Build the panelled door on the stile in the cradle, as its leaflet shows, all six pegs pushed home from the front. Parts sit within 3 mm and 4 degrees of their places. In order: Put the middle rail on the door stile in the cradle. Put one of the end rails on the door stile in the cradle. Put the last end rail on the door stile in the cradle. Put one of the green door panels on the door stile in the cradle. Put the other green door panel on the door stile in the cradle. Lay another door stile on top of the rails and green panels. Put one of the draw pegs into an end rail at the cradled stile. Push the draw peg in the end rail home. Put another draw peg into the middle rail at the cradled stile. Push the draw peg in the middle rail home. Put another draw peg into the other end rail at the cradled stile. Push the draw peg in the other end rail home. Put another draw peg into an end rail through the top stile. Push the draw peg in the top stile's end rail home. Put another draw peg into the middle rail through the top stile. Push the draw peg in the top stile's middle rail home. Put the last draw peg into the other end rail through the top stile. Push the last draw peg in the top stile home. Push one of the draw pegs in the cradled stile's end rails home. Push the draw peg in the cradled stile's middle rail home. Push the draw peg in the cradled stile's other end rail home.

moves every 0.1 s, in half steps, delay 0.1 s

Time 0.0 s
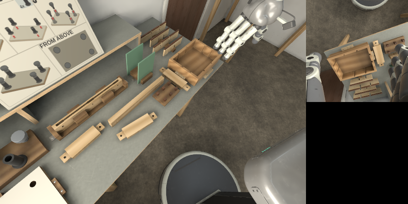C560 R597594375500600500410500456152t500408676i530590678m500590678r470590678e604468294

hold
B505500502
B518500506
B530500510
B534500512
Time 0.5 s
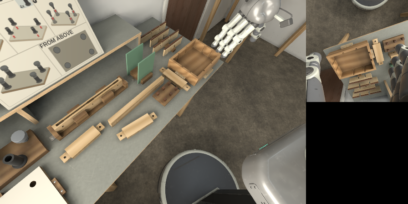C560 R594594378500600501411500455152t500408676i530590678m500590678r470590678e602468297

B526500510
B512500505
hold
hold
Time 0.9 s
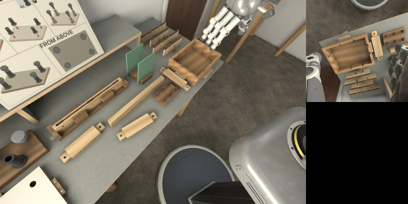C560 R586594386500600500412500453152t500408676i530590678m500590678r470590678e596468306

hold
hold
hold
hold
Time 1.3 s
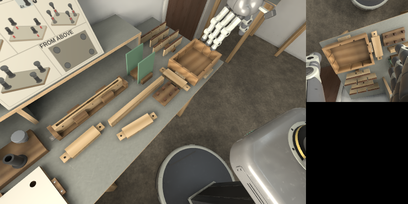C560 R587594386500600500412500453152t500408676i530590678m500590678r470590678e596468306

hold
R498502502500502500500t500501500i500499500m500499500r500499500
R488514501500510500500t500509500i500491500m500491500r500491500
R478526501498520498500t500512500i500488500m500488500r500488500
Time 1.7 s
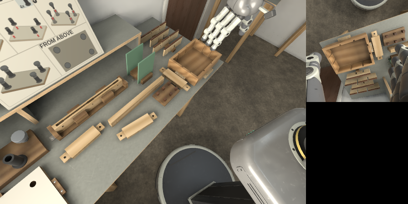C560 R586594386500600500411500455152t500409676i530589678m500589678r470589678e596468306

R472534503498524496500t500511499i500489499m500489499r500489499
R470534504498526498500t500508499i500490499m500490499r500490499
R472532504498526498500t500507500i500489500m500489500r500489500
R474532503500524498500t500506500i500488500m500488500r500488500
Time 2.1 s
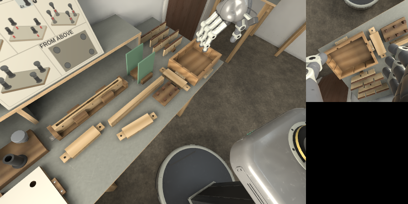C560 R581601387502600499405501470130t500421676i530575678m500575678r470575678e591471310

R472534503500524498500t500507500i500488500m500488500r500488500
R472532503498524498500t500508499i500488500m500488500r500488500
R472532504498524498500t500508499i500488500m500488500r500488500
R472532504500524498500t500509500i500488500m500488500r500488500
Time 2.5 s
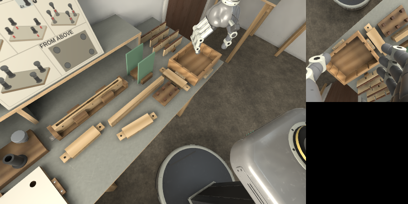C560 R574609387504600496400503491105t500431676i530558678m500558678r470558678e585475315

R472532503500524498500t500510500i500488500m500488500r500488500
R472532503500524496500t500511500i500495500m500495500r500495500
R472534504500524496500t500511500i500495500m500495500r500495500
R472534504500524498500t500511500
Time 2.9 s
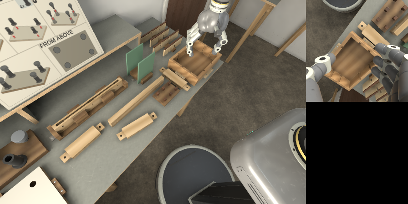C560 R568616388506600495401506510083t500441676i530547678m500547678r470547678e578480319

R472532503500524498500t500511500i500497500m500497500r500497500
R472532503500526498500t500502500i500497500m500497500r500497500
R472536503500524496500t500510499i500493499m500493499r500493499
R472536504500524496500t500502500i500499500m500499500r500499500
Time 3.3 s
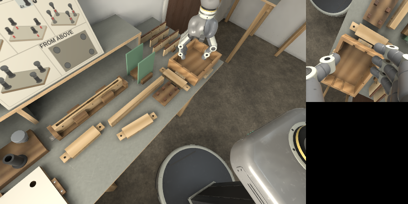C560 R562624389507600494405508529070t500450676i530543678m500543678r470543678e571486322

R470536504500524496500t500512499i500496500m500496500r500496500e460534508
R470538504502524498500t500501500i500503500m500503500r500503500
R470538502502522498500t500499500
R470538502500520496500i500503500m500503500r500503500
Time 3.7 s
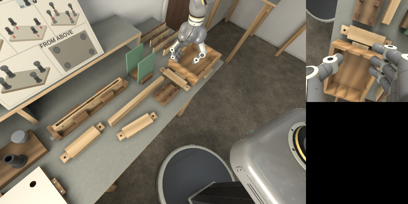C560 R555632390508599493412511546061t500457676i530541678m500541678r470541678e562493325

R472540503500518496500
R472540504500516498500
R472540503500514498500
R472540501502514498500
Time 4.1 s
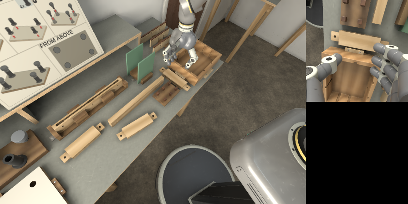C560 R549641390510599491419514558065t500455676i530543678m500543678r470543678e555502327

R472540503502512500500
R474536503502510500500
R486522501500508500500
R496506500500502500500
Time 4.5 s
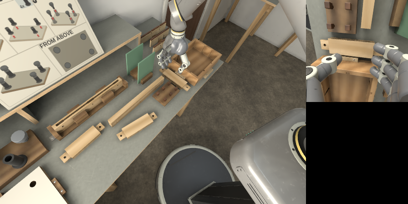C560 R543649391511599491425514565065t500455676i530543678m500543678r470543678e550510329

hold
hold
R490522503500508500500
R480542507500514500500
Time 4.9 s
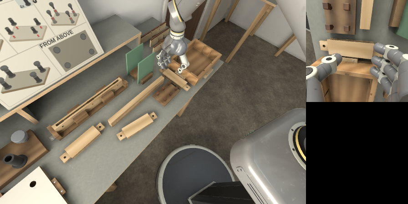C560 R543650391510599491426514566065t500455676i530543678m500543678r470543678e550510330

R484544505500510500500
R494534502
R504524496502502502500
R513516491e496502498
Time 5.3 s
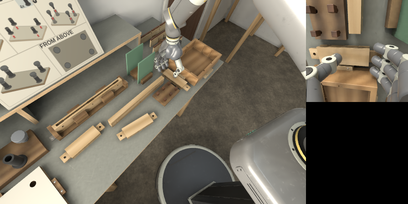C560 R540659391510599490430514570065t500455676i530543678m500543678r470543678e547518332

R519506483
R523500477
R532500472
R534500470
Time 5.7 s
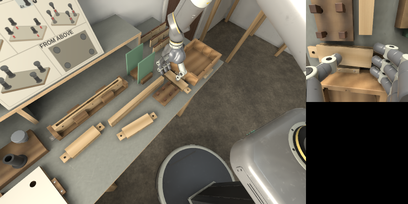C560 R544660388509599490430513570066t500455676i530543678m500543678r470544678e547516332

R534500468
R536500468
R536500468
R536502468
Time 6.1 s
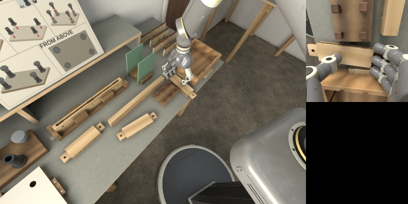C560 R552660381509599491430513570066t500455676i530543678m500544678r470544678e550511331

R534502470
R532502472
R525500477
R521500483r500499500
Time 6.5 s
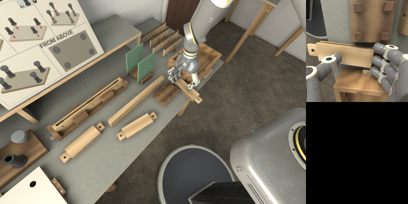C560 R559660374509599491430513570066t500455676i530543678m500544678r470544678e553507330

R511500491
Rm500499501
R500502500
hold
R502496500498498500500
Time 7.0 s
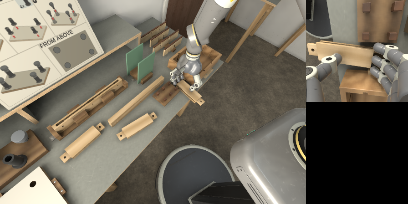C560 R561660372509599491430513570066t500455676i530543678m500543678r470544678e554505330

R502476502498486502500
R504454504500472506500
R508456500500460508500
R514472493500452508500m500500499
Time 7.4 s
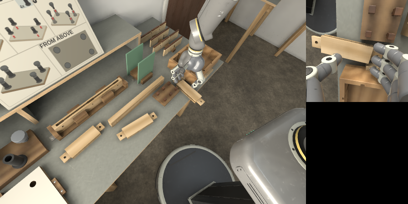C560 R561653373507599492420511559065t500455676i530543678m500543679r470544678e558501329

R515486491500450508500
R515492487500448508500e538478506
R515496483500448508500e534482506
R513502483502448506500
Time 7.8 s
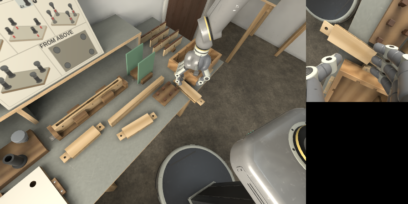C560 R564651370504600494403506524065t500455676i530543678m500543678r470544678e567494330

R513504483502448506500
R513504483502448504500
R513504483502450504500
R513506483502450504500
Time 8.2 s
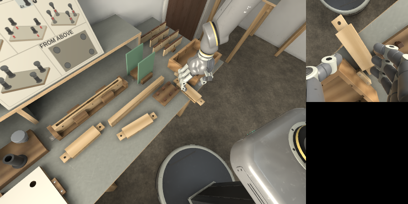C560 R567651367502600496401502484065t500455676i530543678m500543678r470544678e574491332

R513506483502448504500
R511506485504448504500
R511506487504448502500
R509506488502452502500
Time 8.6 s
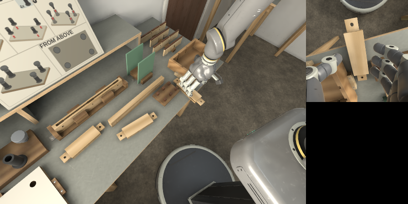C560 R570653363501600499416500446065t500455676i530543678m500543678r470544678e581490334

R504506494502470502500
hold
R500500498
hold
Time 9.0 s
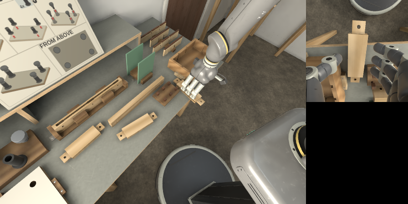C560 R571654362500600500427500431065t500455676i530543678m500543678r470544678e583490335

hold
hold
R500514500
R500530500
R502538502498502500500
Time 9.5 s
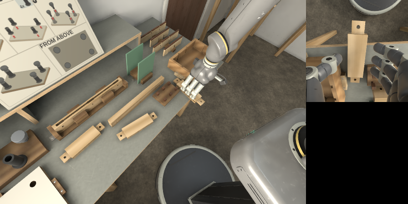C560 R571655362500600500427500432065t500455676i530543678m500543678r470544678e583491336

R502538502
R500534500
R500526498
R500514500
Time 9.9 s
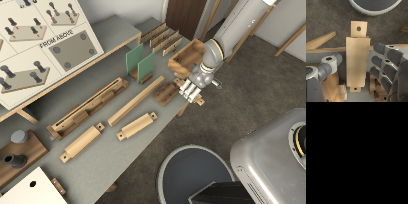C560 R571663362500600499426499432065t500455676i530543678m500543678r470544678e581498341

hold
R500500500
hold
Rt500504500i500496500m500496500r500496500
Rt500512500i500488500m500488500r500488500
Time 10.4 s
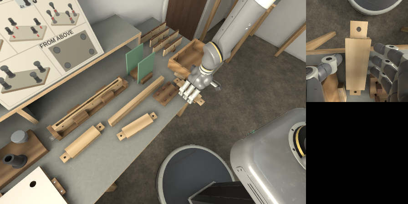C560 R571665362500600500426499432065t500455676i530543678m500543678r470544678e581499342

Rt500512500r500488500
Rt500507500i500494500m500494500r500494500
Rt500506499i500498500m500498500r500498500
Rt500515495i500494498m500493498r500494498
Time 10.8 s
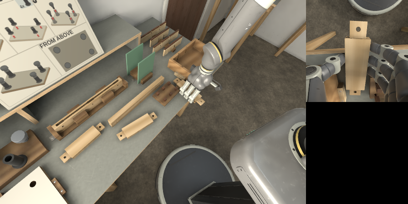C560 R571665362500600500426499432047t500463676i530534678m500534678r470534678e581499342

Rt500524492i500488497m500488497r500488497
Rt500524492i500487497m500487497
R500494500t500525492i500486497m500485497r500486497
R498466498504510504500
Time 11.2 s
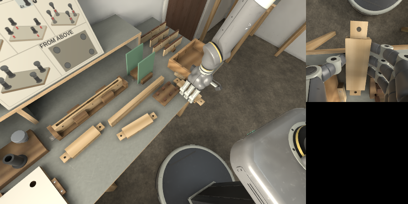C560 R571665362500600499426499432044t500466675i530533678m500533678r470533678e581499342

R492438494508520508500
R475432489511532515500
R453444483511544519500
R437460483511548523500
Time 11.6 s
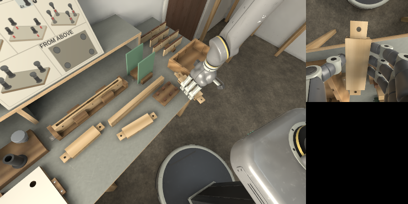C560 R568654361494600505417498444044t500466675i530533678m500533678r470533678e585490336

R431472482509548524500
R431478480507548526500
R431480480506546528500e531500512
R429480482506546530500e537508522
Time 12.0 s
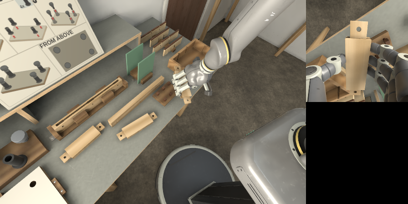C560 R553647357480597517404484477044t500466675i530533678m500533678r470533678e588485331

R429480482504546532500
R429480482500544534500
R429480482500542534500
R429480482498542536500
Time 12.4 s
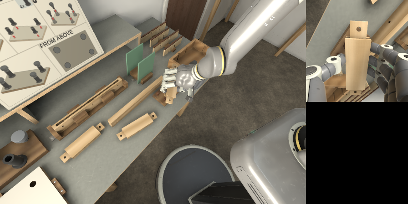C560 R537642353467590529408463511044t500466675i530533678m500533678r470533678e593487335

R427480480498542538500
R427480480496540540500e505554548
R429480480496538542500e501562552
R431480480494536542500e493568550
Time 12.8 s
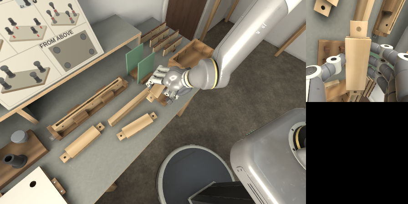C560 R521638349455580540429441539044t500466675i530533678m500533678r470533678e594495343

R431480478494534542500e483574547
R429480478492532544500
R429482480492532546500
R431482480490530546500
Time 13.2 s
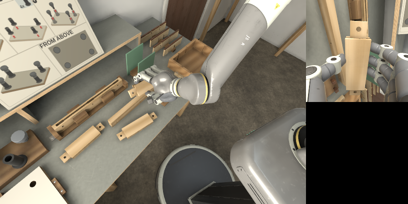C560 R506633345444567549464427558044t500466675i530533678m500533678r470533678e591510353

R431482478489528548500e470598534
R431480480487526549500e469606526
R431480480487524549500e467606520
R429480480487522549500e469608516
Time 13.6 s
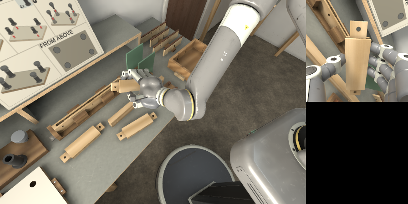C560 R490628341435551557504428569044t500466675i530533678m500533678r470533678e584530360

R429482478485518549500e472608508
R431482480483516549500
R431482480483516551500
R429480480483512551500
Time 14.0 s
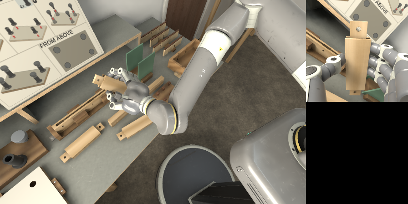C560 R475624336429533562540445574044t500466675i530533678m500533678r470533678e577553362

R429482480483510553500
R431486484483508553500
R435496488483504551500
R446514503486502545500
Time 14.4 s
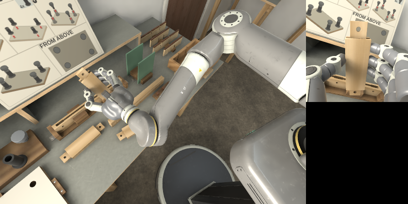C560 R459619333426513566562476574044t500466675i530533678m500533678r470533678e570574357

R461528514488500535500
R479522511495498520500
hold
R500500498500498500500
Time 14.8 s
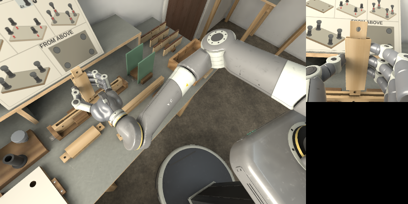C560 R450623334426500567567500574044t500466675i530533678m500533678r470533678e566584352

hold
R500500502
R500504502
R498508502
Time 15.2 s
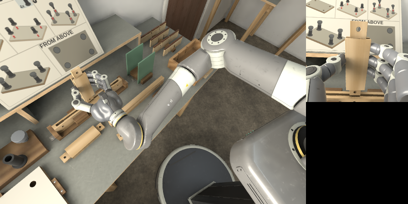C560 R450623334425500566566500575044t500466675i530533678m500533678r470533678e566584352

R500510500
R502510500
R500506500t500524493m500485496r500486496
R498502498
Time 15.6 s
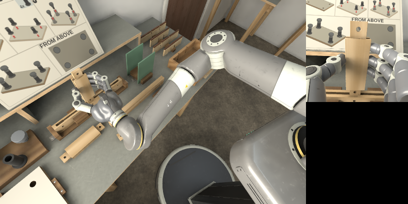C560 R450625334425500566566500575044t500466675i530533678m500533678r470533678e566585352

R498504498
R500506500
R502508500
R502510500
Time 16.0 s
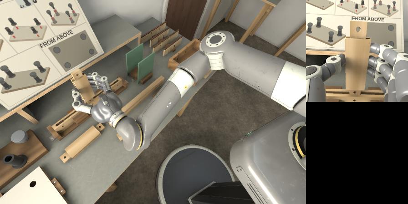C560 R449626334425500566566500575044t500465675i530533678m500533678r470533678e565586352

R500510500
R500508500
R500508500500502500500
R500508500
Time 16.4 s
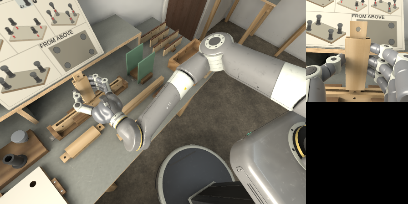C560 R450629334425500566566500575044t500465675i530533678m500533678r470533678e565587351

R500510500
R502510500
R502510500
R500508500500502500500
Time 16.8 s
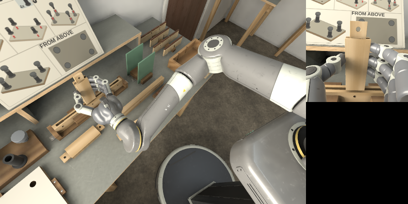C560 R450631334426500567567500574044t500465675i530533678m500533678r470533678e565588350

R500508500
R500508500
hold
hold
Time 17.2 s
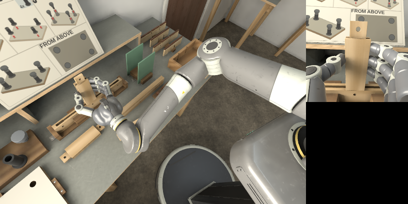C560 R449633334426500568568500574044t500465675i530533678m500533678r470533678e564590349

R500504500t500514497i500492498m500492498r500492498
Rt500501500i500499500m500499500r500499500
Rt500499500i500501500m500501500r500501500
Rt500498500i500503500m500503500r500503500
R500502500t500497500i500504500m500504500r500504500
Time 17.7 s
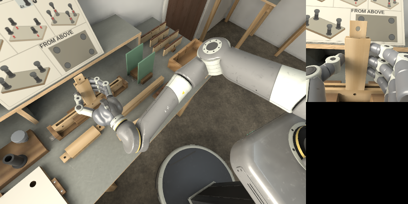C560 R450633334426500568568500574048t500463676i530534678m500534678r470534678e564590349

Rt500496500i500505500m500505500r500505500
Rt500496500
hold
hold
hold
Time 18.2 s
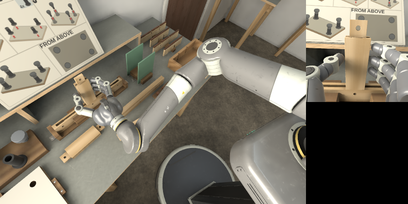C560 R450633334426500568568500574057t500459676i530539678m500539678r470539678e564590349

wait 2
R525496473501500486500t500496500i500504500m500504500r500504500e506496504
R549494447501500472500e512494509
R539496442502498460500i500504500e502486506
R515504451503494450500m500502500
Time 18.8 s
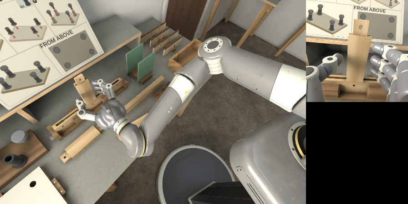C560 R455633328426507567567493574062t500456676i530542678m500542678r470542678e566589350

R496510458503492444500
R490512463501490444500
R486510465499486446500
R484510467499482446500
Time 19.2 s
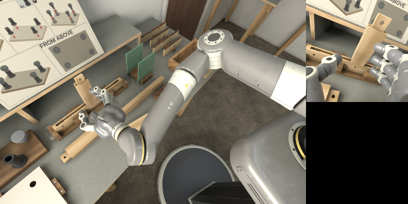C560 R456635319431534563554466577065t500455676i530543678m500543678r470543678e561582350

R484512467499480446500
R484512467497478448500e471452488
R484512469495476450500e477462489
R484512469493474452500e475466485
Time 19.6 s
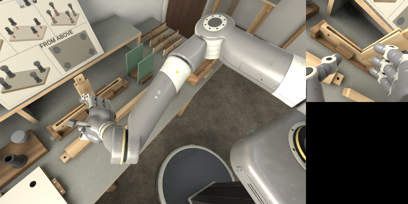C560 R453639311441560554525450583065t500455676i530543678m500543678r470543678e553569348

R484512469492472454500e477472485
R484512467490468453500e477482483
R484512469488466455500e479492483
R484514471486466457500e479504481
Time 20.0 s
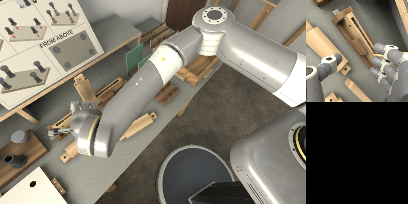C560 R449642304457581540488451587065t500455676i530544678m500543678r470543678e548563344

R482514471486464459500e473512475
R482516469484462463500e470514470
R482516469482462465500e472520468
R484514471480462465500e470526462
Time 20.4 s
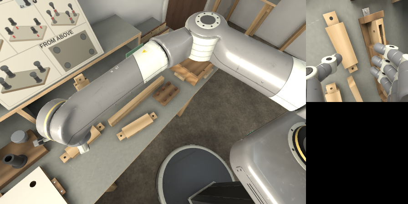C560 R446646296477595521452470582065t500455676i530544678m500543678r470543678e542565338

R484516471478460467500e464528454
R484516471477462473500e465526452
R491510481487478483500
hold
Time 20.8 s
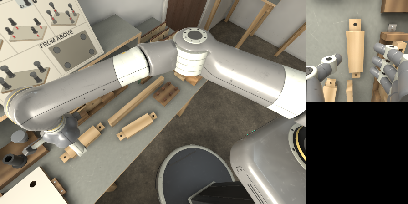C560 R443650289498600502426497567065t500455676i530544678m500543678r470543678e534571328

hold
R500500502500500502500
hold
hold
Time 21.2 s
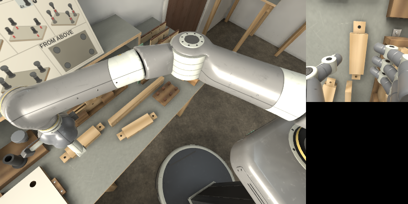C560 R442650289500600500424500564065t500455676i530544678m500543678r470543678e533571327

R515528521
R524556535
R519558527
R506544508e508530500
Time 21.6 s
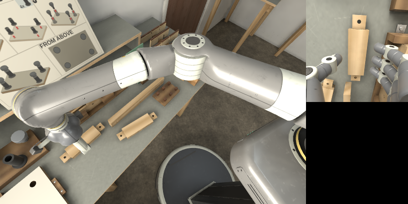C560 R445656293500600500424500565065t500455676i530544678m500543678r470543678e536574330

R502536500e502528494
R500528498
R500514500
hold
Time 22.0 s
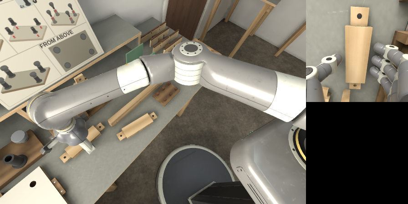C560 R446665294500600500424500564065t500455676i530544678m500543678r470543678e537580329

hold
Rt500504500i500496500m500496500r500496500
Rt500512500i500488500m500488500r500488500
Ri500488500m500488500
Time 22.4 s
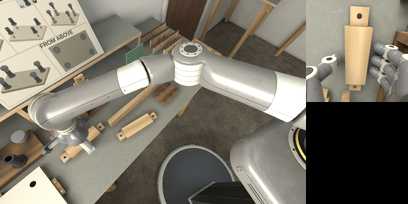C560 R446665294500600500424500565062t500457676i530542678m500541678r470541678e537580329

Rt500507500i500494500m500494500r500494500
Rt500506499i500498500m500498500r500498500
Rt500515496i500494498m500494498r500493498
Rt500524492i500488497m500488497r500488497
Rt500524492i500487497m500487497r500487497
R500494500500502500500t500525492i500486497m500486497r500485497
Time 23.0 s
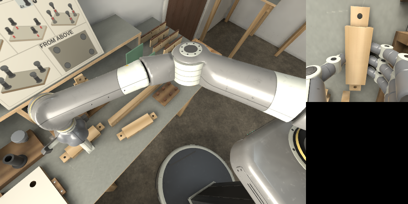C560 R446665294500600500424500565044t500466675i530533678m500533678r470533678e537580329

R500466500504506504500
R500438500507514510500
R498432502513524519500t500525492e512454529
R494440504519532527500e515458527
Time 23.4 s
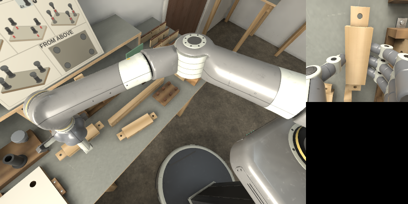C560 R445656294494600504429493570044t500466675i530533678m500533678r470533678e538575332

R490454503520536531500e509458519
R488464505518536533500e503466510
R488468505514536535500e504472508
R488470507514536537500e504476506
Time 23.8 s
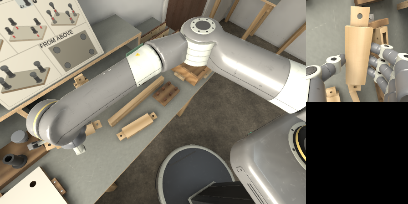C560 R442647295474594522455468583044t500466675i530533678m500533678r470533678e540567336

R488472507512534539500e500482502
R488474505510532541500e500494500
R488476505510530543500
R488474505508530544500
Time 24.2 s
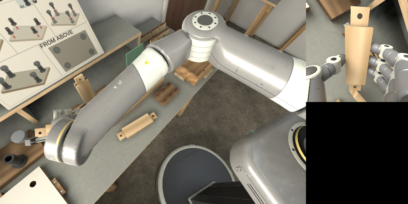C560 R439640297455581539490452587044t500466675i530533678m500533678r470533678e540563337

R490476505506528546500
R488476507506526546500e494522492
R486476507503524548500
R486476507501520550500
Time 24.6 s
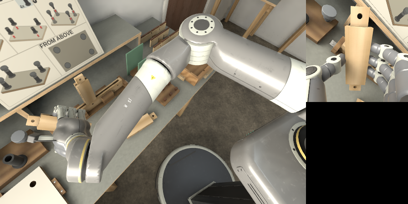C560 R436635299440560553525452584044t500466675i530533678m500533678r470533678e539565335

R488476507501518550500
R488478507501518550500
R485480509499516552500e499552486
R483480509499512552500e503554488
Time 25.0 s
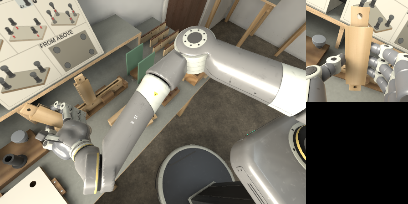C560 R432629301430535562553468579044t500466675i530533678m500533678r470532678e538572333

R483484511499508552500
R481492515499506552500
R477510519500504544500
R477524521500500532500
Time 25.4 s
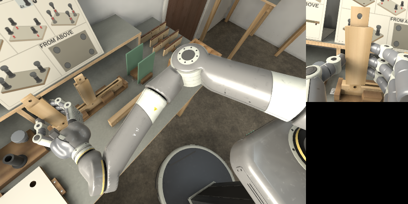C560 R428626304425508566566492575044t500466675i530533678m500533678r470533678e538583330

R485520513499498518500
hold
R502500500500500500500
hold
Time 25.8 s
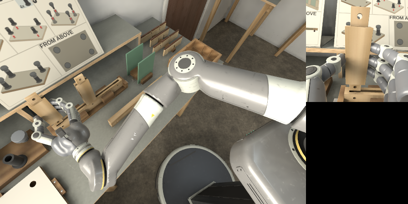C560 R425629306425500566566500575044t500466675i530533678m500533678r470533678e538587327

hold
R500504502
R500508502
R498510502
R500510502
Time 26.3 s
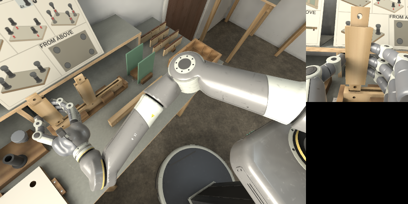C560 R425630306425500566566500575044t500466675i530533678m500533678r470533678e538588327

R500508500
R500508500
R500512500
R502516500
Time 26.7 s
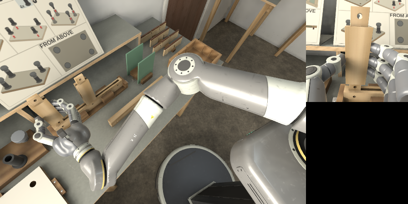C560 R425631306425499566566500575044t500466675i530533678m500533678r470532678e537588326

R502520500
R500500502
hold
hold
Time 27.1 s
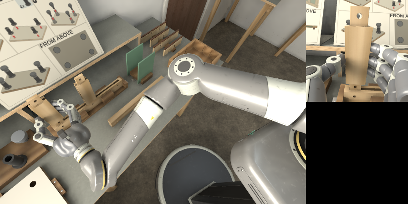C560 R425631306425499566566500575044t500466675i530533678m500533678r470533678e537588326

R502502500500500500500
R500502500
hold
R502500500
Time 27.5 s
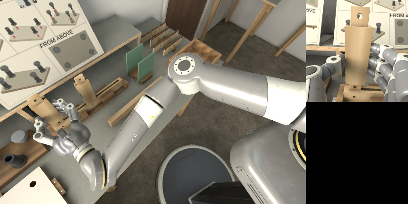C560 R425631306425499566566500575044t500466675i530533678m500533678r470532678e537588326

R502496498
hold
R500500500
R500506500
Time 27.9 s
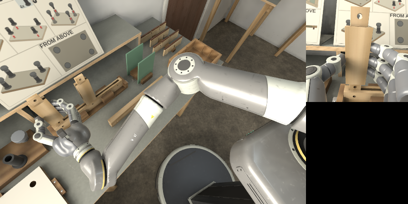C560 R425631306425500566566500575044t500466675i530533678m500533678r470533678e538588326

R500508500
R500508500
R502508500
R502510500
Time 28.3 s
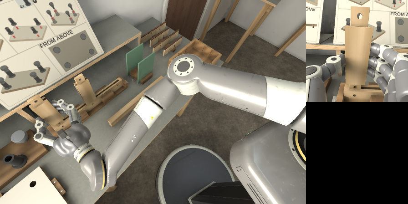C560 R425632306425500566566500575044t500466675i530533678m500533678r470533678e537589326

R500510500
R500510500
R502508500
R502508500
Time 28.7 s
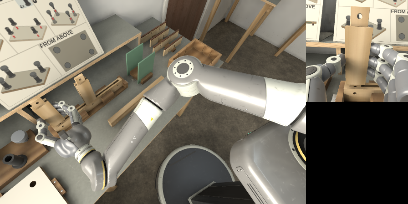C560 R425634306425500566566500575044t500466675i530533678m500533678r470533678e537590325

R500510500
R500510500
R502508500
R502508500
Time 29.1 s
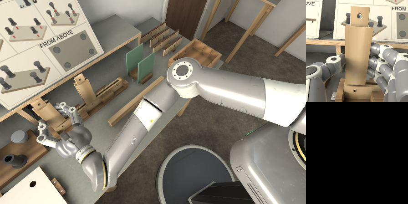C560 R425637306425500566566500575044t500466675i530533678m500533678r470533678e537591324

R500510500
R500508500
hold
hold
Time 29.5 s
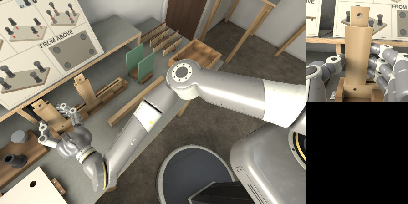C560 R425638306425499566566500575044t500466675i530533678m500533678r470533678e537592323

R500500500500500500500
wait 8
Rt500514496i500492498m500492498r500492498
Rt500501500i500499500m500499500r500499500
Rt500499500i500501500m500501500r500501500
Rt500498500i500503500m500503500r500503500
Rt500497500i500504500m500504500r500504500
Rt500496500i500505500m500505500r500506500
Rt500495500r500504500
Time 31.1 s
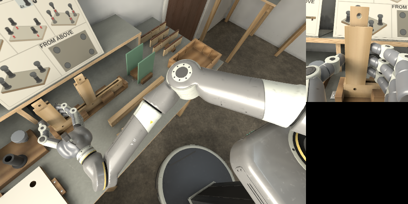C560 R425638306425499566566500575050t500462675i530536678m500536678r470536678e537592323

Rt500497500
hold
hold
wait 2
R527498477499500490500t500496501i500504500m500504500r500504500
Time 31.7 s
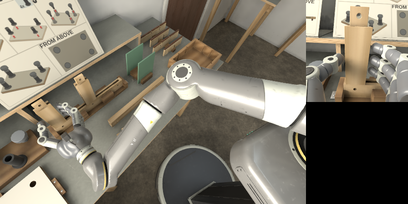C560 R425638306425499566566500575057t500459675i530539678m500539678r470539678e537592323

R556496457499500478500
R570498464500498464500t500496500
R569502482498496454500i500502500m500502500
R564504499499494450500
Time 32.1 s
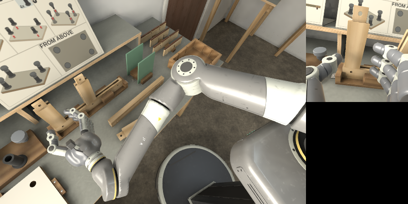C560 R437638299425515565563487576064t500455676i530543678m500543678r470543678e541592328

R560506507499492448500
R557506511497490448500
R555506511497488450500
R555508513497486450500
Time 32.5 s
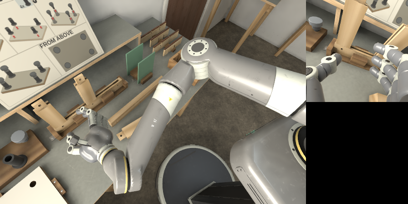C560 R450640301432543559548466581066t500454676i530543678m500543678r470543678e547584339

R555508513495482450500
R557508513493480450500
R557510513491478451500e538450536
R555510513490476453500e542462534
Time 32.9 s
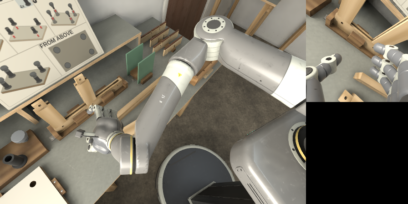C560 R462643303444568548522456587066t500454676i530543678m500543678r470543678e553572348

R555508515488476453500e544468532
R557508515486474455500e548476531
R555508515486470457500e547482527
R555510513484470459500e543488522
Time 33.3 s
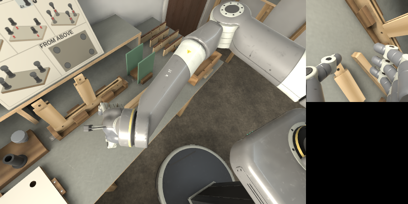C560 R475645306462587533490461591066t500454676i530543678m500543678r470543678e563565355

R555512513482470459500e541492520
R553510515480468461500e541500518
R553512515478468463500e539508516
R555512515476466467500e539514514
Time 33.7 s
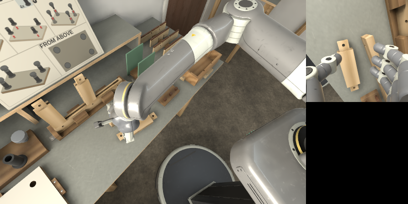C560 R487648308484598515459480589066t500454676i530543678m500543678r470543678e573563360

R551510513478468471500e530512510
R532506508485480481500e516508505
Re502504500
hold
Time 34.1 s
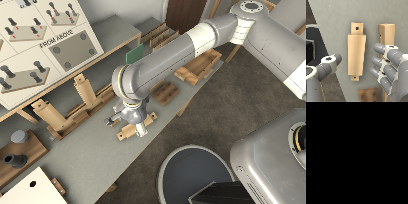C560 R496650310499600500441499581066t500454676i530543678m500543678r470543678e580566362

hold
R523528513500500498500
R541556524t500505500i500498500m500498500r500497500e542536508
R533556518t500502500r500499500e534544504
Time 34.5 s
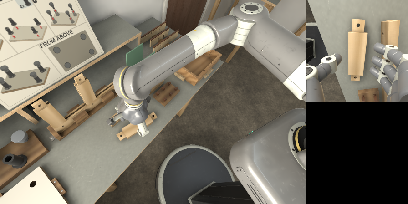C560 R499654312500600500441500581066t500454676i530543678m500543678r470543678e581567362

R512544507t500506500i500496500m500496500r500496500e514534499
R500536500t500500501i500499500m500499500r500500499e500524496
R498528500t500499500r500501500e498518496
R502514500r500501500e500510498
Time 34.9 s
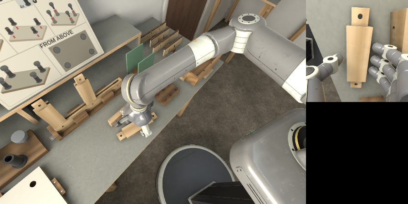C560 R502664313501600500441501581060t500458676i530541678m500541678r470541678e585575363

R502504500
hold
hold
Rt500509500i500492500m500492500r500492500
Rt500512500i500488500m500488500r500488500
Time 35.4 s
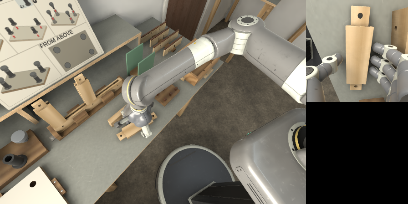C560 R502665313500600500441500581062t500456676i530541678m500541678r470541678e586576362

Rt500512500i500489500m500489500r500489500
Rt500504498i500499499m500499499r500499499
Rt500513496i500496498m500496498r500496498
Rt500522492i500491497m500491497r500491497
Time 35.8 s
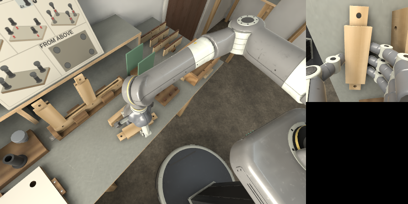C560 R502665313500600500441500581047t500463676i530534678m500534678r470534678e586576362

R500482500502504502500t500523492i500489497m500488497r500489497
R502448500506508506500t500524493i500485497m500485497r500486497e506460508
R498428508511516515500r500485497e513450511
R491430522519526525500e521450511
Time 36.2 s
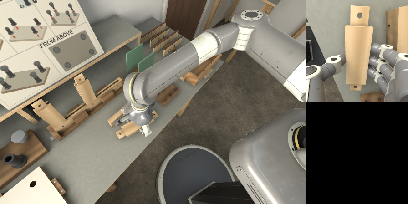C560 R502658314497600503445496583044t500466675i530533678m500533678r470533678e586573363

R484442535522532531500r500486497e526464509
R482454541522534535500e532478510
R480464543520534539500e532490508
R480468545518534541500e528504503
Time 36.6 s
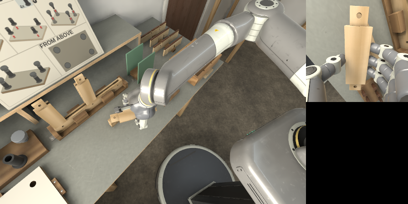C560 R498646322475594522471471591044t500465675i530532678m500532678r470533678e592565366

R480470545516532543500e534518504
R480470543514530545500e532532500
R480468545514530547500e532538500
R480470545512528547500e532550496
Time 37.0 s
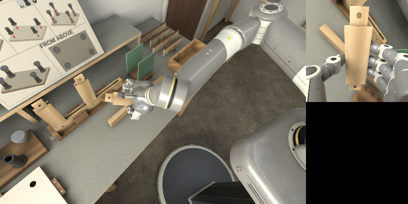C560 R492638332454579540505457590044t500465675i530532678m500532678r470533678e599568366

R477472547509526549500e536556494
R478472545509522551500e539562490
R480474545509520553500
R480478545507518554500
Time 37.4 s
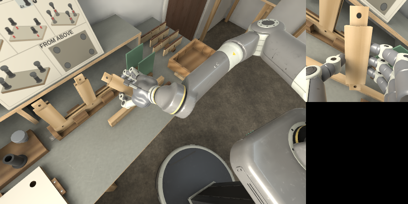C560 R487631342438556555538460584044t500465675i530532678m500532678r470533678e606579365

R478480545505516554500
R478480545503512554500
R477484547503510556500e517534487
R473492549503508556500e500522492
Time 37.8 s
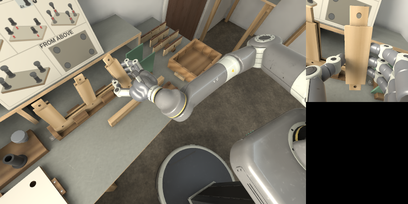C560 R482626353428527564560479577044t500465675i530532678m500532678r470533678e613590362

R472506545503504548500e484514495
R470526536502500536500e470508496
R477530525503500522500e470504498
hold
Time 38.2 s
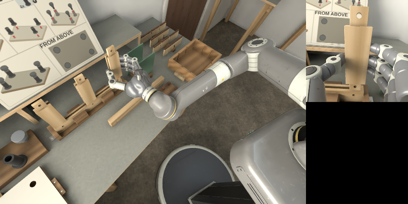C560 R475628362425502566566499575044t500465675i530532678m500532678r470533678e610594361

R500504502
R502500500500500500500
hold
hold
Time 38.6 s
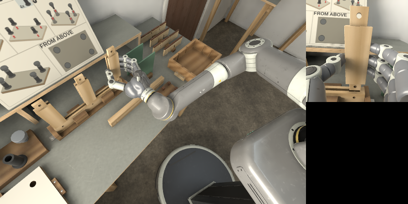C560 R475629362425500566566500575044t500465675i530532678m500532678r470533678e608594360

R500502502
R498506502
R498510500
R498510500
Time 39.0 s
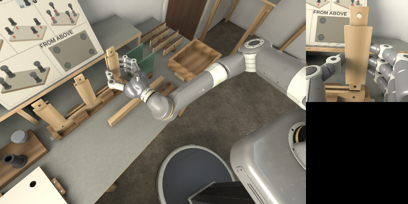C560 R474630362425500566566500575044t500465675i530532678m500532678r470533678e608594360

R500510500
R500508500
R500510500
R500510500e492494504
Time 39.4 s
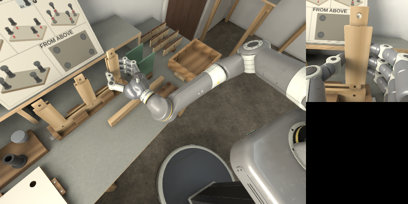C560 R474632362425500566566500575044t500465675i530532678m500532678r470532678e608596360

R500510500e488488505
R500508500
R500508500
R502510500
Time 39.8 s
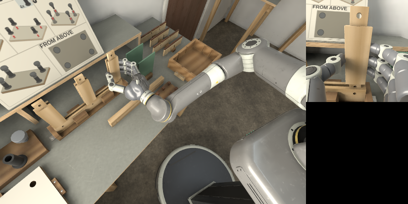C560 R474634362425500566566500575044t500465675i530532678m500532678r470532678e606594360

R500510500
R500510500
R500508500
R500508500
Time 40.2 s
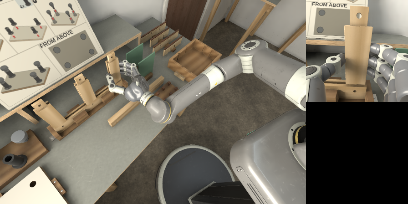C560 R474636362425500566566500575044t500465675i530532678m500532678r470532678e606596360

R500510500
R500510500e492494502
R500508500e488488503
hold
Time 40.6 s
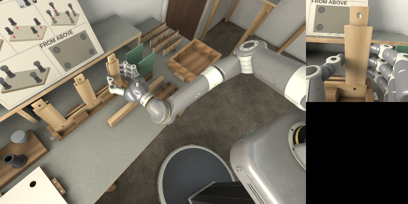C560 R474638362425500566566500575044t500465675i530532678m500532678r470532678e605596360

hold
Rt500521494i500489497m500489497r500489497
R500504500t500509498i500495499m500495499r500495499
Rt500499500i500501500m500501500r500501500
Rt500498500i500502500m500502500r500502500
Rt500497500i500503500m500503500r500503500
Rt500497500i500504500m500504500r500504500
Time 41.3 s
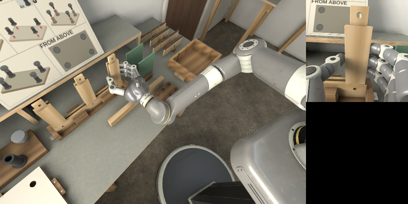C560 R474639362425500566566500575048t500463675i530534678m500534678r470534678e604595360

Rt500495500i500504500m500504500r500504500
Rt500497500
Ri500502500m500502500r500502500
hold
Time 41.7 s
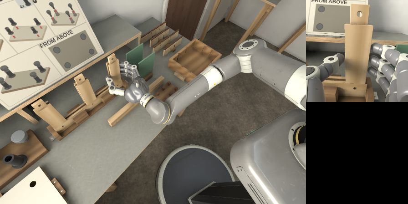C560 R474639362425500566566500575056t500459675i530539678m500539678r470539678e604595360

hold
R525490473501500488500t500506500i500493500m500493500r500493500
R549480451501500476500t500511500i500488500m500488500r500488500
R548466459504498462500t500511500i500488500m500488500r500488500
R535460482505496452500t500511500i500488500m500488500r500488500
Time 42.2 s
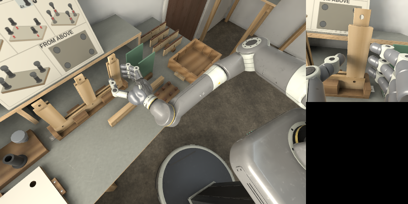C560 R480637357425506566566493575047t500464675i530533678m500533678r470533678e607593361

R522458499503494446500t500510500i500495500m500495500r500495500e504388532
R518456509503492446500t500504500i500495500m500495500r500495500
R515456515503488446500t500504500i500497500m500497500r500497500e501368518
R515460519501486446500t500502499i500497499m500497499e514388509
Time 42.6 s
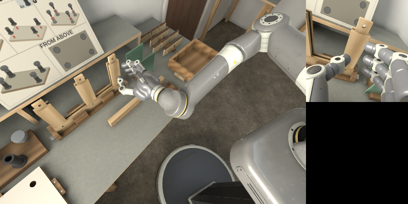C560 R486629356429532563555467577025t500475675i530523678m500523678r470523678e609571367

R517464523499484448500t500501500i500498500m500498500
R519466527499480450500t500504499i500497499m500497499r500498499e522398493
R520468529497476450500t500512496i500494498m500494498r500494498e527396485
R522468533495474452500t500500501i500499500m500499500r500499500e515376475
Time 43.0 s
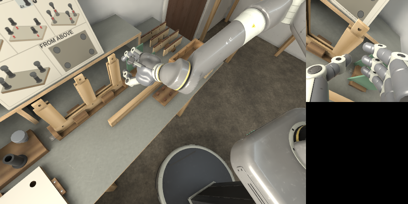C560 R490622361439557555528450582020t500477675i530520678m500520678r470521678e613547367

R520468533494474454500t500504499i500498500m500498500r500497500e504376468
R520474531492472456500t500495502i500503501m500503501r500503501e500398466
R518476531492472458500i500503501m500503501e497424472
R518478533492472462500t500496502e495460484
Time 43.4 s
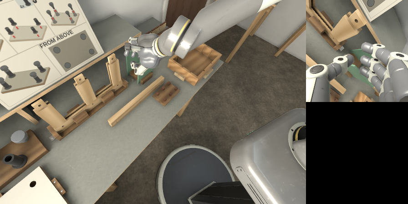C560 R495616367453578542493449586013t500481674i530518677m500518677r470518677e615523361

R518484533490470461500e496494498
R520490535486466461500
R524500535484464461500
R526512537484462463500
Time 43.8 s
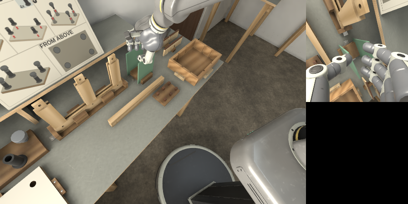C560 R499613374470592527460462583020t500477676i530520678m500520678r470520678e614518359

R528530542482462463500
R530548546480462465500
R524546535483470475500
R513524515493486488500
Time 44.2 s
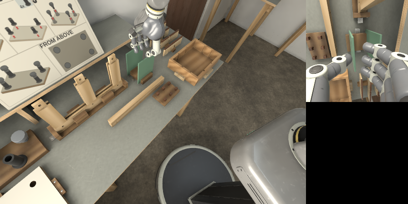C560 R506618383491599508430488570020t500477676i530520678m500520678r470520678e607527363

hold
hold
R500500502500500500500
hold
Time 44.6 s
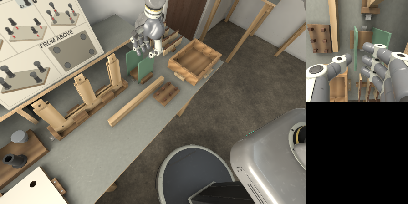C560 R508621384496600504425494566020t500477676i530520678m500520678r470520678e605530363

hold
R502518500e500514504
R502538500e500528508
R502544500
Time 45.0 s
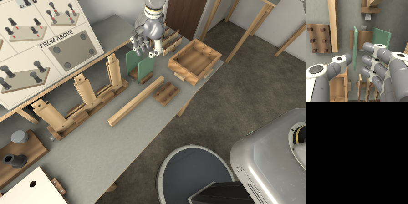C560 R508623384496600504425494566020t500477676i530520678m500520678r470520678e605531364

R500538500
R500534500
R500530500
R500518500
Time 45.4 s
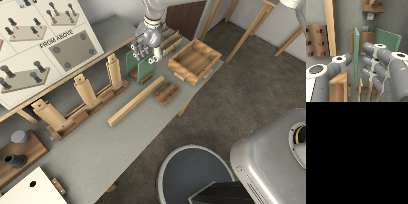C560 R508632384496600504425494566020t500477676i530520678m500520678r470520678e605537365

hold
hold
hold
Rt500505500i500496500m500496500r500497501
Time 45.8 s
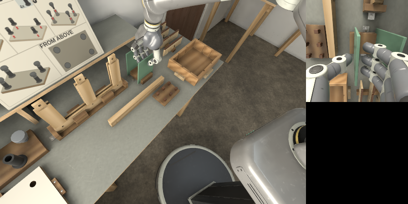C560 R508634384496600504425494566020t500477676i530520678m500520678r470520678e604538365

Ri500495500m500495500r500496501
Rt500506500i500495500m500495500r500495500
Rt500506500i500495500m500495500r500494500
Rt500506500i500495500m500495500r500494500
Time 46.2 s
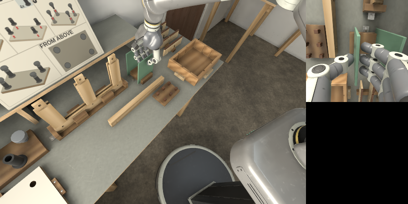C560 R508634384496600504425494566010t500482676i530516678m500516678r470516678e604538365

Rt500506500i500495500m500495500r500494500
Rt500506500i500495500m500495500r500494500
Rt500502499i500499499m500499499r500498499
Rt500511495i500495498m500495498r500494497
Rt500520489i500490495m500490495r500490494
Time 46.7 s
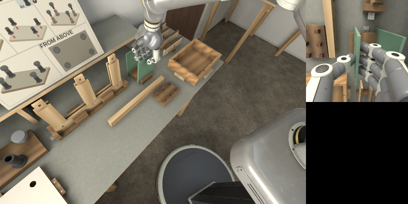C560 R508634384496600504425494566003t500486677i530512679m500512679r470512679e604538365

R500494500t500526486i500486494m500487494r500486494
R500466500t500524487m500487494
R498434498t500524487
R489418489e497456488
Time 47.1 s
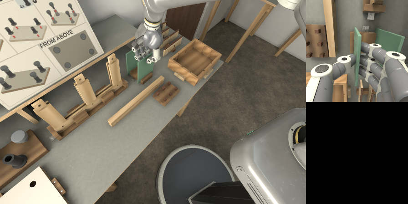C560 R508631385496600504425494566000t500488676i530511678m500511678r470511678e605536365

R475416477e483454485
R456422462e467454482
R441428447e451456479
R435434440e443462477
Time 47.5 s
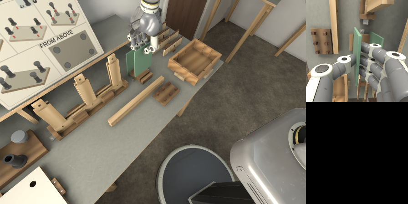C560 R502613380495600504425494566000t500488676i530511678m500511678r470511678e602526362

R435436440e441464475
R435440438e439466473
R431444436e435472471
R430454430e433480470
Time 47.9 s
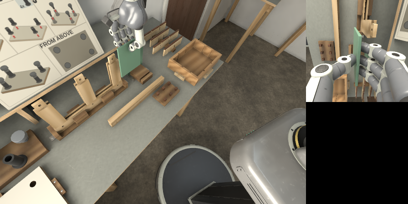C560 R488599366496600504425494566000t500488675i530511678m500511678r470511678e589517356

R428462428
R428468426
R428474424
R428478424
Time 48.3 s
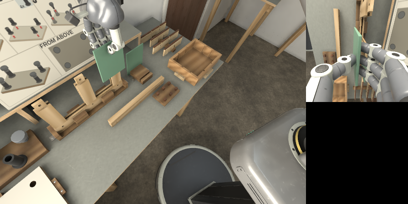C560 R472590350496600504425494566000t500488675i530511678m500511678r470511678e574513349

R426480422
R426480422
R428480422
R428480424
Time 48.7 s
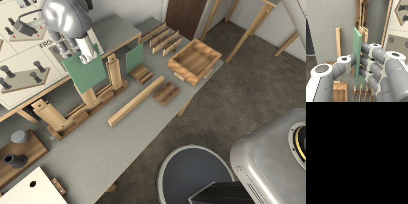C560 R456586333496600504425495566000t500488675i530511678m500511678r470511678e557513338

R430484432
R436492463
R448502491
R472502504
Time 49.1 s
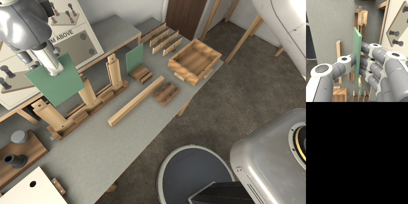C560 R441583319496600504425495566000t500488675i530511678m500511678r470511678e542517325

hold
R502498502
hold
R500500502
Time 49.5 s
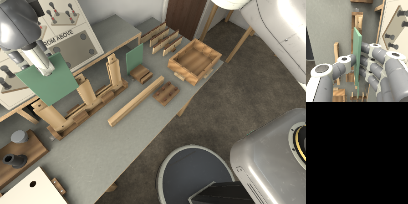C560 R437583320496600504425494566000t500488675i530511678m500511678r470511678e538519323

R498500504502500502500
R496500506
R496502508502498502500
R494502508502498502500
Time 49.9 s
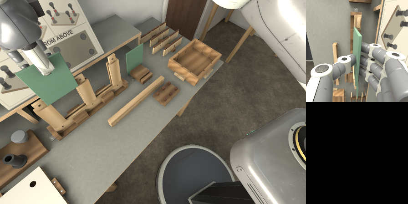C560 R436583320495600505425493566000t500488675i530511678m500511678r470511678e539519323

R494502508502500502500
R496504506502500502500
R498508502
R500510502
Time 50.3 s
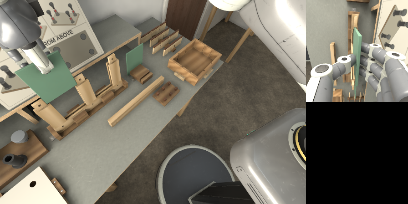C560 R435584322493600506425491565000t500488675i530511678m500511678r470511678e538520323

R500510502
R502510500
hold
hold
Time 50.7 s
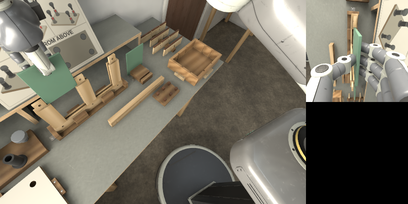C560 R435587322493600506425491565000t500488675i530511678m500511678r470511678e538521324

R500498500
hold
R500502500
R500522500
R500544500
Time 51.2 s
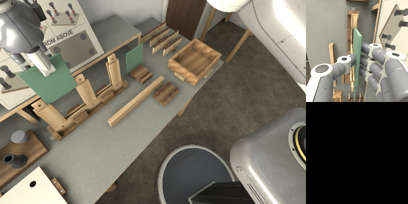C560 R435587322493600506425491565000t500488675i530511678m500511678r470511678e538521324

R500560500
R500566500
R502570500
R502570500
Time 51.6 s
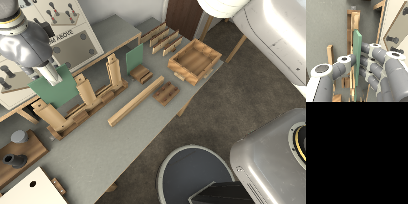C560 R435599322494600506425491565000t500488675i530511678m500511678r470511678e538526326

R502570500e497538516
R500568500
R500558500
R502544500
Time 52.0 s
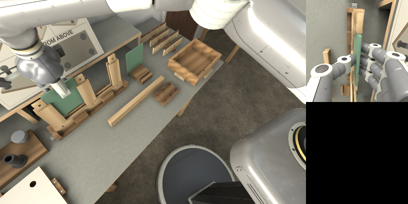C560 R435615322494600506425491565000t500488675i530511678m500511678r470511678e537534329

R502528500
R502520500
R500510500
Ri500486494
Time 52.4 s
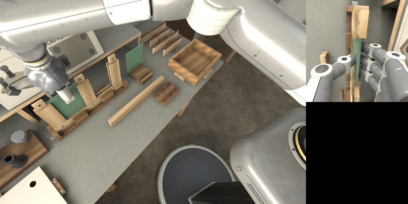C560 R435623322493600506425491565000t500488675i530511678m500511678r470511678e536537329

hold
hold
R500500500
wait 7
Rt500517492i500490496m500491496r500490496
Rt500505498i500497499m500497499r500497499
Rt500499500i500501500m500501500r500501500
Rt500498500i500502500m500502500r500502500
Rt500497500i500503500m500503500r500503500
Rt500496500i500504500m500504500r500505500
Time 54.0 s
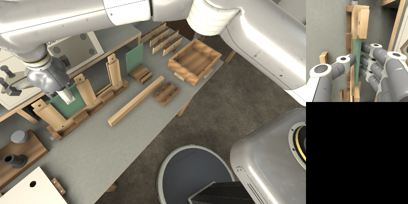C560 R435622322493600506425491565005t500485676i530513678m500513678r470513678e536537330

Rt500495500i500504500m500504500
hold
Rt500498500
hold
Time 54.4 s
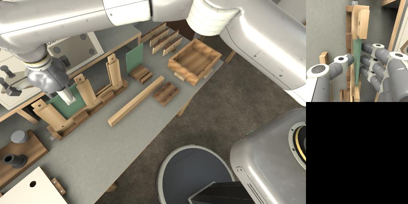C560 R435623322493600506425491565013t500481676i530517678m500517678r470517678e536537329

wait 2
R500456500t500497500i500503500m500503500r500503500
R502414504
R513402515t500497500
R528418532
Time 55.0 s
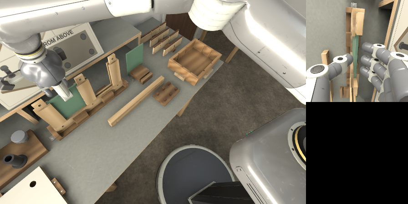C560 R435613323493600506425491565017t500479676i530519678m500519678r470519678e537532329

R543450554498500498500
R558482573
R568500582
R568500582498500498500
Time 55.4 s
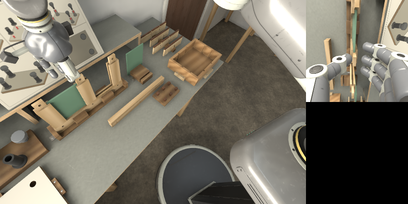C560 R444602333493600506425491565020t500477676i530520678m500520678r470520678e547525336

R566500578
R566500578498500496500
R568502580498500496500
R568502580
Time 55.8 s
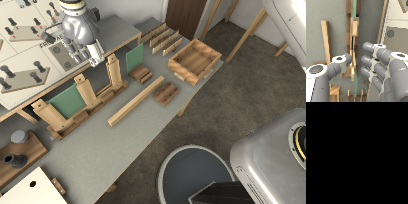C560 R458602351494600505425492565020t500477676i530520678m500520678r470520678e561523346

R564504578498500498500e556508533
R562508575e550514531
R558520573
R552528571
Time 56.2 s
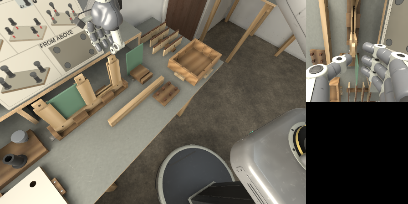C560 R473603368495600504424494565020t500477676i530520678m500520678r470520678e573524354

R546532569500502498500
R545538566
R543544562
R541546560
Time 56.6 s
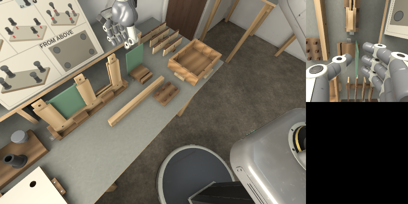C560 R483610384496600503425495566020t500477676i530520678m500520678r470520678e581528358

R539548558
R535544552
R522526531
R507508510
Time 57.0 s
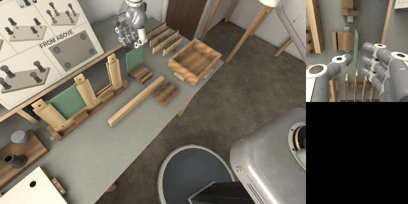C560 R492620396497600503425495566020t500477676i530520678m500520678r470520678e586535362

R500498500502500502500
hold
hold
R500500500
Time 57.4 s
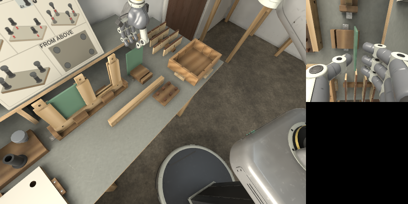C560 R493621398496600504425494566020t500477676i530520678m500520678r470520678e588536362

hold
R500510500
R500528500
R500540500
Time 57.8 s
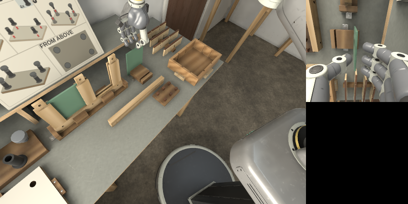C560 R493622398496600504425494566020t500477676i530520678m500520678r470520678e588536362

R500542500
R500538500
R500532500
R500524498
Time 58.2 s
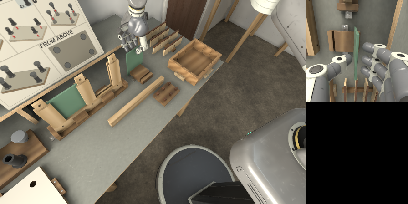C560 R493631398496600504425494566020t500477676i530520678m500520678r470520678e587541363

hold
hold
hold
hold
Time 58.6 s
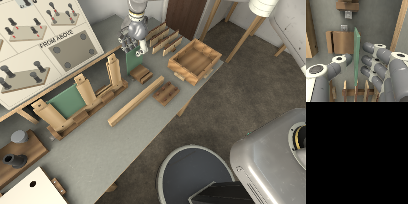C560 R493634398496600504425494566020t500477676i530520678m500520678r470520678e587543363

Rt500505500i500496500m500496500r500495500
Ri500495500m500495500r500494500
Rt500505500i500495500m500495500r500494500
Rt500505500i500495500m500495500r500494500
Rt500505500i500495500m500495500r500494500
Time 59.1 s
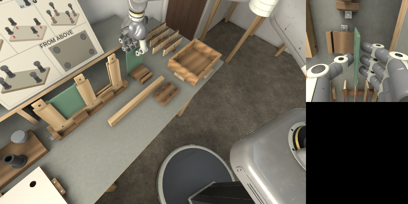C560 R493634398496600504425494566011t500481676i530516678m500516678r470515679e587542363

Rt500505500i500495500m500495500r500494500
Rt500502500i500495500m500495500r500498499
Rt500500499i500498500m500495500
Rt500510496i500495498m500496498r500493497
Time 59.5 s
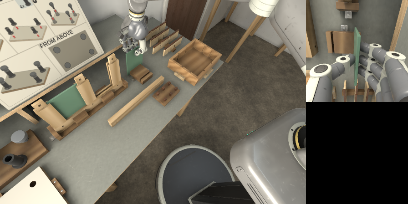C560 R493634398496600504425494566003t500485677i530511679m500511678r470511679e587542363

Rt500520491i500491496m500492496r500489496
R500496500t500527486i500488494m500489494r500486494e502506502
R500468500i500488494m500488494
R500440500t500525487i500487494r500486494
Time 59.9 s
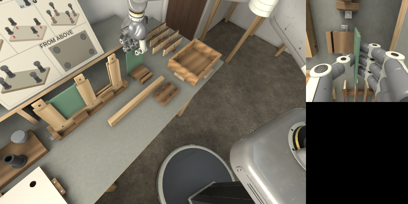C560 R493634398496600504425494566000t500486676i530510678m500510678r470509678e587543364

R494422496
R487420487
R471418476
R460420468
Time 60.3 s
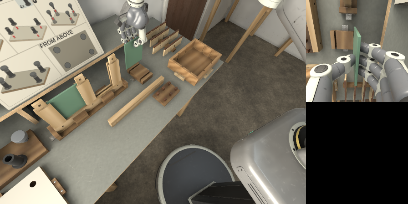C560 R491618397495600504425494566000t500487675i530510678m500510678r470509678e587535362

R450422461
R448424457
R447430451
R445438445
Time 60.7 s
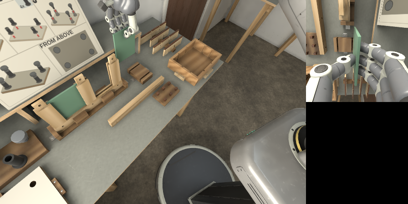C560 R483603390495600504425494566000t500487675i530510678m500510678r470509678e579526357

R441448437
R440456433
R438464431
R440468429
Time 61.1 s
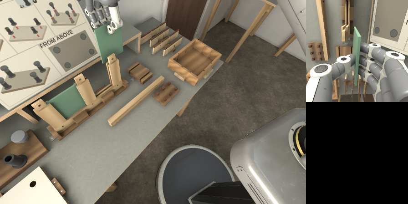C560 R468589375496600504425494566000t500487675i530510678m500510678r470509678e568521350

R442472427
R450476431
R477486441
R504496454
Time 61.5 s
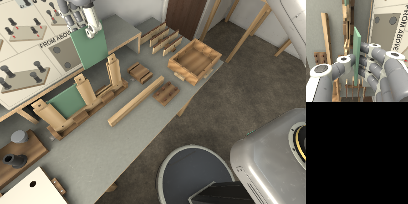C560 R456583359496600504425494566000t500487675i530510678m500510678r470509678e557518341

R513500477
hold
R498500498
hold
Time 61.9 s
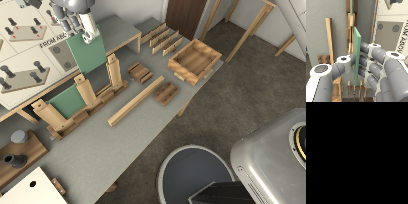C560 R457583353495600505425494566000t500487675i530510678m500510678r470509678e558516341

hold
hold
R502500498
R504500496
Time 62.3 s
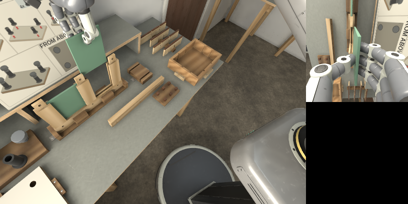C560 R457583353496600504425494566000t500487675i530510678m500510678r470509678e558516341

R506500494
R508500494502498500500e512502507
R508502494
R508502494
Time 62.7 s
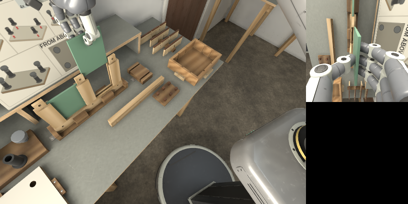C560 R458583352495600505425493565000t500487675i530510678m500510678r470509678e560515342

R506502494500500502500
R506504494
R504506498
R502508498500498500500
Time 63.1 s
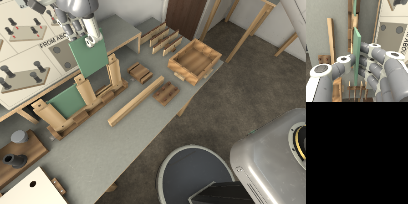C560 R459584350495600505424492565000t500487675i530510678m500510678r470509678e562515343

R500510500
R500508500
R500506500
hold
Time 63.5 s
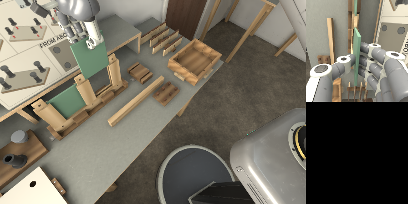C560 R459586350495600505424493564000t500487675i530510678m500510678r470509678e562516343

hold
hold
R500522500
R500546500
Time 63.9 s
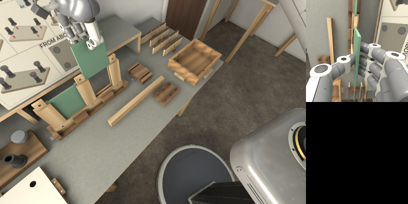C560 R459587350494600505424492564000t500487675i530510678m500510678r470509678e562516343

R500562500
R502568500
R502570500
R500572500
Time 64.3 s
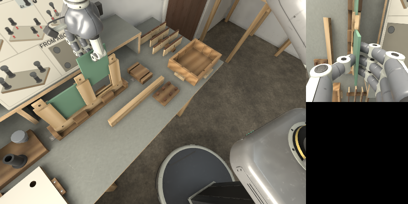C560 R459601350495600505424493564000t500487675i530510678m500510678r470509678e561521346

R500570500
R502568500
R502556500m500487494r500487495
R500542500
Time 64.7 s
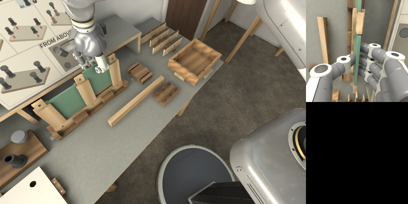C560 R459616351495600505424493564000t500487675i530510678m500510678r470509678e560528348

R500530498
R500520500
R500510500
hold
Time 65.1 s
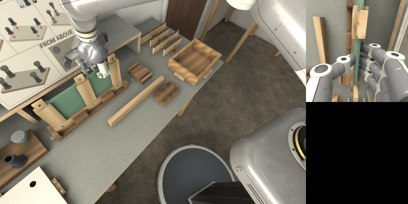C560 R459622350495600505424493564000t500487675i530510678m500510678r470509678e560532349

hold
Rt500513494i500493497m500493497r500493497
Rt500501500i500499500m500499500r500499500
Rt500499500i500501500m500501500r500501500
Rt500498500i500503500m500503500r500503500
Rt500497500i500504500m500504500r500504500
Rt500495500i500505500m500506500r500507500
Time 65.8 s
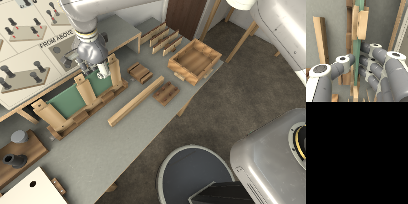C560 R459622350495600505424493564005t500484676i530513678m500512678r470512678e560532349

hold
Rt500498500r500503500
Rm500501500
hold
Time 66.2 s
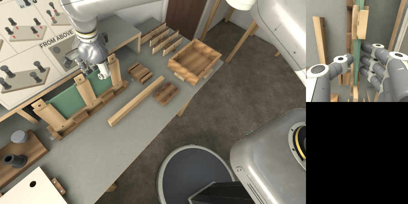C560 R459622350495600505424493564014t500480676i530517678m500517678r470517679e560532349

hold
hold
R502454498502502500500t500492500i500508500m500508500r500508500
R506412498t500491500i500510500m500509500r500509500
R522402493i500508500
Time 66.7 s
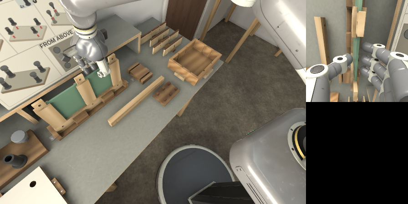C560 R459616350494600506425492565021t500477676i530521678m500521678r470521678e560530349

R545426490500502500500e546448504
R571470490e565460517
R589514489500502498500e575476526
R591544493498502498500e571492528
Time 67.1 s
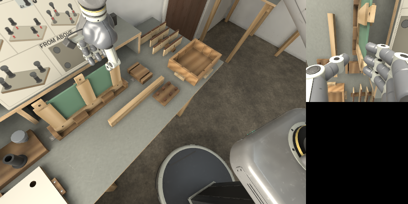C560 R471605348494600507425491566032t500471676i530526678m500526678r470526679e570518350

R582558494
R570568496496500498500
R558574497
R548578499
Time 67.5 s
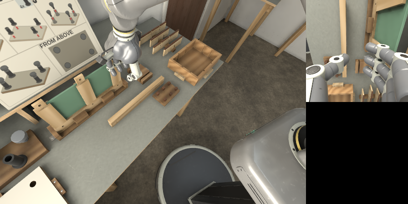C560 R488618347494600506426492566032t500471676i530526678m500526678r470526679e584518355

R540580498498500498500e519540521
R534582500
R528580501
R528580499498500500500
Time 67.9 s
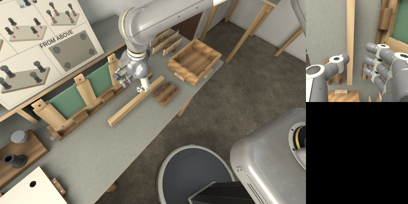C560 R496636347496600505425494566032t500471676i530526678m500526678r470526679e589526360

R526576499
R516546499e509530511
hold
hold
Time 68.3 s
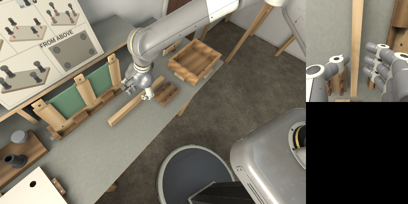C560 R501648347496600504425494566032t500471676i530526678m500526678r470526679e590535363

R500498500
R500504502
R502520500
R502536498
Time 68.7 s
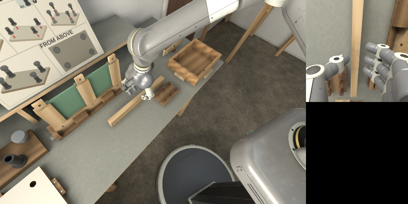C560 R501649347496600504425494566032t500471676i530526678m500526678r470526679e590535363

R500540498
R498536500
R500534500
R502532500
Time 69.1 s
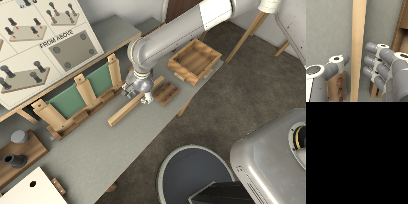C560 R501657347496600504425494566032t500471676i530526678m500526678r470526679e588540363

R500518500
hold
hold
Rt500505500i500495500m500496500r500495500
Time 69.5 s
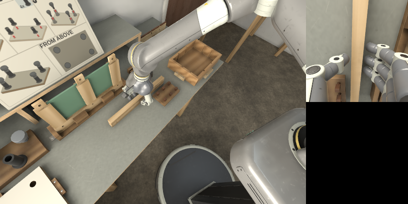C560 R501661347496600504425494566032t500471676i530526678m500526678r470526679e587542364

Rt500506500m500495500r500494500
Rt500506500i500495500m500495500r500494500
Rt500506500i500495500m500495500r500494500
Rt500501500i500495500m500495500r500494500
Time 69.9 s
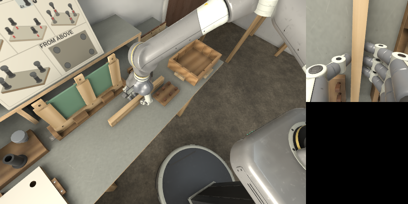C560 R501661347496600504425494566022t500476676i530521678m500521678r470520679e587542364

Ri500495500m500495500r500498500
Rt500503499i500499500m500499500r500498499
Rt500513495i500496498m500496498r500494497
Rt500522491i500491496m500491496r500489495
Rt500528488i500487495m500487495r500485495
R500494502t500526488i500487495r500485495
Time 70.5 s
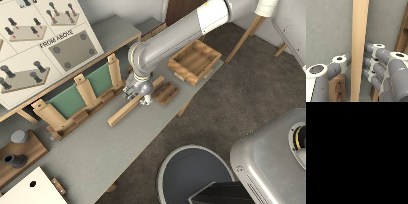C560 R501661347496600504425494566017t500478676i530518678m500518678r470518678e587542364

R496474506e506492500
R490450507r500485494
R483428509
R482414507
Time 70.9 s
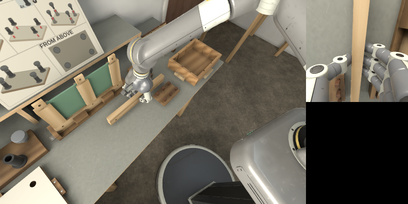C560 R500656348496600504425494566016t500479676i530518678m500518678r470518678e588540363

R476402505e501448486
R474394503e497448484
R472392503e493444480
R470392500e491446477
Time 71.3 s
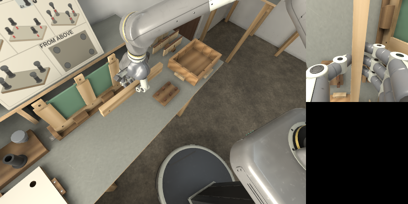C560 R495635349495600504425494566016t500479676i530518678m500518678r470518678e588528360

R470394498e487452477
R464396498
R448404493
R433416486500498498500
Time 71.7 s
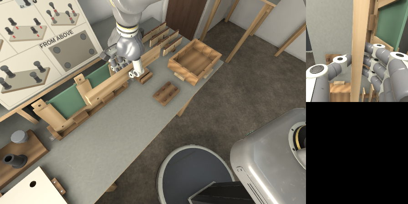C560 R488612349495600504425494566016t500479676i530518678m500518678r470518678e586517355

R417436480
R407454473
R400472469
R398486466
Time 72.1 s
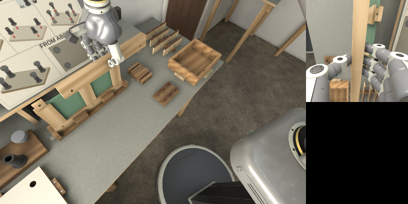C560 R471597344497600504425495566016t500479676i530518678m500518678r470518678e571514348

R404496469
R417504474
R449520485
R480532495
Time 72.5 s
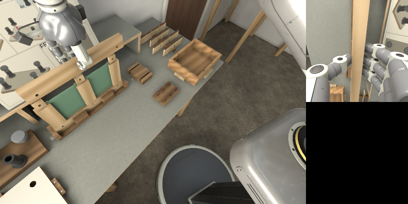C560 R450596337497600503425496566016t500479676i530518678m500518678r470518678e551520337

R498524502
R502508500
hold
R500498500500500502500
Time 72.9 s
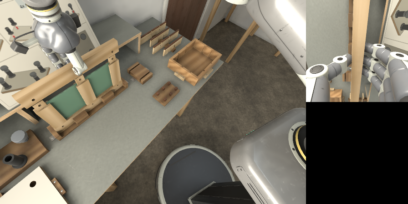C560 R447600337497600504425495566016t500479676i530518678m500518678r470518678e548523336

hold
hold
hold
hold
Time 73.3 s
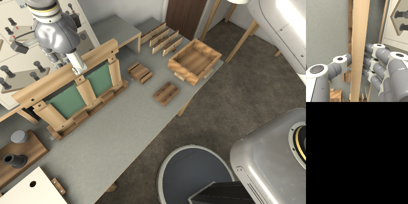C560 R447600337496600504425494566016t500479676i530518678m500518678r470518678e548523337

R502502500
R502506500502498502500
R502508498
R502508498502500502500
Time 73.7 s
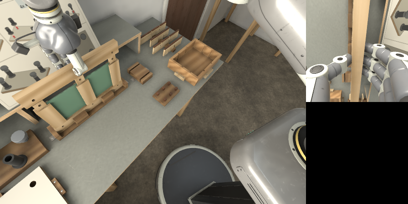C560 R447601337495600505424493565016t500479676i530518678m500518678r470518678e549523337

R502508500
R502508500
R500508500
R500510500
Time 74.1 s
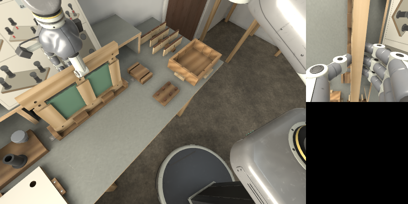C560 R447603336494600505425492565016t500479676i530518678m500518678r470518678e549524338

R500510500
R502508500
R502508500
R500508500
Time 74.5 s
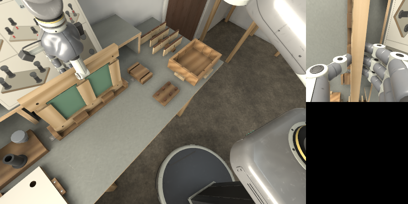C560 R447606336495600505424492565016t500479676i530518678m500518678r470518678e549525338

R500508500
R500508500
R502508500
R500508500
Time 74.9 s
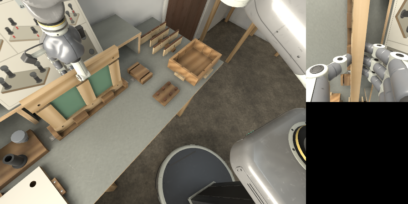C560 R447608337494600505425492565016t500479676i530518678m500518678r470518678e549526338

R500510500
R502510500
R502506500
hold
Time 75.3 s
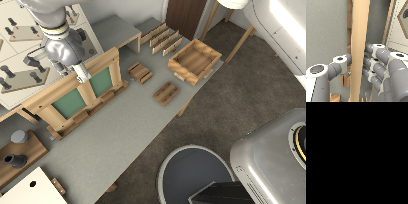C560 R447610337494600505424492565016t500479676i530518678m500518678r470518678e549527339

Rt500524489i500486494
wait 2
R500504500t500513496i500493498m500493498r500492498
Rt500501500i500500501m500499500r500499500
Rt500498500i500501500m500501500r500501500
Rt500497500i500502500m500503500r500503500
Rt500497499i500504499m500504499r500504499
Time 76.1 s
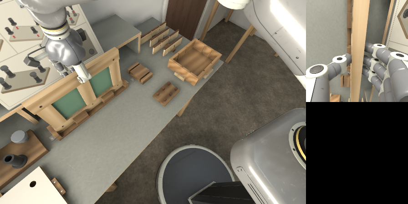C560 R447610337494600506425492565019t500477676i530520679m500519678r470519679e549527339

Rt500493500i500508500m500507500r500509500
Rt500494500i500506500r500507500
Rt500496500i500504500
Rt500499500m500502500
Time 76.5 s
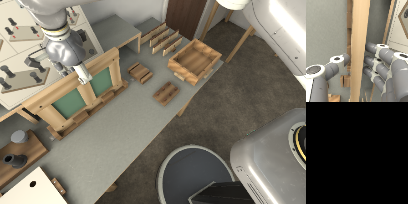C560 R447611337494600505425492565031t500472676i530526678m500525678r470526679e549527339

hold
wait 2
R502464498e504488498
R508430492e512470497
R531430474
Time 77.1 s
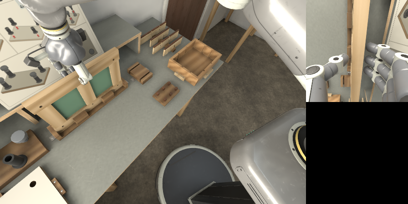C560 R447608336494600505425492565034t500470676i530527678m500527678r470528679e549526339

R550452457
R536476470
R513494491
hold
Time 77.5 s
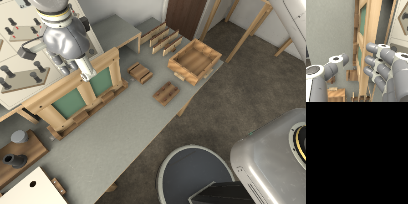C560 R455597330494600506425491565034t500470676i530527678m500527678r470528679e556516340

R500502500
Rt500499500i500501500
Rt500491503i500513503m500509503r500514503
Rt500470507i500546504m500529506r500541504
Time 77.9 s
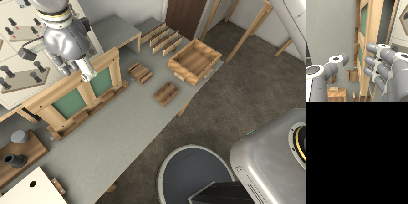C560 R455597330494600505425492565034t500470676i530528678m500527678r470528679e556517340

Rt500450503i500577491m500544503r500573492
Rt500447497i500571482m500551497r500577478
Rt500465494m500536494r500553476
Rt500482495i500517489
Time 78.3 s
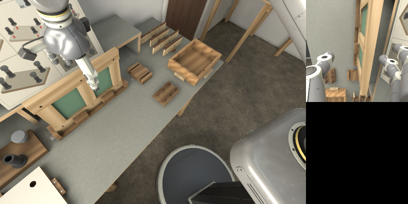C560 R455597330494600505425492565121t500427682i530599674m500571683r470598675e556517339

Rt500490496i500514489r500510492
Rt500495498
R504500500t500501499m500496500
R520500499500504498500t500511500m500488500
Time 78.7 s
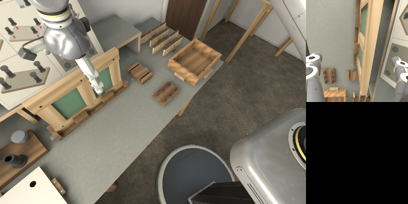C560 R455597330494600505425492565152t500408676i530622659m500590678r470624657e556517339

R538502498498510498500t500511500m500488500
R546502498498512498500t500510499m500490499
R546502496498510498500t500508499m500489499
R546502496498510498500t500507499m500489500
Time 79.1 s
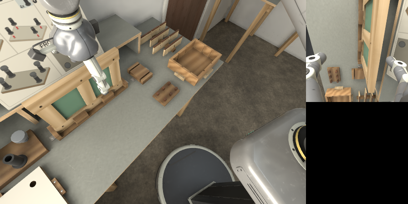C560 R462598330496600505428493570133t500420677i530624657m500576678r470625657e561513341

R546502496498512496500t500506499m500488500
R548502497498512496500t500507500m500487500
R546502496496510498500t500508500m500488500
R546502498496510498500t500509500m500488500
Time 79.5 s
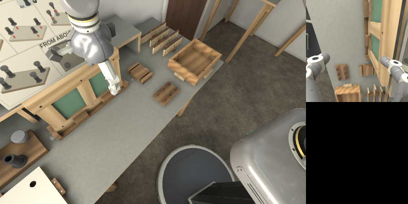C560 R472598329498600505435495575110t500428676i530624657m500561678r470625657e569508343

R546504498498510496500t500509500m500488500
R546506498498512496500t500509500m500488500
R546506498498514496500t500509500m500488500
R546508500498514496500t500510500m500488500
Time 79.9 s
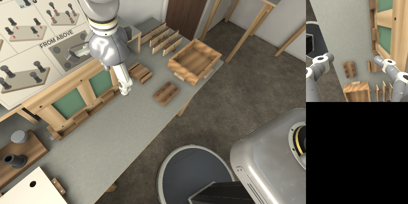C560 R482599328500600503441497581086t500437676i530624657m500546678r470625657e576504344

R546512502498514496500t500510500m500488500
R544516504496516494500t500510500m500488500
R542516508496518494500t500511500m500488500
R540518510498518494500t500512500m500490500
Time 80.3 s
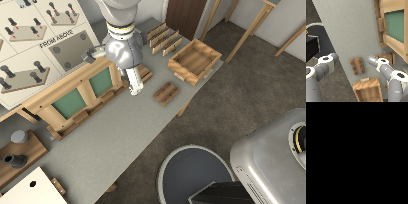C560 R492602329503600502451500587060t500448676i530624657m500532678r470625657e582501344

R539522512498520494500t500512500m500495500
R535524514498520494500t500512500m500496500
R535526516498522494500t500512500m500498500e514504509
R533530518498522494500t500513500
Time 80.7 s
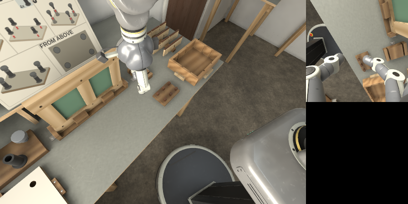C560 R501606331507600500465503593038t500462676i530624657m500523678r470625657e586499344

R529530518498522494500t500502499m500496499
R527530517500522494500t500509497i500496504m500485495r500497502
R525532519500522494500t500503500i500501500m500499500r500500499
R523534521500522492500t500510497i500497503m500490496r500498502
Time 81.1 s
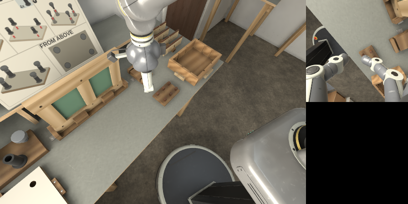C560 R507613335511599497481505598023t500471675i530624658m500517677r470624658e588500346

R519534523500524492500t500500501i500501498m500508502r500502498
R517534523500524494500t500501501m500507502
R517534523502522494500i500503497m500509503
R519534523502522492500i500505496
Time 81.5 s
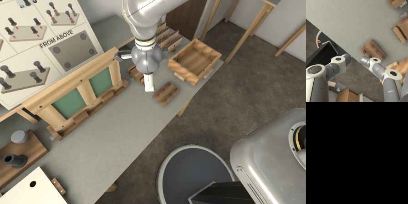C560 R512621340516599495500505600019t500476675i530621661m500518677r470622660e587503347

R517534523502522492500r500503497
R517534525502522492500r500503497
R517534523502522494500i500501499r500503497
R517534523502522494500r500503497
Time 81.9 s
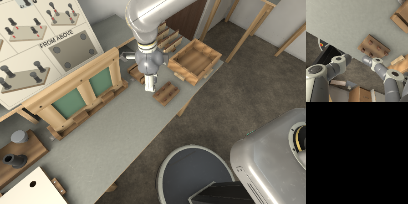C560 R516628345521597493517503598022t500476676i530625657m500521678r470618663e584507349

R517534523502522492500r500503497
R517534523502522492500
R517534523504522492500r500505496
R517534521504520492500r500506495
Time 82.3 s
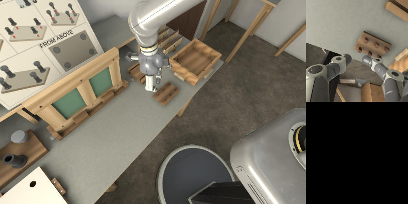C560 R520636351525596490534501594022t500476676i530625657m500521678r470615665e582511351

R513534519504520492500
R511532517504520492500r500505496
R509530515504520492500r500505496
R508530508504518494500r500505496
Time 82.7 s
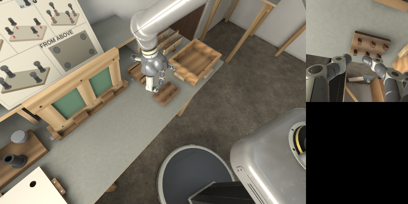C560 R523644355529595489549495587022t500476676i530625657m500521678r470619662e578515352

R504530506504516494500r500503497
R502528502504516494500
R500526500502514494500
R500516500502508496500r500501499
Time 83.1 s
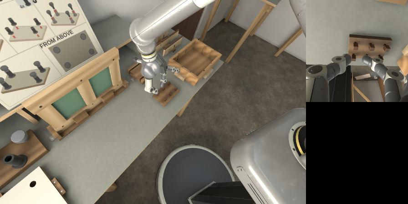C560 R524650356532594487560490580022t500476676i530625657m500521678r470624658e575520353

hold
hold
R502500500500500500500
R502502502
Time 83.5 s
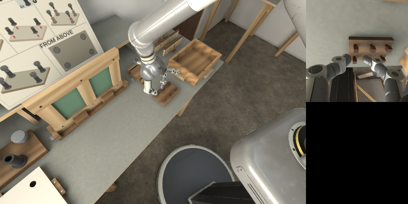C560 R524652356534593487562488577022t500476676i530625657m500521678r470624657e573521352

R500512500
R500522498
R500526498
R500522500
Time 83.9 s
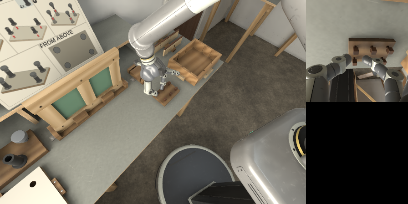C560 R524655356534593487562488577022t500476676i530625657m500521678r470624657e572523353

R500520500
R500518500
hold
R500502500
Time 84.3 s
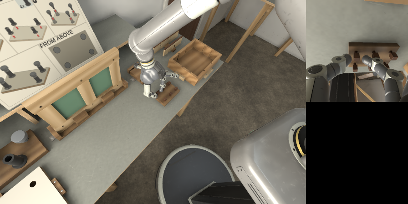C560 R524660356534593487562488577022t500476676i530625657m500521678r470624657e571527354

hold
hold
Rt500505500m500495500
hold
Rm500495500
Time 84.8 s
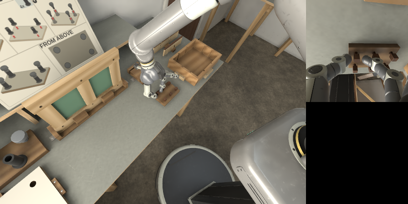C560 R524660356534593487562488577021t500477676i530625657m500521678r470624657e571527354

Rt500505500m500495500
Rm500495500
Rt500502500m500498500
Rt500508497i500497502m500486494r500497502
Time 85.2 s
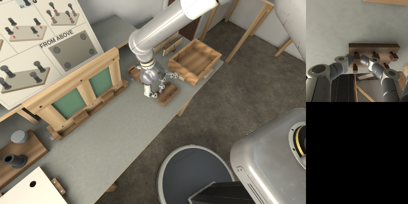C560 R524660356534593487562488577010t500482676i530625657m500515679r470624657e571527354

Rt500517492i500494505m500473486r500493506
Rt500524488i500493506m500464479r500492506
Ri500492506r500492506
R500484500502500502500t500524488i500492506m500465480r500492506
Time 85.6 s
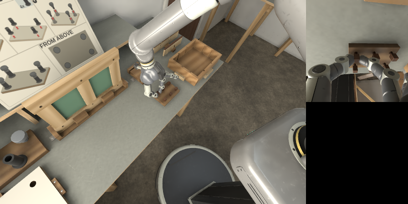C560 R524660356534593487562488577007t500483675i530620661m500513677r470619662e571527354

R498456498504500506500i500492506r500492505
R483446485509500513500i500492505r500492505
R460462466517500521500t500523489i500492505r500492505
R441484451523498527500i500492505r500492505
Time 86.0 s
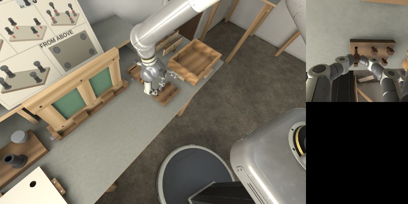C560 R522653355529595490563489577006t500484675i530610669m500513677r470609668e574519352

R431496444522498529500i500492505r500492504
R431502442522498529500i500493504r500491504
R431506444522500529500
R431506444524500529500e441468437
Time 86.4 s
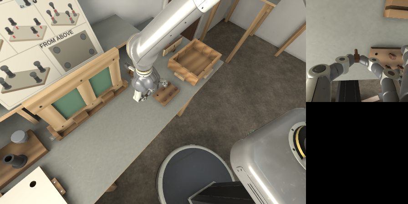C560 R508651344508599507564489576006t500484675i530600674m500513677r470599674e568509343

R429506442524498529500
R433506442522498529500
R437506447521498527500
R439506451521498527500e443506443
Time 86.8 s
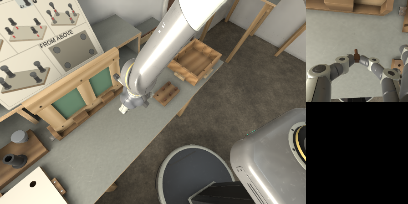C560 R492653332487596524566490575006t500484675i530598675m500513677r470595675e554503328

R437506451523500527500e446522457
R433508448522500529500e446536463
R429508444524498531500e442546461
R427508444524498531500e438554457
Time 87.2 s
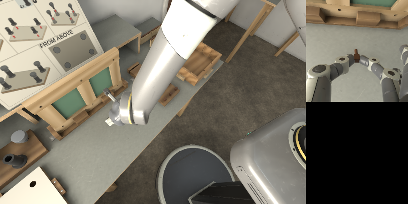C560 R478654321469587537567492574006t500484675i530598675m500513677r470595675e542507317

R427508446524500531500e437560449
R427508446524500531500e437566441
R427510444526498531500
R429510444526498531500
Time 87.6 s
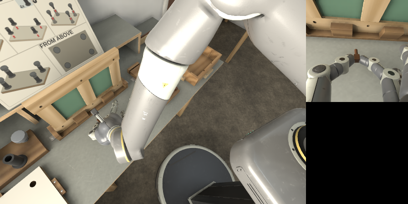C560 R462655309450571551568495573006t500484675i530598675m500513677r470595675e529519306

R429510446524498529500
R428510452524498529500
R432510468523500527500
R439512489519500523500
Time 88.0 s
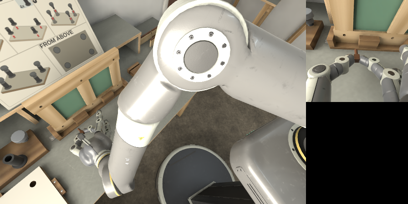C560 R446657297437549560567497574006t500484675i530598675m500513677r470595675e518535290

R449512511511498515500
R465510524508498508500
R483504519
R496502508502500502500
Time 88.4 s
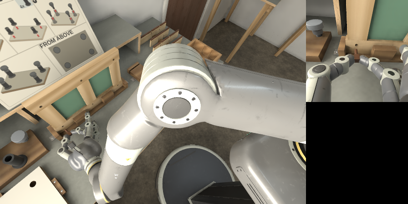C560 R435659297432535564568498574006t500484675i530598675m500513677r470595675e515547284

R500500502
hold
hold
hold
R498500502
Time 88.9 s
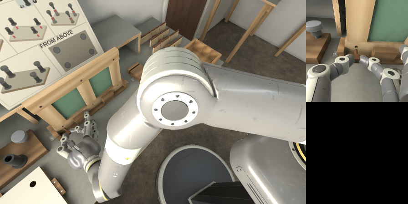C560 R434659298431534564568498574006t500484675i530598675m500513677r470595675e515548284

R496500506500502500500
R494500508500504500500
R492498506500504502500
R492498506
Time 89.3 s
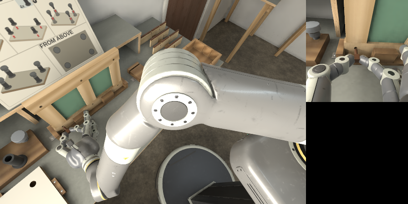C560 R433659299432534565569498572006t500484675i530598675m500513677r470595675e515548284

R492498508
R493500510
R494500508
R494500506
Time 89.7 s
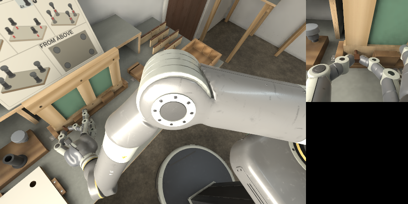C560 R431659301433534566569498572006t500484675i530598675m500513677r470595675e515549284

R494500506
R494500506
hold
hold
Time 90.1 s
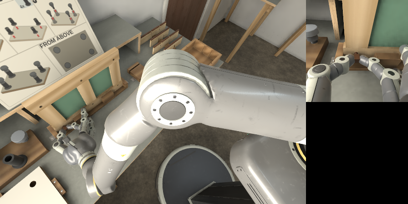C560 R429659302433534566569498572006t500484675i530598675m500513677r470595675e515550285

hold
R500498500t500517493i500499500m500474488
R500496500t500505498i500499500m500492497
R500496500t500499500i500501500m500501500
R500494500t500498500i500501500m500502500
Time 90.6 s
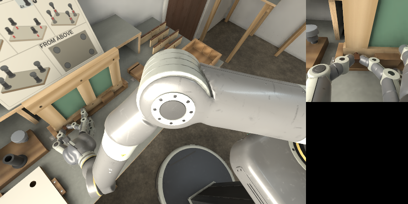C560 R430659302433534566569498572007t500483675i530597675m500514678r470595675e515549285

R500492500t500496500m500502500
R500490500t500495500i500501499m500504499r500502499e502494506
R504490498t500494500i500513492m500505499r500514493e502492506
R508490494i500516490m500504500r500517491e502490504
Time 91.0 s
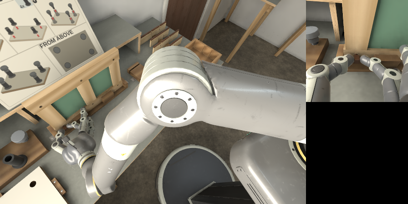C560 R430658302433534566569498572014t500480675i530598675m500517678r470596675e515548285

R517496485t500498501i500516489r500520488
R523506479i500514489r500516489
R521510481i500511492r500511491
R515512489500502500500i500507494r500506495
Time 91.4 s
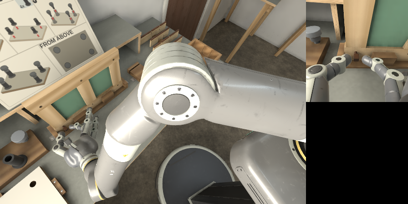C560 R433657299432534566569498572022t500476676i530617663m500521678r470618663e515547285

R516510501500508500500r500503497
R522508509500516500500
R517504511500518500500i500501499
R509502511502518500500r500503497
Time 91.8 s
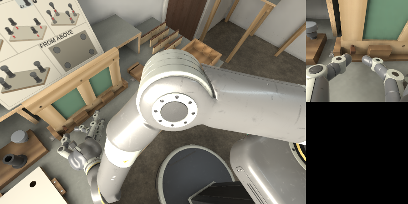C560 R437659299437534570574498568022t500476676i530624657m500521678r470622659e515549283

R497502512
R489502511500504500500i500501500r500504496
R489500513
R491498514
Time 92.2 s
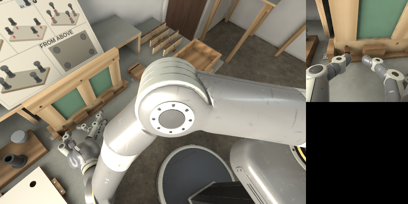C560 R437660301443533575579498561022t500476676i530625657m500521678r470622659e515551282

hold
hold
hold
R531490486500498492500
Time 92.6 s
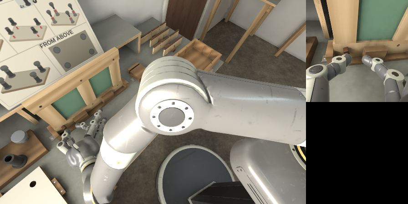C560 R436660303443533575579498562021t500477676i530625657m500521678r470622659e515551283

R566482473503496482500t500499500
R583482492504494466500
R583488524507492452500e520432547
R582490544507488446500
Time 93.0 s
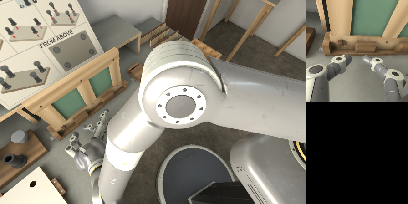C560 R447657300445540574576486564022t500476676i530625657m500521678r470622659e516542284

R582492546505484444500
R582490544503482444500
R582490544501482446500e539440558
R582490546499482446500e545444562
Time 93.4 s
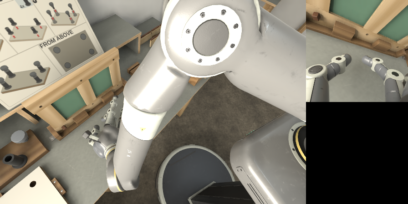C560 R465655310456557570555456570022t500476676i530625657m500521678r470622659e522527296

R582490544499480446500e547446559
R582490544497476448500
R580490544495474448500
R580492546493474448500
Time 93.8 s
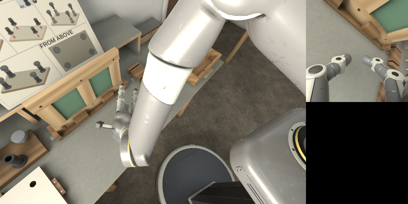C560 R483653319471571564522440577022t500476676i530625657m500521678r470622659e532516309

R580492546493474450500e554460547
R580490546491472451500e556464545
R580490544488472453500e556468543
R580492544486472453500e556472541
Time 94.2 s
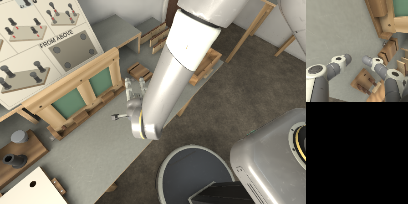C560 R499652328485581557487441580022t500476676i530625657m500521678r470622659e544506319

R578492546486470453500e556478539
R580492546484468455500e556482539
R578494546482468457500e554488539
R574502544480470457500e548502543
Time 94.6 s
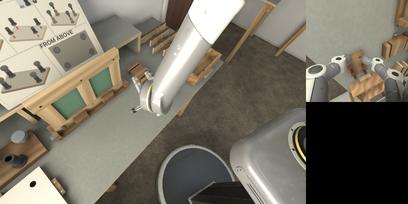C560 R519650339505588546447463576022t500476676i530625657m500521678r470622659e556501328

R566512540480470461500
R541528524484478471500
R516542509491488483500
R502542502496494492500
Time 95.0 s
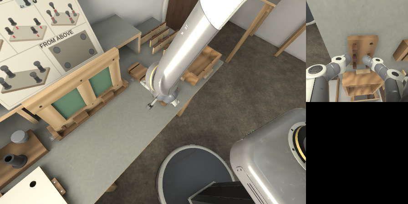C560 R533653347521591536425491566022t500476676i530625657m500521678r470622659e564504336

R498532500
R500516500
hold
R500500500
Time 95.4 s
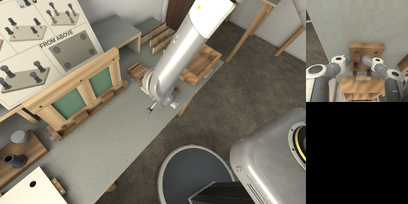C560 R533660347524590535423495564022t500476676i530625657m500521678r470622659e561510339

hold
Rt500505500m500497501r500503497
Rm500496501
Rt500505500m500495500
Rt500505500m500494500r500503497
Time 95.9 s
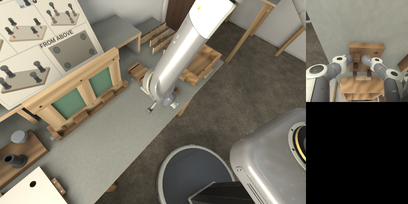C560 R533660347523590536423495564017t500479676i530625657m500519678r470622660e561510339

Rt500505500m500494500
Rt500505500m500494500
Rt500508497i500498501m500486494r500502498
Rt500517491i500495504m500473485r500499501
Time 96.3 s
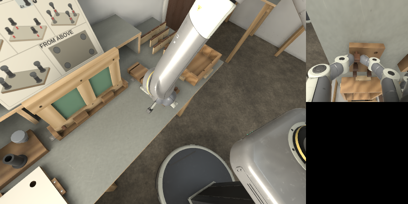C560 R533660347523590536423495564010t500482677i530625657m500515679r470621661e561510339

R500496500500502502500t500525487i500493506m500463477r500495504
R498470498504504506500i500492506r500493505
R492446496507508512500i500492506m500463479r500492506
R469454486513518525500t500524488i500492506r500492505
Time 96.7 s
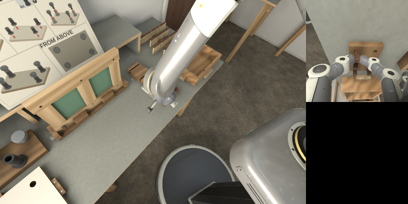C560 R533657347522591536424492565006t500484675i530618663m500513678r470615665e562507338

R447478477518528535500i500492505r500492505e482478467
R435496473520530541500i500492505r500494504e466496470
R433504470518528543500i500492505r500493504e459506472
R433506470516528545500i500492505e457516474
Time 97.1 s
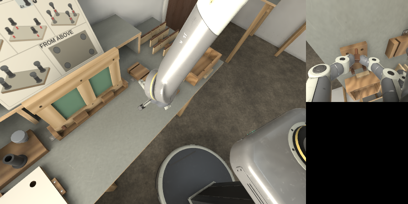C560 R522651343507589545442467575006t500484675i530607670m500513678r470606671e559501330

R433508472516528547500i500492504r500497502e455524478
R431508472514528547500r500497501e455530482
R431510470511526549500i500496502r500498501
R431508472509524551500i500496501
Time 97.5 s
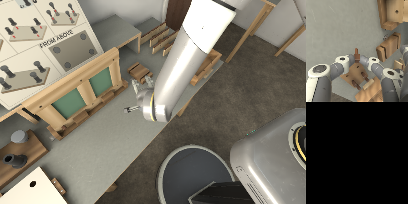C560 R507652337488583555475444579006t500484675i530598675m500513678r470601674e549506325

R431508472507524552500i500497501r500498501
R431510472505524552500e453554481
R431510470505522552500e453560481
R429510472503520554500e453562477
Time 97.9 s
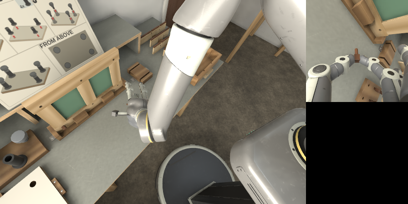C560 R491654331470572563513438577006t500484675i530594676m500513678r470598675e539515321

R429510472501518554500e453564471
R431510472499518554500e457566472
R431510474499516554500e461572474
R433512484499512550500e467568476
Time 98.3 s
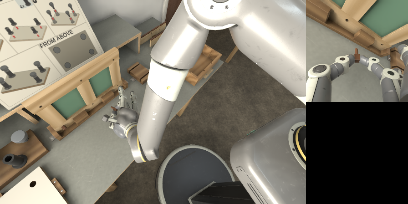C560 R475656325454556569548450572006t500484675i530595676m500513678r470598675e530529315

R436512499498510544500
R447512515498506530500
R461512526499502518500
R479508521
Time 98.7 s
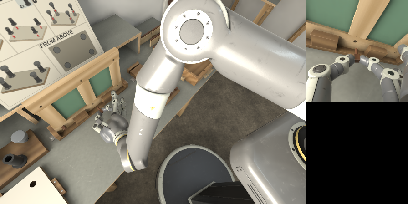C560 R461658324444541572566469568006t500484675i530595676m500513678r470598675e524542311

hold
hold
hold
hold
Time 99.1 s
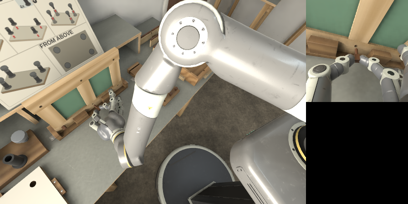C560 R458659326443539572567472568006t500484675i530595676m500513678r470598675e524544312

R498500502
R496500506
R494500508
R492500508
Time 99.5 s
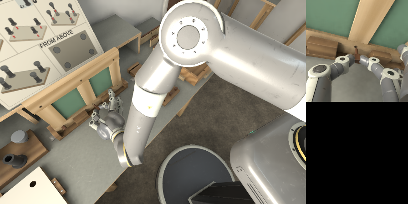C560 R458659327443539572567472568006t500484675i530595676m500513678r470598675e524544312

R492500508
R494500508
R494500508
R492498508
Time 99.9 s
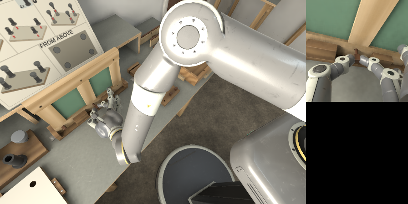C560 R456659329443539572567472568006t500484675i530595676m500513678r470598675e524544313

R492498508
R492500508
R494500506
hold
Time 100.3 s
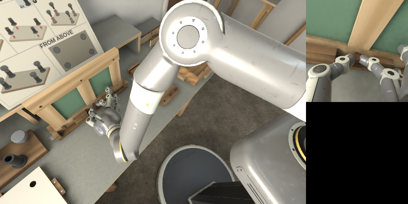C560 R454659330443539572567472568006t500484675i530595676m500513678r470598675e524544313

hold
hold
Rt500514494m500478490r500499500
Rt500501499m500498499r500499500
Rt500499500m500501500r500501500
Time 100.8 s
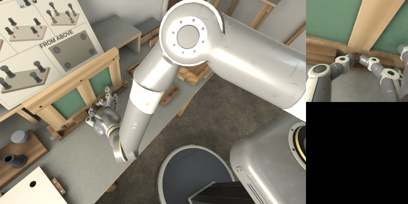C560 R454659330443539572567472568007t500484675i530595676m500514678r470597676e525544313

Rt500497500m500502500r500501500
Rt500497500m500502500
Rt500494500i500507497m500505499r500506497
Rt500493500i500516491m500505499r500515491
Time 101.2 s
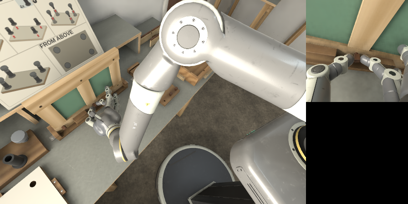C560 R454659330443539572567472568013t500481675i530595676m500517678r470598675e525544313

Rt500493500i500517491m500504500r500519487
Rt500494500i500516490r500517488
Ri500513490r500512490
R506500496t500498501i500511491r500507494
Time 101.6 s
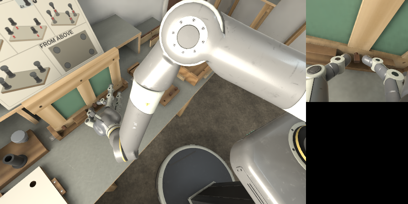C560 R454659330443539572567472568024t500474675i530615665m500521678r470619662e525544313

R517500487r500503497
R523500479t500502501i500505496r500503497
R521500481t500503500r500503497
R521498491500502502500t500503500r500503497
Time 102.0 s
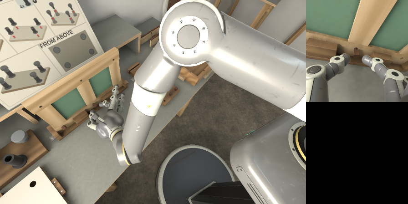C560 R457659327443539572567472569025t500473676i530624657m500522678r470619662e524543312

R526496505502506502500r500503497
R527494515502508502500r500503497
R519494515502510502500t500501500r500503497e504502508
R507494512
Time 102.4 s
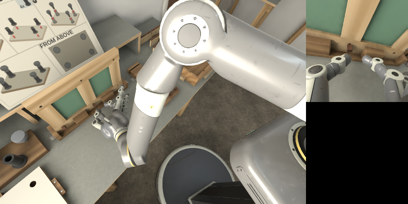C560 R463658329445538575570472565023t500476676i530625657m500522678r470617664e524543312

R495498512502504500500r500505496
R487500513
R485500509r500506495
R490500505r500505496
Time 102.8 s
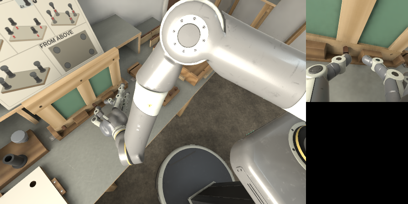C560 R461658331447537577572472563022t500476676i530625657m500522678r470619662e525544313

Rr500505496
hold
hold
R529490486494500498500r500502498
R560482473488502491500t500498500
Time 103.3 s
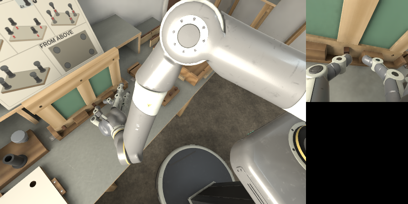C560 R461658331447537577572472563021t500477676i530625657m500522678r470623659e525544313

R578480496477504481500t500499500
R584484531466504470500e574408574
R585486553458506466500e599402587
R585486555456506466500e608406576
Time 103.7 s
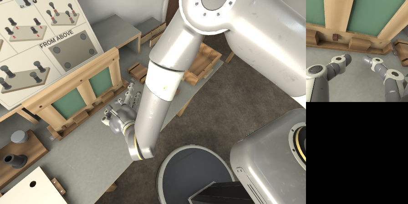C560 R476654331455556570570473566023t500476676i530625657m500522678r470623659e533529322

R581486550458504466500e607414560
R580486548460504466500e598426543
R572488546462504468500e575436520
R562490541463504472500e561452513
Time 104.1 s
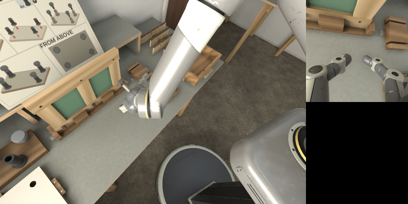C560 R492653341473580553566476571023t500476676i530625657m500522678r470623659e555511335

R558490539467504472500e570484536
R560490543467504472500e587516565
R566494546466506470500e596542579
R572494548464506468500e586552571
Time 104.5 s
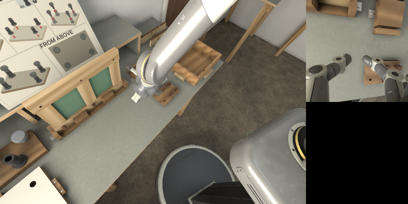C560 R508651351496596529564480574023t500476676i530625657m500522678r470623659e571506343

R577494550460506466500e567552554
R575500550460506466500e542556542
R570512548460504466500
R546528533469504472500
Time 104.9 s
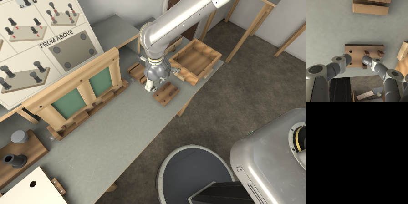C560 R525650361520598502563485576023t500476676i530625657m500522678r470623659e586517355

R519540513483502485500
R504542500492500494500
R500534498
R500522500
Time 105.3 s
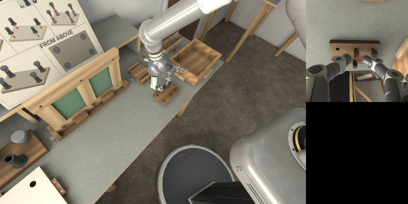C560 R531657365533594486563489577023t500476676i530625657m500522678r470623659e584530360

hold
hold
hold
hold
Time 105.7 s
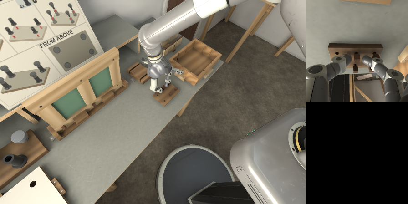C560 R531660365533593486562489577023t500476676i530625657m500522678r470623659e583532360

Rt500505500m500495500r500502498
hold
Rt500505500m500495500
Rt500505500m500495500
Rt500505500m500495500
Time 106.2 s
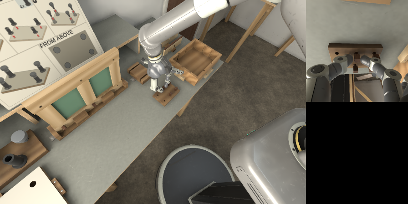C560 R531660365533593487563489577015t500480676i530625657m500518678r470622659e583531360

Rt500502500m500498500
Rt500506497i500498502m500489495r500502498
Rt500515493i500494505m500475488r500498501
Rt500524488i500493506m500464479r500495504
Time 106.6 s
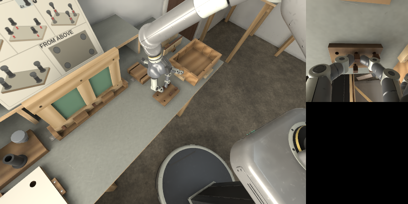C560 R531660365533593487563489577010t500482676i530625657m500516679r470622660e583531360

Ri500492506m500464479r500493506
R500490500502500500500t500524488i500492506r500494504
R498464498506498504500i500492506r500496503
R490446493513498513500i500492505r500496503
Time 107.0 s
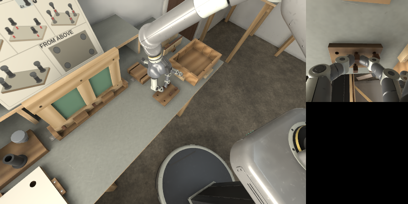C560 R531659365533594487563489577006t500484675i530615664m500513677r470612667e583531360

R475458487527496527500i500492505r500495503
R459480480534494536500i500492505r500498501
R455496478534492534500i500492505r500499500e501446474
R457504480532492532500i500492504r500497502e478452467
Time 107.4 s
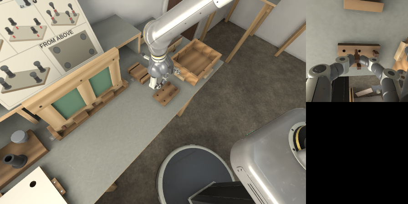C560 R526651363516599505562486577006t500484675i530605671m500513677r470607671e587516355

R463508480528494530500i500494503r500495503
R467506480527496527500i500495502r500495503
R469508482527496525500e473490485
R467510482527494525500e491524512
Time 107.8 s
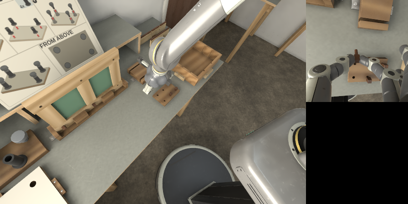C560 R517652359494596527562483576006t500484675i530597675m500513677r470603673e581508348

R461510482530494530500e504560536
R457510482534494534500e496576540
R449512479540494536500e468588530
R443514477544494538500e443602519
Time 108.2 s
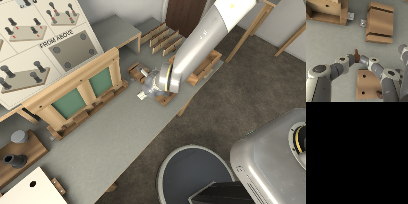C560 R508654356473585546563479575006t500484675i530596676m500513677r470602674e580517353

R443514475544494540500e408596491
R443516477544494540500e382588464
R439516485542494536500e398602462
R438518497538494532500e431610474
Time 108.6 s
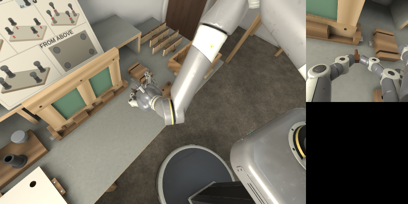C560 R496656351450556567566475571006t500484675i530596676m500513677r470602674e562536352

R449516515527496523500
R461514524515498513500
R477508517
R494504506
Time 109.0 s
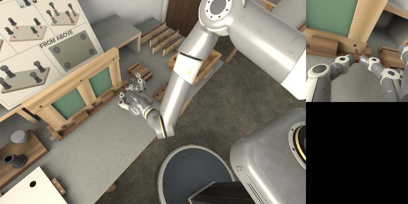C560 R484659353441532574569473567006t500484675i530596676m500513677r470602674e552552348

R502500502502500500500
hold
hold
R498500500
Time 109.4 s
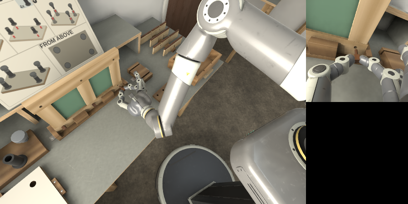C560 R483659354440531574569472567006t500484675i530596676m500513677r470602674e552553347

R496500502500502500500
R494502504502506500500
R492502506
R490500505502504500500
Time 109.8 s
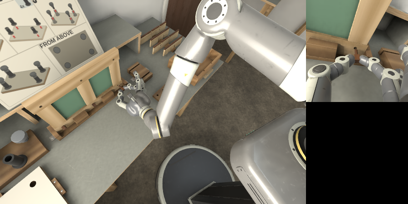C560 R482659355442531576570471565006t500484675i530596676m500513677r470602674e551554347

R492500508
R494500506
R494500506
R494500508
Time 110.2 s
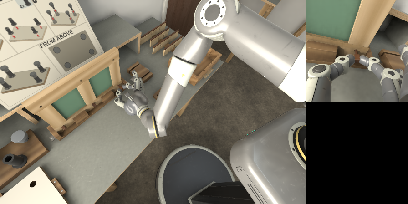C560 R480659356443530577571471564006t500484675i530596676m500513677r470602674e550555346

R494500508
R492498508
hold
hold
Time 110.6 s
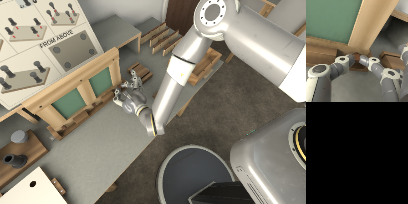C560 R479659358443530577571471564006t500484675i530596676m500513677r470602674e550555346

hold
Rt500519492i500499500m500470485r500499500
Rt500507497m500488495
Rt500499500i500501500m500501500r500501500
Rt500498500i500501500m500502500
Rt500497500m500502500
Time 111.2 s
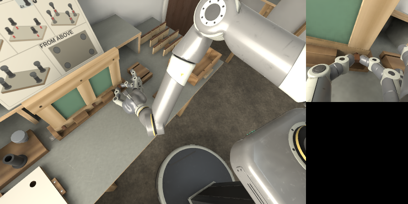C560 R479659358443530577571471564009t500483675i530595676m500515678r470602674e550554346

Rt500496500m500503500
Rt500495500i500513493m500505500r500508495
Ri500519489r500509494
Ri500519488r500515489
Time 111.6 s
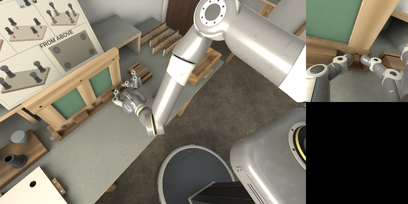C560 R479659358443530577571471564017t500479675i530599675m500519678r470604673e550554346

Ri500515489r500510492
Ri500511492r500509493
R511500491i500507494r500507495
R521500481i500504497
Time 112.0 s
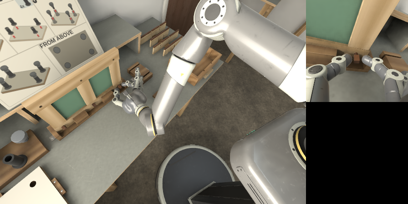C560 R479659358443530577571471564021t500477675i530621660m500521678r470614666e550554346

R523500479r500505496
R521500485r500506494
R524498501
R529496518r500503497
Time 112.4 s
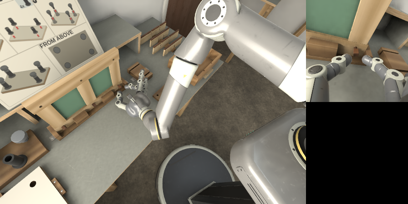C560 R483659354443530577571471564022t500477675i530625657m500521678r470622660e551555347

R523494519r500503497
R513496515r500503497
R501498514r500503497
R491498514r500503497
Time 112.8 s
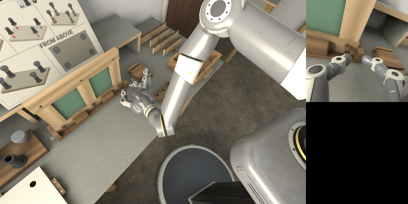C560 R488658357443530577571471564022t500477675i530625657m500521678r470620662e554554349

R485498511r500503497
R486500507r500503497
R492500504r500503497
Rt500499501
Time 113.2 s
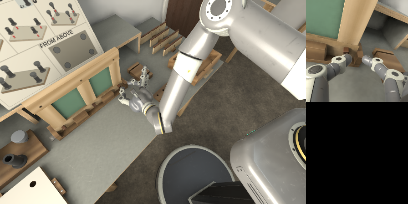C560 R485658360443530577571471564021t500477675i530625657m500521678r470617664e553553349

hold
Rt500498501
R502500500t500498501r500506495
R527492483496500496500
R556484465489502489500t500498501
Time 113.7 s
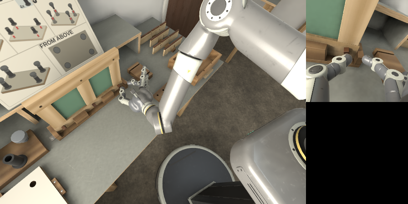C560 R486658359443530576571471564022t500477676i530625657m500521678r470616664e553552349

R568480472475504481500t500499500r500505496
R567482490464506470500r500505496
R562486501460506466500t500501500r500505496e564378507
R560486503458506466500t500501500r500504496e585398513
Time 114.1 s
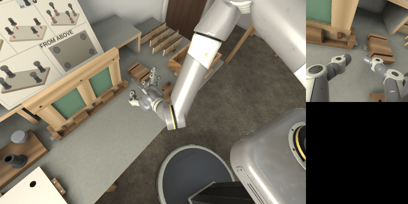C560 R500655355453554570568472568023t500476676i530625657m500521678r470621660e560537351

R560486505456506464500e586400503
R558486505456504464500
R552486503458504466500
R548488503462506468500
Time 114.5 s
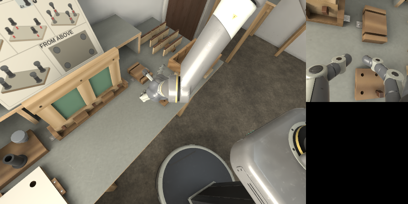C560 R514653355474583550564477573022t500476676i530625657m500521678r470624657e576515351

R544490504466506470500e518444471
R540490506467504472500e517466483
R536490506469504474500e528490503
R536492506471506474500e546522531
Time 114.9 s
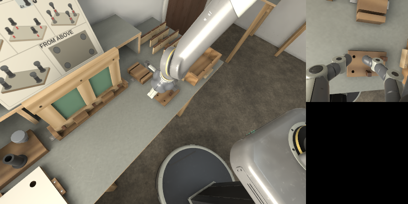C560 R524651356494596529563481576022t500477676i530625657m500521678r470624657e581503345

R544496506468506470500e561552551
R550496507464506468500e555564553
R552502507462506466500e532570546
R548514505462506464500e506574538
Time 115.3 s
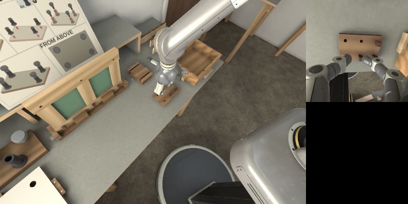C560 R534650357517598505563485577022t500477676i530625657m500521678r470624657e593511354

R532530504469504472500
R512540501483502483500
R504540500
R500534500
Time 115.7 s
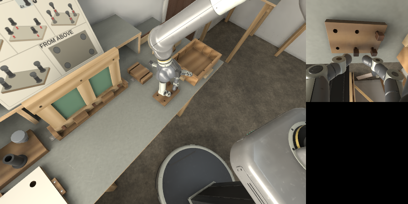C560 R540656357533593487562489577022t500477676i530625657m500521678r470624657e592525360

R500520500500500500500
hold
hold
hold
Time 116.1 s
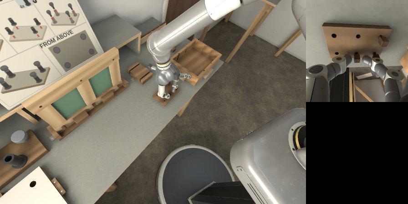C560 R540660357533593487562489577022t500477676i530625657m500521678r470624657e590528361

hold
Rt500505500m500495500
hold
Rt500505500m500495500
Rt500505500m500495500
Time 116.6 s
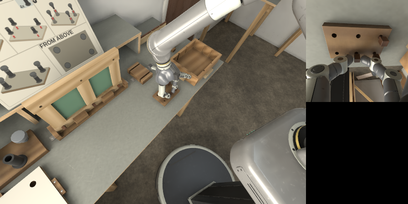C560 R540660357533593487562489577014t500480676i530625657m500517678r470624657e590528361

Rt500505500m500495500
Rt500503499m500495498
Rt500512494i500497502m500481491r500495504
Rt500520490i500494506m500468483r500493506
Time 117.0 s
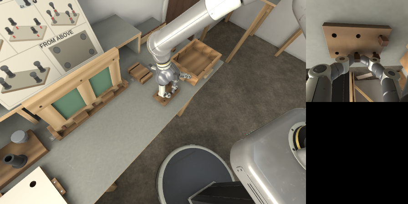C560 R540660357533593487562489577009t500483676i530624657m500515678r470624657e590528361

R500486500502500502500t500524487i500493506m500464479r500492506
R498458498504500504500t500524488i500492506r500492506
R485440487509498511500i500492506m500464480r500492506
R458440468517496519500t500523489i500492506r500492505
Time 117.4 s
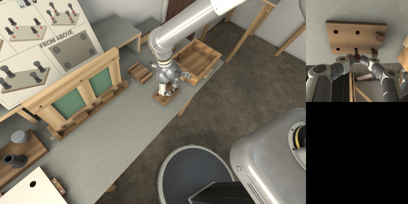C560 R540654357531595489563488577006t500485675i530615665m500514677r470615665e591524360

R432450454523496523500i500492505r500492505
R419460446525496525500i500492505r500492505e470448464
R415466441525494525500i500494504r500492505e462454462
R415468441525494527500i500493504r500492504e452454455
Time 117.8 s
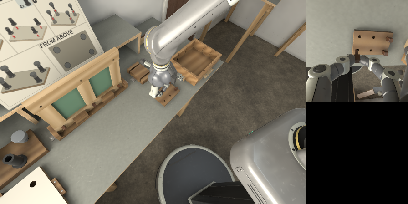C560 R524644346514599507562486577006t500485675i530606671m500514677r470605671e589510353

R415468441525494527500i500496502r500491504e445454449
R413468439525494527500e439460447
R415468441527494525500i500498501r500496502e437466443
R417470443527496525500e433476440
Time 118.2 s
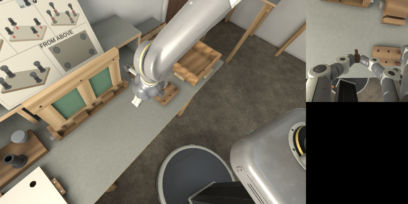C560 R505637334493596526561484577006t500485675i530601674m500514677r470596675e577501342

R415470443527496527500i500497501e433484440
R415468441527494527500e431492442
R415470441529494526500e427500440
R415470443529494526500i500497501e425510438
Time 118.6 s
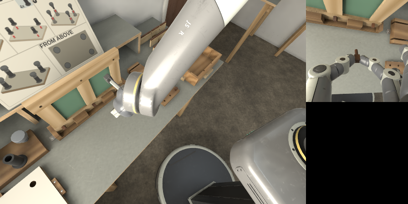C560 R486630321474586544562480576006t500485675i530597675m500514677r470594676e562497329

R413470443529496526500e425516436
R415472443529496526500e426522432
R413472443529496526500e428528428
R415472445529496526500e430534426
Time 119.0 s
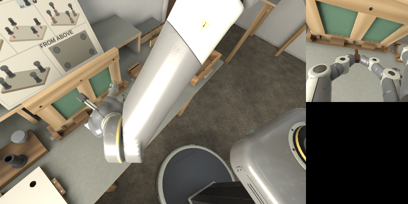C560 R466623309457569558563477574006t500485675i530595676m500514677r470594676e546500315

R415470445529496526500e434540424
R415472445529496526500e436548422
R418478456529496524500e444550429
R425486474525498519500e455550446
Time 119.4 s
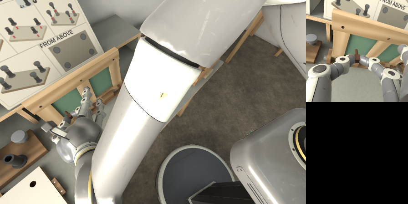C560 R447616297444546569566474571006t500485675i530595676m500514677r470594676e532508298

R438496499519498515500e468548468
R453504522512498509500e480538493
R471508526506498504500
R489506517504500502500
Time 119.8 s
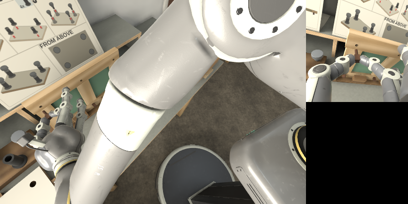C560 R434615297440532573567472568006t500485675i530595676m500514677r470594676e525518290

R500502508
hold
hold
hold
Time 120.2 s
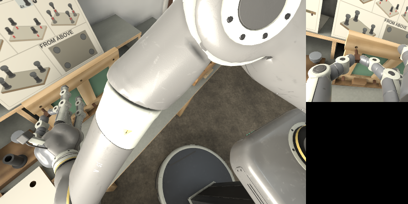C560 R433616298439531573568472568006t500485675i530595676m500514677r470594676e524519291

hold
hold
R502500502
hold
hold
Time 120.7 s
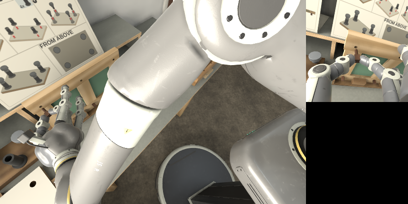C560 R434616298439531573568472568006t500485675i530595676m500514677r470594676e524519291

R500500500
hold
R496500502500502500500
R492500504502506500500
R492502506504506500500
R492502506
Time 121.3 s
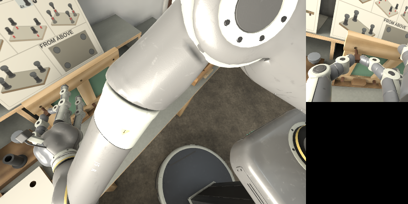C560 R433616299440531574569472567006t500485675i530595676m500514677r470594676e523521290

R492498506
R492498508
R492500508
R492500508
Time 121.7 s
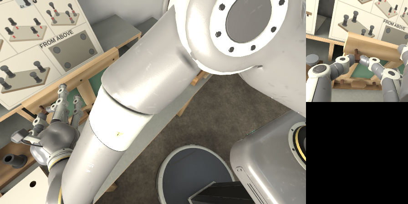C560 R431616300442530576570471565006t500485675i530595676m500514677r470594676e523522290

R494500508
R494500508
hold
hold
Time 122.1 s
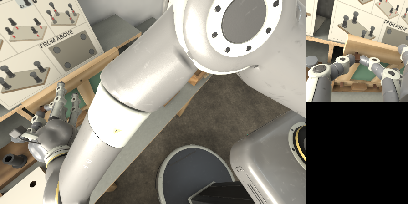C560 R429616302442530576570471565006t500485675i530595676m500514677r470594676e522523290

hold
hold
hold
R500498500500502500500
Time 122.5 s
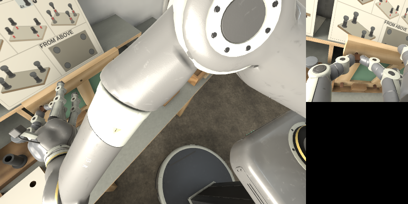C560 R429616302442530576570471565006t500485675i530595676m500514677r470594676e522523291

hold
R500500498
hold
R500500500
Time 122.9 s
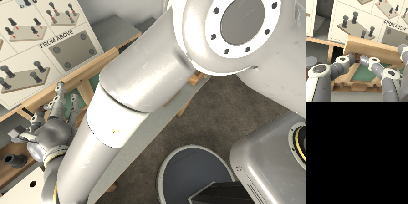C560 R429616302442530576570471565006t500485675i530595676m500514677r470594676e522523290

Rt500518492m500470485
Rt500507497m500488495
Rt500499500m500501500
Rt500498500m500502500
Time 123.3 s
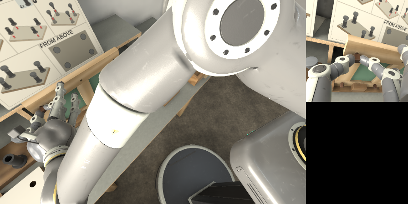C560 R429616302442530576570471565008t500484675i530595676m500515678r470594676e522523290

Rt500497500m500502500
Rt500496500m500503500
Rt500495500i500513493m500504500r500513493
Rt500494500i500517491m500504500r500520489
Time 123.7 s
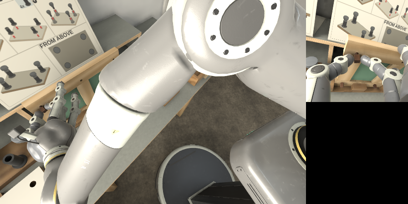C560 R429616302442530576570471565015t500480675i530595676m500518678r470595676e522523290

Rt500494500i500517490
Rt500495501i500515489r500514491
Ri500513490r500512491
R511500491
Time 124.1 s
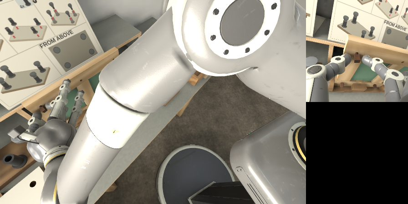C560 R429616302442530576570471565024t500475676i530616663m500521678r470617663e522523290

R521500481i500506496r500505495
R523498479t500501500r500503498
R521498485t500502500
R524496501
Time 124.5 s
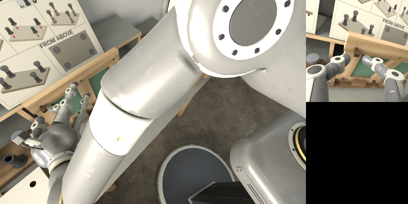C560 R433616298442530576570471565024t500474676i530625657m500521678r470624657e523521288

R529494516t500502500e511484517
R527494521
R517496517
R501498514
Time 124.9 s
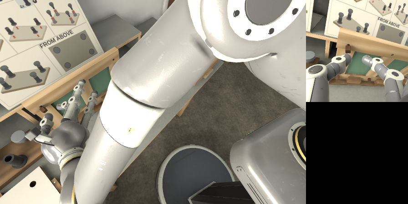C560 R438615301442530576570471565022t500476676i530625657m500521678r470625657e524518291

R489500511
R485500511
R488498507
R494498504
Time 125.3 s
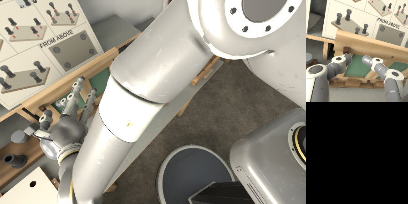C560 R436615304443530576571471565022t500476676i530624657m500521678r470625657e525518292

hold
hold
R533494482500498494500
R566492471501498486500
R584502496501496474500e527456517
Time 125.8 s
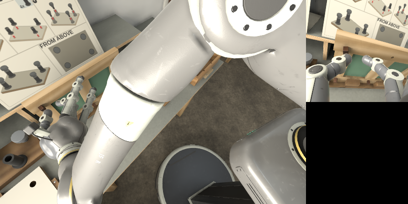C560 R438614302443531576569469565022t500476676i530624657m500521678r470624657e525517292

R588520535502494462500e536460546
R589528559502492456500e541460556
R591528559500490454500e545462556
R591528555500488454500e549464557
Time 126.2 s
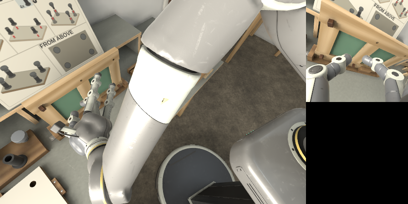C560 R457618307448543574556452568022t500476676i530624657m500521678r470624657e533508299

R589528555498486456500e551468555
R587528557498486456500e553470553
R589528557496486456500e553474551
R589528555496484458500e555476549
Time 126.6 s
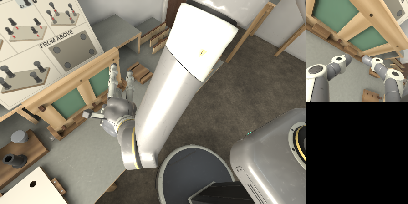C560 R477624319458559569530437572022t500476676i530624657m500521678r470624657e543501311

R587528555494482458500e558478547
R587528557494482458500e560480545
R587526557492482460500e560482541
R589528555492480460500e558484537
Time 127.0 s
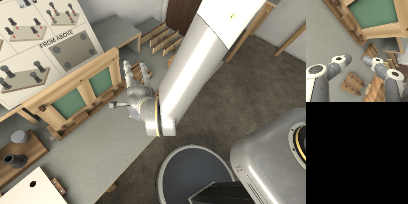C560 R496631331470573562498435576022t500476676i530624657m500521678r470624657e556496321

R587528555492478460500e556488533
R585528557490478461500e554490531
R587528555488476461500e552492531
R587528557488476463500e551496529
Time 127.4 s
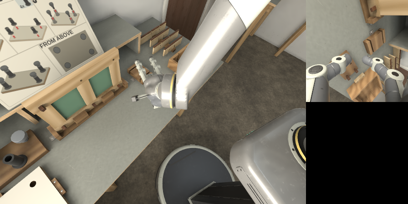C560 R516637344484583553467445576022t500476676i530624657m500522678r470624657e568493329

R587530557486476465500e547500527
R587530557486476465500e543504526
R583528555484474465500e539510528
R576534548484476467500e528520532
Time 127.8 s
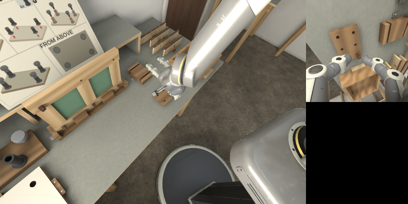C560 R535644356499590543440465572022t500476676i530624657m500522678r470624657e578493335

R562542539485478473500
R535546524489484481500
R512546509495490488500
R502540500
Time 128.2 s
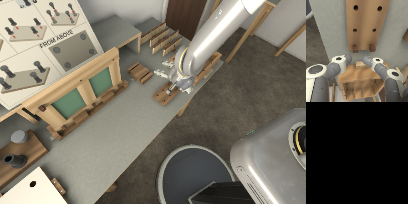C560 R548653364511593534424486564022t500476676i530624657m500522678r470624657e583499343

R498530500
R500516500
hold
hold
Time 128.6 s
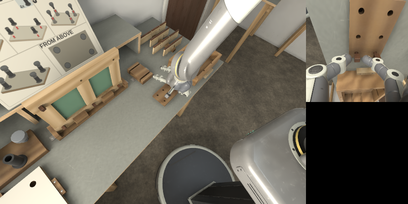C560 R549660364513593534423488562022t500476676i530624657m500522678r470624657e579505346

hold
Rt500505500m500495500
hold
Rt500505500
Rt500505500m500495500
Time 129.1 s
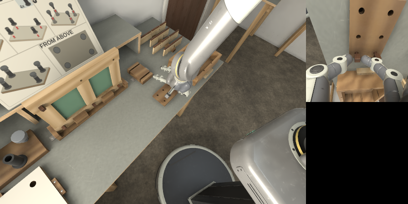C560 R549660364513593534423488562016t500479676i530624657m500518678r470624657e579505346

Rt500505500m500495500
Rt500501500m500499500
Rt500509496i500497502m500486494r500497503
Rt500518492i500494505m500473486r500493506
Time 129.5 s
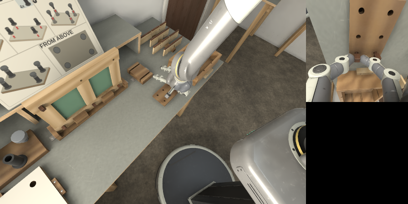C560 R549660364513593534423488562010t500483676i530624657m500516679r470624657e579505346

Rt500524487i500493506m500464479r500493506
Ri500492506r500492506
R500484500500502502500t500524488i500492506m500464480r500492506
R498458498504504506500t500523489i500492506r500492506e519466483
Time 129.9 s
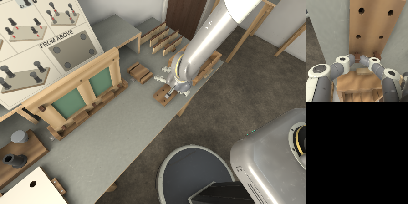C560 R549660364513593534423488562006t500485675i530617663m500514677r470617663e579505346

R485442489507512514500i500492505r500492505e520452471
R461442478511520523500i500492505r500492505e506454462
R438450467514524531500i500492505r500493504e492466464
R426460458516528537500i500492505r500493504e481478473
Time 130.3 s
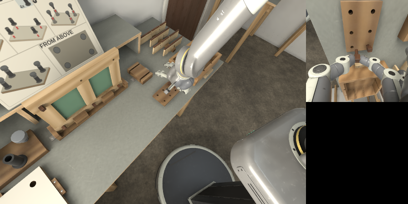C560 R544649362506592538431477568006t500485675i530607670m500514677r470607670e582496340

R420464456516530541500e477490481
R420466458514528543500i500497501r500495502e473498485
R420466458512528543500e471502486
R418466456512526545500i500499500r500496501e467506488
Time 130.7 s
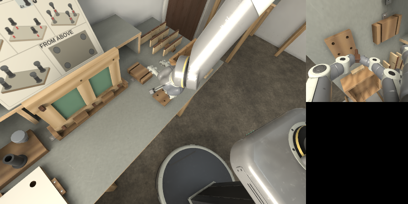C560 R527640353489587549457451576006t500485675i530599675m500514677r470600674e578493335

R420466456510526545500i500497501r500496502e461512488
R420466456508524546500e457514488
R420468458508524546500i500497501e453518485
R420468458505522548500e449524483
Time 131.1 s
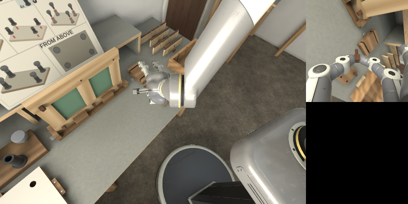C560 R509632343472576558492437578006t500485675i530596675m500514677r470595676e569494332

R418468456503520548500e447524481
R418466456501520548500e443526479
R418466458501518550500e441530477
R418468458501516552500e439534473
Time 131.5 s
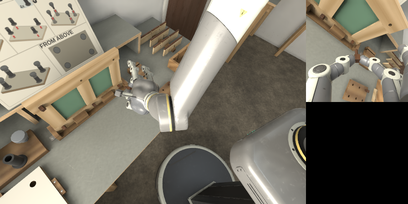C560 R491625334457562566528440575006t500485675i530595676m500514677r470594677e558499327

R420470458499514552500e440536469
R420468460499514550500e444536469
R425474470498510546500
R435486486498506536500
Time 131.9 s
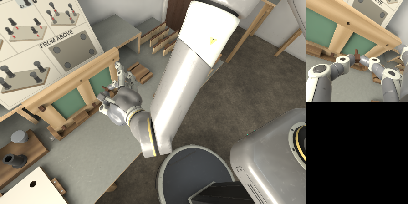C560 R472617325445543571557457570006t500485675i530595676m500514677r470594677e545506321

R446496507499504526500
R457504522499502518500
R475508523
R491504512
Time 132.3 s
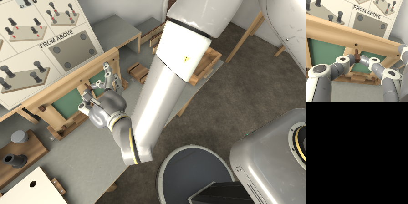C560 R460615325440532573567471568006t500485675i530595676m500514677r470594677e539513319

R500500502
R502498500500500502500
hold
hold
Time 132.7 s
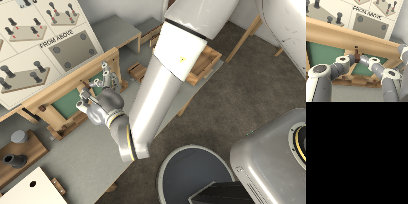C560 R458616326439531573568472568006t500485675i530595676m500514677r470594677e539514319

R498500502
R496500504502502500500
R494502506502504500500
R492502506502504500500
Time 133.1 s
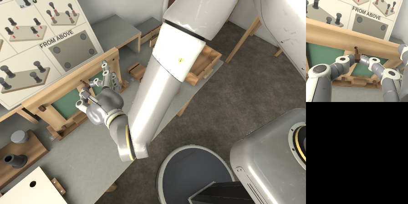C560 R458616327440531574568472567006t500485675i530595676m500514677r470594677e539515319

R492500506502504500500
R494500506
R494500506
R494500506e502506508
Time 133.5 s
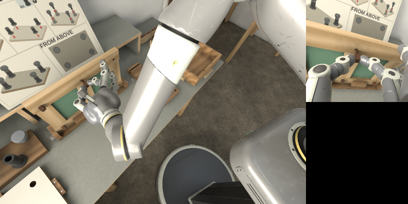C560 R456616328441530575570471566006t500485675i530595676m500514677r470594677e537516318

R494500506
R494500506
R494500506
R494500508
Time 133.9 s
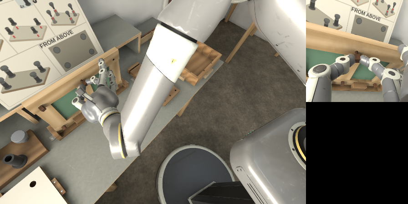C560 R454616329441530575570471566006t500485675i530595676m500514677r470594677e538517320

R496498506
R498498502
hold
R500500500
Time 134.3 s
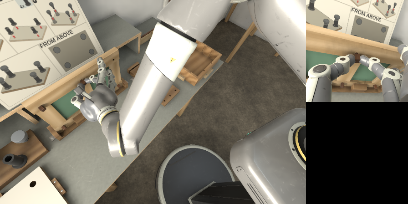C560 R453616330441530575570471566006t500485675i530595676m500514677r470594677e538517320

hold
Rt500512495m500480491
Rt500499500m500499500
Rt500499500m500501500
Rt500498500m500502500
Rt500497500m500503500
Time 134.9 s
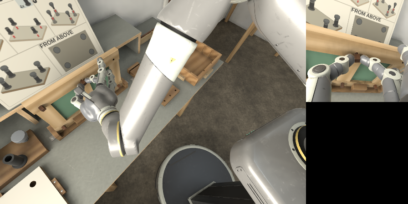C560 R453616330441530575570471566010t500483675i530595676m500516678r470594677e538517320

Rt500495500i500509496m500504500r500509496
Rt500494500i500516491m500504500r500517491
Rt500494500i500517490r500518489
Rt500495500i500516489r500515490
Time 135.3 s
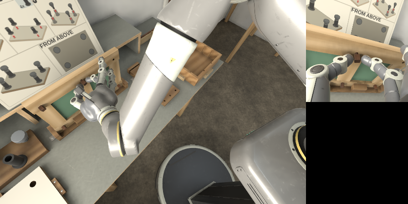C560 R453616330441530575570471566018t500479675i530603672m500520678r470603673e538517320

Rt500496501i500513491r500514490
R506500494t500497501i500510493r500511492
R517500485i500507495r500507494
R523498479t500501500
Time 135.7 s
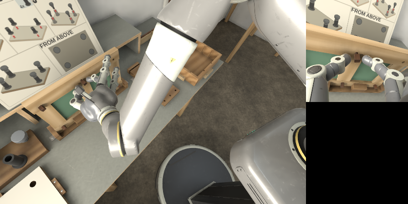C560 R454616330441530575570471566024t500474676i530621660m500521678r470622660e538517320

R521500481t500502500r500502498
R522500493i500502498r500503497
R527496511i500502498
R527492519t500501500e519488517
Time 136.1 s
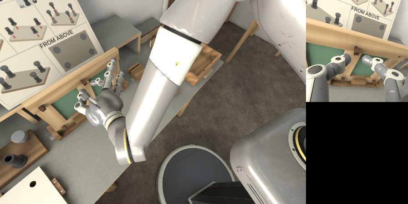C560 R459616326441530575570471566023t500475676i530623659m500521678r470622659e538515318

R521494517r500504496
R507498514i500503497
R493498512
R487500511
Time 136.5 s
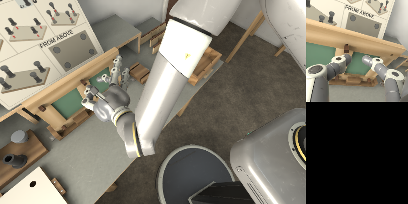C560 R463615330441530575570471566022t500476676i530623659m500521678r470622659e541513321

R487500509
R490500505
hold
hold
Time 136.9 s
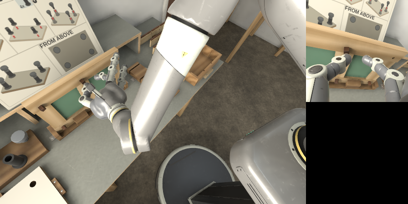C560 R460615332441530575570471566022t500476676i530622659m500521678r470622659e541514321

hold
R533494484500498492500
R564494471501496482500
R576506494502494468500e534460508
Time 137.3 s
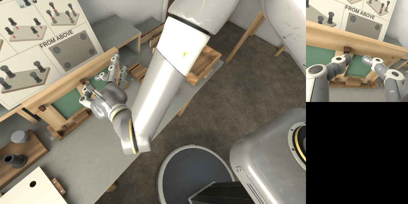C560 R463615330442531575569470566022t500476676i530622659m500521678r470622659e541512321

R577524528503492452500e549464527
R574534548501488446500e558464533
R574534548501486446500e559464529
R574532546499484446500e559466525
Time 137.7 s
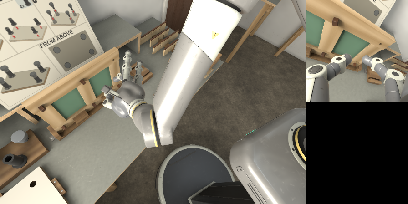C560 R479619334449547572551449569022t500476676i530622659m500521678r470622659e551504325

R574532546497482448500e559470523
R572532548497480448500e557472521
R572534548495478448500e553476517
R572534546493478450500e549478515
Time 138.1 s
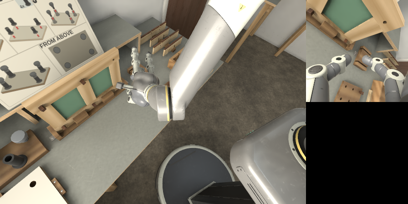C560 R496627344462565566517435574022t500476676i530622659m500522678r470622659e563498330

R572532548493476452500e543482512
R572534548491474451500e539486512
R572534548489474451500e533492512
R570532546486474455500e522492503
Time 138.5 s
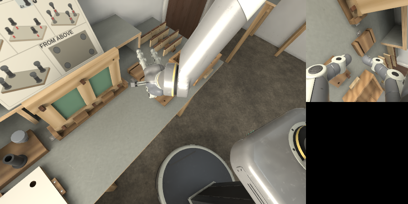C560 R512635355478580557479440577022t500476676i530622659m500522678r470622659e573494333

R568532546486472457500e514496503
R564532543486472459500e513504511
R562530541484472461500e515512519
R560536539484472463500e507520522
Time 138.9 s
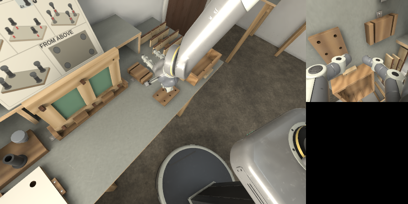C560 R527642364495589546446459574022t500476676i530622659m500522678r470622659e577494335

R558546537482472465500e500532530
R541550528486478471500e496542534
R517548513491486481500
R504542502496494492500
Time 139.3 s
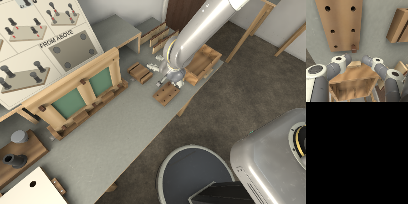C560 R539652372511593535425484564022t500476676i530622659m500522678r470622659e578500342

R500534498
R500522500
hold
hold
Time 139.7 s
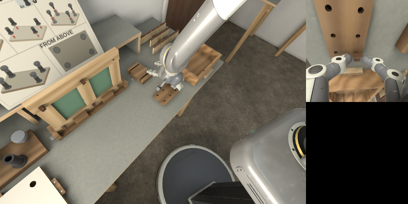C560 R540660372513593534423488563022t500476676i530622659m500522678r470622659e575507345

R500500498t500501500i500502498r500503497
Rt500505500m500495500
hold
Rt500505500i500503497r500503497
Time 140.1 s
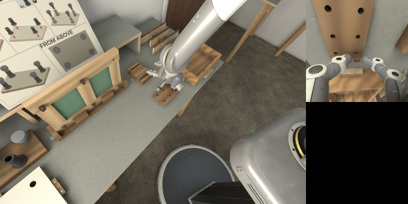C560 R540660372513593534423488563020t500477676i530622660m500521678r470622660e575507345

Rt500505500m500495500
Rt500505500m500495500
Rt500501500m500499500
Rt500509496i500502498m500485493r500502498
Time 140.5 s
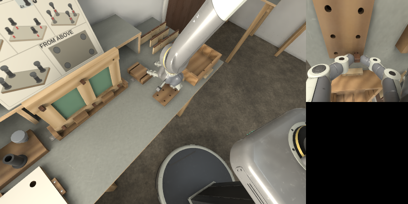C560 R540660372513593534423488563010t500482676i530621660m500516678r470621660e575507345

Rt500518491i500498501m500472485r500498501
Rt500524487i500495504m500464479r500495504
Rt500523488i500494505m500465480r500494505
R500480500502502502500t500523489i500495503r500495503
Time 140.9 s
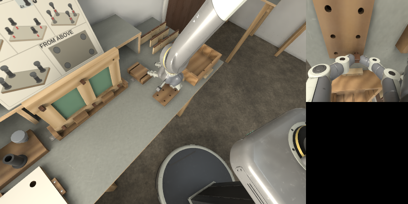C560 R540660372513593534423488563007t500484675i530615665m500514677r470615665e575507345

R498452500504506506500i500496502r500496502
R486436491509514519500i500496502r500497502
R469438482514524531500i500492505r500492505
R457450478516528537500e506458466
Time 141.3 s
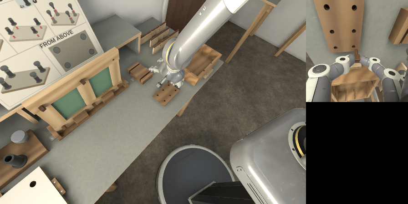C560 R538651372509593537428480566006t500485675i530609669m500514677r470609669e577499340

R455462476516528537500i500492504r500495503e513478487
R457466478514528539500i500496502r500497501e516488497
R457466478512526541500i500497501e514492499
R453466475512526545500i500496502r500498501e510498503
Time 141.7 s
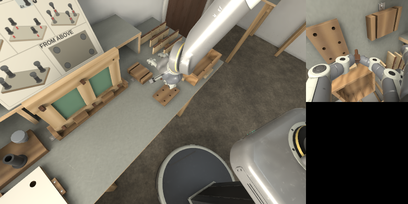C560 R528642367492588547453455576006t500485675i530600674m500514677r470602673e579493336

R449466475512528547500r500496502e506504506
R449466475509528549500e503510510
R449464475507526550500e499516514
R449464475505524550500e493520516
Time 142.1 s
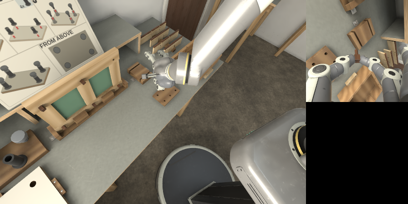C560 R517634362474578557488438578006t500485675i530596676m500514677r470598675e581493337

R449466475505522550500i500499500r500498501e489528521
R449466475503522552500
R449466475501520554500
R449466475501518554500
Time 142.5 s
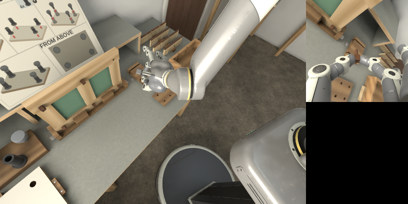C560 R506625356458563565526439575006t500485675i530595676m500514677r470596676e578498340

R449466475501516554500
R447470481499514554500e469558526
R444476491497512550500e474562529
R446486505498510542500
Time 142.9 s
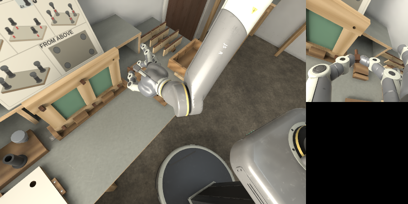C560 R494617351444543571556457571006t500485675i530595676m500514677r470596676e573507344

R455500520501506526500
R467508524501502514500
R483506515
hold
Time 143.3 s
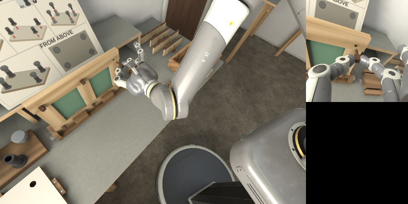C560 R484616354440532573568472568006t500485675i530595676m500514677r470596676e568517348

hold
hold
R500500502
R496500504500502500500
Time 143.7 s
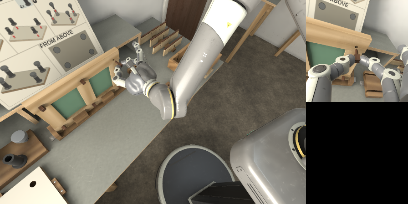C560 R483616354439531573568472568006t500485675i530595676m500514677r470596676e568517348

R494502504502504500500
R492502504502506500500
R494502506
R494500506
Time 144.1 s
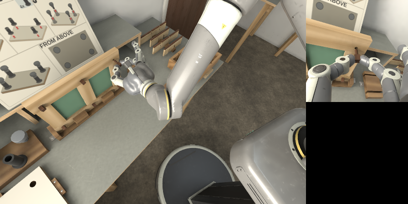C560 R482616355442530575570471566006t500485675i530595676m500514677r470596676e567519348

R494500508500502500500
R492500506
R492500506
R494500506
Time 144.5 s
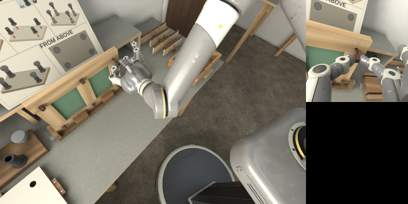C560 R480616356442530576570471565006t500485675i530595676m500514677r470596676e566519348

R494500508
R494500508
R494500506
R496500504
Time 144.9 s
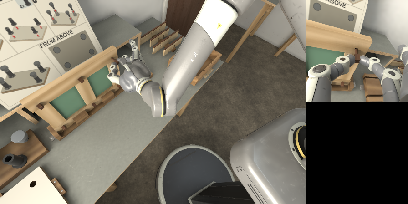C560 R479616358442530576570471565006t500485675i530595676m500514677r470596676e566519347

hold
hold
R500500502
R496500504
R494500506
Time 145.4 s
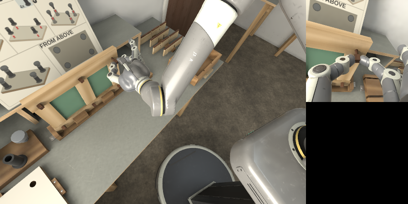C560 R478616358442530576570471565006t500485675i530595676m500514677r470596676e566519347

R492500508
R494500508
R496500504
hold
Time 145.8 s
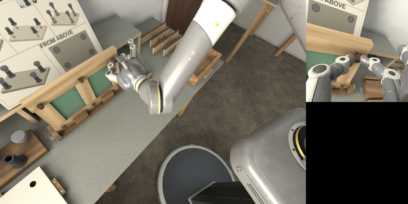C560 R477616360442530576570471565006t500485675i530595676m500514677r470596676e565519347

hold
Rt500520491m500467483
Rt500509496m500484494
Rt500499500m500500501
Rt500498500m500501500
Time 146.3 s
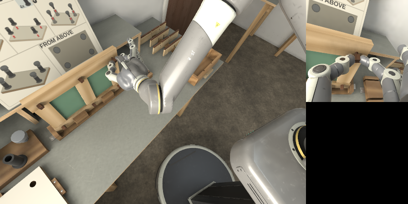C560 R477616360442530576570471565007t500484675i530595676m500515677r470596676e565519347

Rt500497500m500502500
Rt500497500m500503499
Rt500497500m500503499
Rt500497500
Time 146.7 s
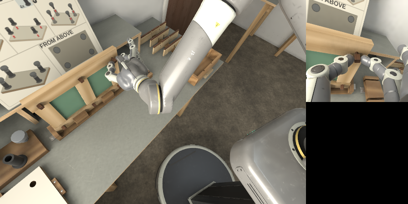C560 R477616360442530576570471565014t500481675i530595676m500518677r470596676e565519347

Rm500501500
R508500492t500498500
R521500483
R529498476i500511494m500501500r500511494
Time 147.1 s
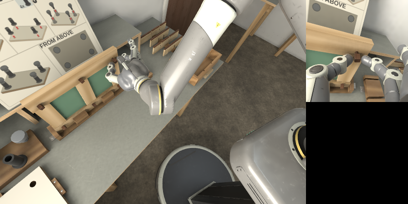C560 R478616358442531576570471565018t500479675i530595676m500519677r470596676e565519347

R532498472t500499501i500519490m500501501r500517490e506504504
R533498486t500498501i500520488m500502501r500517490
R532494510i500515489r500516489
R527492519i500510492r500513490
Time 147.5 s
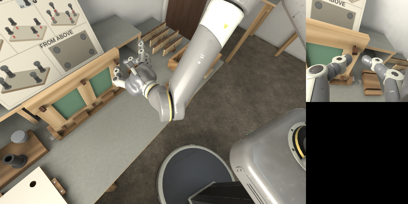C560 R485616355442531576570471565020t500477676i530614666m500521678r470613667e567519348

R517494517i500508493
R503498512i500505496r500505495
R491500512
R485500511i500502499
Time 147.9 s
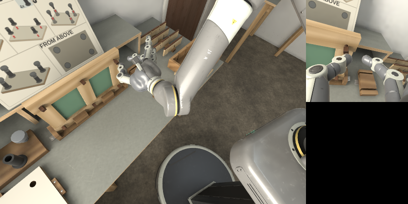C560 R487615358442530576570471565021t500477676i530624658m500521678r470623658e571516349

R487500509
R492500506
hold
Rt500499500i500502498
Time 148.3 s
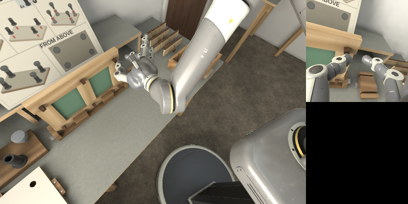C560 R485615360442530576570471565021t500477676i530623658m500521678r470624657e571516349

hold
hold
R526492469
R545484436
R533482410e474506491
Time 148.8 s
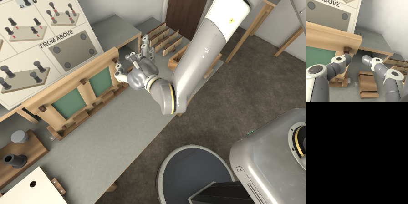C560 R487614358442531576570471565022t500476676i530623659m500521678r470624657e571515348

R506488396
R492494391
R490494389
R492492387e413514439
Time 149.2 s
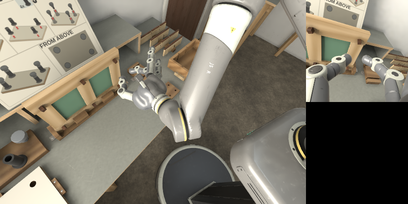C560 R491611336442531575570472565022t500476676i530623659m500521678r470624657e561517344

R494492396e418506430
R495496436e447500447
R497496476
hold
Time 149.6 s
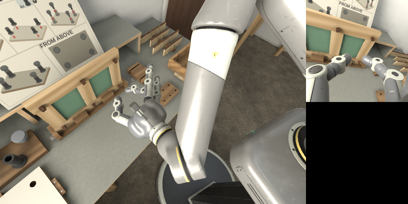C560 R490610316442530576570471565022t500476676i530623659m500521678r470624657e546518331

R500500502
R500508504
R503536528
R505568556500498500500e514560545
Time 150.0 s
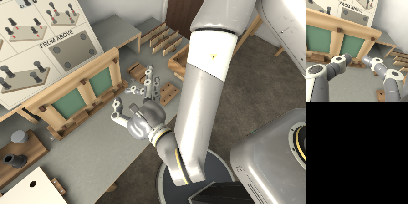C560 R490610316442530576570471565022t500476676i530623659m500521678r470624657e546519331

R504582568e521572555
R506584568e522566547
R506584566498498500500
R506586566
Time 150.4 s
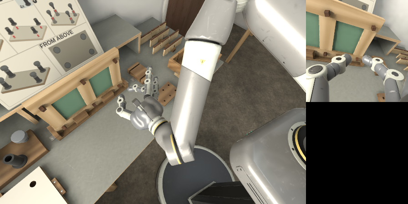C560 R490626329442530576570471565022t500476676i530623659m500521678r470624657e549532341

R508586569
R508584567498498500500
R507582564
R503578564
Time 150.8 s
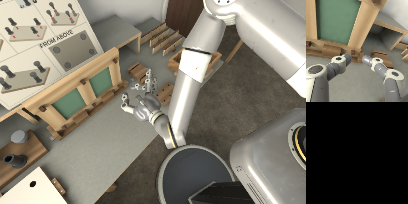C560 R491645344441530575570472566022t500476676i530623659m500521678r470624657e551543346

R491556558498498498500
R480530545
R476510531498498500500
R481502521
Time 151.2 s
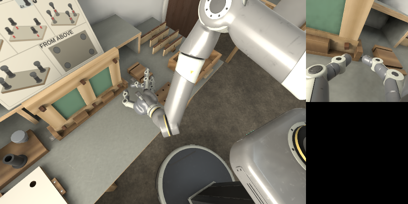C560 R489658356441531574569472567022t500476676i530623659m500521678r470624657e551549347

R485500515
R485498509
hold
hold
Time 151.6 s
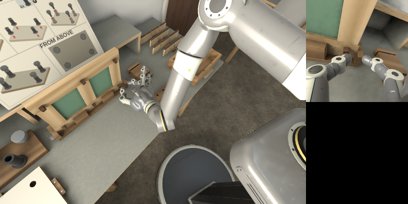C560 R486658360440531574569472567022t500476676i530623659m500521678r470624657e550548346

hold
R517492475
R531488446
R502494428502502500500
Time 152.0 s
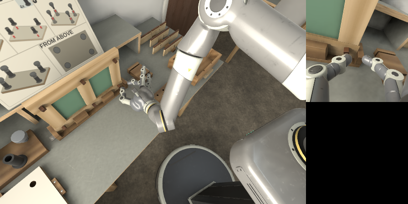C560 R487657358440531574569472567022t500477676i530623659m500521678r470624657e551548346

R460502424502504502500
R436508422502506500500
R434506424
R436504424500504502500
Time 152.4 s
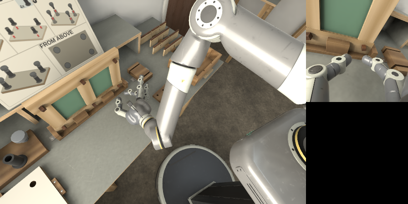C560 R481657342442531575570472565022t500476676i530623659m500521678r470624657e545555341

R438506433500504502500
R444506459
R452502489
R465498512500500502500
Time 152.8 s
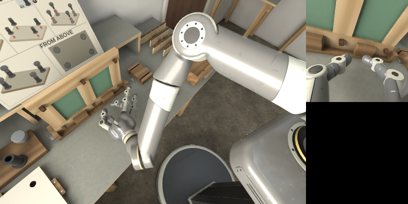C560 R467658328444530577572472563022t500476676i530623659m500521678r470624657e536562332

R475498519
R481500513
R488498507
R496498504
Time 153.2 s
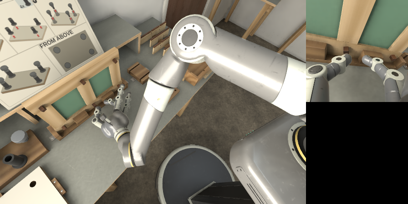C560 R461658331444529578573472563022t500476676i530623659m500521678r470624657e534562330

hold
hold
R517494475
R531488448498500504500
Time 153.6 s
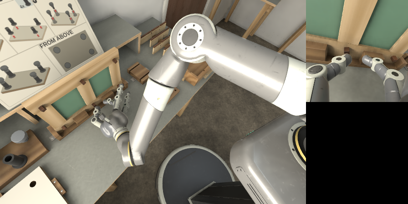C560 R461658331444530577572472563022t500477676i530623659m500521678r470624657e534561330

R502494428492502508500
R460502424487502511500
R438508423487504513500
R434510424485504513500e471536448
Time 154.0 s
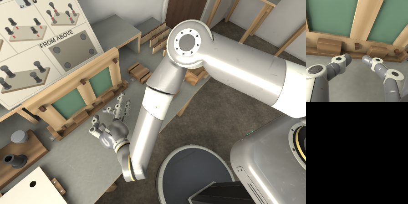C560 R460657317443531576574480564022t500476676i530623659m500521678r470624657e531564325

R436508426485502513500e476532453
R438506433487500513500
R442506459489500509500
R451504487494498506500
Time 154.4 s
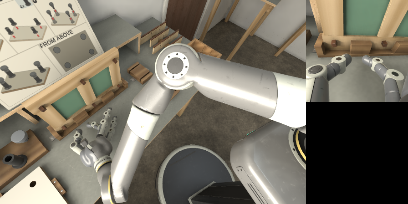C560 R446659301442533574577494563022t500476676i530623659m500521678r470624657e525571314

R463500510
R475500519498498500500
R485498519
R491498514
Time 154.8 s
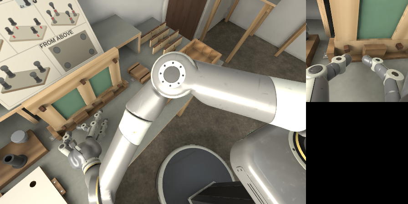C560 R437660301441534573577497563022t500476676i530623659m500521678r470624657e523572310

hold
hold
R523494483
R548488467
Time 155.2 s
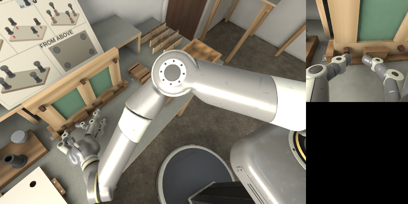C560 R436660303441534573577498564022t500477676i530623659m500521678r470624657e524571311

R564486463
R574488470e511504521
R579490476
R583490480
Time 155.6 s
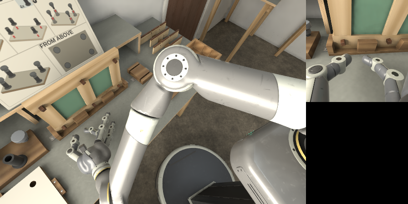C560 R449657296440534572577498564022t500476676i530623659m500521678r470624657e525570314

R583490480
R579492482
R549496491
hold
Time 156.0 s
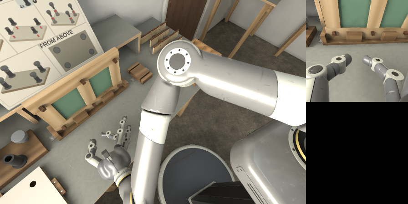C560 R467655292440535572576498564022t500476676i530623659m500521678r470624657e527570318

hold
hold
hold
hold
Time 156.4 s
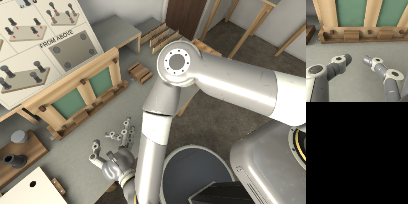C560 R468655292441534573577498564022t500476676i530623659m500521678r470624657e527571317

hold
hold
hold
hold
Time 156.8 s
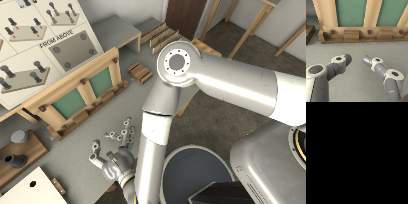C560 R468655291441534573577498564022t500476676i530623659m500521678r470624657e527571317

hold
hold
hold
hold
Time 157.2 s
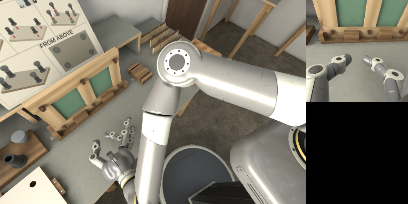C560 R468655291441534573577498564022t500476676i530623659m500521678r470624657e527571317

done
